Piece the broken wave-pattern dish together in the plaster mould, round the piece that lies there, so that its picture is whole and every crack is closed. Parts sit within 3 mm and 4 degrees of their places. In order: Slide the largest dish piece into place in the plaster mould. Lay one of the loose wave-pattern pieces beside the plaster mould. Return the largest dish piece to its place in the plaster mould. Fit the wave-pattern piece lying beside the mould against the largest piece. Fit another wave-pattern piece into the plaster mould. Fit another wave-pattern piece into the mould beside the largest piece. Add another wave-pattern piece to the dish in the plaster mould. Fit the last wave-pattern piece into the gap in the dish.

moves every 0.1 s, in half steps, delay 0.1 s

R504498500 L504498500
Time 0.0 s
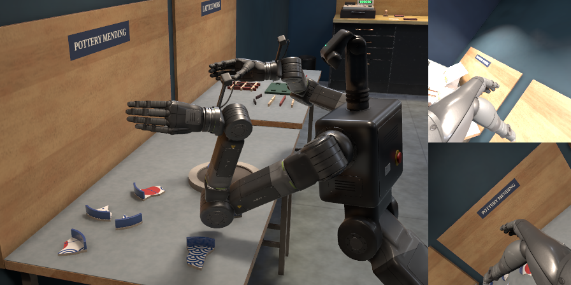C520 R504584629422513439438489578096t515488623i521606624m504606625r487607622l472604602e583618703 L456585529407507537537535586096t515512623i521394624m504394625r487393622l472396602e498664556

R504492500 L504490500e502492508
R506476498e502488494 L506476498e505474520
R508460498500500502500e506476490 L508460498500500502500e513456531
R508448498e508464490 L508450498e515446531
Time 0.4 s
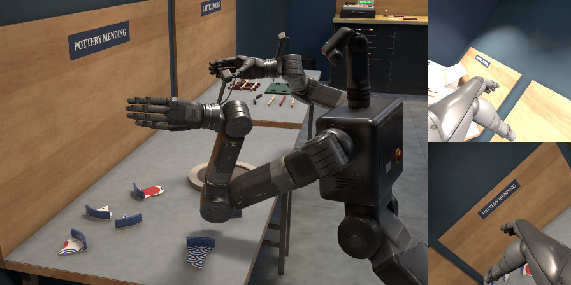C520 R504581629422513439438489578096t515488623i521606624m504606625r487607622l472604602e583617702 L456581528407507537537535586096t515512623i521394624m504394625r487393622l472396602e499661558

R506444500e508460490 L506444500e513440527
R502452500e508462492 L502450502500500500500e515446523
R500458502e510464492 L500456502e517454521
R500462502e510468494 L500460502e517456519
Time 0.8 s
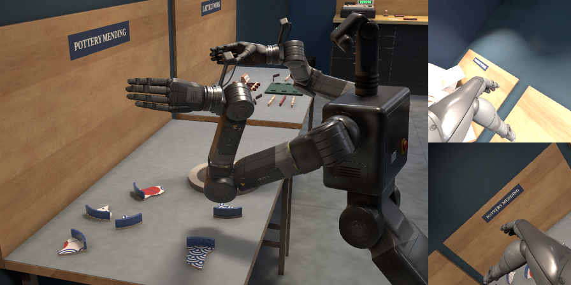C520 R505570629422512439438489577096t515488623i521606624m504606625r487607622l472604602e585608700 L457570528407506537537535586096t515512623i521394624m504394625r487393622l472396602e501648564

R502460502e510468494 L502460502e517456517
R502462502e508468494 L502462500e517456517
R502464502e508470494 L502464500e517456519
R500472502e506476494 L500470502e521462521
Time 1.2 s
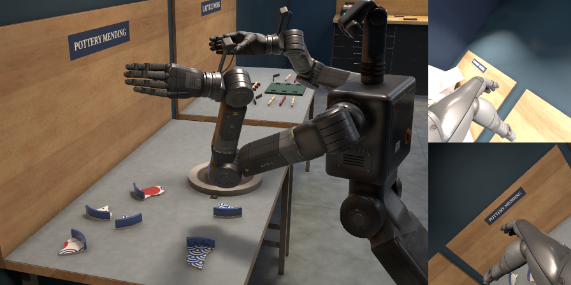C520 R504561629422512439438489578096t515488623i521606624m504606625r487607622l472604602e587601699 L456562528407506537537535586096t515512623i521394624m504394625r487393622l472396602e505638567

R500484502e506488496 Le521476519
Re502498498 L502496502500500498500
hold
hold
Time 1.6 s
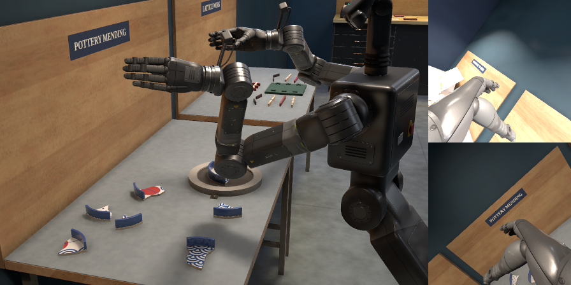C520 R504559630422512439438489578096t515488623i521606624m504606625r487607622l472604602e588598698 L456560529407507537537534586096t515512623i521394624m504394625r487393622l472396602e509633571

R504496500500500500500
hold
B499504507
R504496500 B497514521
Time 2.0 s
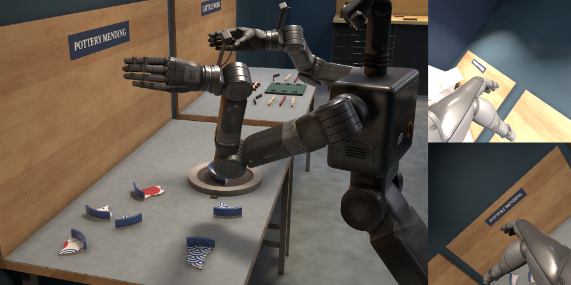C520 R504559629422513439438489578096t515488623i521606624m504606625r487607622l472604602e588598698 L456560528407507537537534586096t515512623i521394624m504394625r487393622l472396602e508633571

B495526539
B492535552
L495504482 B491539559
B491539560
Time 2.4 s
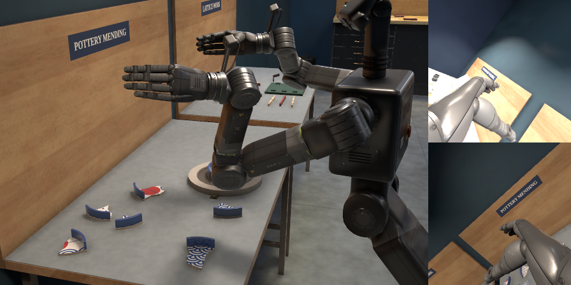C520 R494559604430513429428489569096t515488623i521606624m504606625r487607622l472604602e572597685 L459560498403508525526534590096t515512623i521394624m504394625r487393622l472396602e506633551

B492535553
B494526540
B496515523
B499507512
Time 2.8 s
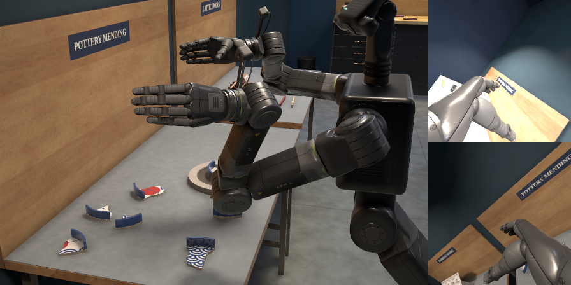C520 R487559572441513420419489558096t515488623i521606624m504606625r487607622l472604602e551598664 L469560462401507510512534593096t515512623i521394624m504394625r487393622l472396602e508633520

B501510516
B502522533
B502534549
B502541559
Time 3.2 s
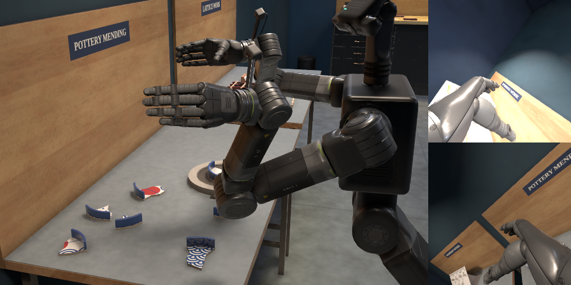C520 R485559562447512416415489552096t515488623i521606624m504606625r487607622l472604602e543598655 L474558451400507503505535593096t515512623i521394624m504394625r487393622l472396602e509633509

B502543561
B502539556
B502529543
B501518528
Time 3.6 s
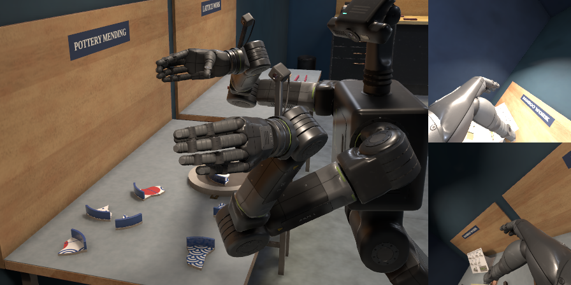C520 R480559519463513408407489536096t515488623i521606624m504606625r487607622l472604602e520597625 L489561407401508485489534593096t515512623i521394624m504394625r487393622l472396602e513633476

B501508513
B503508513
B507517528
B510529546
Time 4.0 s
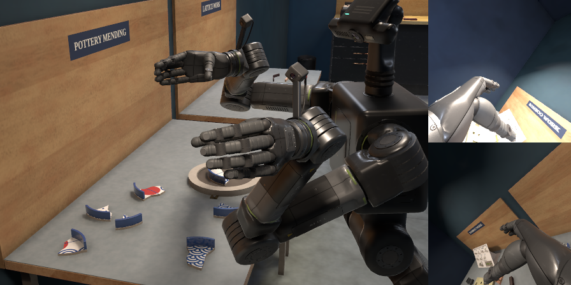C520 R480559512468512406405489531096t515488623i521606624m504606625r487607622l472604602e514598615 L496558401402507480483535592096t515512623i521394624m504394625r487393622l472396602e515633465

B513537558
B513539560
B513537556
B510530546
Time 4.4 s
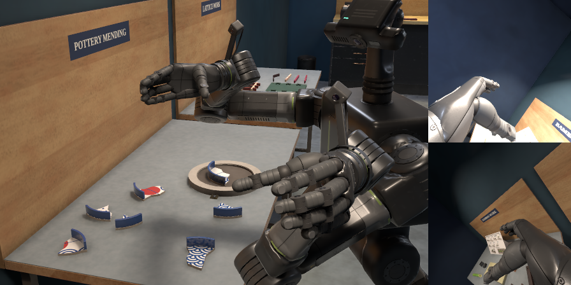C520 R479559472485513402402489513096t515488623i521606624m504606625r487607622l472604602e495597585 L513561366407508463468534588096t515512623i521394624m504394625r487393622l472396602e522633438

B507520533
B503508514
L502492512498500500500
hold
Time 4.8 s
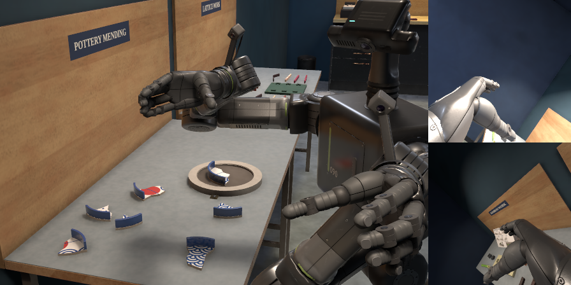C520 R482559457493513401401489506096t515488623i521606624m504606625r487607622l472604602e487598566 L525560354411507456461534585096t515512623i521394624m504394625r487393622l472396602e528633422

hold
hold
hold
hold
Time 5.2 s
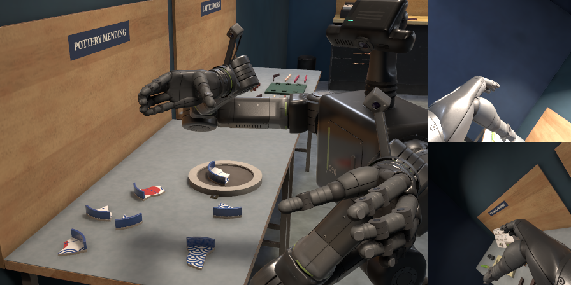C520 R481559458493513401401489506096t515488623i521606624m504606625r487607622l472604602e487598566 L524559355410507456461535585096t515512623i521394624m504394625r487393622l472396602e528633422

hold
L502496506
hold
hold
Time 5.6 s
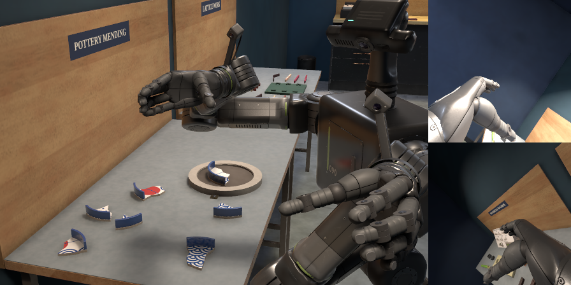C520 R481559458493513401401489506096t515488623i521606624m504606625r487607622l472604602e487598566 L524559355411507456461535585096t515512623i521394624m504394625r487393622l472396602e528633422

R502500500
R504502500498496496500
R504506500496492490500
R504510502495490486500
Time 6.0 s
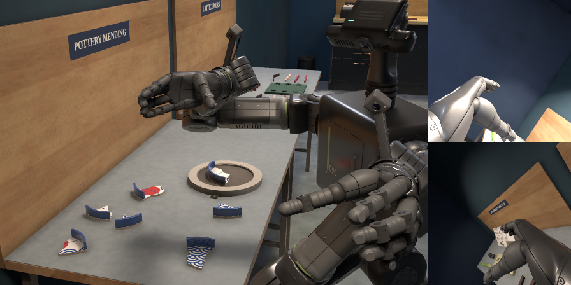C520 R482560457495512401400491504096t515488623i521606624m504606625r487607622l472604602e487598566 L524560354411507456461535585096t515512623i521394624m504394625r487393622l472396602e528633422

R508512502491488482500
R510516502487484477500
R510516504485480473500
R510518506481476467500
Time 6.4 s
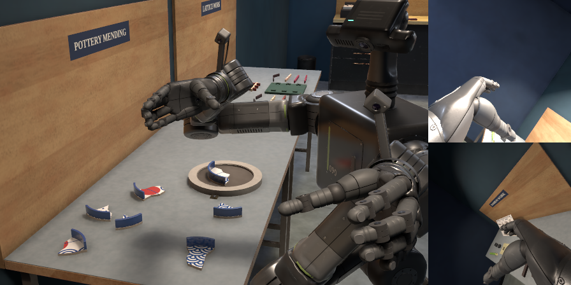C520 R483563457507504400400506493096t515488623i521606624m504606625r487607622l472604602e487604568 L524560354411507456461535585096t515512623i521394624m504394625r487393622l472396602e528633422

R512514510477474461500
R511512516474474457500
R507508524470474453500
R503504532466472449500
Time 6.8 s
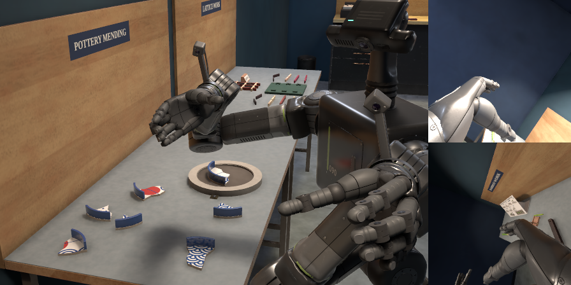C520 R486565460524481405410532471096t515488623i521606624m504606625r487607622l472604602e490615571 L524560355410507456461535585096t515512623i521394624m504394625r487393622l472396602e528633422

R496500542460472444500
R488496554454476440500
R477494565450478438500
R465494581446480436500e548564540
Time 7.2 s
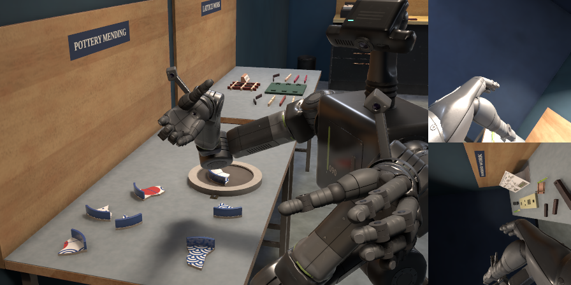C520 R484564470524442422437552442096t515488623i521606624m504606625r487607622l472604602e497630577 L524559355410507456461535585096t515512623i521394624m504394625r487393622l472396602e528633422

R450496594443484434500e554560544
R438504610439488432500e562560542
R427516623435492431500e568556543
R417530637433498431500e572552545
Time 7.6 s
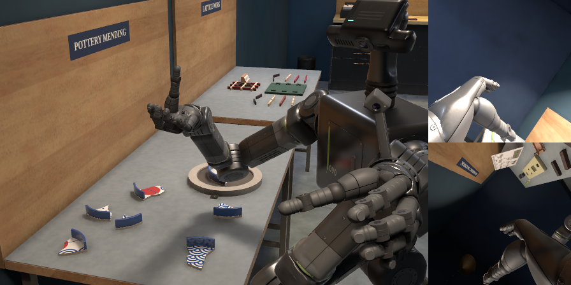C520 R471563493492410457470543415096t515488623i521606624m504606625r487607622l472604602e509643586 L524559355410507456461535585096t515512623i521394624m504394625r487393622l472396602e528633422

R410550651431504431500e578546545
R412570661429508431500e580538545
R415590671429514431500e584530545
R425612679429522433500e586522545
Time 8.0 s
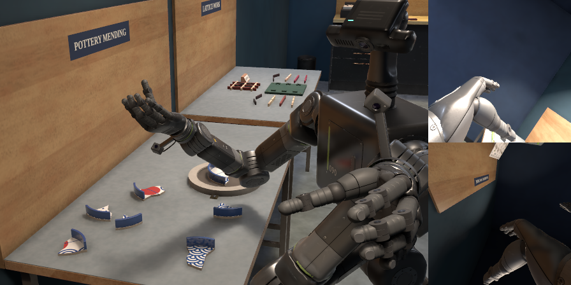C520 R450576528445417506480506402096t515488623i521606624m504606625r487607622l472604602e525653596 L524559355410507456461535585096t515512623i521394624m504394625r487393622l472396602e528633422

R443630682430528435500e586514545
R463642681432534437500e582506545
R485644688434538439500e580494547
R507630692434542447500e574482549
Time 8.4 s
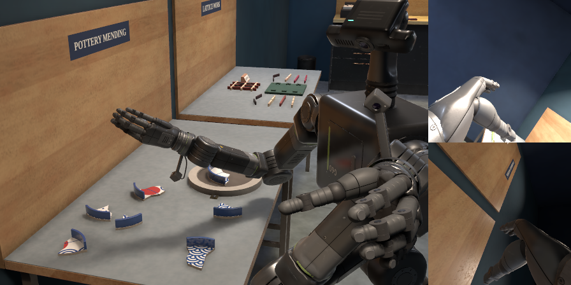C520 R438606570423465553455472415096t515488623i521606624m504606625r487607622l472604602e544656606 L524559355410507456461535585096t515512623i521394624m504394625r487393622l472396602e528633422

R527608691434546455500e564472549
R543588678435548461500e556464546
R558574656439546466500e550460542
R567564633445546470500e542458540
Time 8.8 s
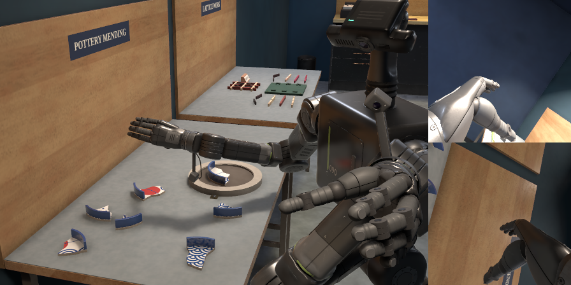C520 R446631611442521579421459453096t515488623i521606624m504606625r487607622l472604602e559650617 L524559355410507456461535585096t515512623i521394624m504394625r487393622l472396602e528633422

R572554611449544474500e537458535
R573542589455542476500e531456533
R571532571459540476500e525456529
R570522553465538479500e519456527
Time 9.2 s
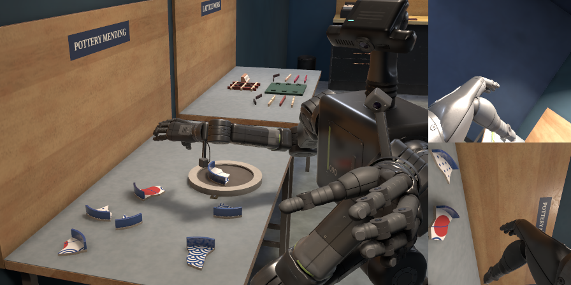C520 R463645634475559577406466495096t515488623i521606624m504606625r487607622l472604602e569641625 L524559355410507456461535585096t515512623i521394624m504394625r487393622l472396602e528633422

R567516539469534481500e515456525
R561512526473530483500e513460521
R553504518477526485500e509464516
R548500510479524485500e505466516
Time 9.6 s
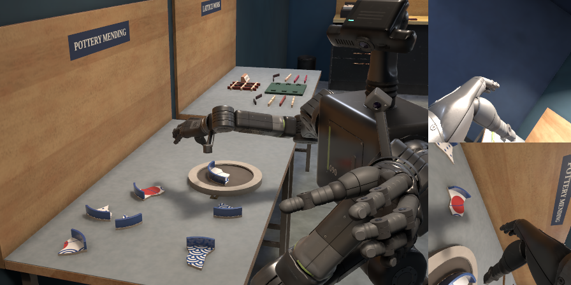C520 R478650642502577564405482524096t515488623i521606624m504606625r487607622l472604602e573632630 L525559355411507456461535585096t515512623i521394624m504394625r487393622l472396602e528633422

R542498504483520485500e501468514
R534498501486516487500e502474510 L500500496
R528496499488514490500e500478508
R522496497492512492500e500480508
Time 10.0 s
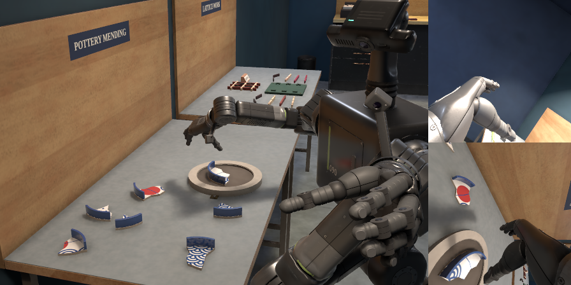C520 R487650643517584552408495539096t515488623i521606624m504606625r487607622l472604602e574625633 L525559355410507456461535585096t515512623i521394624m504394625r487393622l472396602e528633422

R516496497494508494500e500490504
R508496498e500494502
R504498498498502498500
hold
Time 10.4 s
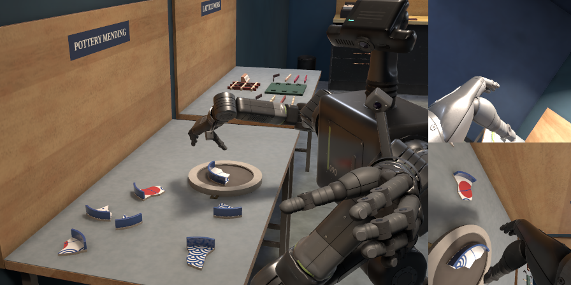C520 R491650642523585548410500544096t515488623i521606624m504606625r487607622l472604602e574623634 L525559355411507456461535585096t515512623i521394624m504394625r487393622l472396602e528633422

hold
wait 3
R498496496
hold
hold
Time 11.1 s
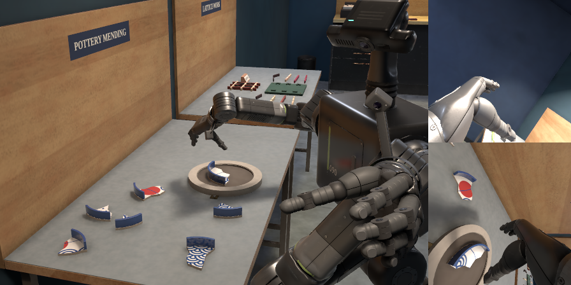C520 R490650642523585547410500544096t515488623i521606624m504606625r487607622l472604602e574623634 L525559355411507456461535585096t515512623i521394624m504394625r487393622l472396602e528633422

hold
R500502498500494500500t500504501i500497501m500496500r500496500l500497502
R500506502502488500500t500509501i500491501m500490500r500491500l500493504
R502514506502480500500t500511501i500489501m500488500r500488500l500491504
R502522510500474500500t500513500i500488500m500488500r500488500l501491504
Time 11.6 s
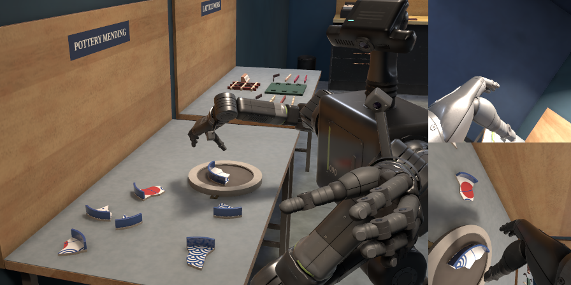C520 R490651642521585549408500540094t515493624i521601626m504602625r488602622l472601604e576623633 L525559355411507456461535585096t515512623i521394624m504394625r487393622l472396602e528633422

R502528512500468500500t500512500i500489500m500488500r500488500l501492503e547528482
R501528514500466500500t500512500i500489500m500488500r500488500l500491502e547536476
R501528514500464502500t500513500i500489500m500488500r500488500l500488501e545530476
R501530514500464502500t500512500i500489500m500488500r500488500l500487500
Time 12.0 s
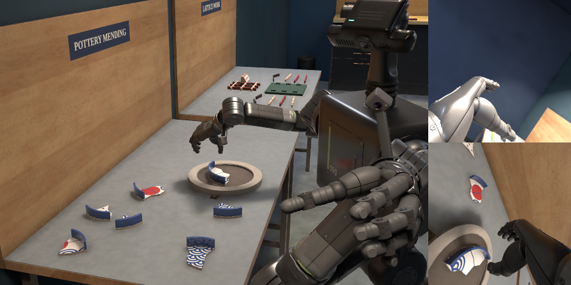C520 R490656645510585552402500519062t515508624i521585626m504585625r488586622l473589609e585629630 L525559355410507456461535585096t515512623i521394624m504394625r487393622l472396602e528633422

R502530512500466500500t500510500i500488500m500488500r500488500l500488500e537514483
R501528514500466500500t500509500i500487500m500488500r500488500l500489500e529518481
R501528514500466500500t500509500i500494500m500495500r500495500l500495500e525512485
R502526512500470500500t500503500i500496500m500496500r500496500l500496500e520508489
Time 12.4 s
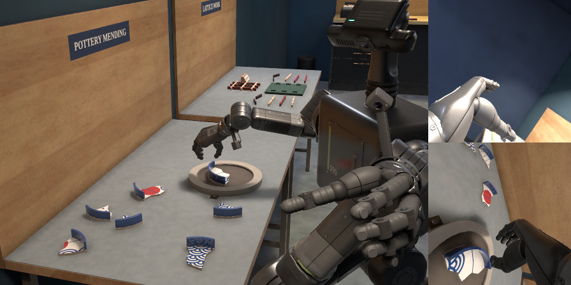C520 R490663649496585553400500492033t515522625i521570626m504570625r488570622l472572609e592632626 L525559355411507456461535585096t515512623i521394624m504394625r487393622l472396602e528633422

R500518508500478500500t500503500e510510490
R500508506500486502500t500504499i500495499m500497499e508512490
R500502502t500502500i500499500m500499500e502508494
R500500498500498500500
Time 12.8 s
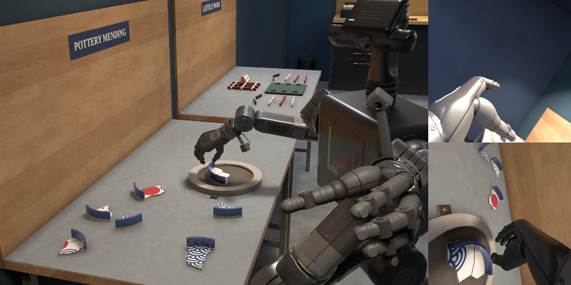C520 R490668651486585551403499475023t515528624i521565625m504566625r488566622l472569609e595634623 L525559355411507456461535585096t515512623i521394624m504394625r487393622l472396602e528633422

hold
R498498498
R498498498
R498506498
R498516500502500498500
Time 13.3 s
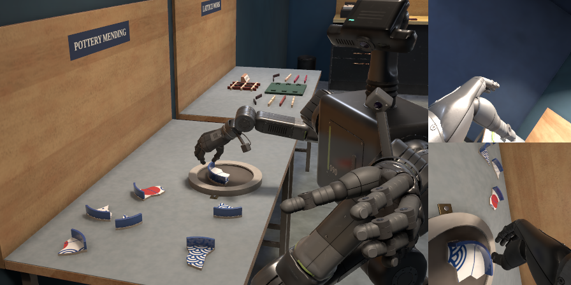C520 R490668652486585551403499474022t515528625i521565626m504565625r488566622l472569609e595635623 L525559355411507456461535585096t515512623i521394624m504394625r487393622l472396602e528633422

R498526502
R498532502
R500532500
R500528500t500503500i500496500m500497500r500497500l500497500
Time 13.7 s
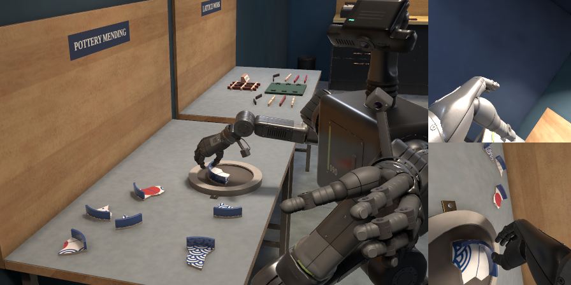C520 R490673652487585552403500474022t515528625i521565626m504565625r488566622l472569609e595636622 L525559355410507456461535585096t515512623i521394624m504394625r487393622l472396602e528633422

R500522498t500505500i500494500m500495500r500495500l500495500
R498514498t500505500i500494500m500495500r500495500l500495500
Rt500505500i500493500m500494500r500494500l500495500
Rt500505500i500494500m500495500r500495500l500495500
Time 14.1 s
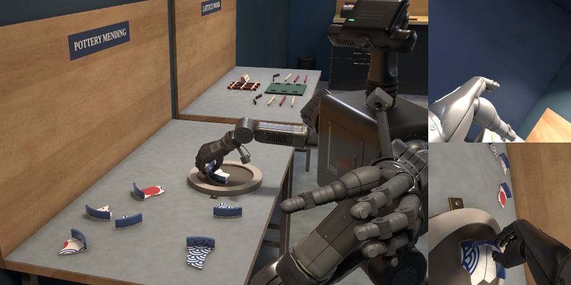C520 R490679652487585552403500474013t515532625i521560626m504561626r488562622l472564609e595638621 L525559355410507456461535585096t515512623i521394624m504394625r487393622l472396602e528633422

Rt500501500i500493500m500494500r500494500l500495500
Rt500499500i500494500m500494500r500494500l500495500
Ri500498499m500494500r500494500l500495500
Rt501511497i500495498m500499499r500493500l500492500
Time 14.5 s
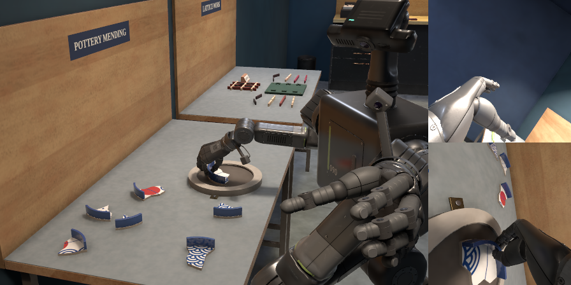C520 R490679652486585552403500474005t515534625i521554627m504554626r487554622l472558609e595638621 L525559355411507456461535585096t515512623i521394624m504394625r487393622l472396602e528633422

Rt502520493i499494497m500500498
R498496498t502526490i499492496m500499497
R496494498500502498500t502524491i499491496m500497498
R488492500500508498500t503522492
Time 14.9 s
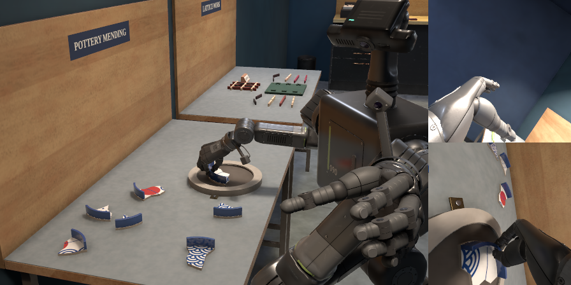C520 R490679652487585552403500474002t515535624i521551626m504554625r487548622l472550609e595638621 L525559355411507456461535585096t515512623i521394624m504394625r487393622l472396602e528633422

R478490501500514500500
R468492503500520500500
R462494505500524500500
R468494503502520500500
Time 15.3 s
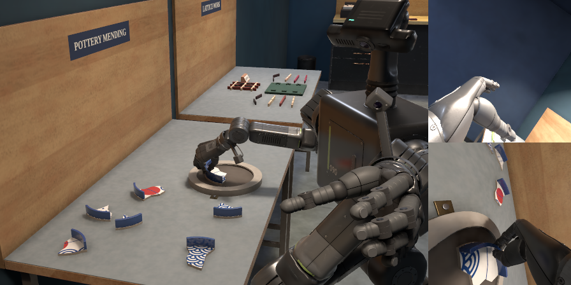C520 R486678653492585552401501484002t515535625i521551626m504554625r488547622l472550609e590640622 L525559355410507456461535585096t515512623i521394624m504394625r487393622l472396602e528633422

R478496501502512500500
R490496500500506500500
hold
hold
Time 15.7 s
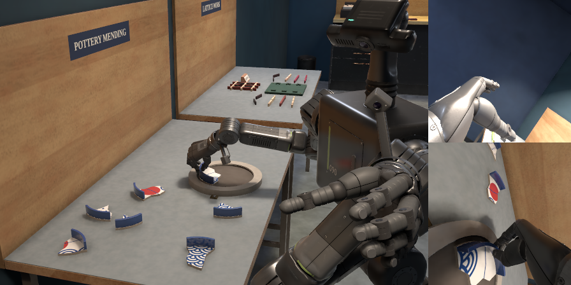C520 R481677654498585553400500495001t515535624i521551626m504552624r488547622l472550609e583643622 L525559355410507456461535585096t515512623i521394624m504394625r487393622l472396602e528633422

hold
R496498498502504500500
R494498500502508500500
R490496500500510500500
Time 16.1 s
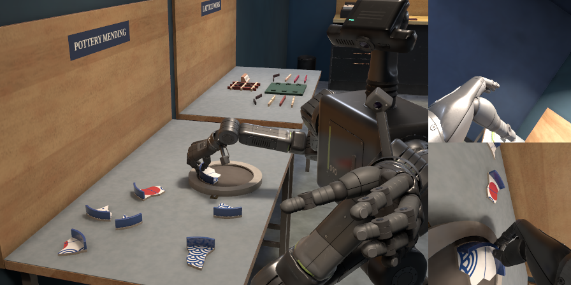C520 R481677654499584554400500497001t515535624i521551626m504552624r488547622l472550609e582643622 L525559355411507456461535585096t515512623i521394624m504394625r487393622l472396602e528633422

R490496500500512500500i499491496m500499500
R492498500
R496500500500504498500
hold
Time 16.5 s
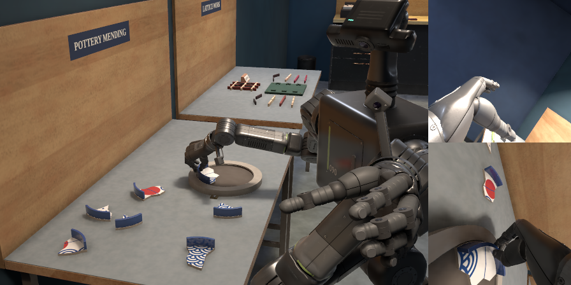C520 R479678655502585553400500503002t515535624i520551626m504553624r488547622l472550609e579645621 L525559355411507456461535585096t515512623i521394624m504394625r487393622l472396602e528633422

hold
hold
R498500498t502517494i500493497
Rt501506499i500498500m500499500
Rt500499500i500501500m500501500r500501500l500501500
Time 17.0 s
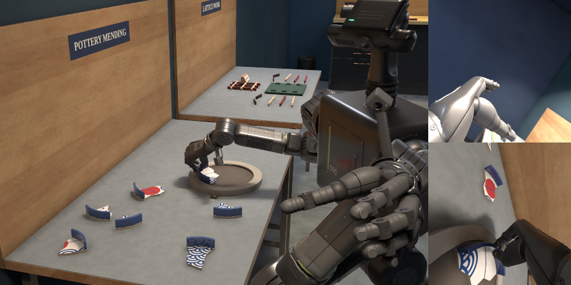C520 R479678655503585553400501504002t514535625i521551626m504553625r488547622l472550609e579644621 L525559355410507456461535585096t515512623i521394624m504394625r487393622l472396602e528633422

R500500498t500499500i500502501m500502500r500502500l500502500
Rt500499499m500503500r500503500l500503500
Rt501499499i500504500m500503500r500503500l500503500
Rt501496499i500508500m500506500r500507500l499507500
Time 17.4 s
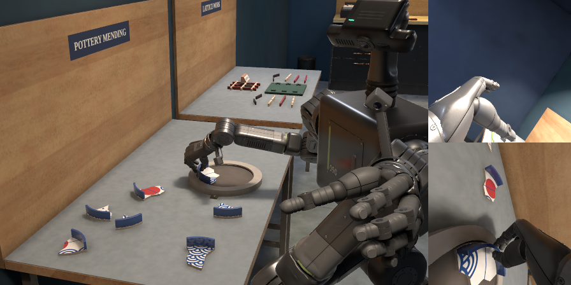C520 R480678655503585553400501504007t514532625i520552626m504555624r488550622l472552609e579644621 L525559355411507456461535585096t515512623i521394624m504394625r487393622l472396602e528633422

Rt501496500i500513499m500506501r500512500l500511500
Rt500498500i500509498l500508500
Rt500502500i500504499l501506500
Rt500503500
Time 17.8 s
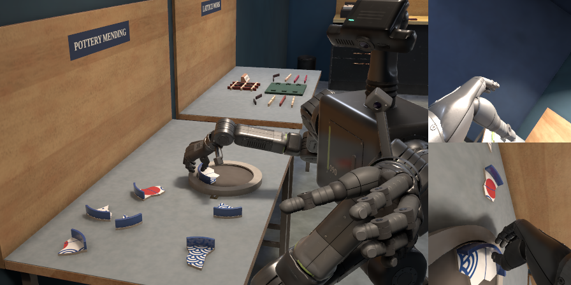C520 R480678655503585553400501504018t515529624i520563625m504561625r488561622l472562609e579644621 L525559355411507456461535585096t515512623i521394624m504394625r487393622l472396602e528633422

Rt500503500
Ri501499500
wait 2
R500490498t500496500i500504500m500505500r500504500l500504500
R498480498
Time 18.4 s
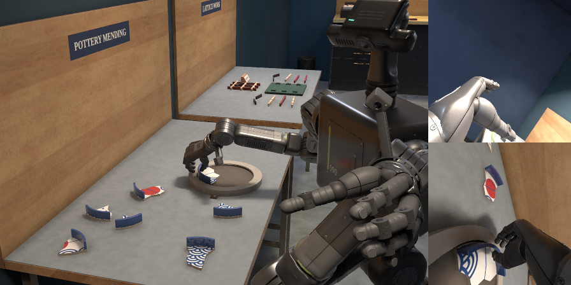C520 R480678655503585553400501504015t515531624i521562625m504561625r488562622l472565609e579644621 L525559355411507456461535585096t515512623i521394624m504394625r487393622l472396602e528633422

R492466494500498500500t500497500
R483458485500494500500
R459458470500488500500
R438466458500480500500
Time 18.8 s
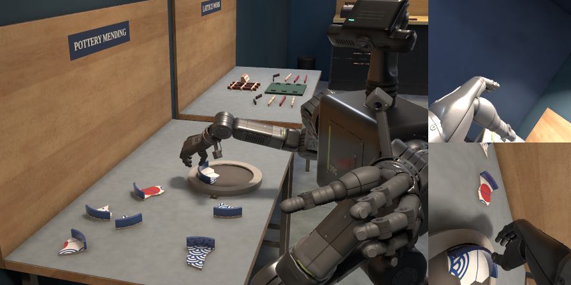C520 R477671653501585553400501501023t515528624i521566625m504566625r487566622l472568609e577642623 L525559355411507456461535585096t515512623i521394624m504394625r487393622l472396602e528633422

R422478447502476502500
R416488443502474502500
R412494441500472500500
R412496439500470502500e431462513
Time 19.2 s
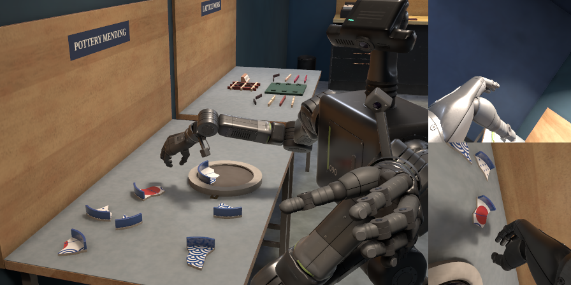C520 R459667642491584553402501483023t515528624i521566625m504566625r487566622l472568609e565637627 L525559355411507456461535585096t515512623i521394624m504394625r487393622l472396602e528633422

R412500439500470502500e430464507
R414502441500470502500
R416508445500472502500
R426518451500476502500
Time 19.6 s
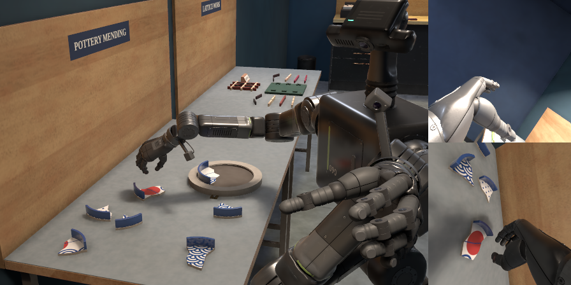C520 R440668630480584550408501462023t515528624i521566625m504566625r487566622l472568609e549630628 L524559355411507456461535585096t515512623i521394624m504394625r487393622l472396602e528633422

R446520460498482502500
R465516473498486502500
R485508485
hold
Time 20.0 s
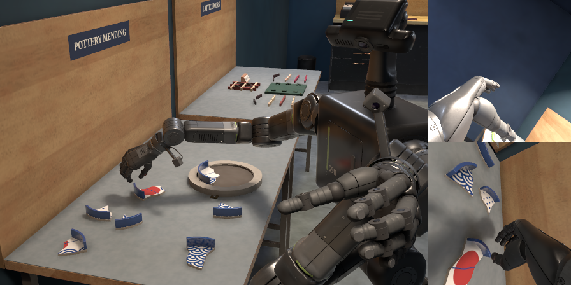C520 R429672623474584547413500451023t515528624i521566625m504566625r487566622l472568609e539632624 L524559355411507456461535585096t515512623i521394624m504394625r487393622l472396602e528633422

hold
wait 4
R502496500
hold
hold
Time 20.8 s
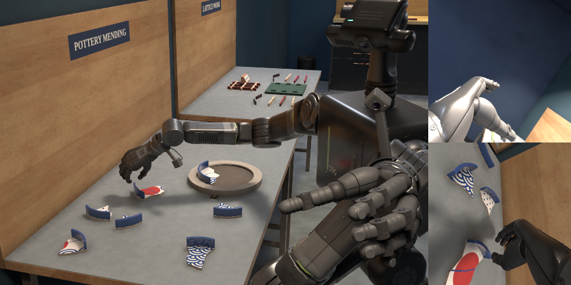C520 R429672623473584547413499451023t515528624i521566625m504566625r487566622l472568609e538633623 L524559355411507456461535585096t515512623i521394624m504394625r487393622l472396602e528633422

R502498498
hold
R502500496
R502506496
R504516496502498500500
R504526496
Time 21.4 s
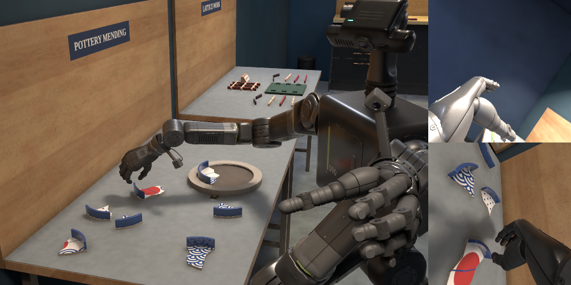C520 R429673622473584547413499451023t515528624i521566625m504566625r487566622l472568609e538633623 L524559355411507456461535585096t515512623i521394624m504394625r487393622l472396602e528633422

R504532496
R502530496
R502522498t500505500i500496500m500495500r500494500l500495500
R500514498
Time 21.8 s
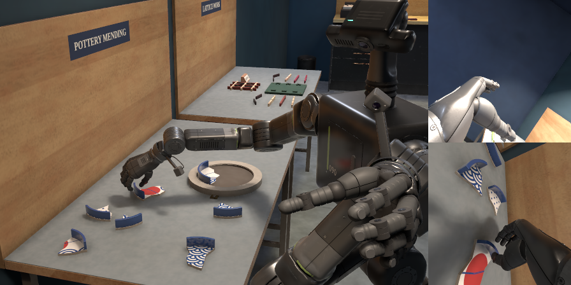C520 R429680622473584547413500450023t515528624i521566625m504566625r487566622l472568609e539636622 L524559355411507456461535585096t515512623i521394624m504394625r487393622l472396602e528633422

R502508498t500505500i500496500m500495500r500494500l500495500
Rt500504500i500496500m500495500r500494500l500495500
Rt500504500i500496500m500495500r500494500l500495500
Rt500504500i500496500m500494500r500494499l500494500
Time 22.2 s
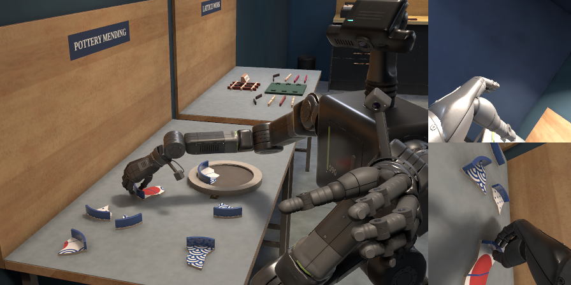C520 R429682622473584547413500450011t515534624i521561625m504560626r487559622l472562609e539637621 L524559355411507456461535585096t515512623i521394624m504394625r487393622l472396602e528633422

Rt500504500i500496500m500494500r500495499l500494500
Rt500499500i500496500m500499499l500495500
Ri500496500r500498500
R500494500
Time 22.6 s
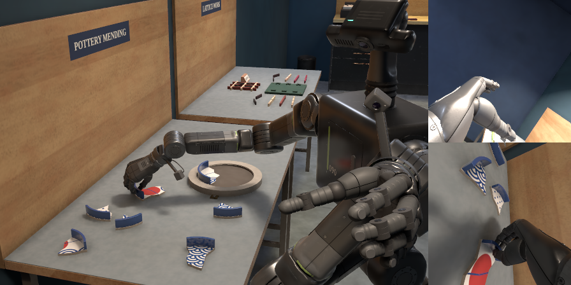C520 R429682622473584547413500450005t515535625i521556625m503555626r487552621l472554609e539637621 L524559355411507456461535585096t515512623i521394624m504394625r487393622l472396602e528633422

R500486500t501510497i500498499m501496499r500498500l501498500
R502474500t502518494i499495497m501494498
R504462500500502500500t502523492i499491496m501493498
R512456506500508500500t501520493m500494498
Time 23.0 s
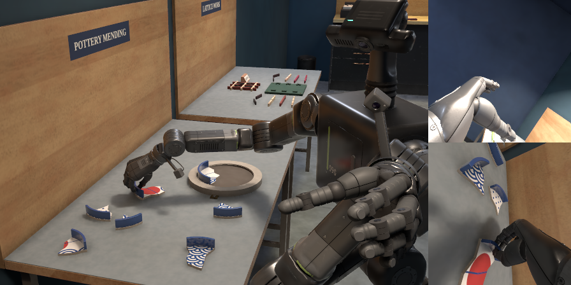C520 R429680622473584547413500450003t516537624i521556625m504554625r487550621l473552609e539636622 L524559355411507456461535585096t515512623i521394624m504394625r487393622l472396602e528633422

R521456515500516500500i499488496
R533462525500526500500t500518493i499488495m500494497
R541468534502534500500e526498511
R547474538502536500500e526502509
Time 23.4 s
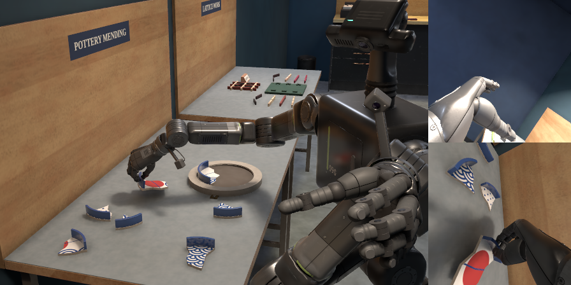C520 R434672626478584550408500460002t516538624i521556626m504553625r487549621l473552609e542632625 L524559355411507456461535585096t515512623i521394624m504394625r487393622l472396602e528633422

R549480538500538500500
R548482540500540500500
R546488540500538498500
R548494540500538498500
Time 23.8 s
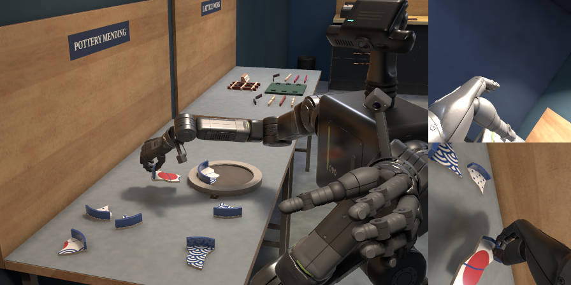C520 R444667635492584554401499488002t516538624i521556625m504553625r487549621l473552609e548633627 L524559355411507456461535585096t515512623i521394624m504394625r487393622l472396602e528633422

R546496540502538498500t499518493
R546496540502538498500
R546498540500538500500
R546498540500538500500
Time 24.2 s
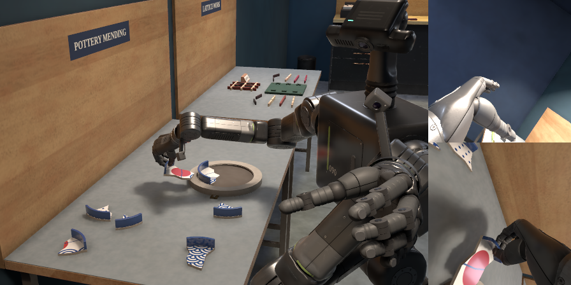C520 R455667644509584554401500516002t516538624i521556625m504553625r487549621l473552609e552635627 L524559355411507456461535585096t515512623i521394624m504394625r487393622l472396602e528633422

R548498540502538498500
R546496540502538498500
R546496542500538498500t498518493
R548496542500538500500
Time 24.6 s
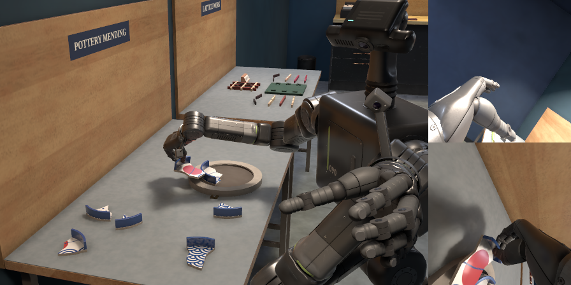C520 R466667653524584549410500544002t516538624i521557625m504553625r487549621l473552609e554637626 L524559355411507456461535585096t515512623i521394624m504394625r487393622l472396602e528633422

R548498540500538500500
R548498542500538498500
R546496542502538498500
R546496542502538498500
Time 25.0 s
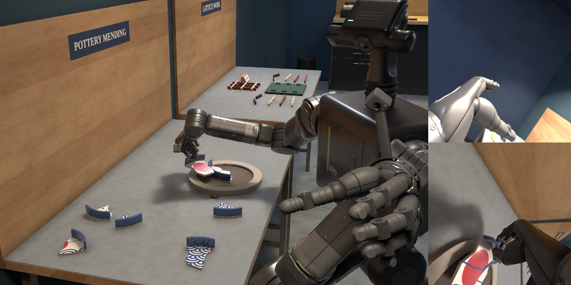C520 R477667662537584540426500568002t516538624i521557625m504553625r487549621l473552609e555638625 L524559355411507456461535585096t515512623i521394624m504394625r487393622l472396602e528633422

R546496542500538500500t497517493
R548498542500538500500
R548502544500538498500e498492504
R546506542500536498500e496492504
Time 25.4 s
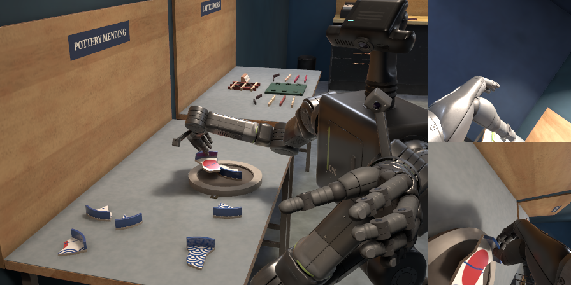C520 R488667671546584528449500586002t516538624i521557625m504553625r487549621l473552609e555639625 L524559355410507456461535585096t515512623i521394624m504394625r487393622l472396602e528633422

R543506538502534498500e496494502
R537506529502528498500
R525502521502518500500
R514500511500510500500m501493496
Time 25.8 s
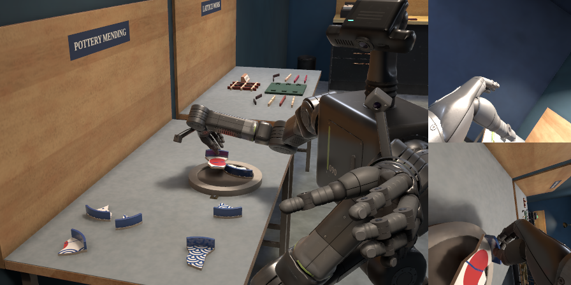C520 R497669679553584515472500596002t515539624i521557625m504554625r487549621l473552609e554637626 L524559355411507456461535585096t515512623i521394624m504394625r487393622l472396602e528633422

hold
hold
hold
hold
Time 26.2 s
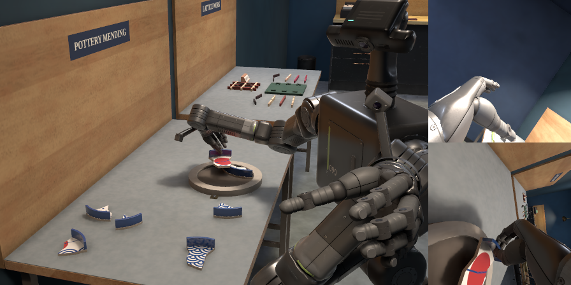C520 R499670680553584513477500597002t514538624i521556625m505555625r487549621l473552609e554637626 L524559355411507456461535585096t515512623i521394624m504394625r487393622l472396602e528633422

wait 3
R498492498t499516494m500491496
R498484498
R500476500
R500470504500496500500
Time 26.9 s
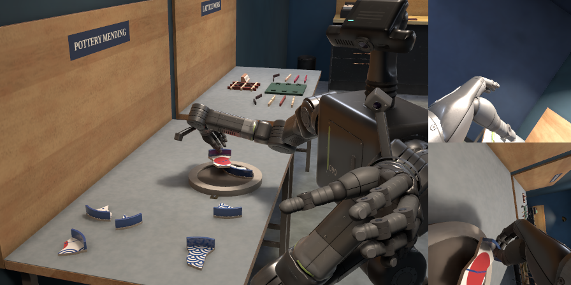C520 R499668680553584513476500597002t514538624i521556625m504554625r487549621l473552609e553637626 L524559355411507456461535585096t515512623i521394624m504394625r487393622l472396602e528633422

R495472518500488500500
R491480534500480500500
R490492550500472498500
R488500562500466498500
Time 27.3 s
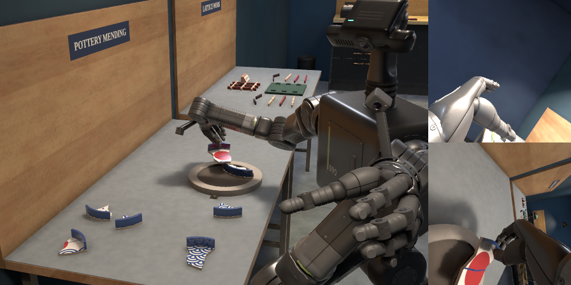C520 R498664685552584517468500595002t515538624i521555625m504554625r487549621l473552609e554634627 L525559355411507456461535585096t515512623i521394624m504394625r487393622l472396602e528633422

R485502567500464498500
R485502565502462500500
R485502565502460500500
R485502565502462498500
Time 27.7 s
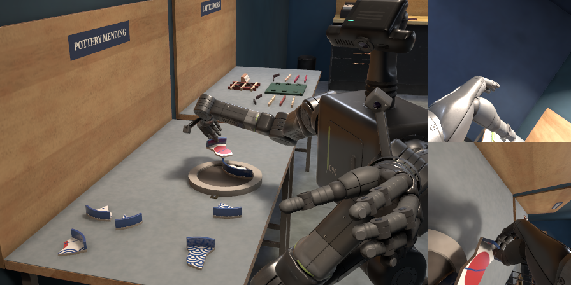C520 R495665700547583530445501583002t515538624i521555625m504554625r487549621l473552609e555631629 L524559355410507456461535585096t515512623i521394624m504394625r487393622l472396602e528633422

R486504561502466500500
R488512552502470500500
R493526534500478500500
R495538518500488500500
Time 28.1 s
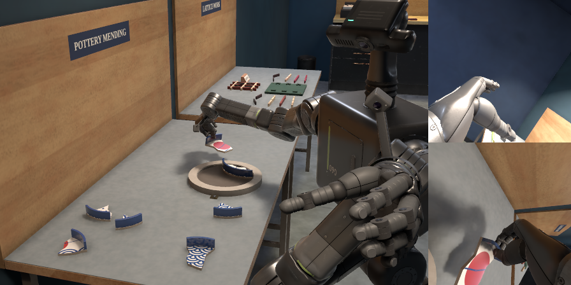C520 R492667714539582542426501567002t515537624i521555625m504553625r487549621l473552609e554627631 L525559355410507456461535585096t515512623i521394624m504394625r487393622l472396602e528633422

R498544504
R500542498
R500536496
R498524498
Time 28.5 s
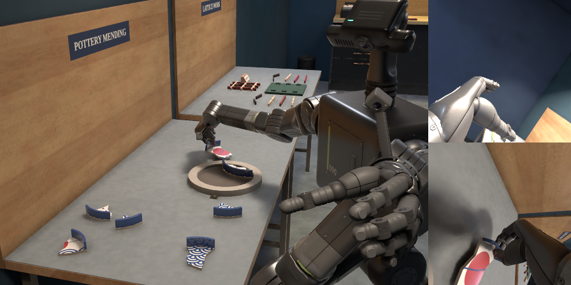C520 R491676716537582544422501563002t515537624i521555625m504553625r487549621l473552609e551629629 L525559355410507456461535585096t515512623i521394624m504394625r487393622l472396602e528633422

R500516498
R500512498i500490497
R502508498
hold
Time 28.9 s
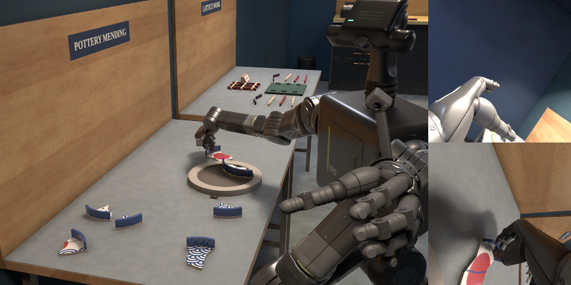C520 R491681716537582544422501563002t514538624i521555625m504554625r487549621l473552609e550630628 L525559355411507456461535585096t515512623i521394624m504394625r487393622l472396602e528633422

R500500496
hold
hold
hold
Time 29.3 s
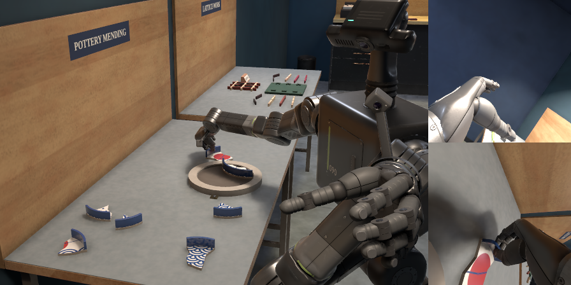C520 R491682716537582544422501563002t514537624i521555625m504554625r487549621l473552609e550631628 L525559355411507456461535585096t515512623i521394624m504394625r487393622l472396602e528633422

Rt500509497i499496498m500495497
Rt500501500i500501500m500499500
Rt500499500m500501500r500501500l500501500
Rt500499500i500501500m500502500r500502500l500502500
Rt500498500i500502500m500502500r500503500l500503500
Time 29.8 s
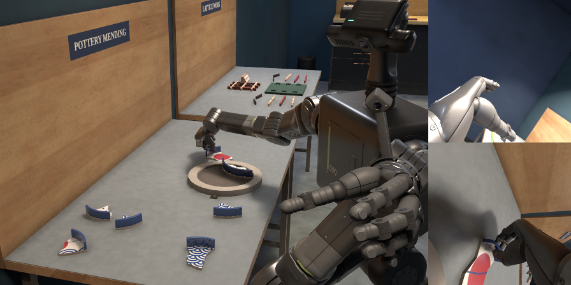C520 R491682716537582544422501563005t514535625i521556626m504555626r487550621l473552609e550631628 L525559355411507456461535585096t515512623i521394624m504394625r487393622l472396602e528633422

Rt500498500i500503500m500503500r500504500l500504500
Rt501492500i500508500m500509500r500511500l500509500
Rt501493500i500508500m500509500r500509500l500512500
Rt501496500r500509500
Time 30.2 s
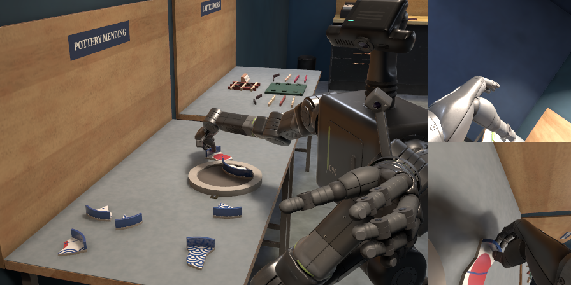C520 R491682716537582544422501563017t514530625i521562625m504562625r487558621l473560609e550631628 L525559355410507456461535585096t515512623i521394624m504394625r487393622l472396602e528633422

Rr500506500l500506500
hold
hold
hold
hold
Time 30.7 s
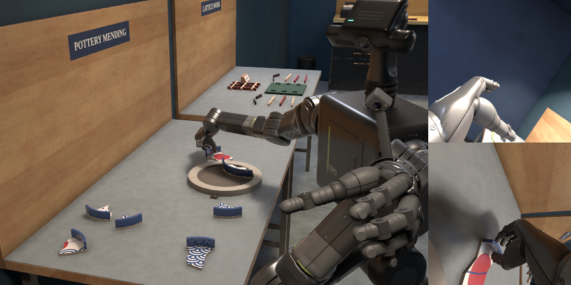C520 R491682716537582544422501563023t515528625i521566626m504566626r487566621l473568609e550631628 L525559355411507456461535585096t515512623i521394624m504394625r487393622l472396602e528633422

R500488498
R500478498
R502460498
R502450496500498500500e520480513
R505450486500492500500
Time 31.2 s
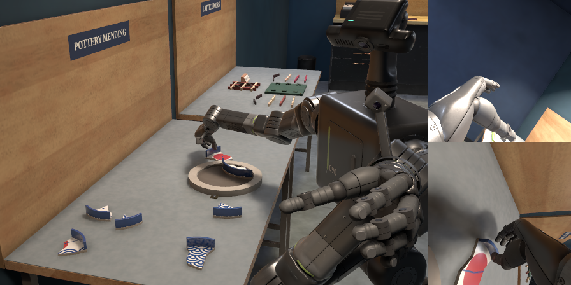C520 R491678716537582544422501563023t515528625i521566626m504566626r487566621l473568609e551630629 L524559355411507456461535585096t515512623i521394624m504394625r487393622l472396602e528633422

R509456476500484500500
R515470463498474500500
R518478451498468502500
R522484447498464502500
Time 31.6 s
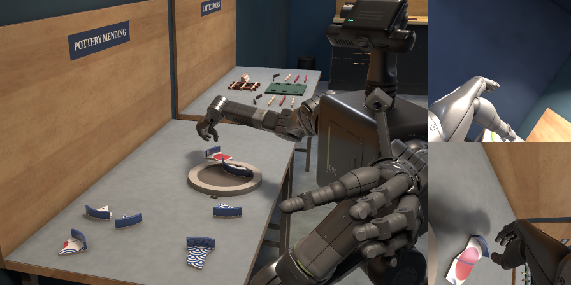C520 R492669712531582548415501553023t515528625i521566626m504566626r487566621l473568609e561630631 L525559355411507456461535585096t515512623i521394624m504394625r487393622l472396602e528633422

R522488445498462500500
R522494445498462500500
R520498445498462502500
R520498445498462502500
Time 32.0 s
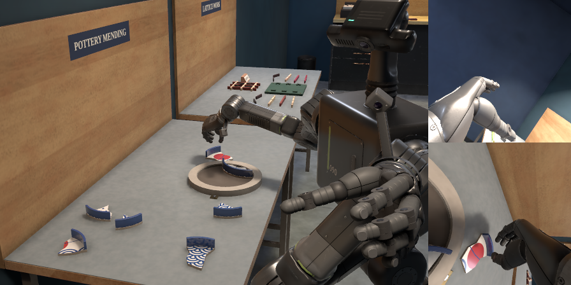C520 R497667700516583554404501527023t515528625i521566626m504566626r487566621l473568609e577635628 L525559355411507456461535585096t515512623i521394624m504394625r487393622l472396602e528633422

R520498445498462500500
R520500447498462500500
R520500447498462500500
R520500445496462500500
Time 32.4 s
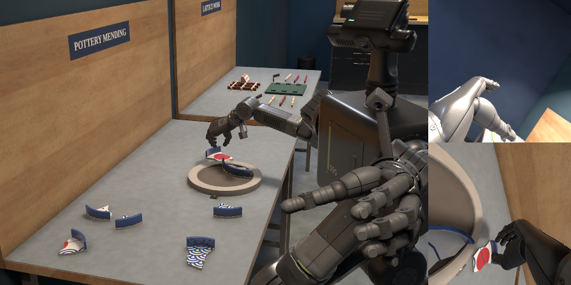C520 R501667689500583555400500499023t515528625i521566626m504566626r487566621l473568609e589637624 L525559355411507456461535585096t515512623i521394624m504394625r487393622l472396602e528633422

R518498447496462500500
R518498447496462500500
R518500447498462500500
R520502447498462500500
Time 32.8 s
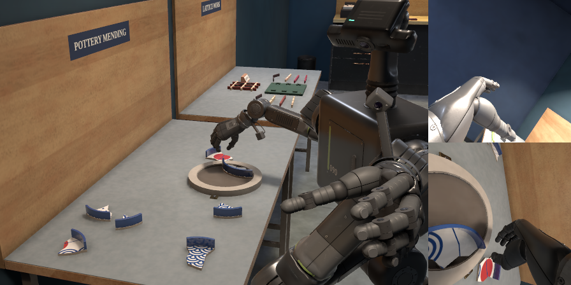C520 R504667677484584551404500471023t515528625i521566626m504566626r487566621l473568609e598637621 L525559355411507456461535585096t515512623i521394624m504394625r487393622l472396602e528633422

R520502449496462500500
R518504449496462498500
R516506453498466498500
R511504464498474500500
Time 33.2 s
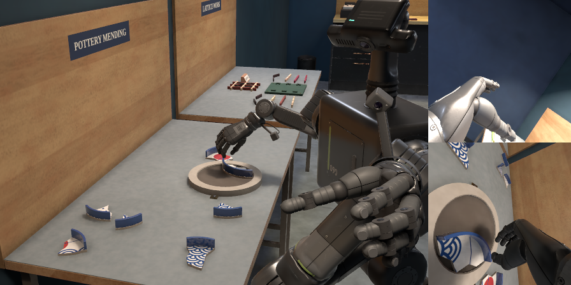C520 R508668666471585543417499445023t515528625i521566626m504566626r487566621l473568609e603637618 L525559355411507456461535585096t515512623i521394624m504394625r487393622l472396602e528633422

R507502476498484500500
R502500488
R500500494500498500500
hold
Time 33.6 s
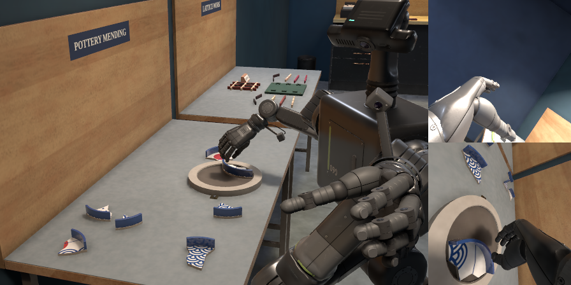C520 R510668660465586538425499434023t515528625i521566626m504566626r487566621l473568609e605638617 L525559355411507456461535585096t515512623i521394624m504394625r487393622l472396602e528633422

R498498498
hold
hold
R498504498500500498500
R496512498
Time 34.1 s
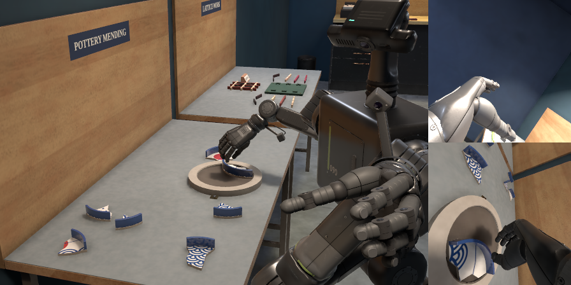C520 R510669660465586538425499434023t515528625i521566626m504566626r487566621l473568609e605638617 L525559355410507456461535585096t515512623i521394624m504394625r487393622l472396602e528633422

R496522498502500498500
R496530498502500498500
R498530498e500504498
R498526498t500505500i500497500m500497500r500498500l500497500
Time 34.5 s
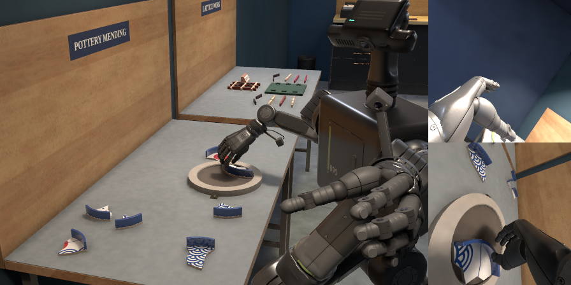C520 R510674660466586539425500434023t515528625i521566626m504566626r487566621l473568609e604639616 L525559355410507456461535585096t515512623i521394624m504394625r487393622l472396602e528633422

R500518498t500507500i500495500m500494500r500496500l500495500
R500512498i500494500l500495500
Rt500506500i500494500m500494500r500496500l500495500
R498500498t500505500i500494500m500494500r500496500l500495500
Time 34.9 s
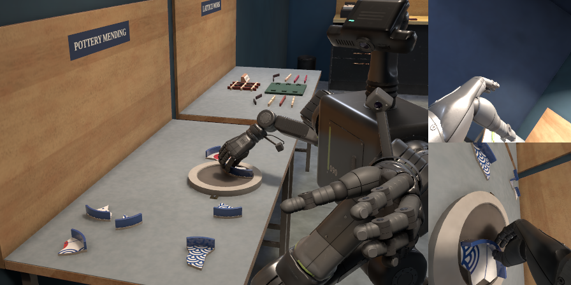C520 R510679660466586539425501434011t515534625i521560626m504560626r487562621l473563609e604640616 L525559355410507456461535585096t515512623i521394624m504394625r487393622l472396602e528633422

Rt500500499i500494500m500494500r500496500l500495500
Ri500494500r500496500l500494500
Rt500506498i499497499m500498499r500493500l500494500
Rt501516496i499496498r500492500
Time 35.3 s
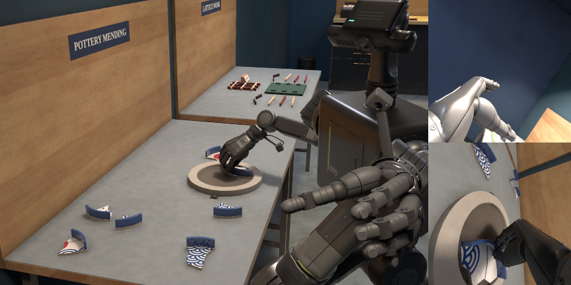C520 R510679660466586539425500434005t515535624i522555626m504555626r487557621l472556610e604640615 L525559355411507456461535585096t515512623i521394624m504394625r487393622l472396602e528633422

Rt502523493i499493496m501497498
R498496496t502522492i499490495m501494497
R494494494500504498500t502519493i499487495m501492496l500499500
R486492489500510498500
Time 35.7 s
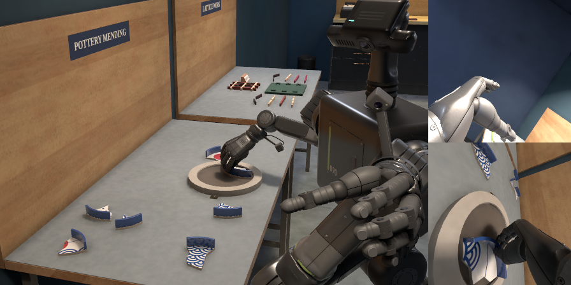C520 R510679660467586539425501434002t515540624i521557626m504557626r487550621l472553609e604640615 L525559355411507456461535585096t515512623i521394624m504394625r487393622l472396602e528633422

R477488485500516500500
R467490483500522500500
R457494480502528500500
R451494480502532500500
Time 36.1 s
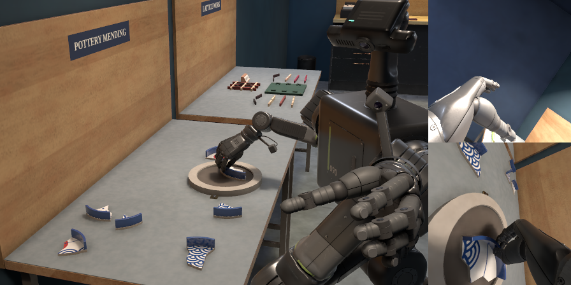C520 R504678658473586543416501445002t516540624i521557626m504556626r487550621l472552609e603640616 L525559355410507456461535585096t515512623i521394624m504394625r487393622l472396602e528633422

R449494482500534500500
R451496484500534500500
R450498488500534500500
R450496492500532500500
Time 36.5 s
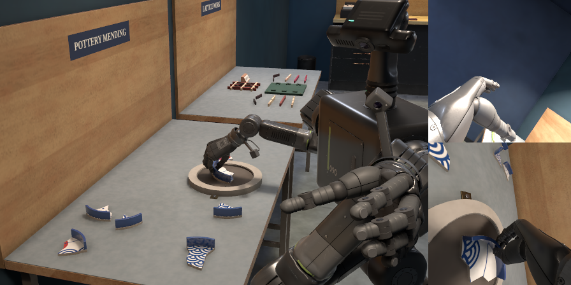C520 R494677655485586548405501468002t516539624i521557626m504556626r487550621l472552609e597643617 L525559355411507456461535585096t515512623i521394624m504394625r487393622l472396602e528633422

R452496496500530500500
R456498498502526500500
R464498499502522500500
R472496499500516500500
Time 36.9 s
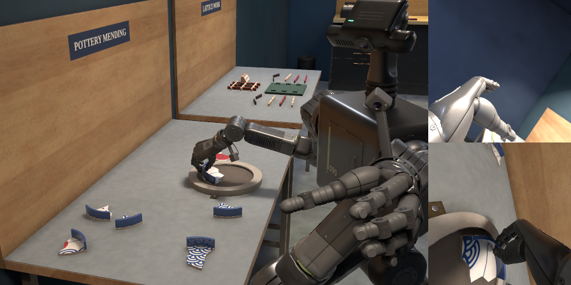C520 R485678655495586551401501488002t516539624i521557626m504556626r487550621l472552609e586648617 L525559355411507456461535585096t515512623i521394624m504394625r487393622l472396602e528633422

R482496497500510502500
R492496498
R498496498500502500500t500518493
hold
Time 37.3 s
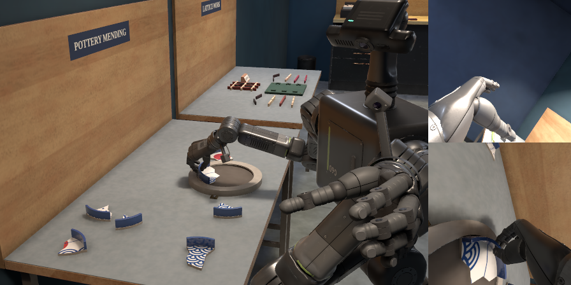C520 R481677655498586551400501495002t516539624i521557626m504556626r487550621l472552609e580649617 L525559355410507456461535585096t515512623i521394624m504394625r487393622l472396602e528633422

hold
R498498498500498498500
R496500498500496496500
R496500498498496492500
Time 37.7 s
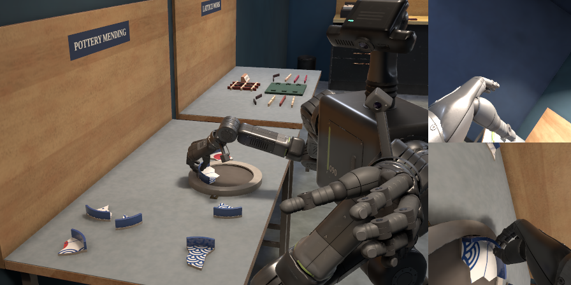C520 R481678655499586551400502494002t515539624i521557626m504556626r487550621l472552609e580649618 L525559355411507456461535585096t515512623i521394624m504394625r487393622l472396602e528633422

R496500496496496492500
R496500496498496494500
R498502498
hold
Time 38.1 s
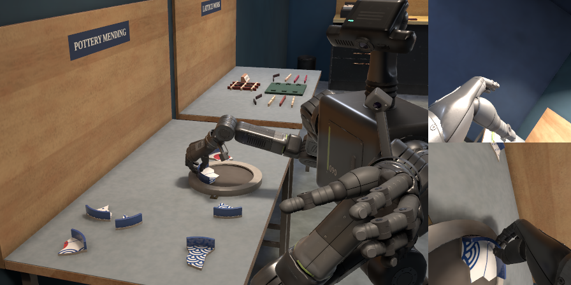C520 R481678655501587550401506491002t515539624i521557626m504556626r487550621l472552609e578647620 L525559355411507456461535585096t515512623i521394624m504394625r487393622l472396602e528633422

hold
Rt500514495i500490496m500495498
Rt500505499i500497499m500498500
Rt500499500i500501500m500501500r500501500l500501500
Rt500499500i499501500m500501500r500502500l500502500
Rt500499500i500502500m500502500r500503500l500503500
Rt500498500i500502500m500503500r500503500l500503500
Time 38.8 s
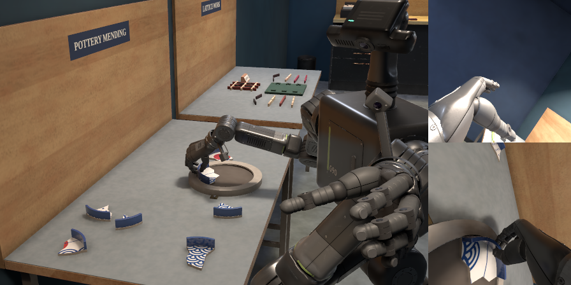C520 R481679655501587550401506491006t515537625i520558626m504557626r487551621l472553609e578647620 L525559355411507456461535585096t515512623i521394624m504394625r487393622l472396602e528633422

Rt500495500i500505500m500505500r500507500l500506500
Ri500503499m500503499r500509500l500509500
Rl500506500
Rl500505500
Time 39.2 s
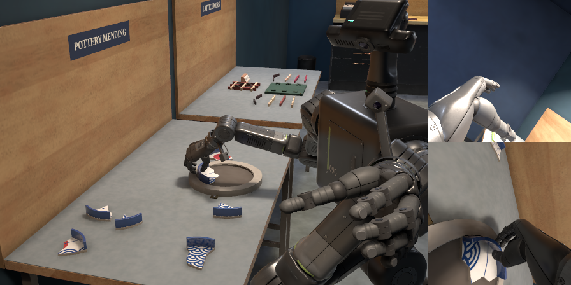C520 R481679655501587550401506491014t515533625i521562625m504561625r487560621l472561609e578647620 L525559355411507456461535585096t515512623i521394624m504394625r487393622l472396602e528633422

hold
hold
R498490498t500498499i500502500m500503500r500503500l500502500
R500480498t500496499i500504500m500504500r500505500l500504500
R500464504500502500500t500496500m500504500
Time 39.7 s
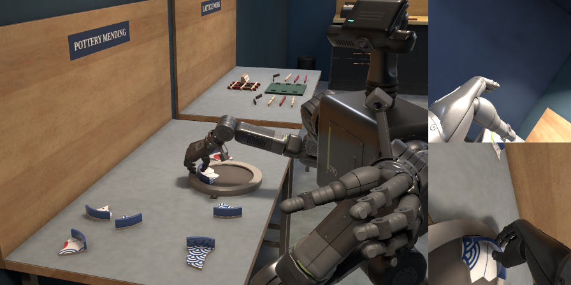C520 R481678655501587550401506491016t515532625i521563625m504562625r487562621l472565609e578647620 L525559355411507456461535585096t515512623i521394624m504394625r487393622l472396602e528633422

R502456512500506500500
R505458534502514502500
R508466556502522502500
R509476574504530502500
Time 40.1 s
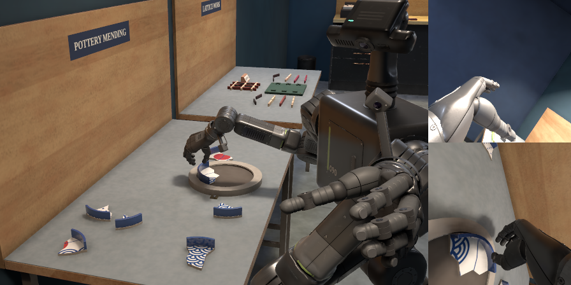C520 R481670659503587550400506497023t515528625i521566625m504566625r487566621l472568609e577645622 L525559355411507456461535585096t515512623i521394624m504394625r487393622l472396602e528633422

R511486586506534502500
R512494591506536500500
R512494591506536500500
R513496589506536502500
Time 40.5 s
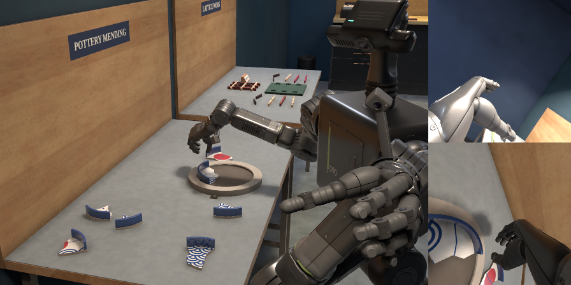C520 R484667677514585550402504521023t515528625i521566625m504566625r487567621l472568609e571642624 L525559355410507456461535585096t515512623i521394624m504394625r487393622l472396602e528633422

R512498591506536502500
R510500590506536500500
R510502590506536500500
R511510586506534500500
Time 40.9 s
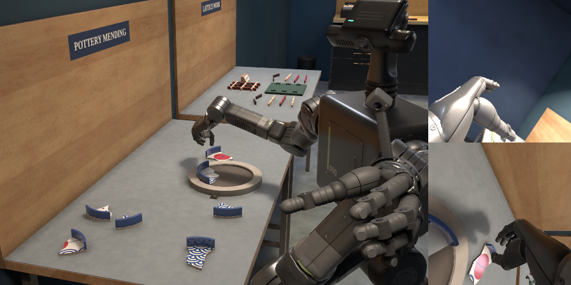C520 R488667697527584547412502547023t515528625i521566625m504566625r487567621l472568609e563638626 L525559355410507456461535585096t515512623i521394624m504394625r487393622l472396602e528633422

R509518578506532500500
R508518560506524498500
R505514538506514498500
R503506518504506500500
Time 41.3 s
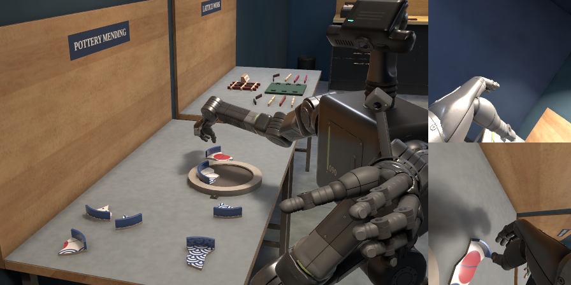C520 R490671714538583542425501566023t515528625i521566625m504566625r487567621l472568609e551631629 L525559355410507456461535585096t515512623i521394624m504394625r487393622l472396602e528633422

hold
hold
hold
R500506498
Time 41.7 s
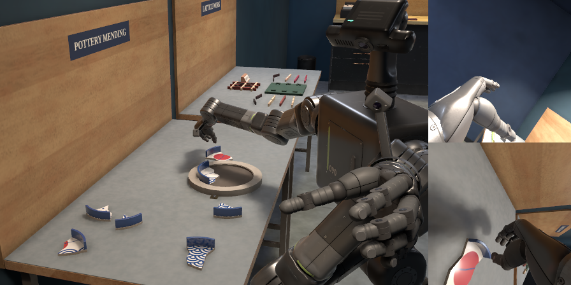C520 R491672716539582542427500568023t515528625i521566625m504566625r487567621l472568609e549630629 L525559355410507456461535585096t515512623i521394624m504394625r487393622l472396602e528633422

R500514498
R500522498
R500528498502502500500
R500528496
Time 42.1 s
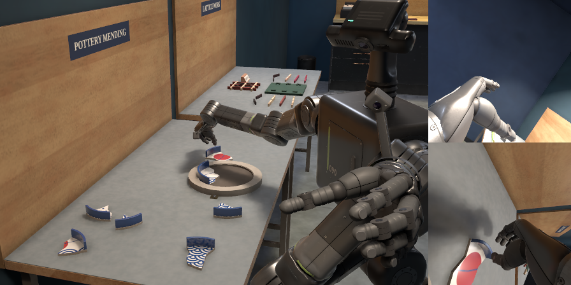C520 R491675717539582542427500568023t515528625i521566625m504566625r487567621l472568609e548631628 L525559355411507456461535585096t515512623i521394624m504394625r487393622l472396602e528633422

R500526496t500504500i500498500m500498500r500498500l500497500
R500518498t500507500i500496500m500496500r500496500l500494500
R500510498m500496500r500496500l500494500
R500502498t500505500i500496500m500495500r500496500l500494500
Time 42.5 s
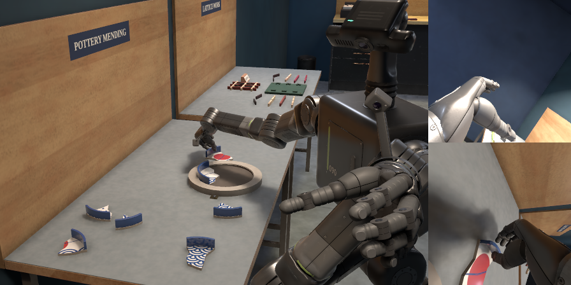C520 R491681716539582542427500569018t515531625i521564625m504564625r487565621l472565609e546632627 L525559355411507456461535585096t515512623i521394624m504394625r487393622l472396602e528633422

Rt500505500i500496500m500495500r500496500l500494500
Rt500505500i500496500m500495500r500496500l500494500
Rt500505500i500496500m500495500r500496500l501494500
Rt500502500i500496500m500499500r500496500
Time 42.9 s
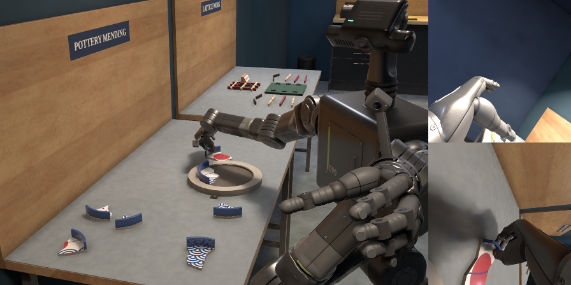C520 R491682716539582542427500569006t515537625i521559625m504558625r487559621l472557610e546632626 L525559355411507456461535585096t515512623i521394624m504394625r487393622l472396602e528633422

Rt500500499i500495500m500501499r500496500
Rt500508498i500498499m500498499r500495500
R502492498t501516495i500495498m500495499
R502482498t502523491i500492496m500494498
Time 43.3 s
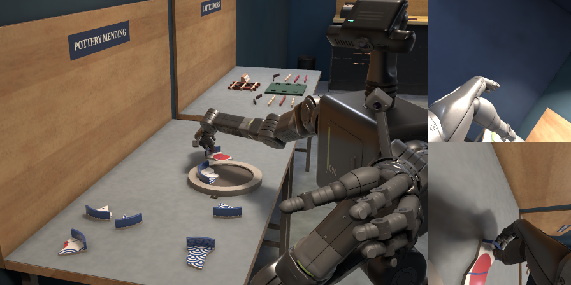C520 R491682716539582542427500569005t515537625i521556626m504557625r487554621l473553610e546632626 L525559355411507456461535585096t515512623i521394624m504394625r487393622l472396602e528633422

R500466496i500489496m501493497
R500450490500502500500m501493497r500499500
R505436478500508500500t501519492i499487495
R507428466500514500500
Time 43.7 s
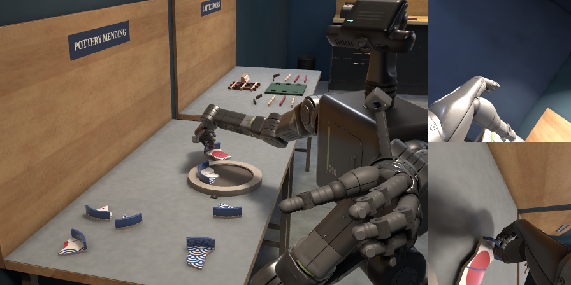C520 R491676716539582542428500569002t516541624i522558626m504557625r487552621l473553610e549632628 L524559355410507456461535585096t515512623i521394624m504394625r487393622l472396602e528633422

R512434450500522500500
R514448437500528498500
R517468425500534498500e508510496
R517486421500536500500
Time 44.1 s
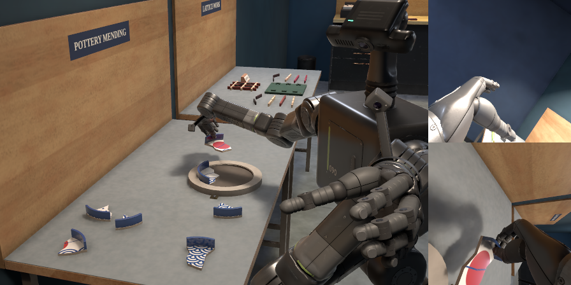C520 R494663706545582536439499579002t516541624i522558626m504557625r487551621l473553610e553633628 L525559355411507456461535585096t515512623i521394624m504394625r487393622l472396602e528633422

R519498419498536498500
R519506421498536498500
R517514431500532498500
R512520442500528500500
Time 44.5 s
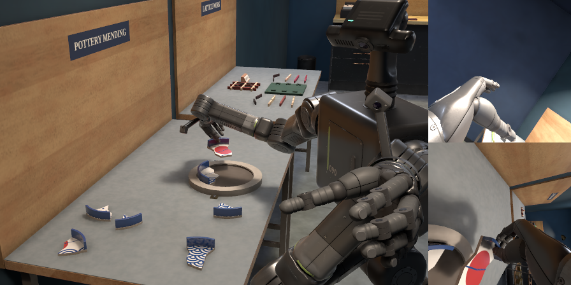C520 R498662689553582523461499592002t516541624i521558626m504556625r487551621l473553610e554637626 L525559355411507456461535585096t515512623i521394624m504394625r487393622l472396602e528633422

R508522458498520500500
R505516474498510498500
R502506488498504498500
R500500494
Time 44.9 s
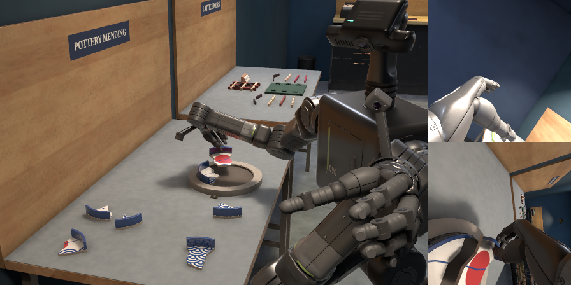C520 R500667679556582515475499597002t516541624i521558626m504556625r487551621l473553610e552641623 L524559355411507456461535585096t515512623i521394624m504394625r487393622l472396602e528633422

hold
hold
R500500498494496498500t499519492
R500506500488490498500
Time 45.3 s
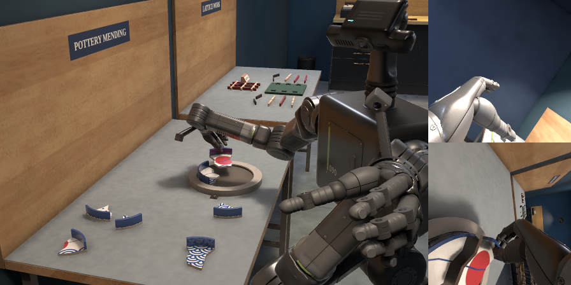C520 R500667679556582514476500597002t516541624i521558626m504556625r487551621l473553610e552641623 L524559355411507456461535585096t515512623i521394624m504394625r487393622l472396602e528633422

R500514500488488496500
R502520498490490496500
R500526498
R500530498498498500500m500493496
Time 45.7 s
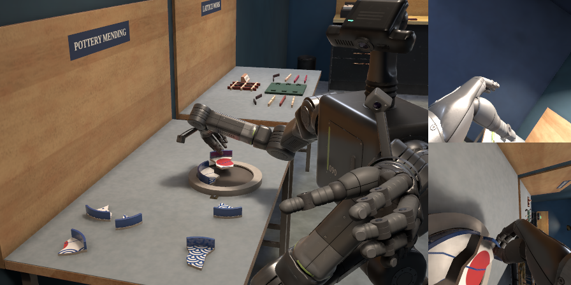C520 R500671679557581511469509595002t516540624i521558625m504556625r487551621l473553610e553641623 L525559355411507456461535585096t515512623i521394624m504394625r487393622l472396602e528633422

R500528498
R500520498
R498512498
R496506500
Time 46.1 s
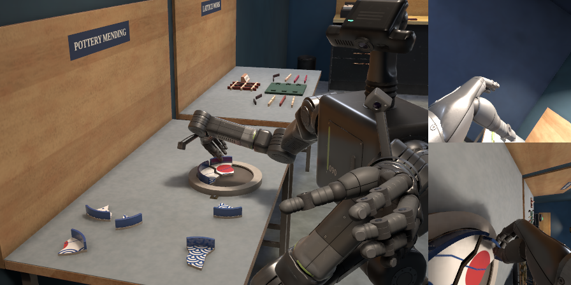C520 R500677679557581511468509594002t516540624i521558625m504556625r487551621l473553610e553643621 L524559355410507456461535585096t515512623i521394624m504394625r487393622l472396602e528633422

R492500502
R492498502
R494498502
R498500500
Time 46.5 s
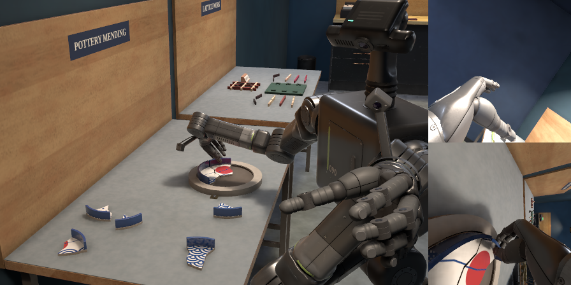C520 R499678679557581511468509594002t516540624i521558625m504556625r487551621l473553610e551643621 L524559355411507456461535585096t515512623i521394624m504394625r487393622l472396602e528633422

hold
R500498498
hold
hold
R500498498500502500500
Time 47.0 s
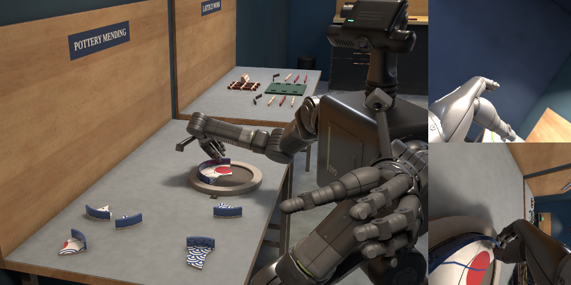C520 R498679680557581511468509594002t516540624i521558625m504556625r487551621l473553610e551643621 L525559355411507456461535585096t515512623i521394624m504394625r487393622l472396602e528633422

hold
R498498500
R500498500t500514495i499491497m500495498
Rt500505498i500497499m500498499
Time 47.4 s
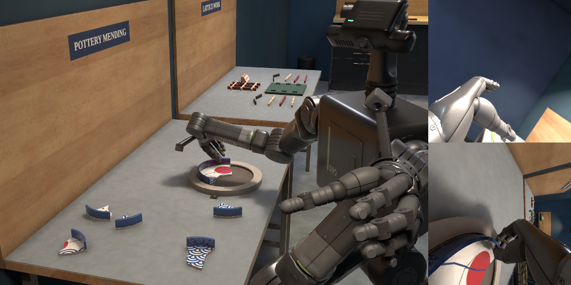C520 R498679680557581511469509595002t516540624i521558625m504556625r487551621l473553610e550643621 L525559355411507456461535585096t515512623i521394624m504394625r487393622l472396602e528633422

Rt500499500i500501500m500501500r500501500l500501500
Rt500499500i500501500r500502500l500502500
Rt500499500i500502500m500502500r500503500l500503500
R500498498t500498500i500502500m500503500r500503500l500503500
Rt500494500i500504500m500505500r500506500l500506500
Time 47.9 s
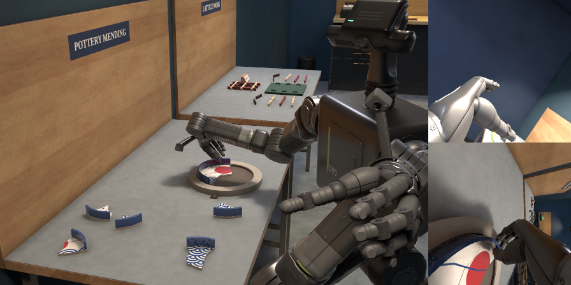C520 R498679680557581511469509595006t516538625i521560626m504558625r487553621l473555609e550643621 L525559355411507456461535585096t515512623i521394624m504394625r487393622l472396602e528633422

Rm500503500r500508500l500508500
Rt499496500i500501500
Ri500499500
hold
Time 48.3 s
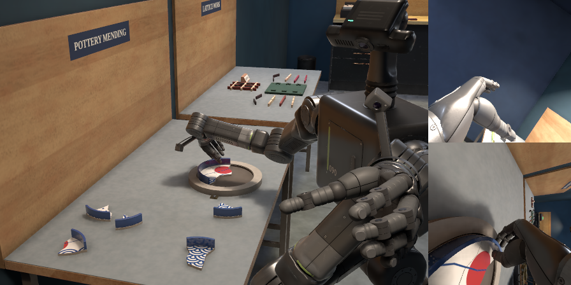C520 R498679680557581511469510595015t516532625i521563626m504562625r487561621l473563610e550643621 L524559355410507456461535585096t515512623i521394624m504394625r487393622l472396602e528633422

hold
R500490498t500496500i500504500m500504501r500504500l500504500
R500480498
R498466494m500503500
R497458484502496500500
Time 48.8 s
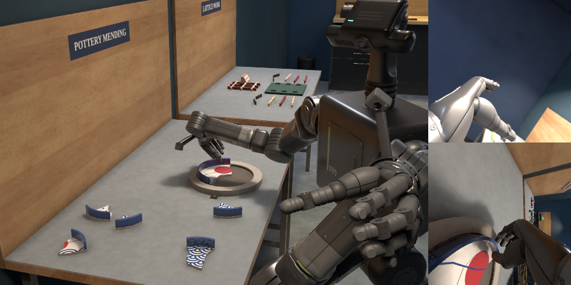C520 R498677680557581511469509595021t515529625i521565625m504565626r487565621l473567610e550643621 L524559355411507456461535585096t515512623i521394624m504394625r487393622l472396602e528633422

R489460464504486502500e520498505
R482470441504476504500
R477480423504470506500
R473486411506464508500
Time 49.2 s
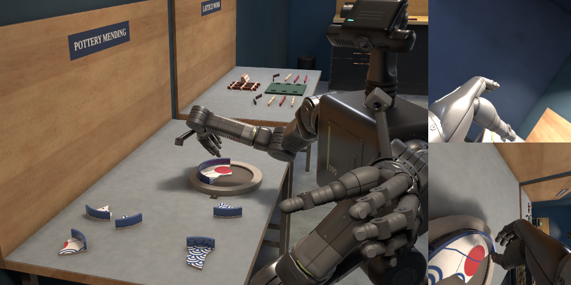C520 R496670673555582518460507591023t515528625i521566626m504566625r487566621l473568610e554643622 L525559355411507456461535585096t515512623i521394624m504394625r487393622l472396602e528633422

R472490409506462508500
R470492409504464508500
R468492409502464506500
R466494409502464504500e502506496
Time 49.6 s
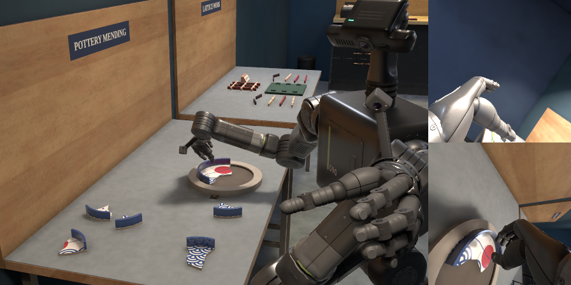C520 R489667654542584535436500577023t515528625i521566626m504566625r487566621l473568610e560648619 L525559355411507456461535585096t515512623i521394624m504394625r487393622l472396602e528633422

R463496411500466500500
R461498410500466496500
R459498410500464496500
R457498410500464496500
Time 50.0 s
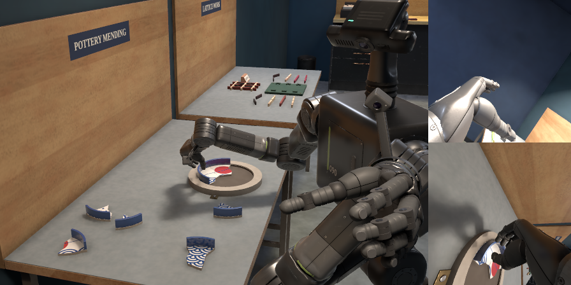C520 R480667635531583546418499557023t515528625i521566626m504566625r487566621l473568610e558649618 L525559355411507456461535585096t515512623i521394624m504394625r487393622l472396602e528633422

R453498414498466496500
R451498416496466496500
R449498418496466494500
R447498418498466494500
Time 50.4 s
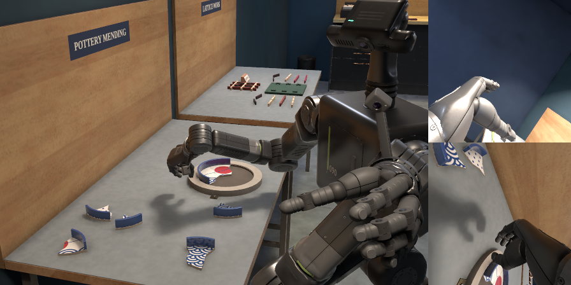C520 R470667617521583552406502534023t515528625i521566626m504566625r487566621l473568610e550649616 L524559355411507456461535585096t515512623i521394624m504394625r487393622l472396602e528633422

R445498420498468494500
R447498422498468494500
R445498422496466494500
R445498424494466496500
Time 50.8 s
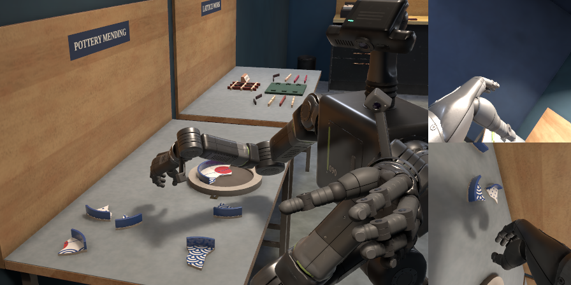C520 R457667600512582556401508510023t515528625i521566626m504566625r487566621l473568610e538650610 L524559355411507456461535585096t515512623i521394624m504394625r487393622l472396602e528633422

R441496428490468496500
R439496434486468495500
R438496438484468495500
R438498438484470495500
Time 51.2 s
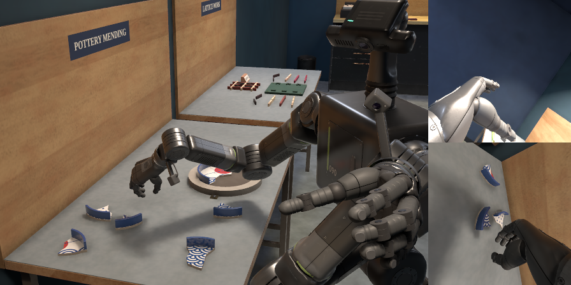C520 R444667584502585552402512484023t515528625i521566626m504566625r487566621l473568610e527650602 L524559355411507456461535585096t515512623i521394624m504394625r487393622l472396602e528633422

R436496437484470495500
R436496439484470493500
R438498442482470493500
R442502444480470493500
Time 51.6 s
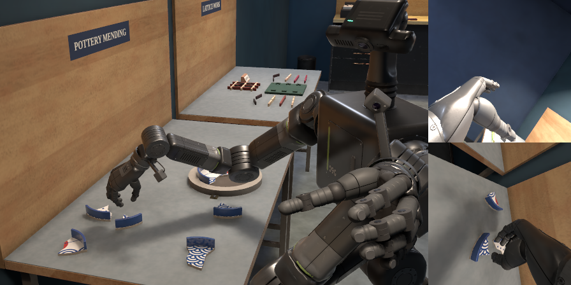C520 R429667570496591542409514461023t515528625i521566626m504566625r487566621l473568610e516647593 L524559355411507456461535585096t515512623i521394624m504394625r487393622l472396602e528633422

R444504452478472495500
R446506456474476495500
R448508460472476493500
R448510460474476493500
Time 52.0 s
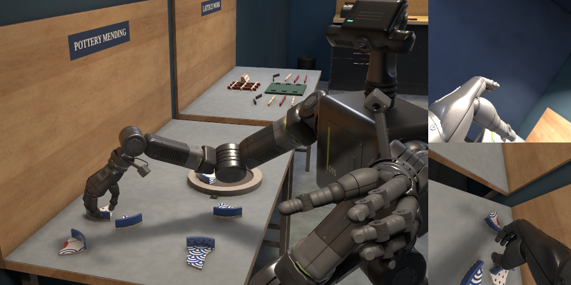C520 R416668558494597525420510441023t515528625i521566626m504566625r487566621l473568610e507643584 L524559355411507456461535585096t515512623i521394624m504394625r487393622l472396602e528633422

R447510462476478493500
R453508466478480493500
R467506475482484495500
R481504483488490496500
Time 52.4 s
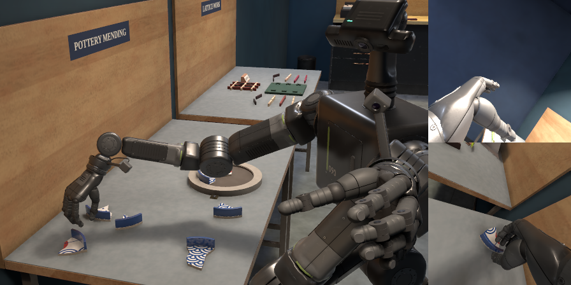C520 R405671549497600506432503427023t515528625i521566626m504566625r487566621l473568610e496631573 L524559355411507456461535585096t515512623i521394624m504394625r487393622l472396602e528633422

R494502492
hold
hold
hold
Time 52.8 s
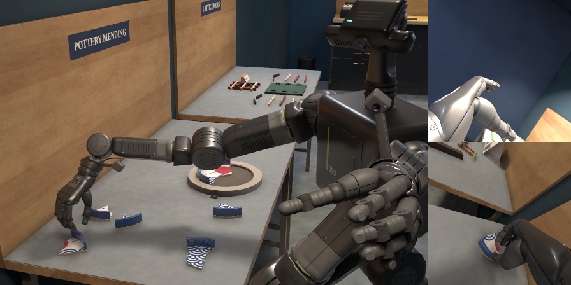C520 R402672546499600501435500424023t515528625i521566626m504566625r487566621l473568610e493625569 L524559355411507456461535585096t515512623i521394624m504394625r487393622l472396602e528633422

R502498502
hold
R502500500
R504508502
R504518502
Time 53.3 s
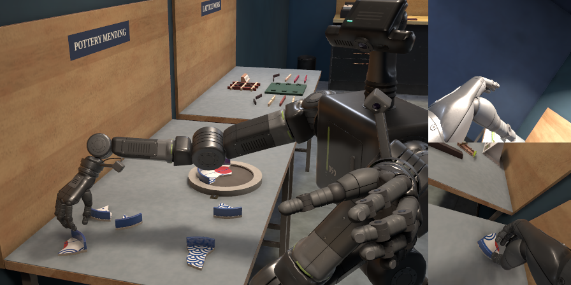C520 R402672547499600501435500424023t515528625i521566626m504566625r487566621l473568610e493625569 L524559355411507456461535585096t515512623i521394624m504394625r487393622l472396602e528633422

R504526504
R504530502
R504530502
R504524500t500507500i500494500m500495500r500496500l500495500
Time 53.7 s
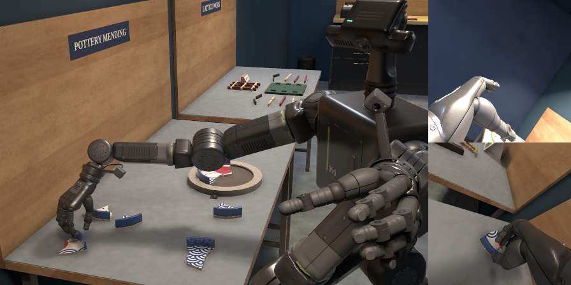C520 R402678547499600501435500424023t515528625i521566626m504566625r487566621l473568610e493626568 L524559355411507456461535585096t515512623i521394624m504394625r487393622l472396602e528633422

R502516500
R502508500t500507500i500494500m500495500r500496500l500494500
R502500500t500506500i500494500m500495500r500495500l500494500
Rt500505500i500494500m500495500l500494500
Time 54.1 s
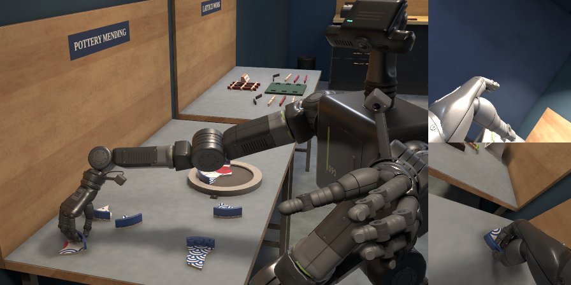C520 R402682548499600501435500424011t515535625i521560626m504561625r487562621l473563610e493625567 L524559355411507456461535585096t515512623i521394624m504394625r487393622l472396602e528633422

Rm500495500r500495500l500494500
Rt500500499i500499499m500495500r500495500l500494500
Rm500495500r500495500
Rt501509498i499495499m500500499r500493500l500496499
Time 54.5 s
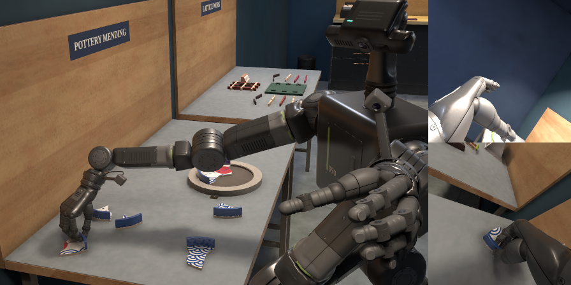C520 R402682548499600501435500424005t515536625i522557626m504555626r487556622l472555610e493626567 L524559355411507456461535585096t515512623i521394624m504394625r487393622l472396602e528633422

Rt501518495i499491498m500500499
Rt502525492i499488496m500498498r501497499l500499500
R506498500t502524491i499486495m501496498r501496498
Rr501495498
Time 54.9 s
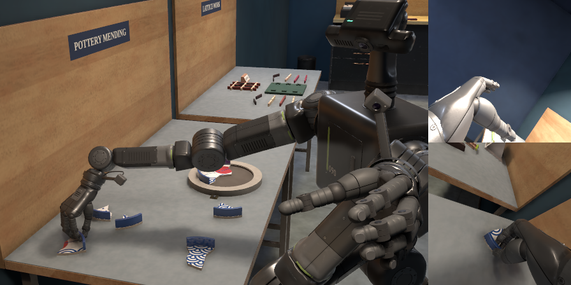C520 R402682548499600501435500424002t515538625i521557626m504554625r487552623l472551609e493626567 L524559355411507456461535585096t515512623i521394624m504394625r487393622l472396602e528633422

R504500502t501522491i499485494r501496498
Rm500496498r501496498
hold
R502498500
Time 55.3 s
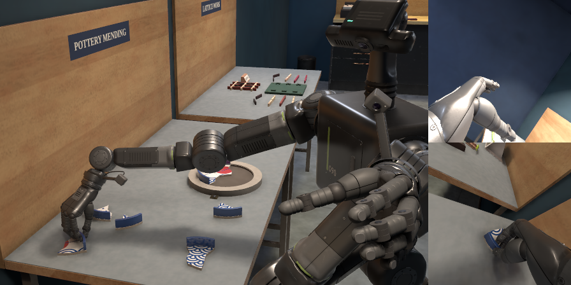C520 R403682548499600501435500424002t516538625i521557626m505554625r488552622l472551609e493627568 L524559355411507456461535585096t515512623i521394624m504394625r487393622l472396602e528633422

R502492500
R504484500
R506468504
R510456508
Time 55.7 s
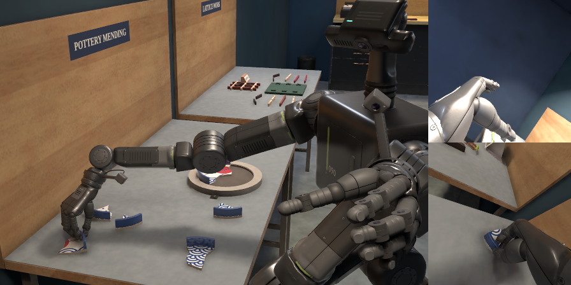C520 R403681548499600501435500424002t516538625i521557626m504554625r488552622l472551609e493627568 L524560355411507456461535585096t515512623i521394624m504394625r487393622l472396602e528633422

R521452523500498502500
R537454537500496500500
R554456558
R565460569498496500500
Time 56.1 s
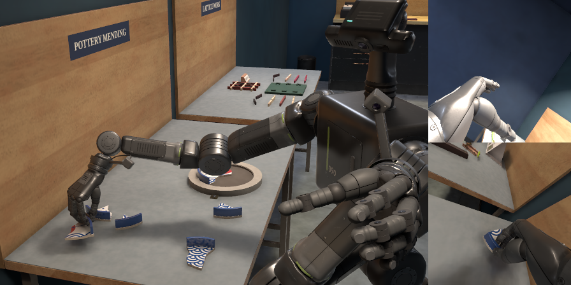C520 R408671554499600502436500423002t516538625i521557626m504554625r488553622l472551609e497632576 L524559355410507456461535585096t515512623i521394624m504394625r487393622l472396602e528633422

R571462575t499522491m500497499
R571464575500496500500
R573470577500494498500
R573478577
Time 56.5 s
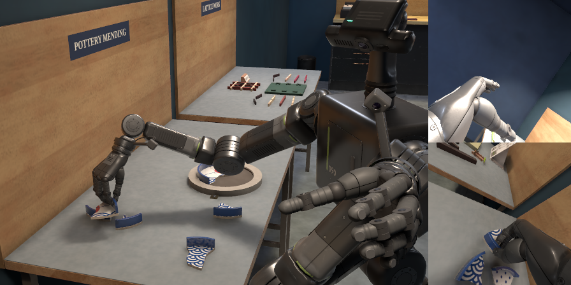C520 R424664570498600502438500421002t515538625i521557626m504554625r487553622l472551609e508639591 L524559355410507456461535585096t515512623i521394624m504394625r487393622l472396602e528633422

R573486579498496500500
R575494581500496500500
R575496581500494498500
R575496579
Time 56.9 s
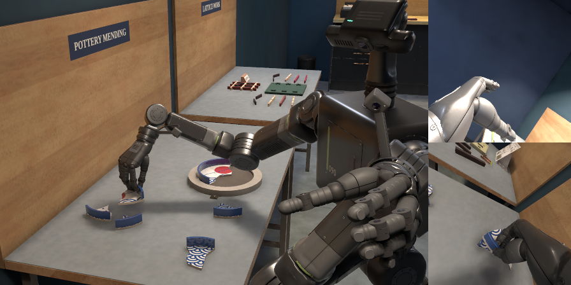C520 R440662587498600501441500419002t515538625i521557626m504554625r487553622l472551609e521642605 L524559355410507456461535585096t515512623i521394624m504394625r487393622l472396602e528633422

R575496579500496500500
R575498579500496500500
R573498579500494500500
R573498579500494498500
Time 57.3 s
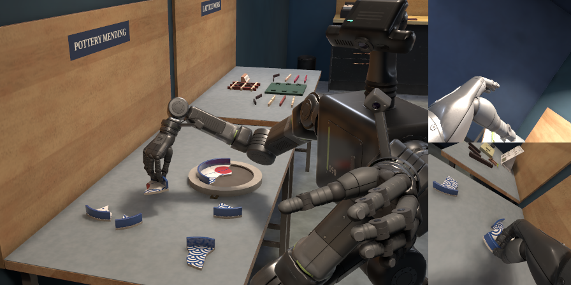C520 R456662604498600501444500417002t515538625i521557626m504554625r487553622l472551609e536642616 L524559355410507456461535585096t515512623i521394624m504394625r487393622l472396602e528633422

R575496579500496498500
R575496579500496498500
R575498579500496500500e553490522
R575500579500496500500e559480526
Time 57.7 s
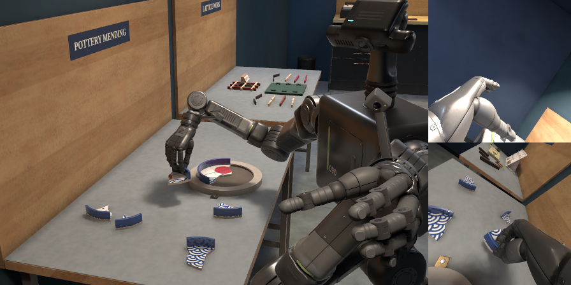C520 R472661622498600501447500415002t515538625i521557626m504554625r487553622l472551609e548641622 L524559355410507456461535585096t515512623i521394624m504394625r487393622l472396602e528633422

R575500579500496498500e559470530
R575498579500496498500t499521492e555464530
R573496579500496500500e551464526
R573498579500496500500e547458526
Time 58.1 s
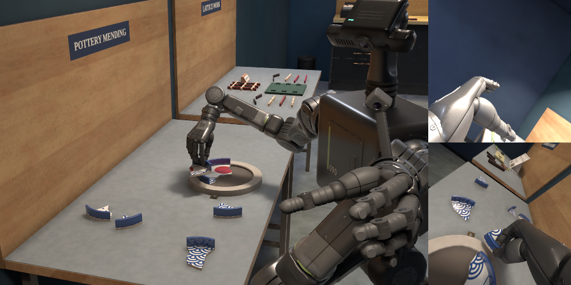C520 R488662639498600500449499414002t515538625i521557626m504554625r487553622l472551609e561636627 L525559355410507456461535585096t515512623i521394624m504394625r487393622l472396602e528633422

R571500575502496498500e543456524
R569502575502496498500e535454521
R563504569500496498500e525460515
R560508564500496500500e514472511
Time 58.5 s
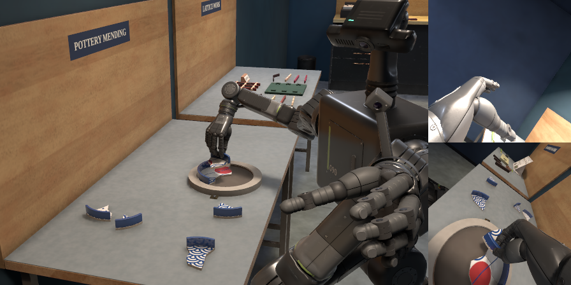C520 R504662656498600501452500412002t515538625i521557626m504554625r487553622l472551609e571627632 L525559355410507456461535585096t515512623i521394624m504394625r487393622l472396602e528633422

R556512560502496500500
R554514556502496498500
R548514550
R542512544500498498500
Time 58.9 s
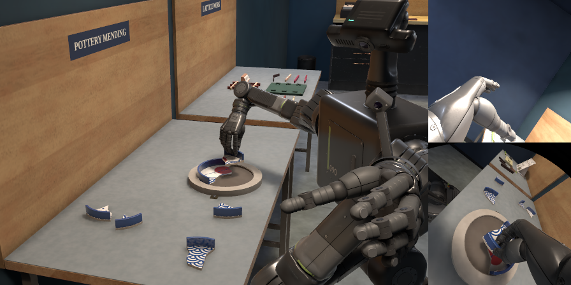C520 R516665669498600501455500411002t515538625i521557626m504554625r487553622l472551609e573622634 L525559355410507456461535585096t515512623i521394624m504394625r487393622l472396602e528633422

R531508531
R519502519502498500500
hold
R502498500
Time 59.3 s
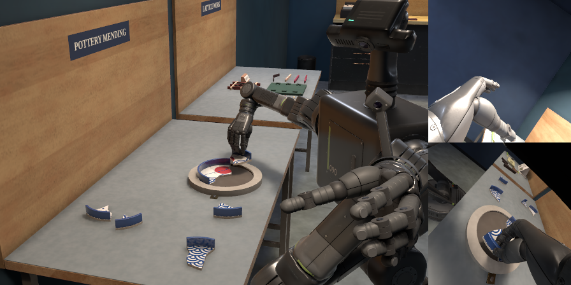C520 R522668675498600501456500410002t515538625i521557626m504554625r487553622l472551609e571619635 L525559355410507456461535585096t515512623i521394624m504394625r487393622l472396602e528633422

Rt498521492i499485494m500498499r501495497
hold
hold
hold
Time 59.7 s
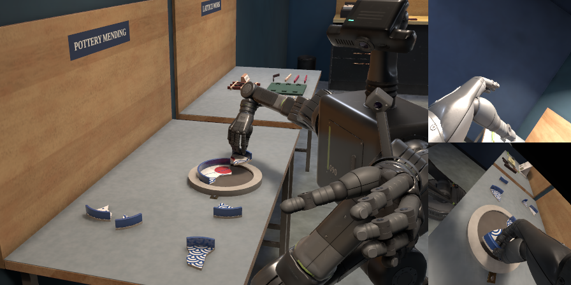C520 R522668676498600501456500410002t515538625i521557626m504554625r488553622l472551609e571619635 L525559355411507456461535585096t515512623i521394624m504394625r487393622l472396602e528633422

R496496496
R494496496
R496496496
hold
hold
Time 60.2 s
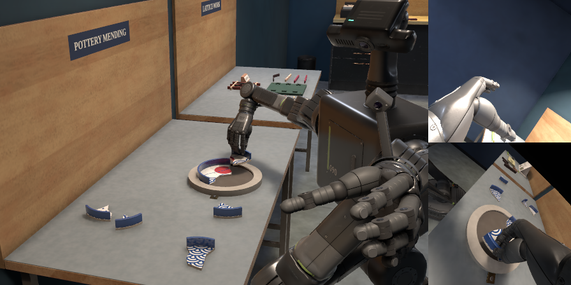C520 R522668675498600501456500410002t515538625i521557626m504554625r488553622l472551609e571619635 L525559355411507456461535585096t515512623i521394624m504394625r487393622l472396602e528633422

R496504494502502492500
R494512492505506484500
R494520492507506486500
R496526494504504492500
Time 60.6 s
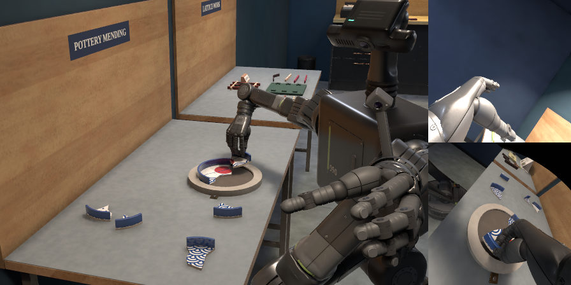C520 R521670675505600503454505412002t515538625i521557626m504554625r488553622l472551609e570620635 L525559355411507456461535585096t515512623i521394624m504394625r487393622l472396602e528633422

R498526496t498520492r500496498
R498520498
R498512498498500502500
R496504498496500502500
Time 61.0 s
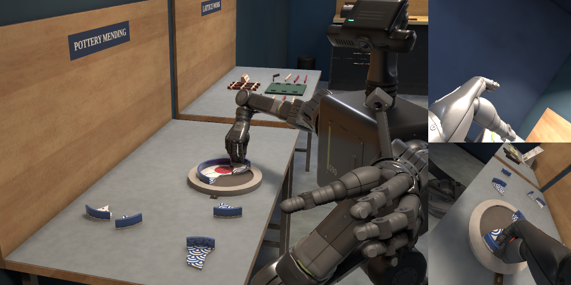C520 R521676674507600504453507412002t515538625i521556626m504554625r487554622l472551609e570621634 L525559355410507456461535585096t515512623i521394624m504394625r487393622l472396602e528633422

R496502498494500504500
R498504500492500508500
R502506502492500508500
R502506502492500508500
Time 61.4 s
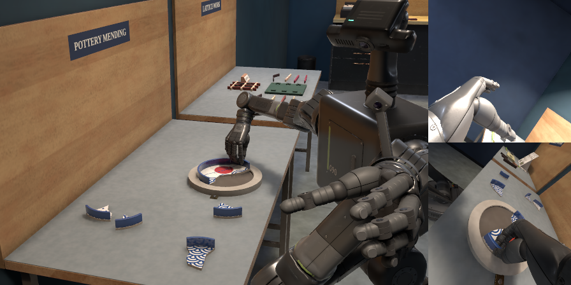C520 R521677675503600499453500412002t515538625i521556626m504554625r487554622l472551609e567621634 L525559355410507456461535585096t515512623i521394624m504394625r487393622l472396602e528633422

R502506500494500506500
R502502500496500506500
R502500498
R500500496498500500500
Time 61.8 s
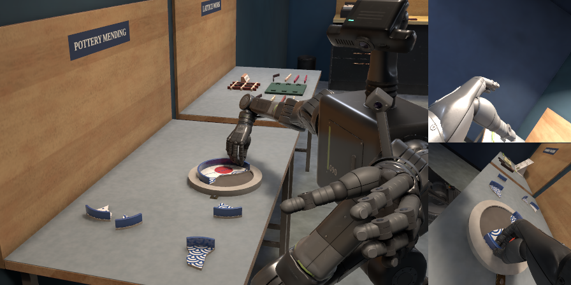C520 R521679675499600495453494412002t515538625i521556626m504554625r487553622l472551609e563621634 L525559355410507456461535585096t515512623i521394624m504394625r487393622l472396602e528633422

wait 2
Rt499515494i499488495m500498499r501497499
Rt499505499i500496499m500499500r500499500
Rt500499500i500501500m500501500r500501500
Rt500499500i500502500m500502500r500501500l500502500
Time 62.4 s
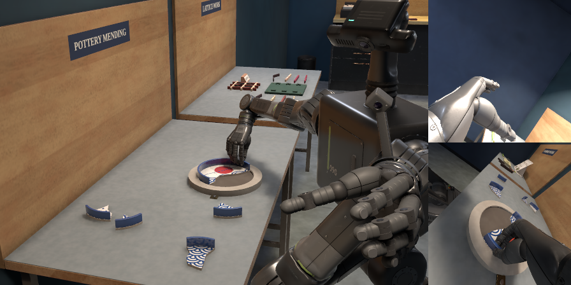C520 R521679675498600494453494412004t515537625i521557626m504554625r487554622l472551609e562621634 L525559355411507456461535585096t515512623i521394624m504394625r487393622l472396602e528633422

Rt500499500i500502500m500502500r500502500
Rt500498500i500502500m500503500r500503500
Rt500495499i500505499m500506500r500507500l500509501
Ri500504499m500505500l500515501
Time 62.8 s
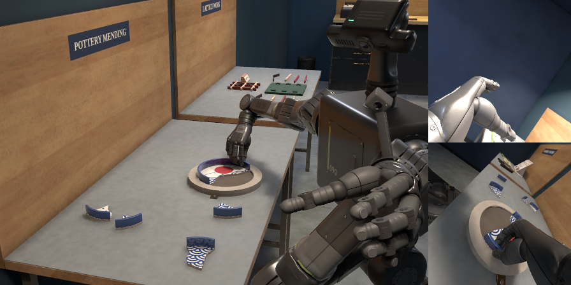C520 R521679675499600494453494412009t515535625i521560626m504557625r487557622l472552609e562621634 L525559355410507456461535585096t515512623i521394624m504394625r487393622l472396602e528633422

Rt500497499i500502499l501513500
Rt500499500
Rt500501500i500499500l500500499
Rt500501500
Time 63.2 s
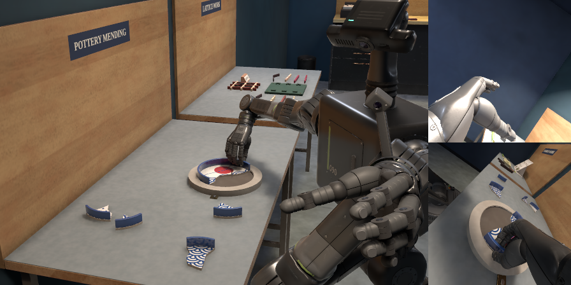C520 R521679675499600494453494412015t515532624i521562625m504562625r487562622l473565609e562621634 L525559355410507456461535585096t515512623i521394624m504394625r487393622l472396602e528633422

Rl500498500
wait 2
R500488498
R500478498
R498466496502500502500
R498460494504500506500
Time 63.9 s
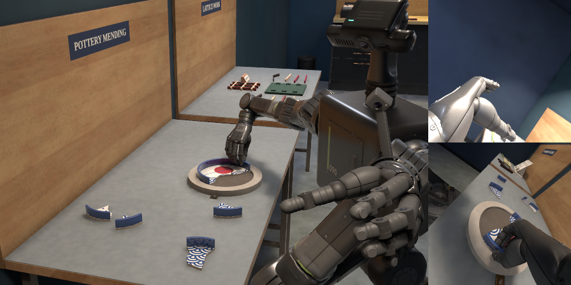C520 R521677675499600494453494412015t515532624i521562625m504562625r487562622l473564609e563620635 L525559355411507456461535585096t515512623i521394624m504394625r487393622l472396602e528633422

R498466490510500512500e554510498
R497478486515500521500t500503500i500497500m500498500r500496500l500498500e568524491
R497488484517502529500t500505500i500495500m500495500r500494500l500496500
R495494482519502533500t500505500i500495500r500494500l500496500
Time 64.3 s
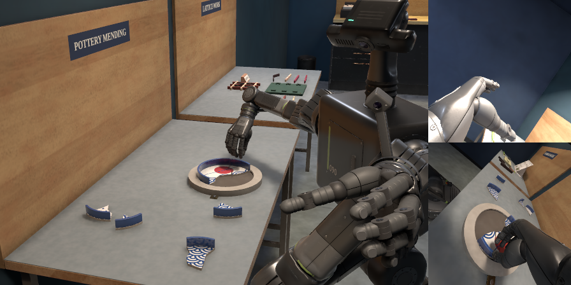C520 R520671674490599501453496412013t515533624i521561625m504561625r487561622l473563609e574623634 L525559355411507456461535585096t515512623i521394624m504394625r487393622l472396602e528633422

R493498482521502533500t500505500i500495500m500495500r500494499l500496500
R493498482523500533500t500504500i500495500m500495500r500494499l500495500
R493500482521500533500t500504500i500495500m500495500
R493504482519500529500t500503500m500498500l500495500
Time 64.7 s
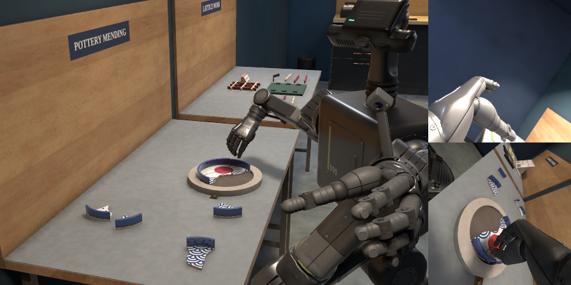C520 R518670671466593517453499412001t515539624i521555626m504555625r487553621l473558609e588634626 L525559355411507456461535585096t515512623i521394624m504394625r487393622l472396602e528633422

R495514486515502523500t500506498i499496498m500498499
R496524490509500516500t501513495i499492497m501496498
R496534494t502519492i499489496m501495498
R498538498502500502500t502511496i500493497m500498499
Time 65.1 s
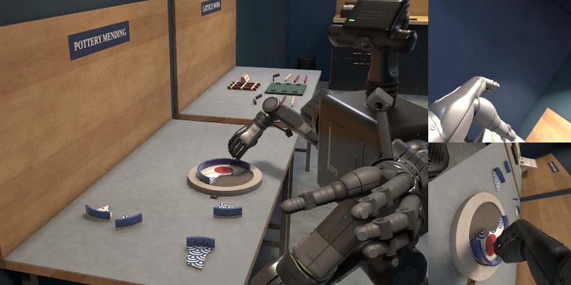C520 R517672669451583527453500412000t514543624i521552625m504551625r487551621l472553609e593642619 L525559355411507456461535585096t515512623i521394624m504394625r487393622l472396602e528633422

R498530498t501502500i500497499m500500501
R498518498t501501499i500498499
R500506498
Rm500499499
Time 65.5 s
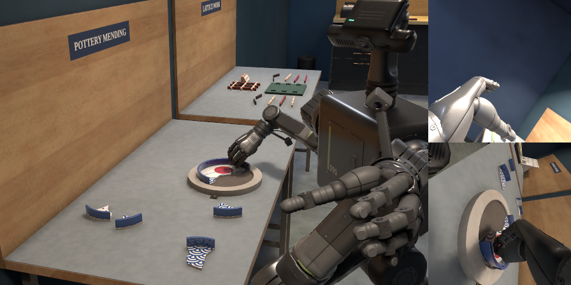C520 R516679669450582528453501412000t515543624i522552626m504551625r487551621l472553609e593645617 L525559355410507456461535585096t515512623i521394624m504394625r487393622l472396602e528633422

hold
hold
R498500498
R498504498
R498506498
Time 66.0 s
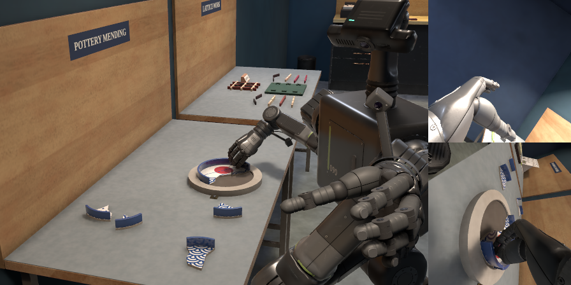C520 R517680669450582527453501412000t515542623i522552625m504550625r487551621l472553609e593645617 L525559355411507456461535585096t515512623i521394624m504394625r487393622l472396602e528633422

R498506498
hold
hold
R498504500500504500500
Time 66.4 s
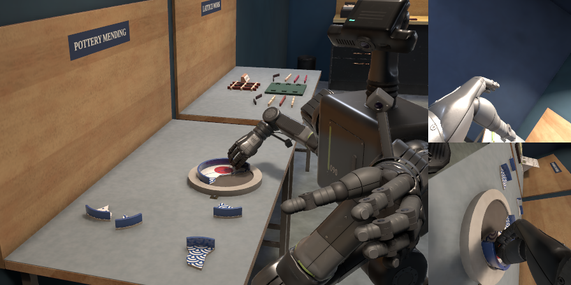C520 R516680669449582528453500412000t515542623i522551625m504550625r487551621l472553609e592645617 L525559355411507456461535585096t515512623i521394624m504394625r487393622l472396602e528633422

R498504502500506500500
R498504502500508498500
R498504502500510498500
hold
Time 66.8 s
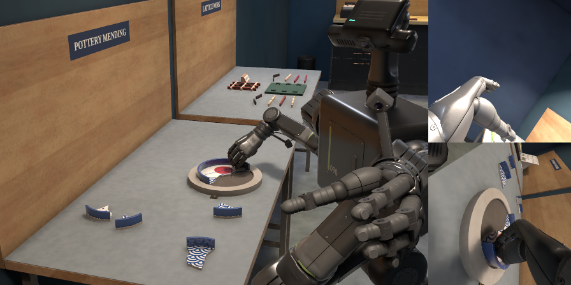C520 R516680669451582529449500414000t515542623i522551625m504550625r487551621l472553609e593646616 L525559355411507456461535585096t515512623i521394624m504394625r487393622l472396602e528633422

hold
R500502500
R500498500t500503499i500499500
R500494500
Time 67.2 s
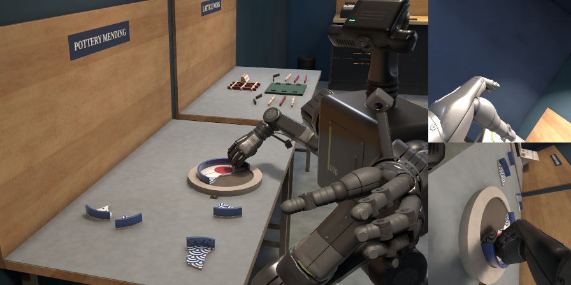C520 R516680669451582531447500415000t514542623i522551625m504550625r487551621l472553609e593646616 L525559355410507456461535585096t515512623i521394624m504394625r487393622l472396602e528633422

R498492498
R498492498
hold
hold
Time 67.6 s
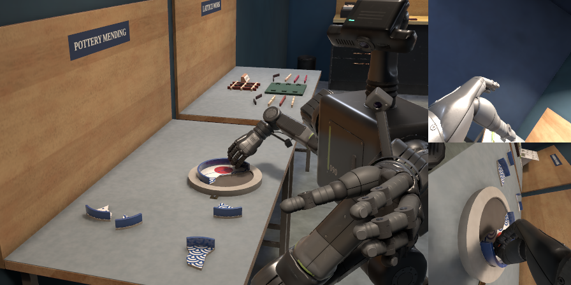C520 R516680670452582531447500415000t514542623i522552626m504550625r487551621l472553609e593646616 L525559355410507456461535585096t515512623i521394624m504394625r487393622l472396602e528633422

hold
R498488498
R498478496i499498499
R498464492500498500500
R499456482500496500500
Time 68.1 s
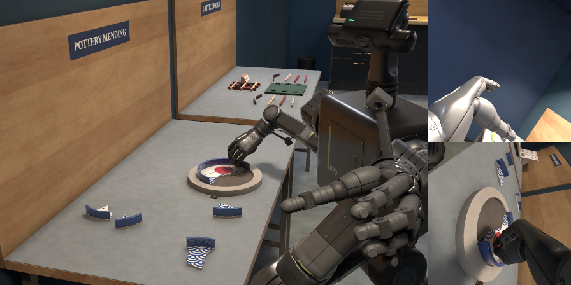C520 R516677670452582531447500415000t514542623i522552625m504550625r487551621l472553609e594645616 L525559355411507456461535585096t515512623i521394624m504394625r487393622l472396602e528633422

R496456458500492500500t501500500i500501500m500504500r500504501l500504500
R493464432498488498500t501492501i500509501m500511501r500509501l499508500e524498491
R490474410498484498500t501487501i500509500m500509500r500513500l500511500
R488484395498480498500t500488501i500512500m500511501r501508499
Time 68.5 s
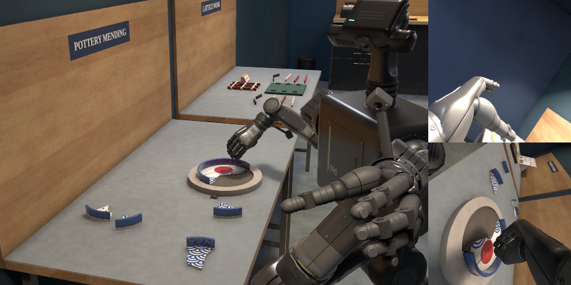C520 R515669661450582527452500412000t515540624i521554626m504555625r487555622l472557609e597644616 L525559355411507456461535585096t515512623i521394624m504394625r487393622l472396602e528633422

R488492389498478498500m500507500r500507500l500508500
R488496389498476498500t500497500i500504500r500504500l500505500
R486496391498478498500
R486498387498478498500
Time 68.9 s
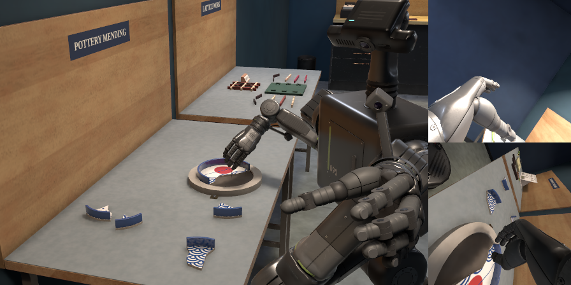C520 R513667638448583519466501406022t515528624i521566626m504566625r487565621l472568609e602647611 L525559355411507456461535585096t515512623i521394624m504394625r487393622l472396602e528633422

R488498387498478498500
R486498389498476498500
R486502391498478498500
R488506393498478498500
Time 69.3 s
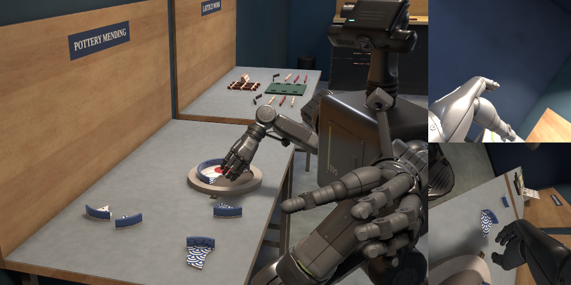C520 R510667614447584510482500402023t515528624i521566626m504566625r487566621l472568609e603650607 L525559355411507456461535585096t515512623i521394624m504394625r487393622l472396602e528633422

R488512395498478498500
R488518405500480498500
R491518430500486498500
R494514454500492498500
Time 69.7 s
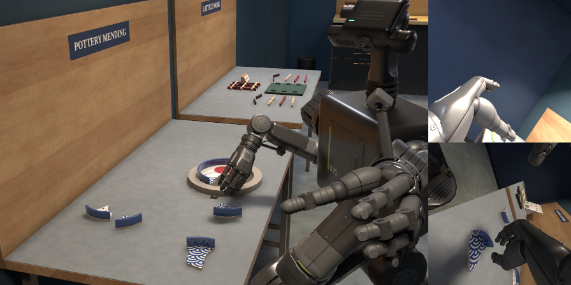C520 R508670591448585502497500400023t515528624i521566626m504566625r487566621l472568609e601653606 L525559355411507456461535585096t515512623i521394624m504394625r487393622l472396602e528633422

R497506478498496500500
R498500492498498500500
hold
hold
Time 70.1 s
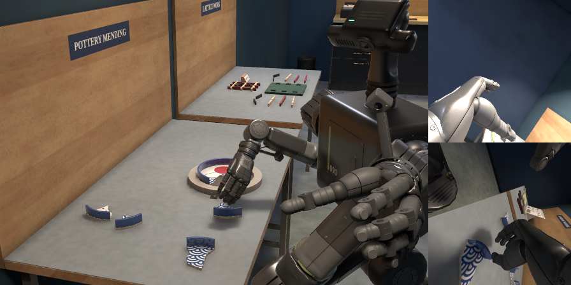C520 R507672585448586499501500400023t515528624i521566626m504566625r487566621l472568609e600654605 L525559355410507456461535585096t515512623i521394624m504394625r487393622l472396602e528633422

R498500500
hold
R498502502
hold
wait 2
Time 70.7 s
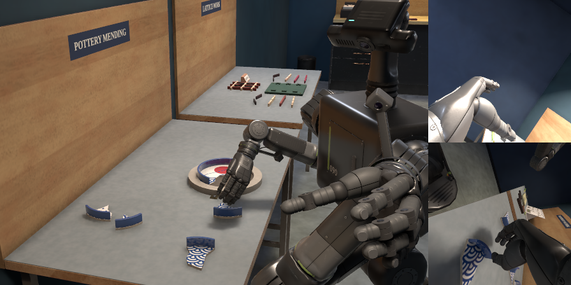C520 R507672586448586499502500400023t515528624i521566626m504566625r487566621l472568609e599654605 L525559355411507456461535585096t515512623i521394624m504394625r487393622l472396602e528633422

R498506500
R500514500
R500524498
R500530498
R498532500
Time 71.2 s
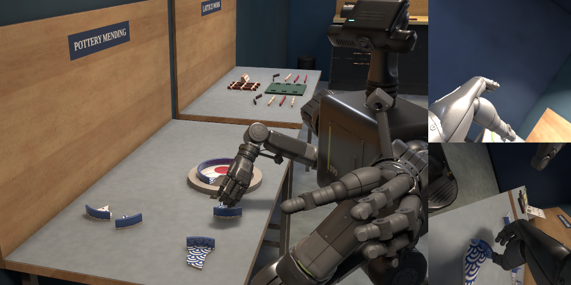C520 R507675585448586499502500400023t515528624i521566626m504566625r487566621l472568609e600654604 L525559355411507456461535585096t515512623i521394624m504394625r487393622l472396602e528633422

R498528500t500503500i500497500m500498500r500498500l500497500
R498520500t500505500i500494500m500495500r500496500l500495500
R500514498t500505500i500494500r500496500l500495500
Rt500504500i500494500m500495500r500496500l500495500
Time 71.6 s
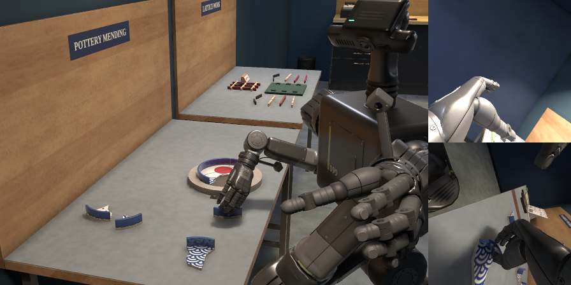C520 R507681586449586499502500400018t515530624i521563626m504564625r487564621l472566609e601655602 L525559355410507456461535585096t515512623i521394624m504394625r487393622l472396602e528633422

Rt500504500i500494500m500495500r500496500l500495500
R498498500t500504500i500494500m500495500r500496500l501495500
Rt500504500i500494500m500495500r500495500l501495500
Rt500499500i500498499m500495500r500495500l500495500
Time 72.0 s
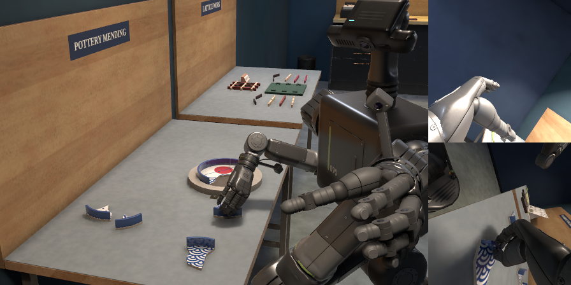C520 R507682586449586499501500400006t515535624i521556626m504557625r487559621l472559609e602655602 L525559355411507456461535585096t515512623i521394624m504394625r487393622l472396602e528633422

Rm500495500r500495500l500495500
Rt500507498i499494498m500500499r500493500l500494500
R498492500t501516495i499491498m500500499r500493500l500495500
R498484500t502523492i499488496m500498498
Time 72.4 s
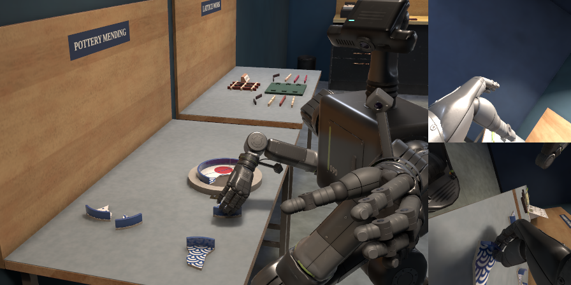C520 R507682586449586499501500400004t515534625i521553625m504554626r487552622l472553609e602655602 L525559355411507456461535585096t515512623i521394624m504394625r487393622l472396602e528633422

R498468500t502522492i499486495m500495498
R498454506i499485494
R497440520502502500500
R497432536502504500500
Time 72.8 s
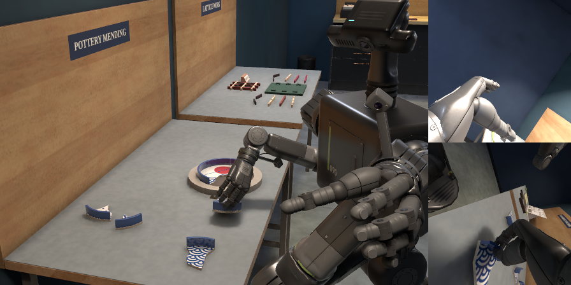C520 R507676586449586499501500400002t515537624i522553626m504555625r487548622l472549609e600654604 L525559355411507456461535585096t515512623i521394624m504394625r487393622l472396602e528633422

R494438556500506500500
R489450574500508500500
R489468590500510500500
R488486600500512500500
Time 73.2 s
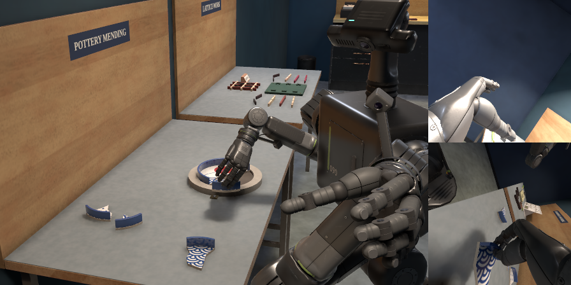C520 R506663598448586501497500400002t515536625i523552626m504555626r487548622l472549609e597649611 L525559355410507456461535585096t515512623i521394624m504394625r487393622l472396602e528633422

R488500600502512500500
R488506596502512500500
R491516582502510498500
R492522564502508498500
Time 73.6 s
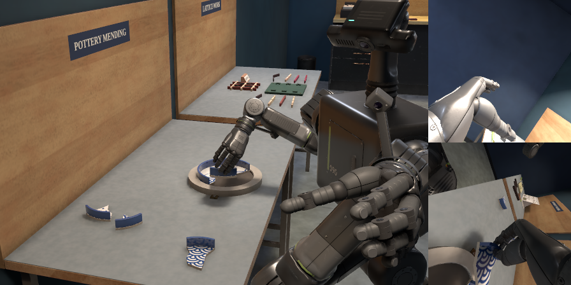C520 R504663620449586505489499401002t515536625i523552626m504555626r487548622l472549609e594646616 L525559355410507456461535585096t515512623i521394624m504394625r487393622l472396602e528633422

R494520542
R497514522
R498506508502502500500
R498500500
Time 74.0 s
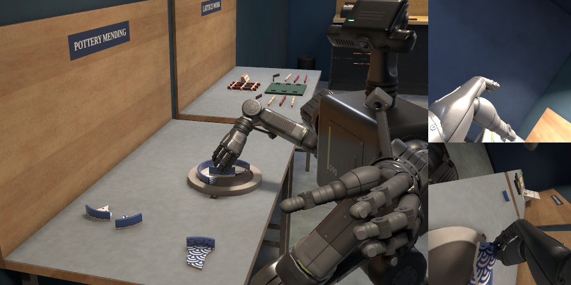C520 R503667631450586507485500401002t515536625i523552626m504555626r487548622l472549609e591645617 L525559355410507456461535585096t515512623i521394624m504394625r487393622l472396602e528633422

hold
hold
Rt503521492i496485493m501494497
hold
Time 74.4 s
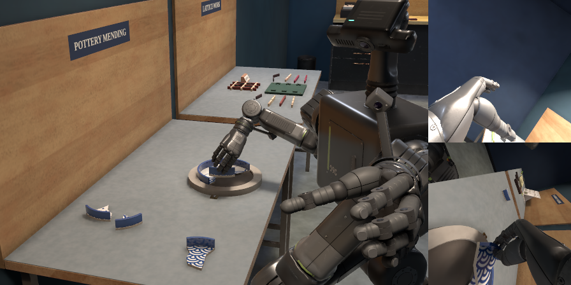C520 R503668631449586508484500401002t515536625i523552626m504555626r487548622l472549609e591646617 L525559355411507456461535585096t515512623i521394624m504394625r487393622l472396602e528633422

R500496496
Ri502484494m500497499
R500494496
hold
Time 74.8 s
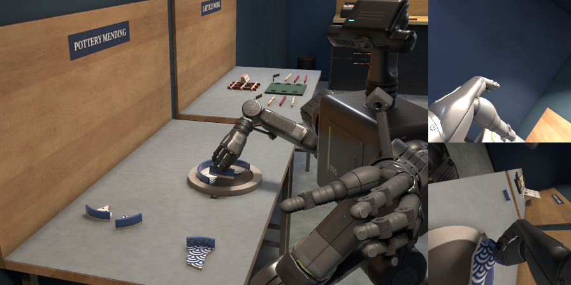C520 R503668631450586508484500401002t515537625i517554626m504553625r487547621l472549609e591646617 L525559355411507456461535585096t515512623i521394624m504394625r487393622l472396602e528633422

hold
R500502500500492498500
R502506502498484494500
R500514502498482492500
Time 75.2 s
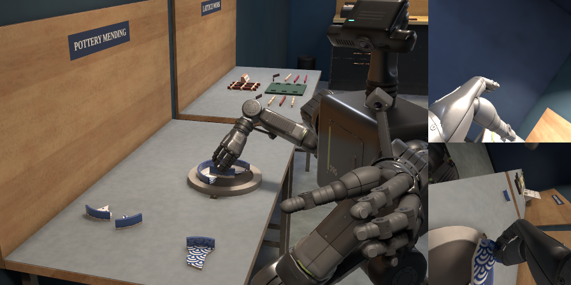C520 R503668631450586507487500401002t515537625i519554626m504553625r487547621l472549609e591645618 L525559355410507456461535585096t515512623i521394624m504394625r487393622l472396602e528633422

R500520500500484492500t502520492m500498498
R500522500
R500522498
R500518498
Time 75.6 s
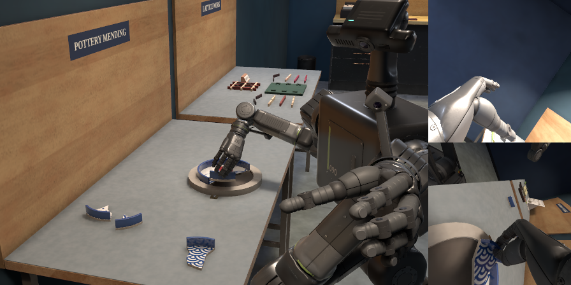C520 R503672632454589501497500400002t515537624i519554626m504554625r487547621l472549609e588643620 L525559355410507456461535585096t515512623i521394624m504394625r487393622l472396602e528633422

R498512498
R496506500504500500500
R494504500506500500500
R496504496508500498500
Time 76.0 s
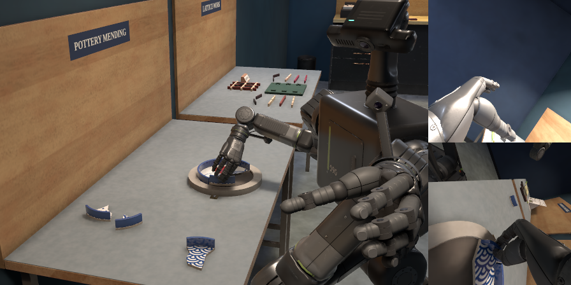C520 R503676632454589502497501400002t515537624i519554626m504554625r487547621l472549609e588644619 L525559355410507456461535585096t515512623i521394624m504394625r487393622l472396602e528633422

R498506494510500498500
R498506494510500498500t501519493i500483493m500497499
R498506496508500498500
R498506496506500498500
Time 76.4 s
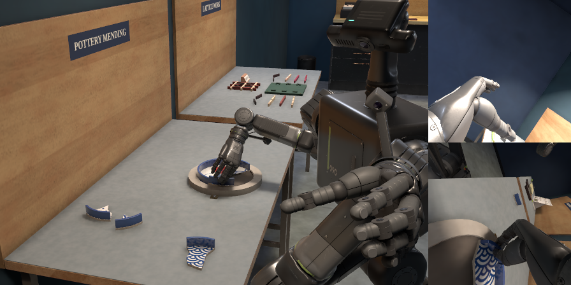C520 R503677631454589508497507400002t515537624i520554626m504554624r487547621l472549609e588644619 L525559355411507456461535585096t515512623i521394624m504394625r487393622l472396602e528633422

R498504496506500498500
hold
hold
R500496496
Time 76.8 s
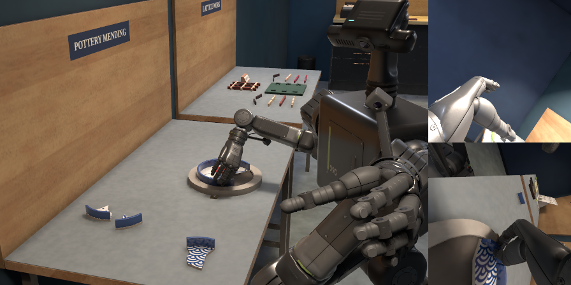C520 R503679631455589511497511401002t515537624i520554626m504554625r487547621l472549609e589644619 L525559355411507456461535585096t515512623i521394624m504394625r487393622l472396602e528633422

hold
R502496496498500502500
R502496496496500504500
R502496498492500506500
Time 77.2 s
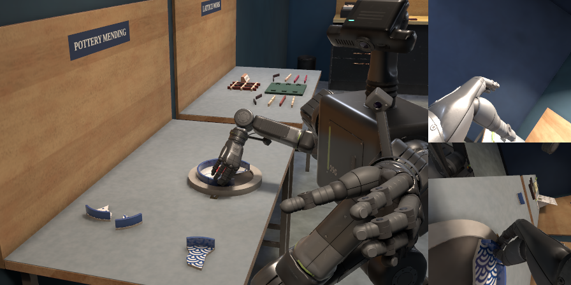C520 R503679631455589510497510401002t515537624i520553626m504554625r487547621l472549609e589644619 L525559355411507456461535585096t515512623i521394624m504394625r487393622l472396602e528633422

R502498500490500508500
R502498502490500508500
R500498502492500504500
hold
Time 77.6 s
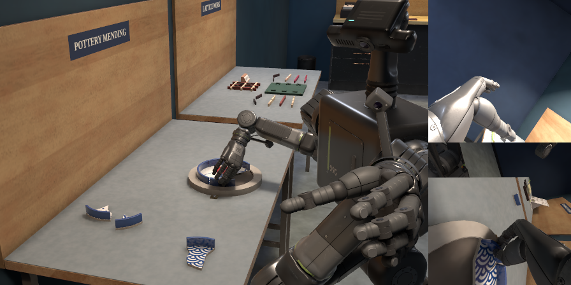C520 R503679631450587504497503400002t515537624i520553626m504554625r487547621l472549609e590646617 L525559355410507456461535585096t515512623i521394624m504394625r487393622l472396602e528633422

Ri500482493m500498500
hold
hold
R498498498500502500500
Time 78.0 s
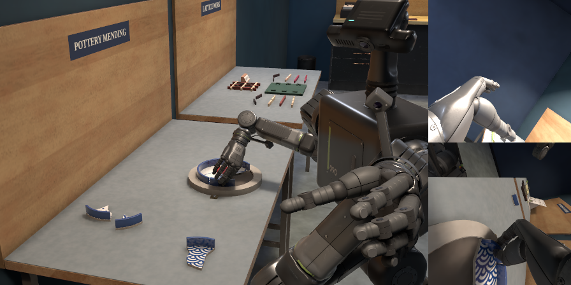C520 R503679631450587503497501400002t514537624i519553626m504554626r487547621l472549609e589646617 L525559355410507456461535585096t515512623i521394624m504394625r487393622l472396602e528633422

R496498498498504500500
R494496498498506500500
R494496498498508500500
R496498498
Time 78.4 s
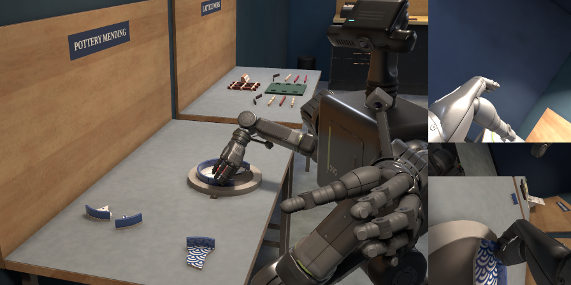C520 R503679631450587503494500400002t514536625i518553626m504554626r487547621l472549609e589647617 L525559355411507456461535585096t515512623i521394624m504394625r487393622l472396602e528633422

R498500498500502500500
R498498498
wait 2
R498498498500500500500t501510497i501491497m500499500
Rt500499500i500501500m500499500
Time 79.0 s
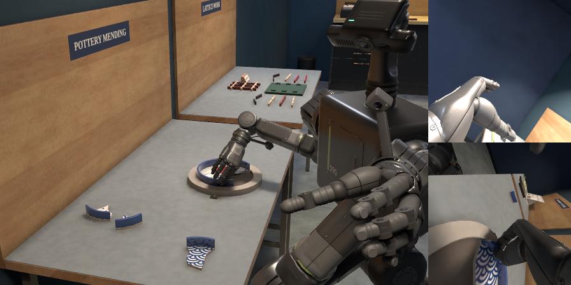C520 R502679632451587504491499400002t514536625i518553626m504554626r487547621l472549609e589647617 L525559355411507456461535585096t515512623i521394624m504394625r487393622l472396602e528633422

Rm500501500r500501500l500501500
Rt500499500i499501500m500502500r500502500l500502500
Rt500499500i499502500m500503500r500503500l500503500
Rt500498500i499502500m500503500r500504500l500504500
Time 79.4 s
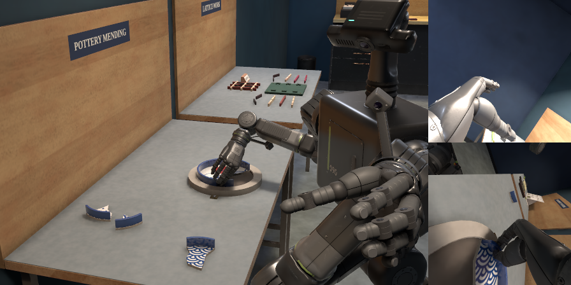C520 R502679632450587504491499400006t514534625i518555627m504555626r487549621l472551609e589647617 L525559355411507456461535585096t515512623i521394624m504394625r487393622l472396602e528633422

Rt501495499i500509499m500506499r500507500l500510500
Rt501497499i502507499r500512500
Rt501500500i503504499m500503500r500509500
Rl500505500
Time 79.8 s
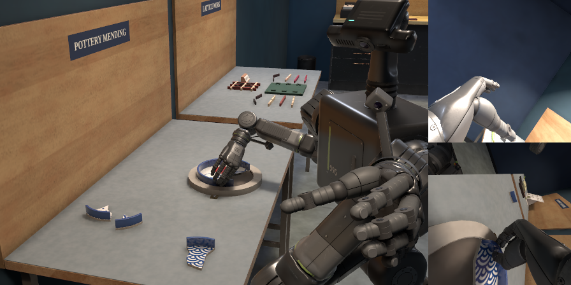C520 R502679632450587504491499400016t515530624i519562625m504561625r487559621l472560609e589647617 L525559355411507456461535585096t515512623i521394624m504394625r487393622l472396602e528633422

Rr500502500
Ri501500500
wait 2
R500490498t500496500i500504500m500504500r500504500l500504500
R498480496
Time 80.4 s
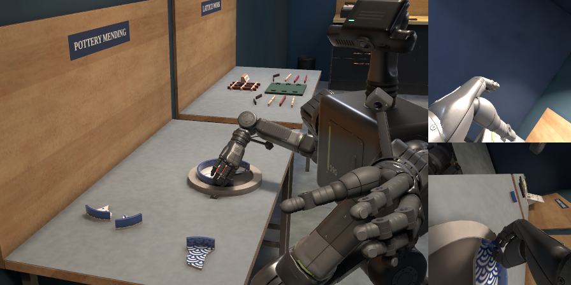C520 R502679632450587504491499400015t515532625i521562625m504562625r487562621l472564609e589647617 L525559355411507456461535585096t515512623i521394624m504394625r487393622l472396602e528633422

R496468492
R491458486502500500500
R475458469506500498500
R460466446510500498500
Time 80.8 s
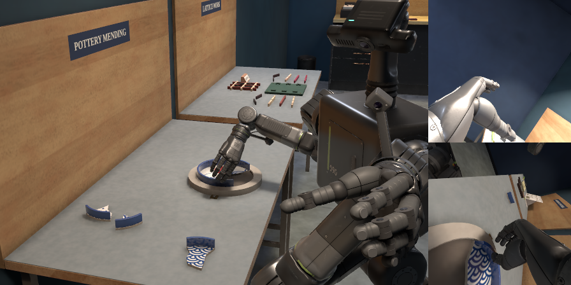C520 R502673630450587504491500400023t515528625i521566625m504565625r487566621l472568609e589646618 L525559355411507456461535585096t515512623i521394624m504394625r487393622l472396602e528633422

R449476428510498500500
R445484416508498502500e472496509
R446490408504496504500
R454496404500494506500
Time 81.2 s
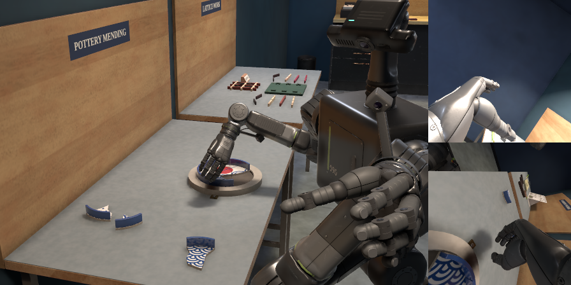C520 R491668616451586510492507401023t515528625i521566625m504565625r487566621l472568609e584645620 L525559355411507456461535585096t515512623i521394624m504394625r487393622l472396602e528633422

R464498403494492506500
R472498399490490506500
R480498397488490502500
R488498395486492493500
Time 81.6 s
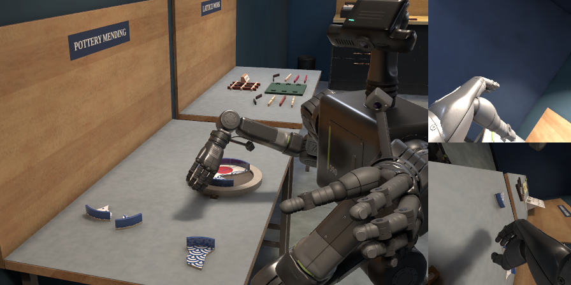C520 R483667595447585504497503400023t515528625i521566625m504565625r487566621l472568609e578647619 L525559355411507456461535585096t515512623i521394624m504394625r487393622l472396602e528633422

R496496398489492486500
R502496396491492478500
R506498398495492472500
R510500402497494468500
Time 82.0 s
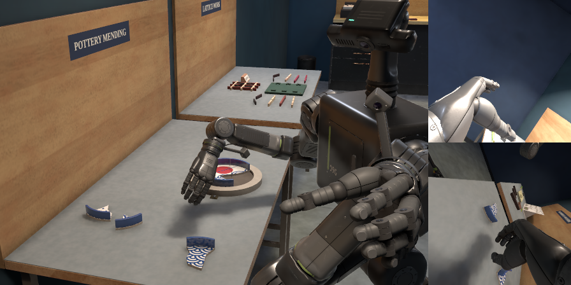C520 R482667573456590495503495400023t515528625i521566625m504566625r487566621l472568609e568648620 L525559355411507456461535585096t515512623i521394624m504394625r487393622l472396602e528633422

R511506412501496466500
R513512420505496464500
R513514432509496466500
R510514440509498470500e433512465
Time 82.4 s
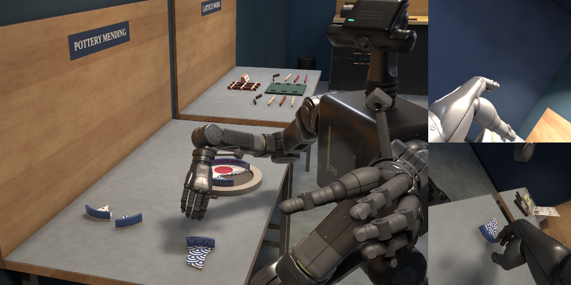C520 R485669553480598495505496400023t515528625i521566625m504566625r487566621l472568609e551644620 L525559355411507456461535585096t515512623i521394624m504394625r487393622l472396602e528633422

R508510454507498478500
R505506470505498486500
hold
R502498496
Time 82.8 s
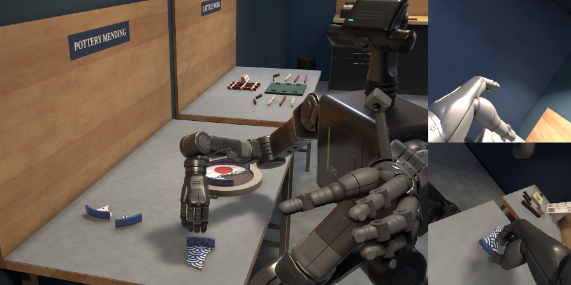C520 R487672544497600501507501400023t515528625i521566625m504566625r487566621l472568609e539646614 L524559355411507456461535585096t515512623i521394624m504394625r487393622l472396602e528633422

hold
hold
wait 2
R502500500
hold
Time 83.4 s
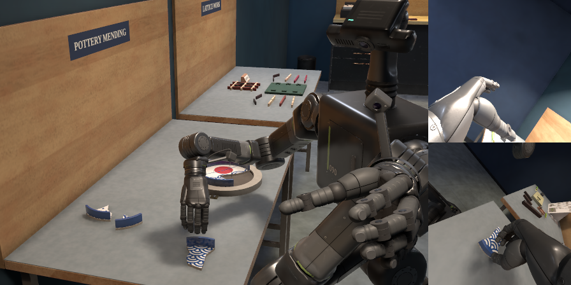C520 R487672543498600500507501400023t515528625i521566625m504566625r487566621l472568609e539646613 L524559355411507456461535585096t515512623i521394624m504394625r487393622l472396602e528633422

hold
hold
R502506500
R502514500500500498500
R502524500
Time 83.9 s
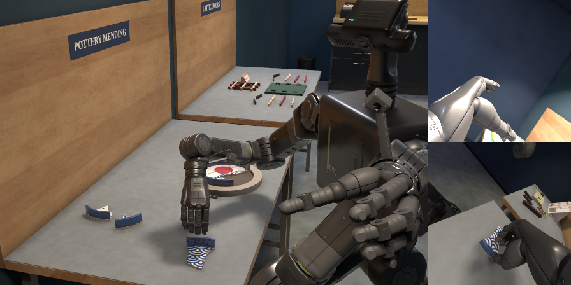C520 R488673543498600501507501400023t515528625i521566625m504566625r487566621l472568609e540647614 L524559355411507456461535585096t515512623i521394624m504394625r487393622l472396602e528633422

R502530500498502500500
R502530502
R500526502500500500500t500505500i500498500m500497500r500498500l501497500
R500520500t500507500i500495500m500495500r500496500l501495500
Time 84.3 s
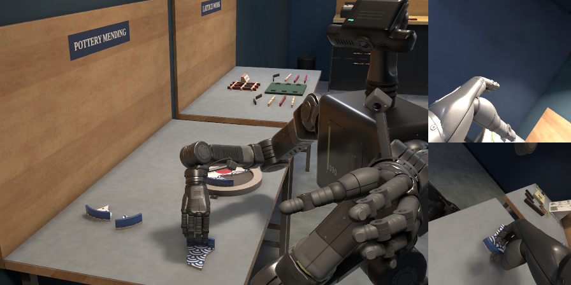C520 R488680544499600500506500400023t515528625i521566625m504565625r487566621l472568609e542648613 L524559355411507456461535585096t515512623i521394624m504394625r487393622l472396602e528633422

R500514498m500495500r500496500l500495500
Rt500506500i500495500m500494500r500496500l500495500
Rt500505500i500495500m500494500r500496500l500495500
Rt500505500i500495500m500494500r500496500l500495500
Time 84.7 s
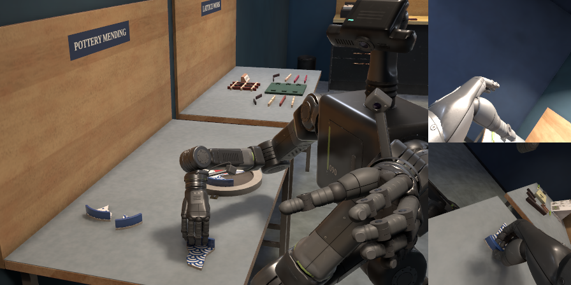C520 R488682543499600500506500400008t515536625i521560625m504558626r487561621l472561609e543649613 L524559355411507456461535585096t515512623i521394624m504394625r487393622l472396602e528633422

Rt500501500i500499500m500494500r500495500l500495500
Rt500505498i500497499m500499499r500494500l500494500
Rt501513495i500494498m501498498r500493500
Rt502520492i499490496m501496497
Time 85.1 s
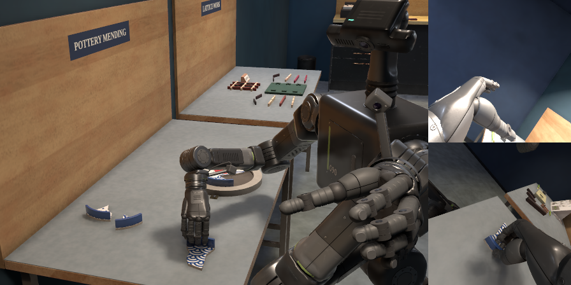C520 R488682543499600500506500400005t515537625i521558626m504555626r487555622l472554609e543649613 L524559355411507456461535585096t515512623i521394624m504394625r487393622l472396602e528633422

R502492500t502521492i499489496r501497499
R500484500m500495498r501496498
R498470504500502500500i500488496
R492460510500504500500r501497499
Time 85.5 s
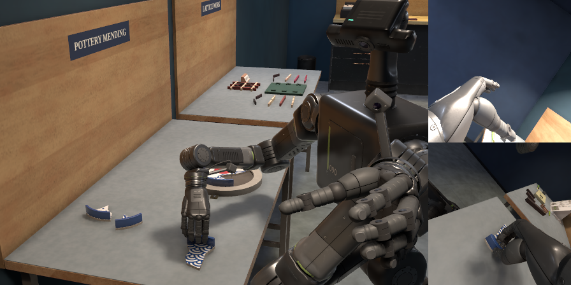C520 R488680544499600500506500400002t516539624i521558626m504555625r487553622l472553609e542649613 L524559355411507456461535585096t515512623i521394624m504394625r487393622l472396602e528633422

R479456525500508500500t500519492
R464458543500516500500
R448466562500522500500
R437470574500526500500
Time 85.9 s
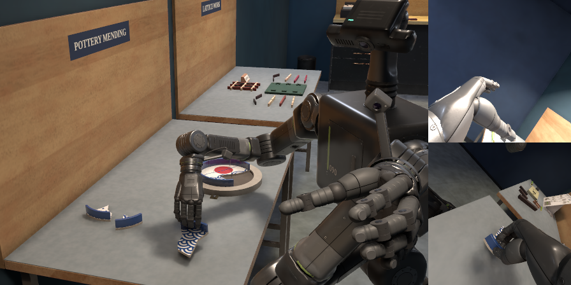C520 R482672551499600500497500400002t516540624i522559626m504555626r488554622l472553609e541645616 L524559355411507456461535585096t515512623i521394624m504394625r487393622l472396602e528633422

R433472581500528500500t500518493i499487495r500495498e492480512
R433472581500528500500
R431472581502528500500
R433472579502528502500
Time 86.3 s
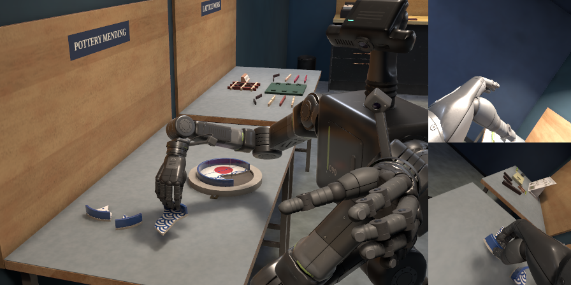C520 R467666569499600500476500403002t516539624i522559626m504555626r487553622l472553609e539640619 L524559355410507456461535585096t515512623i521394624m504394625r487393622l472396602e528633422

R437478582500530502500
R439482584500532502500
R443488586502534500500
R447490586502536500500
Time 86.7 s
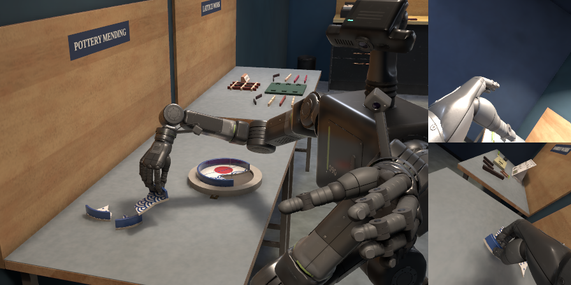C520 R453662587499600500455500411002t516539624i522559626m504555626r487553622l472553609e535635620 L524559355410507456461535585096t515512623i521394624m504394625r487393622l472396602e528633422

R449494586502538502500
R453496584502538502500t499518493r501495497
R465498579502538500500
R479496573500538502500
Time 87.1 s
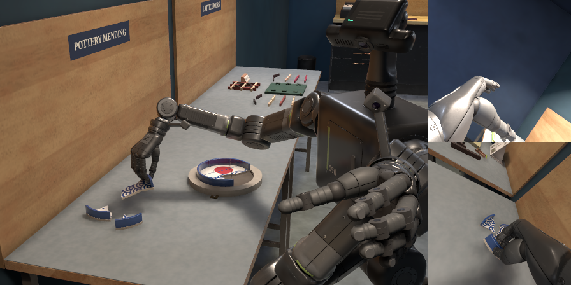C520 R442662606500600501432500427002t516539624i522559626m504555626r487553622l472553609e531631620 L524559355410507456461535585096t515512623i521394624m504394625r487393622l472396602e528633422

R498496564500538502500
R510496556502538500500
R518496551502536500500
R520494551502538502500
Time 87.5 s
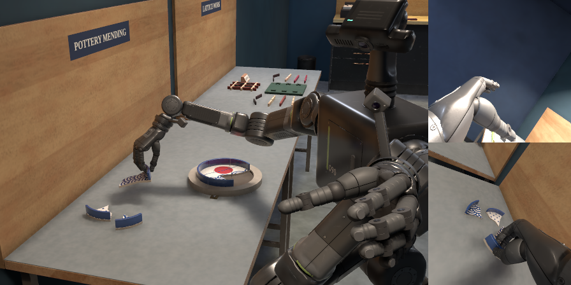C520 R442662620500600501414500449002t516539624i522559626m504555626r488553622l472553609e535629623 L524559355410507456461535585096t515512623i521394624m504394625r487393622l472396602e528633422

R522496549500538502500
R526496547500538500500
R540498540502538500500
R557498530502536500500t498517493i499487495r501496498
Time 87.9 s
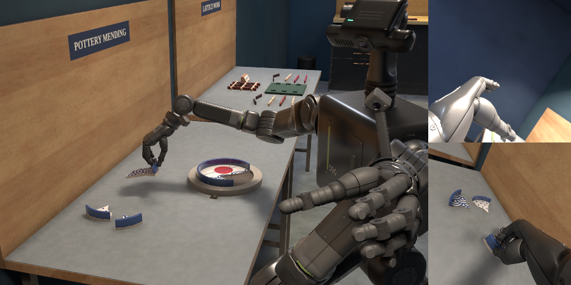C520 R447662631500600501403500476002t516539624i522559626m504555626r488553622l472553609e544629627 L524559355410507456461535585096t515512623i521394624m504394625r487393622l472396602e528633422

R575498523500536500500
R589496515500538500500
R598496512500538498500
R600496512500538498500
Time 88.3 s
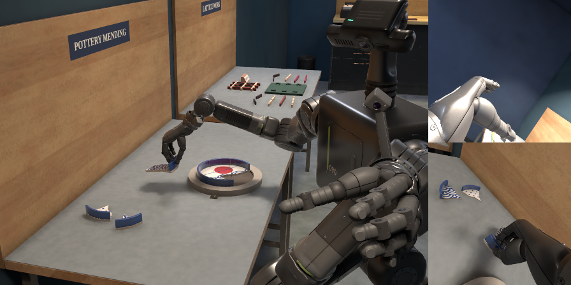C520 R464662636499600501400499504002t516539624i521559626m504555626r488554622l472553609e559636627 L524559355411507456461535585096t515512623i521394624m504394625r487393622l472396602e528633422

R598498510500536498500
R596502508500534498500
R590504503500532498500
R586508499500528498500
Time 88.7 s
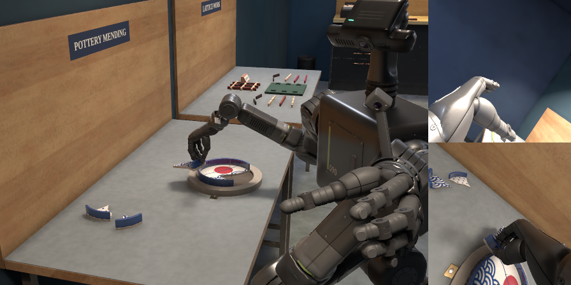C520 R485662639500600501405499531002t516539624i521558626m504555626r488554622l472553609e576645621 L525559355411507456461535585096t515512623i521394624m504394625r487393622l472396602e528633422

R584510495500526498500
R582512491500524498500
R580512491500522498500
R580512493500522498500
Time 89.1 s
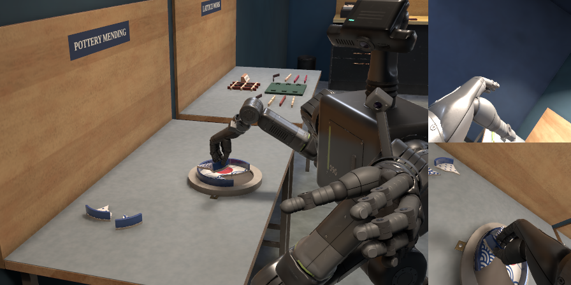C520 R504664638500600501413500549002t516539624i521558626m504555626r488554622l472553609e591651613 L525559355411507456461535585096t515512623i521394624m504394625r487393622l472396602e528633422

R574510495500520500500
R564510494500518500500
R548508496500514498500
R530504495500510498500
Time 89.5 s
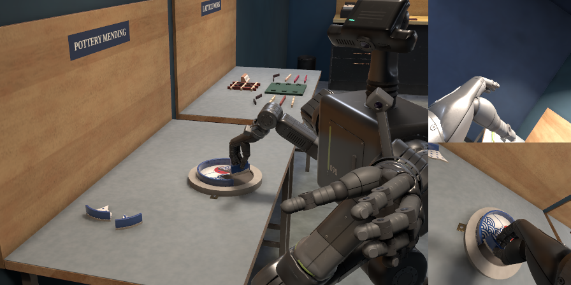C520 R519667637500600501421500561002t516539624i521558626m504555626r488554622l472553609e603654602 L525559355411507456461535585096t515512623i521394624m504394625r487393622l472396602e528633422

hold
R500498498
hold
hold
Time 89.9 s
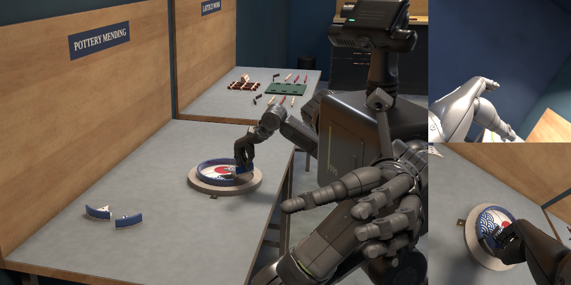C520 R522668637501600501423500564002t516539624i521558626m504555626r488554622l472553609e606655599 L525559355411507456461535585096t515512623i521394624m504394625r487393622l472396602e528633422

R500498498
hold
R498500498502498502500
R498506498506494506500
R498514496508490508500t498517494
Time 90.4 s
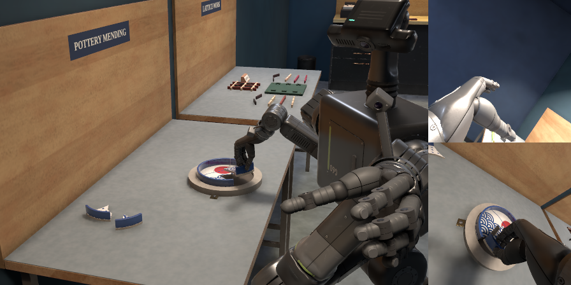C520 R522668637500600501423499563002t516539624i521558626m504555626r488554622l472553609e606655598 L525559355410507456461535585096t515512623i521394624m504394625r487393622l472396602e528633422

R500522496508492506500
R500526496506494504500
R498526498
R498520498
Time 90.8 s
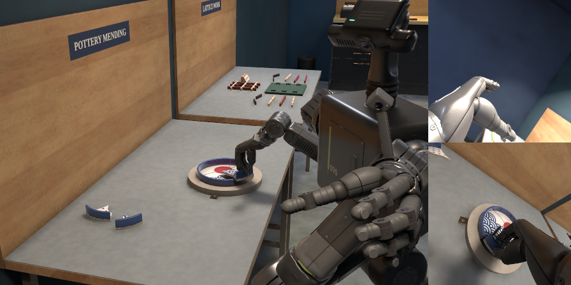C520 R522673637496600506419493558003t516539624i521558626m504555626r488554622l472553609e610656592 L525559355411507456461535585096t515512623i521394624m504394625r487393622l472396602e528633422

R498512498
hold
R498500498
hold
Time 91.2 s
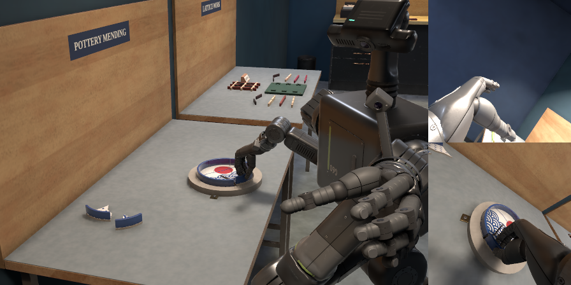C520 R522676637495600506419493558003t516539624i521558626m504555626r488554622l472553609e610657590 L525559355410507456461535585096t515512623i521394624m504394625r487393622l472396602e528633422

hold
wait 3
R496496500
hold
hold
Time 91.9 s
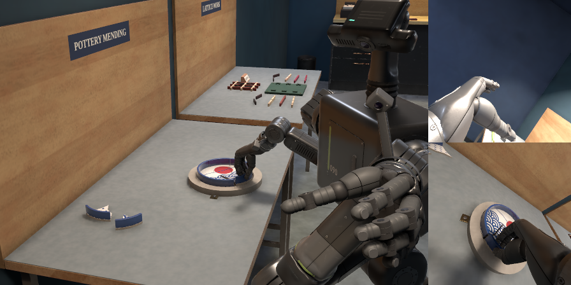C520 R522676637495600506419493558003t516539624i521558626m504555626r488554622l472553609e610657590 L525559355410507456461535585096t515512623i521394624m504394625r487393622l472396602e528633422

hold
R496498498
R494498500
R492498502500502502500
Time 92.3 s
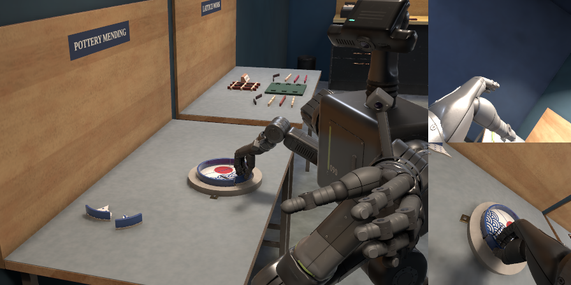C520 R521676637495600506419493558003t516539624i521558626m504555626r488554622l472553609e610657590 L525559355410507456461535585096t515512623i521394624m504394625r487393622l472396602e528633422

R492500502502502502500
R496502500504500502500
R498504498506500504500
R500506496506500506500
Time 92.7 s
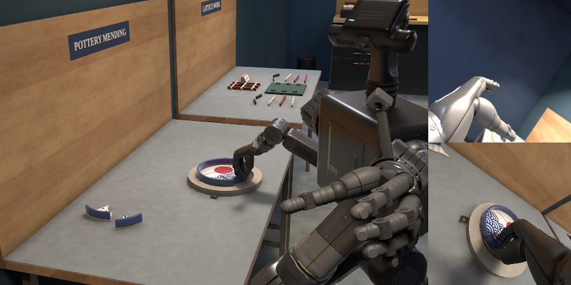C520 R520677637494600508419490558003t516539624i521558626m504555626r488554622l472553609e609658590 L525559355410507456461535585096t515512623i521394624m504394625r487393622l472396602e528633422

R500508496506500506500
R500506496506500504500
R498504498506500502500
R498500498
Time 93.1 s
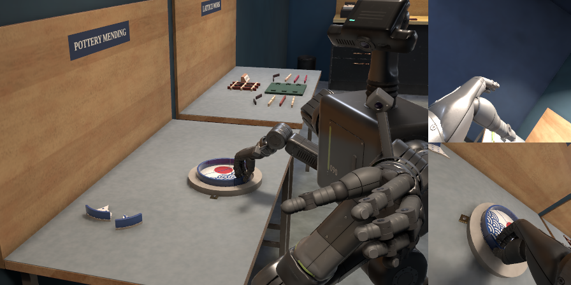C520 R520679637490599512420485558003t516539624i521558626m504555626r488554622l472553609e611659585 L525559355411507456461535585096t515512623i521394624m504394625r487393622l472396602e528633422

hold
hold
R500498498500502502500
hold
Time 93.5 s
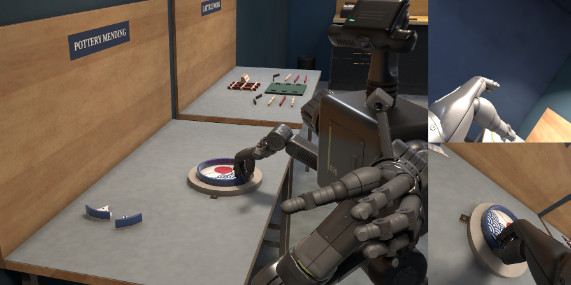C520 R520679637490599513420484558003t516539624i521558626m504555626r488554622l472553609e611660584 L525559355410507456461535585096t515512623i521394624m504394625r487393622l472396602e528633422

hold
R498500500t498512496i499490497m500496498r500496498
Rt499504499i500497499m500499499r500499499
R498500500500500498500t500499500i500501500m500501500r500501500l500501500
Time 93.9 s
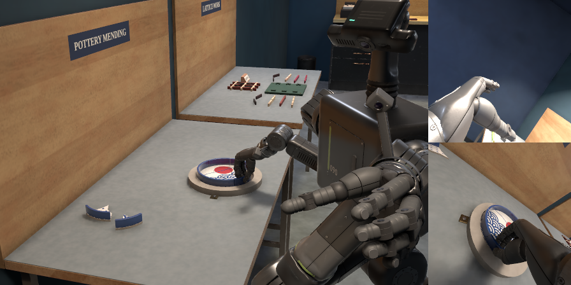C520 R521679637489599513421484559003t516538625i521558626m504555626r488554622l472553609e611660584 L525559355410507456461535585096t515512623i521394624m504394625r487393622l472396602e528633422

Rt500499500i500501500m500501500r500501500l500502500
R498500498t500498500i500502500m500502500r500502500l500503500
Rt500498500i500502500m500503500r500502500l500503500
Rt500495500i500505500m500506500r500506500l500506500
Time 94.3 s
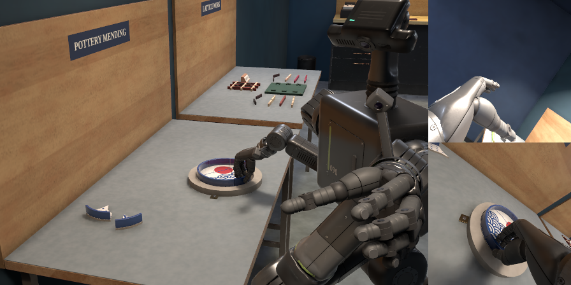C520 R521679637490599512421484559008t516536625i521561626m504557626r488556622l472555609e611660584 L525559355411507456461535585096t515512623i521394624m504394625r487393622l472396602e528633422

Ri500503500r500506500l501507500
Rt499497500i500500499l500507500
Ri500498500
Ri500498500
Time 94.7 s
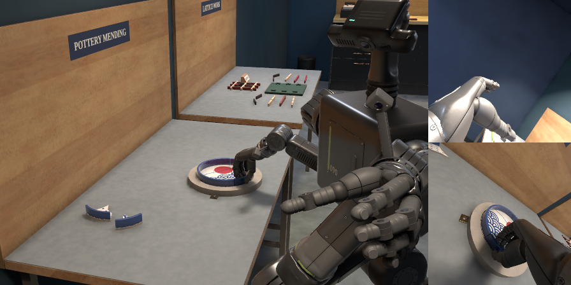C520 R521679637490599513421484559016t515532625i521563626m504562626r488562622l472563609e611660584 L525559355411507456461535585096t515512623i521394624m504394625r487393622l472396602e528633422

Rm500499500
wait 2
R498490500t500496500i500504500m500504500r500504500l500504500
R498480500
R494466498500500502500
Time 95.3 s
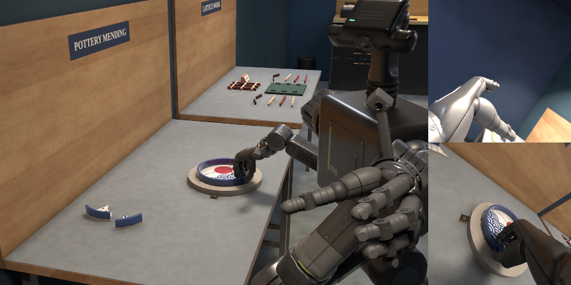C520 R520678637490599512421484559017t515531625i521563626m504562626r488563622l472565609e611660584 L525559355410507456461535585096t515512623i521394624m504394625r487393622l472396602e528633422

R486458493498500506500
R463462485496500512500
R439470478495502520500
R419480471493504528500
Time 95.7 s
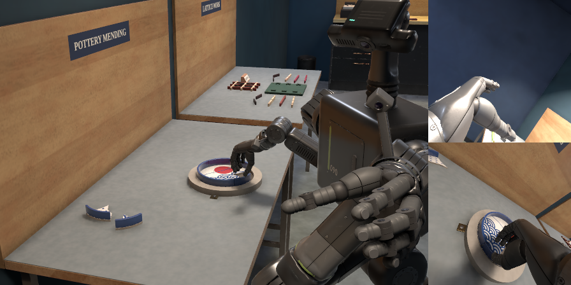C520 R517671636485598511421481559023t515528625i521566626m504565626r488566622l472568609e608660588 L525559355411507456461535585096t515512623i521394624m504394625r487393622l472396602e528633422

R407486464493504532500
R403490462491502532500
R401494460487502532500e439530478
R404496456483502529500e456514502
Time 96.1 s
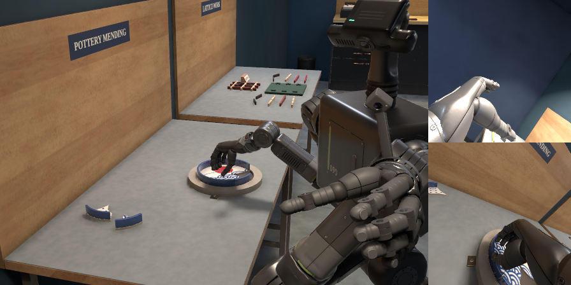C520 R497667629464593506428468562023t515528625i521566626m504566626r488566622l472568609e595668584 L525559355410507456461535585096t515512623i521394624m504394625r487393622l472396602e528633422

R406500454481502525500e458508508
R408500452481502519500e438516492
R408500446481502513500
R408500440482500507500
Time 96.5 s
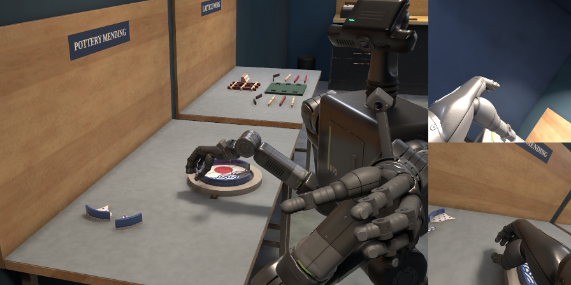C520 R476667619448585495436464568023t515528625i521566626m504566626r488566622l472568609e583672583 L525559355411507456461535585096t515512623i521394624m504394625r487393622l472396602e528633422

R412498437484500499500
R418498435488502492500
R423498433491504486500
R429498429497504478500
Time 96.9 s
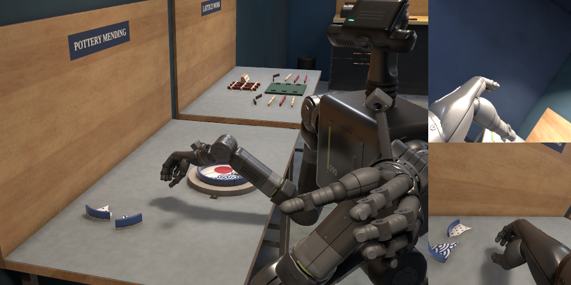C520 R457667605447584485437472572023t515528625i521566626m504566626r488566622l472568609e563675576 L525559355411507456461535585096t515512623i521394624m504394625r487393622l472396602e528633422

R435496425501504470500
R441496428505504466500
R447498430507504466500
R455504434511504466500
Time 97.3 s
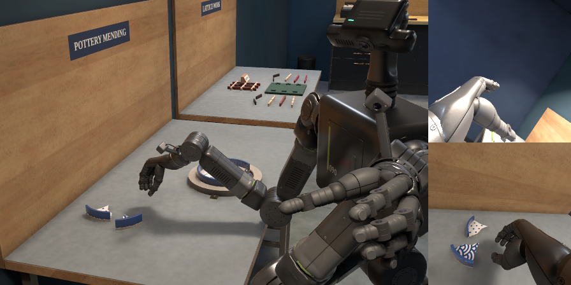C520 R442667590465593486435486575023t515528625i521566626m504566626r488566622l472568609e540671570 L524559355411507456461535585096t515512623i521394624m504394625r487393622l472396602e528633422

R460510440513504466500
R466514447513504466500
R470514451513504470500e441462486
R479510465511502478500e458470500
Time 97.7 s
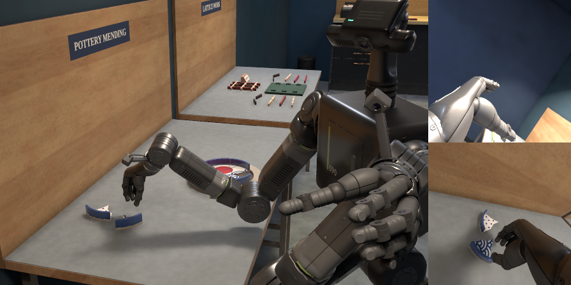C520 R434670577490599496435496576023t515528625i521566626m504566626r488566622l472568609e523663563 L524559355411507456461535585096t515512623i521394624m504394625r487393622l472396602e528633422

R489506482507502486500e474480503
R496502490e488490502
hold
hold
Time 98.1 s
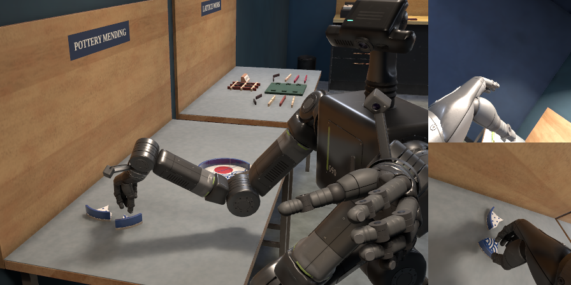C520 R431672571501600502436500577023t515528625i521566626m504566626r488566622l472568609e516658563 L524559355411507456461535585096t515512623i521394624m504394625r487393622l472396602e528633422

hold
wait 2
R504498502
hold
R504496502
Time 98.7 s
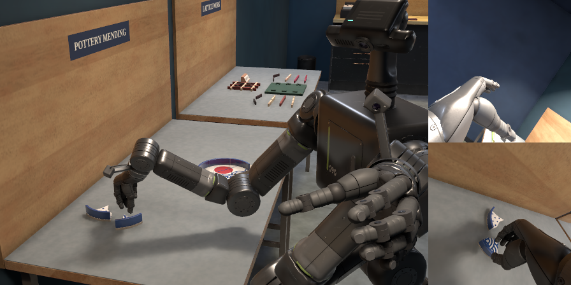C520 R431672571501600501436500577023t515528625i521566626m504566626r488566622l472568609e516659563 L524559355411507456461535585096t515512623i521394624m504394625r487393622l472396602e528633422

hold
hold
R502506502
R502514502
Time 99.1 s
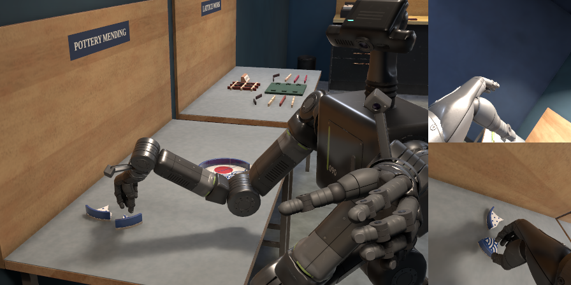C520 R431672572501600501436500577023t515528625i521566626m504566626r488566622l472568609e517659563 L524559355411507456461535585096t515512623i521394624m504394625r487393622l472396602e528633422

R502524500
R502528500500500500500
R502530500
R502528500t500505500i500495500m500496500r500497500l500497500
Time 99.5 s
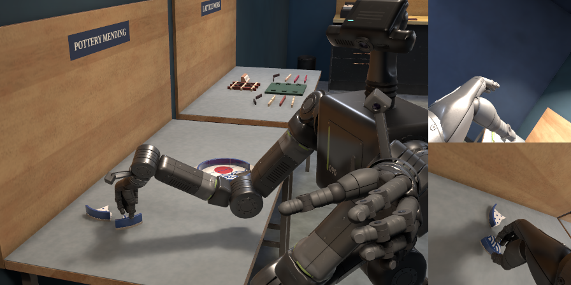C520 R431678572501600501436500577023t515528625i521566626m504566626r488566622l472568609e518660563 L524559355411507456461535585096t515512623i521394624m504394625r487393622l472396602e528633422

R502520500t500507500i500493500m500494500r500495500l500495500
R502512500500500500500t500507500i500493500m500494500r500495500l501495500
Rt500506499i500493499m500494499r500494500l501494500
Rt500506499i500493499m500494499r500495500l500495500
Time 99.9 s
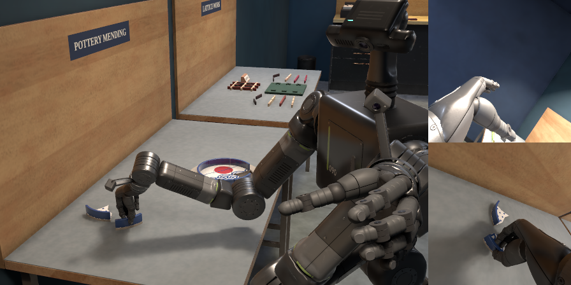C520 R431682572502600501436500577009t515534625i521559626m504559626r488561622l472563609e520661563 L524559355411507456461535585096t515512623i521394624m504394625r487393622l472396602e528633422

R502498502t500502500i500496500m500494500r500494500l500495500
Rt501500500i499499500m500495500r500494500l500495500
Rt501505499i499497499m500500499r500493500l500493500
Rt501514495i499493497m501500498r500496500
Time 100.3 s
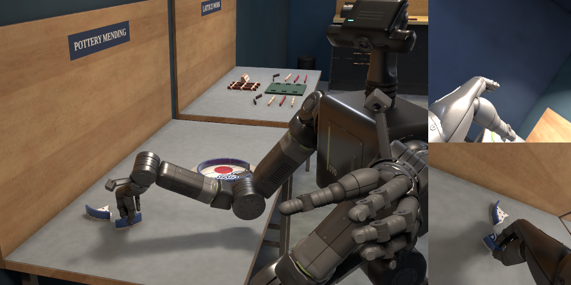C520 R431682572501600501436500577005t515534625i521556626m504553626r487554622l472556609e520661563 L524559355411507456461535585096t515512623i521394624m504394625r487393622l472396602e528633422

R502498500t502521492i499489496m501498498r500498499
R502492500t502522491i499488495m500496498r500497499
R502482500t501520492i499487495
R500470504
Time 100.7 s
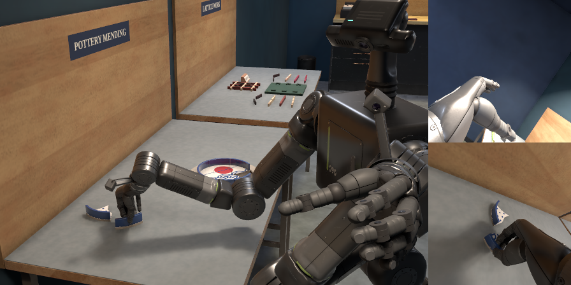C520 R431681572502600501436500577002t516538624i520556626m504554624r487553623l472552609e520661563 L524559355411507456461535585096t515512623i521394624m504394625r487393622l472396602e528633422

R498460512500498500500r501496498
R489456530500496500500
R480458549500494500500
R471462571500490500500
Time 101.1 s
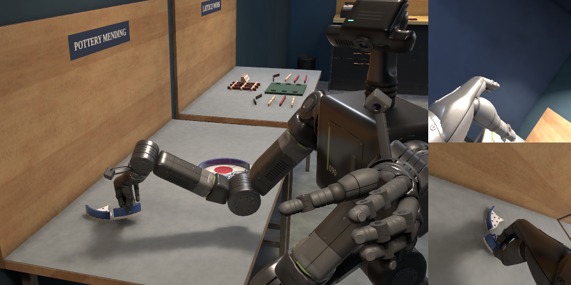C520 R429674576502600501435500576002t515538624i520556626m504553624r487552622l472552609e517659564 L524559355411507456461535585096t515512623i521394624m504394625r487393622l472396602e528633422

R467466587500488500500
R462468593500488502500t500519493m501497499
R462468595500488502500
R464470595500488500500
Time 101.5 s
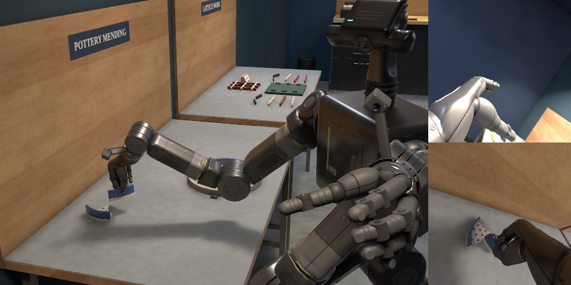C520 R422667595502600501428500570002t515538624i520556626m504553624r487552622l472552609e511652574 L524559355410507456461535585096t515512623i521394624m504394625r487393622l472396602e528633422

R464472597500486500500
R470478597500486502500t499519492i500486494
R476482601502484502500
R482490601502484502500
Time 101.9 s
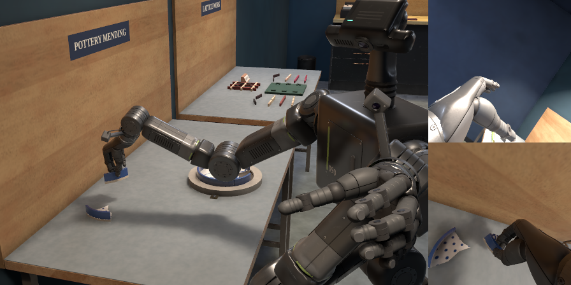C520 R414662616502600501422501562002t515538624i520556626m504553624r487552622l472552609e506641584 L524559355410507456461535585096t515512623i521394624m504394625r487393622l472396602e528633422

R490492604500482502500
R502496600500482502500
R516496595502482502500
R541496586502480502500t498518493
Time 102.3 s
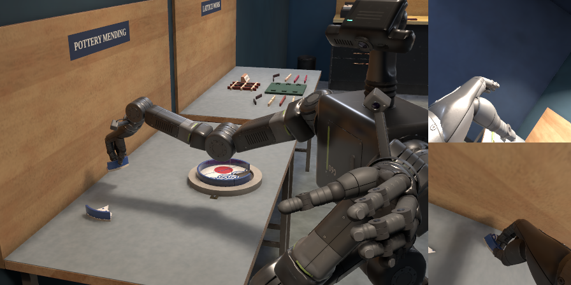C520 R413662638501600501414501551002t515538624i520556626m504553624r487552622l472552609e504629594 L524559355410507456461535585096t515512623i521394624m504394625r487393622l472396602e528633422

R561496574500478502500
R575496571500478500500
R584496565502478500500
R590496552500480500500
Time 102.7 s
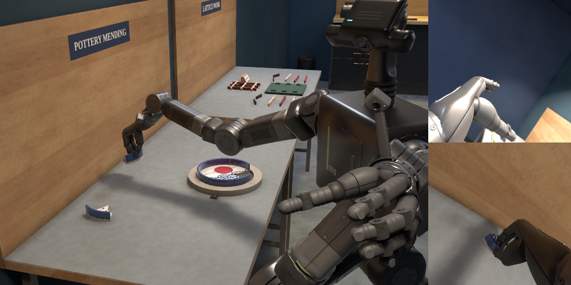C520 R426662655501600502407500536002t515538624i520556626m504553624r487552622l472552609e512629605 L524559355410507456461535585096t515512623i521394624m504394625r487393622l472396602e528633422

R595496538500482500500
R601496520500484500500
R606498506500486500500
R608498500500488500500
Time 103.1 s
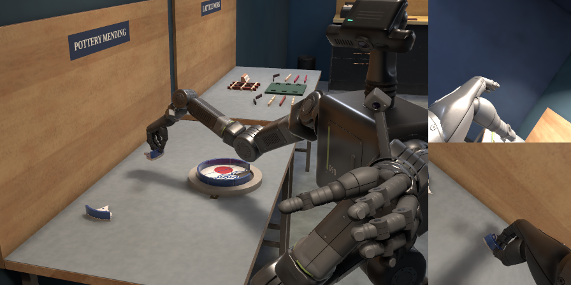C520 R447662662500600503403499524002t515538624i520556626m504553624r487552622l472552609e527638613 L524559355410507456461535585096t515512623i521394624m504394625r487393622l472396602e528633422

R608498498498488498500
R608500498498488498500
R608500498498488498500
R604502496498488498500
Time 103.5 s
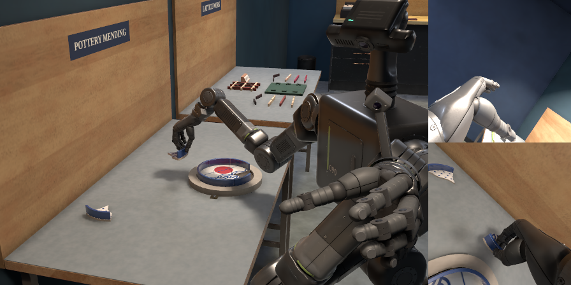C520 R470661662499600503401499514002t515537624i520556626m504553624r487552622l472552609e543648614 L524559355411507456461535585096t515512623i521394624m504394625r487393622l472396602e528633422

R600502494498488498500
R596504492498490498500
R588508489498492498500
R582510489498492498500t497518493i501487495r501496498
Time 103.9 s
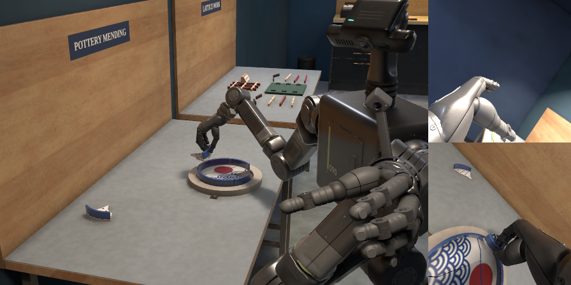C520 R492662661499600503400499506002t515537624i520556626m504553624r487552622l472552609e556654612 L525559355411507456461535585096t515512623i521394624m504394625r487393622l472396602e528633422

R581512487498492498500
R579510487500494498500e572510493
R577510487500494498500i498489496e592500500
R579510487498494500500e596492498
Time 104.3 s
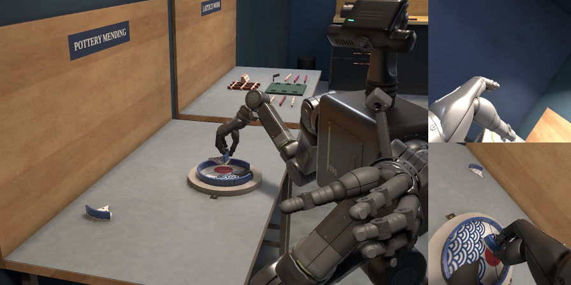C520 R509664659500600503400500500002t515537624i523555626m504553624r487553623l472552609e569658609 L524559355411507456461535585096t515512623i521394624m504394625r487393622l472396602e528633422

R579508487498492500500e582494489
R572506489500492500500e576490489
R560506490500494500500e564490488
R544504492
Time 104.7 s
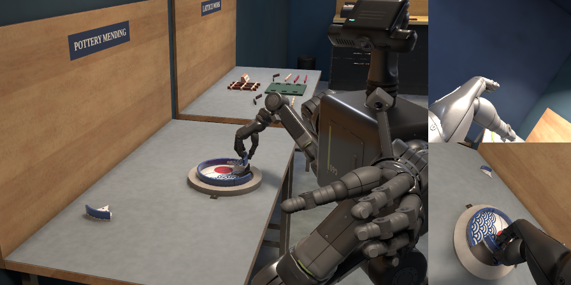C520 R526667657499600502400499495002t514537624i521556626m504554624r487553622l472552609e588657607 L525559355411507456461535585096t515512623i521394624m504394625r487393622l472396602e528633422

R528502493500498498500
R510500496
R502500498
hold
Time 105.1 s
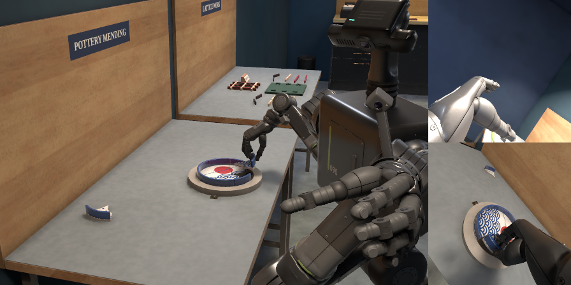C520 R531667656500600502400500493002t514537624i521556626m504554624r487553622l472552609e594656605 L525559355411507456461535585096t515512623i521394624m504394625r487393622l472396602e528633422

hold
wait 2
R496496496
hold
R496496496
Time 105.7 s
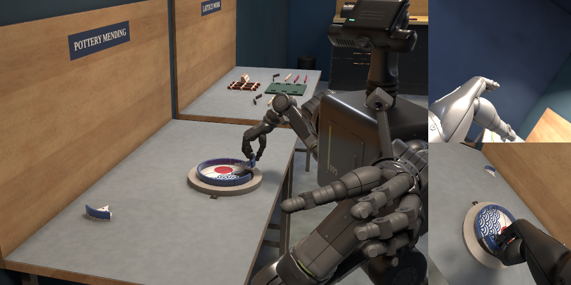C520 R531667656500600502400500493002t514537624i521556626m504554624r487553622l472552609e594656605 L525559355411507456461535585096t515512623i521394624m504394625r487393622l472396602e528633422

hold
hold
R496502498500494496500e506490510
R494508498498488492500r501494497e511480518
R494516498498486490500e515476519
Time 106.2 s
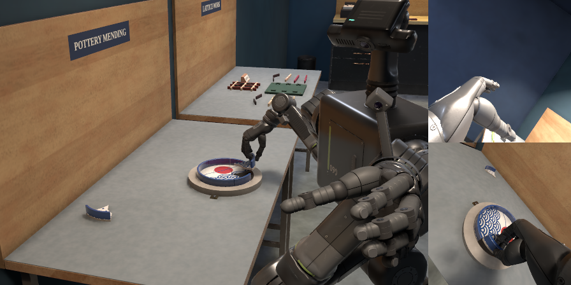C520 R531668655501600502400501492002t514537624i521556626m504554624r487553622l472552609e594656606 L525559355410507456461535585096t515512623i521394624m504394625r487393622l472396602e528633422

R494522498500488492500e512484512
R496526498
R498524496
R498516496500500500500
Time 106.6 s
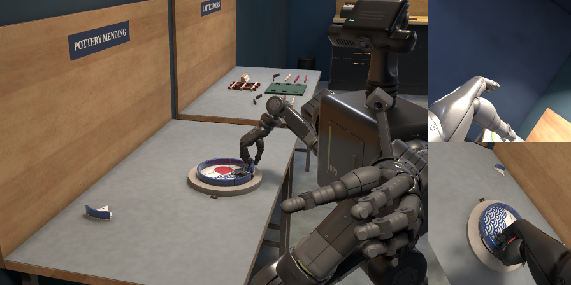C520 R530673655507600502402507483002t514537624i521556626m504553624r487553622l472552609e596652609 L525559355410507456461535585096t515512623i521394624m504394625r487393622l472396602e528633422

R498510498
hold
hold
hold
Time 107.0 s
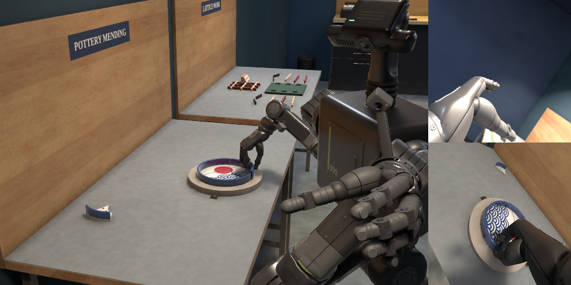C520 R530676655507600502402507483002t514537624i521556626m504553624r487553622l472552609e596653608 L525559355410507456461535585096t515512623i521394624m504394625r487393622l472396602e528633422

R496498498
R494498498
R492500498
R494502498502500502500
R498504498502500508500
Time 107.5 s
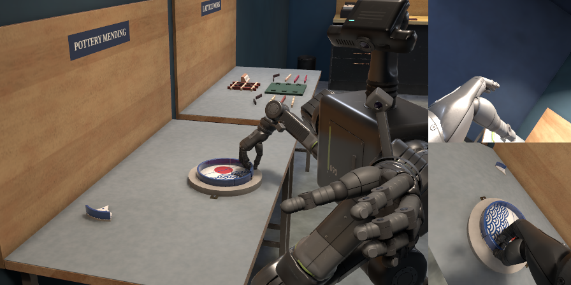C520 R529676655507600502402507483002t514537624i521556626m504553624r487553622l472552609e596653608 L525559355411507456461535585096t515512623i521394624m504394625r487393622l472396602e528633422

R500506498502500512500
R502506498500500512500
R504506498500500510500
R502504498500500508500
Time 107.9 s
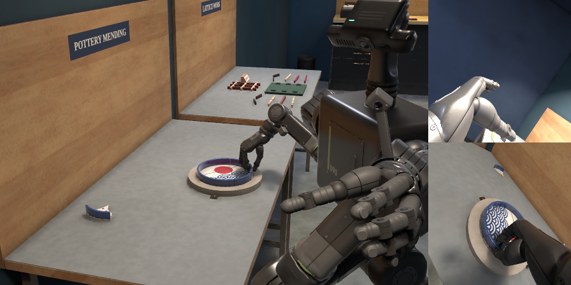C520 R529678655499600502401500483002t514537624i521556626m504553624r487553622l472552609e596656605 L525559355410507456461535585096t515512623i521394624m504394625r487393622l472396602e528633422

R502504498500500506500
R500502498502500504500
hold
R500500498
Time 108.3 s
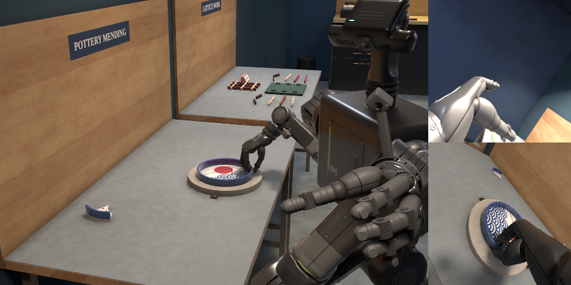C520 R529679655494600503402495483002t514537624i521556626m504553624r487553622l472552609e597657603 L525559355411507456461535585096t515512623i521394624m504394625r487393622l472396602e528633422

hold
Rt498513496i500491497r501496498
Rt499504499i500497499m500499500r500499499
Rt500499500i500501500m500501500r500501500l500501500
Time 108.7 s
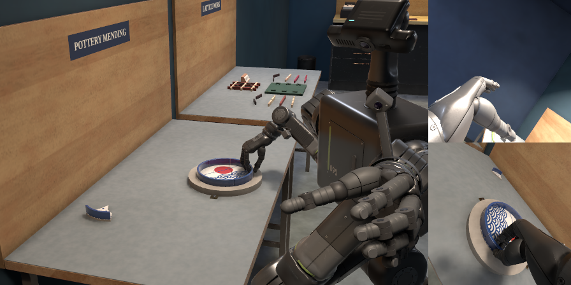C520 R529679655494600503402495483002t514537624i521556626m504553624r487553622l472552609e597657603 L525559355411507456461535585096t515512623i521394624m504394625r487393622l472396602e528633422

Ri500502500m500502500r500501500l500502500
Rt500499500i500502500m500502500r500502500l500503500
R498500498t500498500i500502500m500503500r500502500l500503500
Rt500496499i500505499m500505500r500506500l500506500
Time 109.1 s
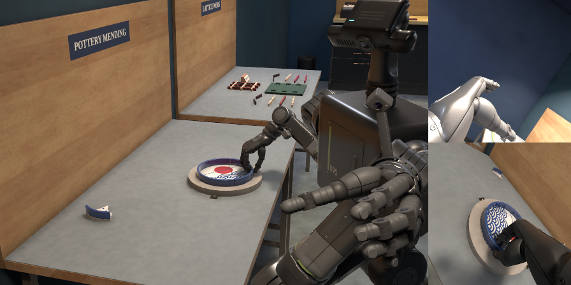C520 R529679655494600503402495483006t515535625i521558626m504555625r487554622l472554609e597657602 L525559355410507456461535585096t515512623i521394624m504394625r487393622l472396602e528633422

Rt500496500i500504500r500507500l500509500
Rt500498500i500502500m500504501l500507500
Rl500505500
hold
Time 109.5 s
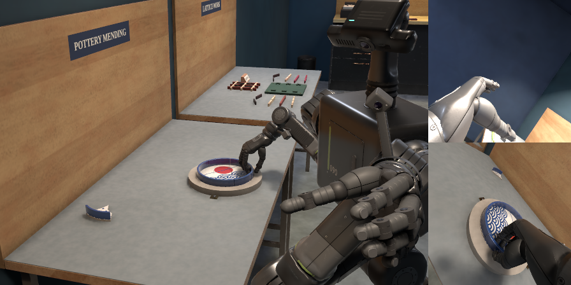C520 R529679655494600503402495483015t514531624i521562626m504560625r487561622l472562609e597657602 L525559355410507456461535585096t515512623i521394624m504394625r487393622l472396602e528633422

hold
R500492498t500497500i500504500m500504500r500504499l500504500
R500484498
R498470498r500503500
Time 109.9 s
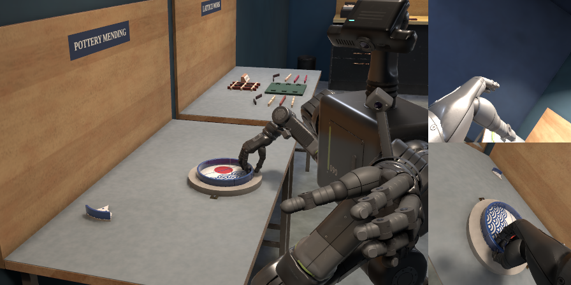C520 R530678655494600503402495483019t514530624i521564626m504564625r487564621l472566609e597657603 L525559355411507456461535585096t515512623i521394624m504394625r487393622l472396602e528633422

R498462498500502500500
R500456494500504500500
R502454492500510500500t501498500i500502500m500502500r500502500l500502500
R505452484500520500500t501492500i500507500m500508500r500507500l500507500
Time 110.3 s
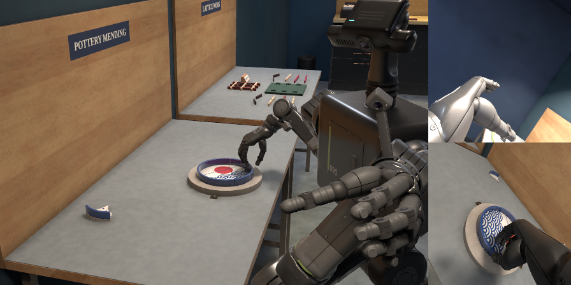C520 R530670655494600503401494486022t514528624i521566626m504565625r487566622l472568609e597655605 L525559355411507456461535585096t515512623i521394624m504394625r487393622l472396602e528633422

R507452476500528500500t500487500i500512500m500513500r500511500l501512500
R509454472500532500500t500484500i500516500m500515500r500515500l501513500
R509452472500536500500t500487500i500513500m500512500r500513500l501511500
R509452472498536500500l500506500
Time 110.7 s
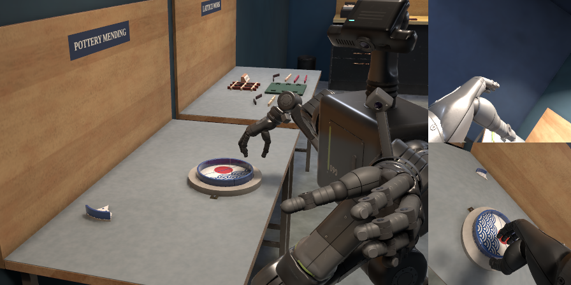C520 R532660650495600504400494507052t515513625i521581626m504581625r487581622l473582610e600656602 L525559355411507456461535585096t515512623i521394624m504394625r487393622l472396602e528633422

R509452472498536500500l500503500e498506492
R509456472500536500500l500502500e500502494
R507458474500534500500e514490503
R505468482500524498500e522482509
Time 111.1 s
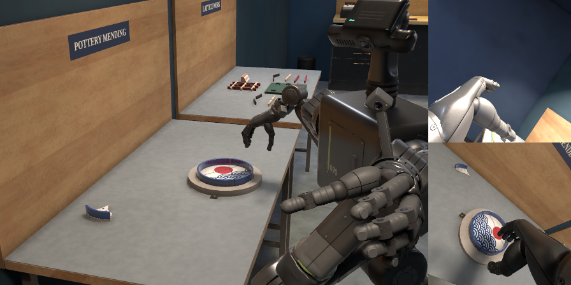C520 R534651645495600505406494534062t515508624i521586626m504585625r487586622l473588609e601657600 L525559355411507456461535585096t515512623i521394624m504394625r487393622l472396602e528633422

R502478488500514498500e518482509
R500490494500506500500e510490504
hold
R498498498
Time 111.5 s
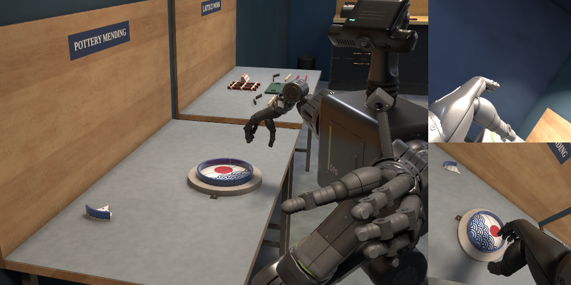C520 R535647643496600506410494543062t515508624i521586626m504585625r487586622l473588610e604654601 L525559355411507456461535585096t515512623i521394624m504394625r487393622l472396602e528633422

hold
hold
hold
hold
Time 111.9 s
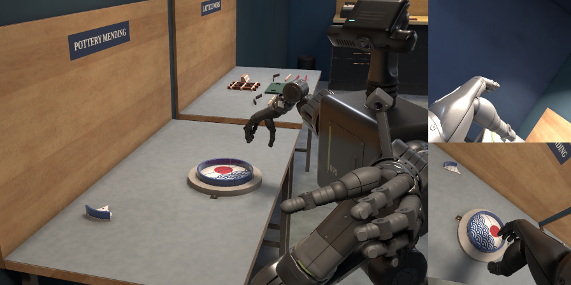C520 R535647643496600506410494543062t515508624i521586626m504585625r487586622l473588610e604654601 L525559355410507456461535585096t515512623i521394624m504394625r487393622l472396602e528633422

hold
hold
hold
hold
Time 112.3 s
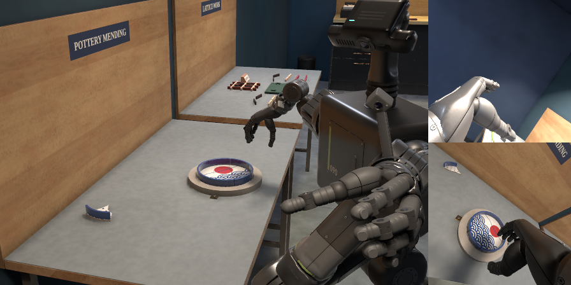C520 R535647643496600506410494543062t515508624i521586626m504585625r487586622l473588610e604654601 L525559355411507456461535585096t515512623i521394624m504394625r487393622l472396602e528633422

done
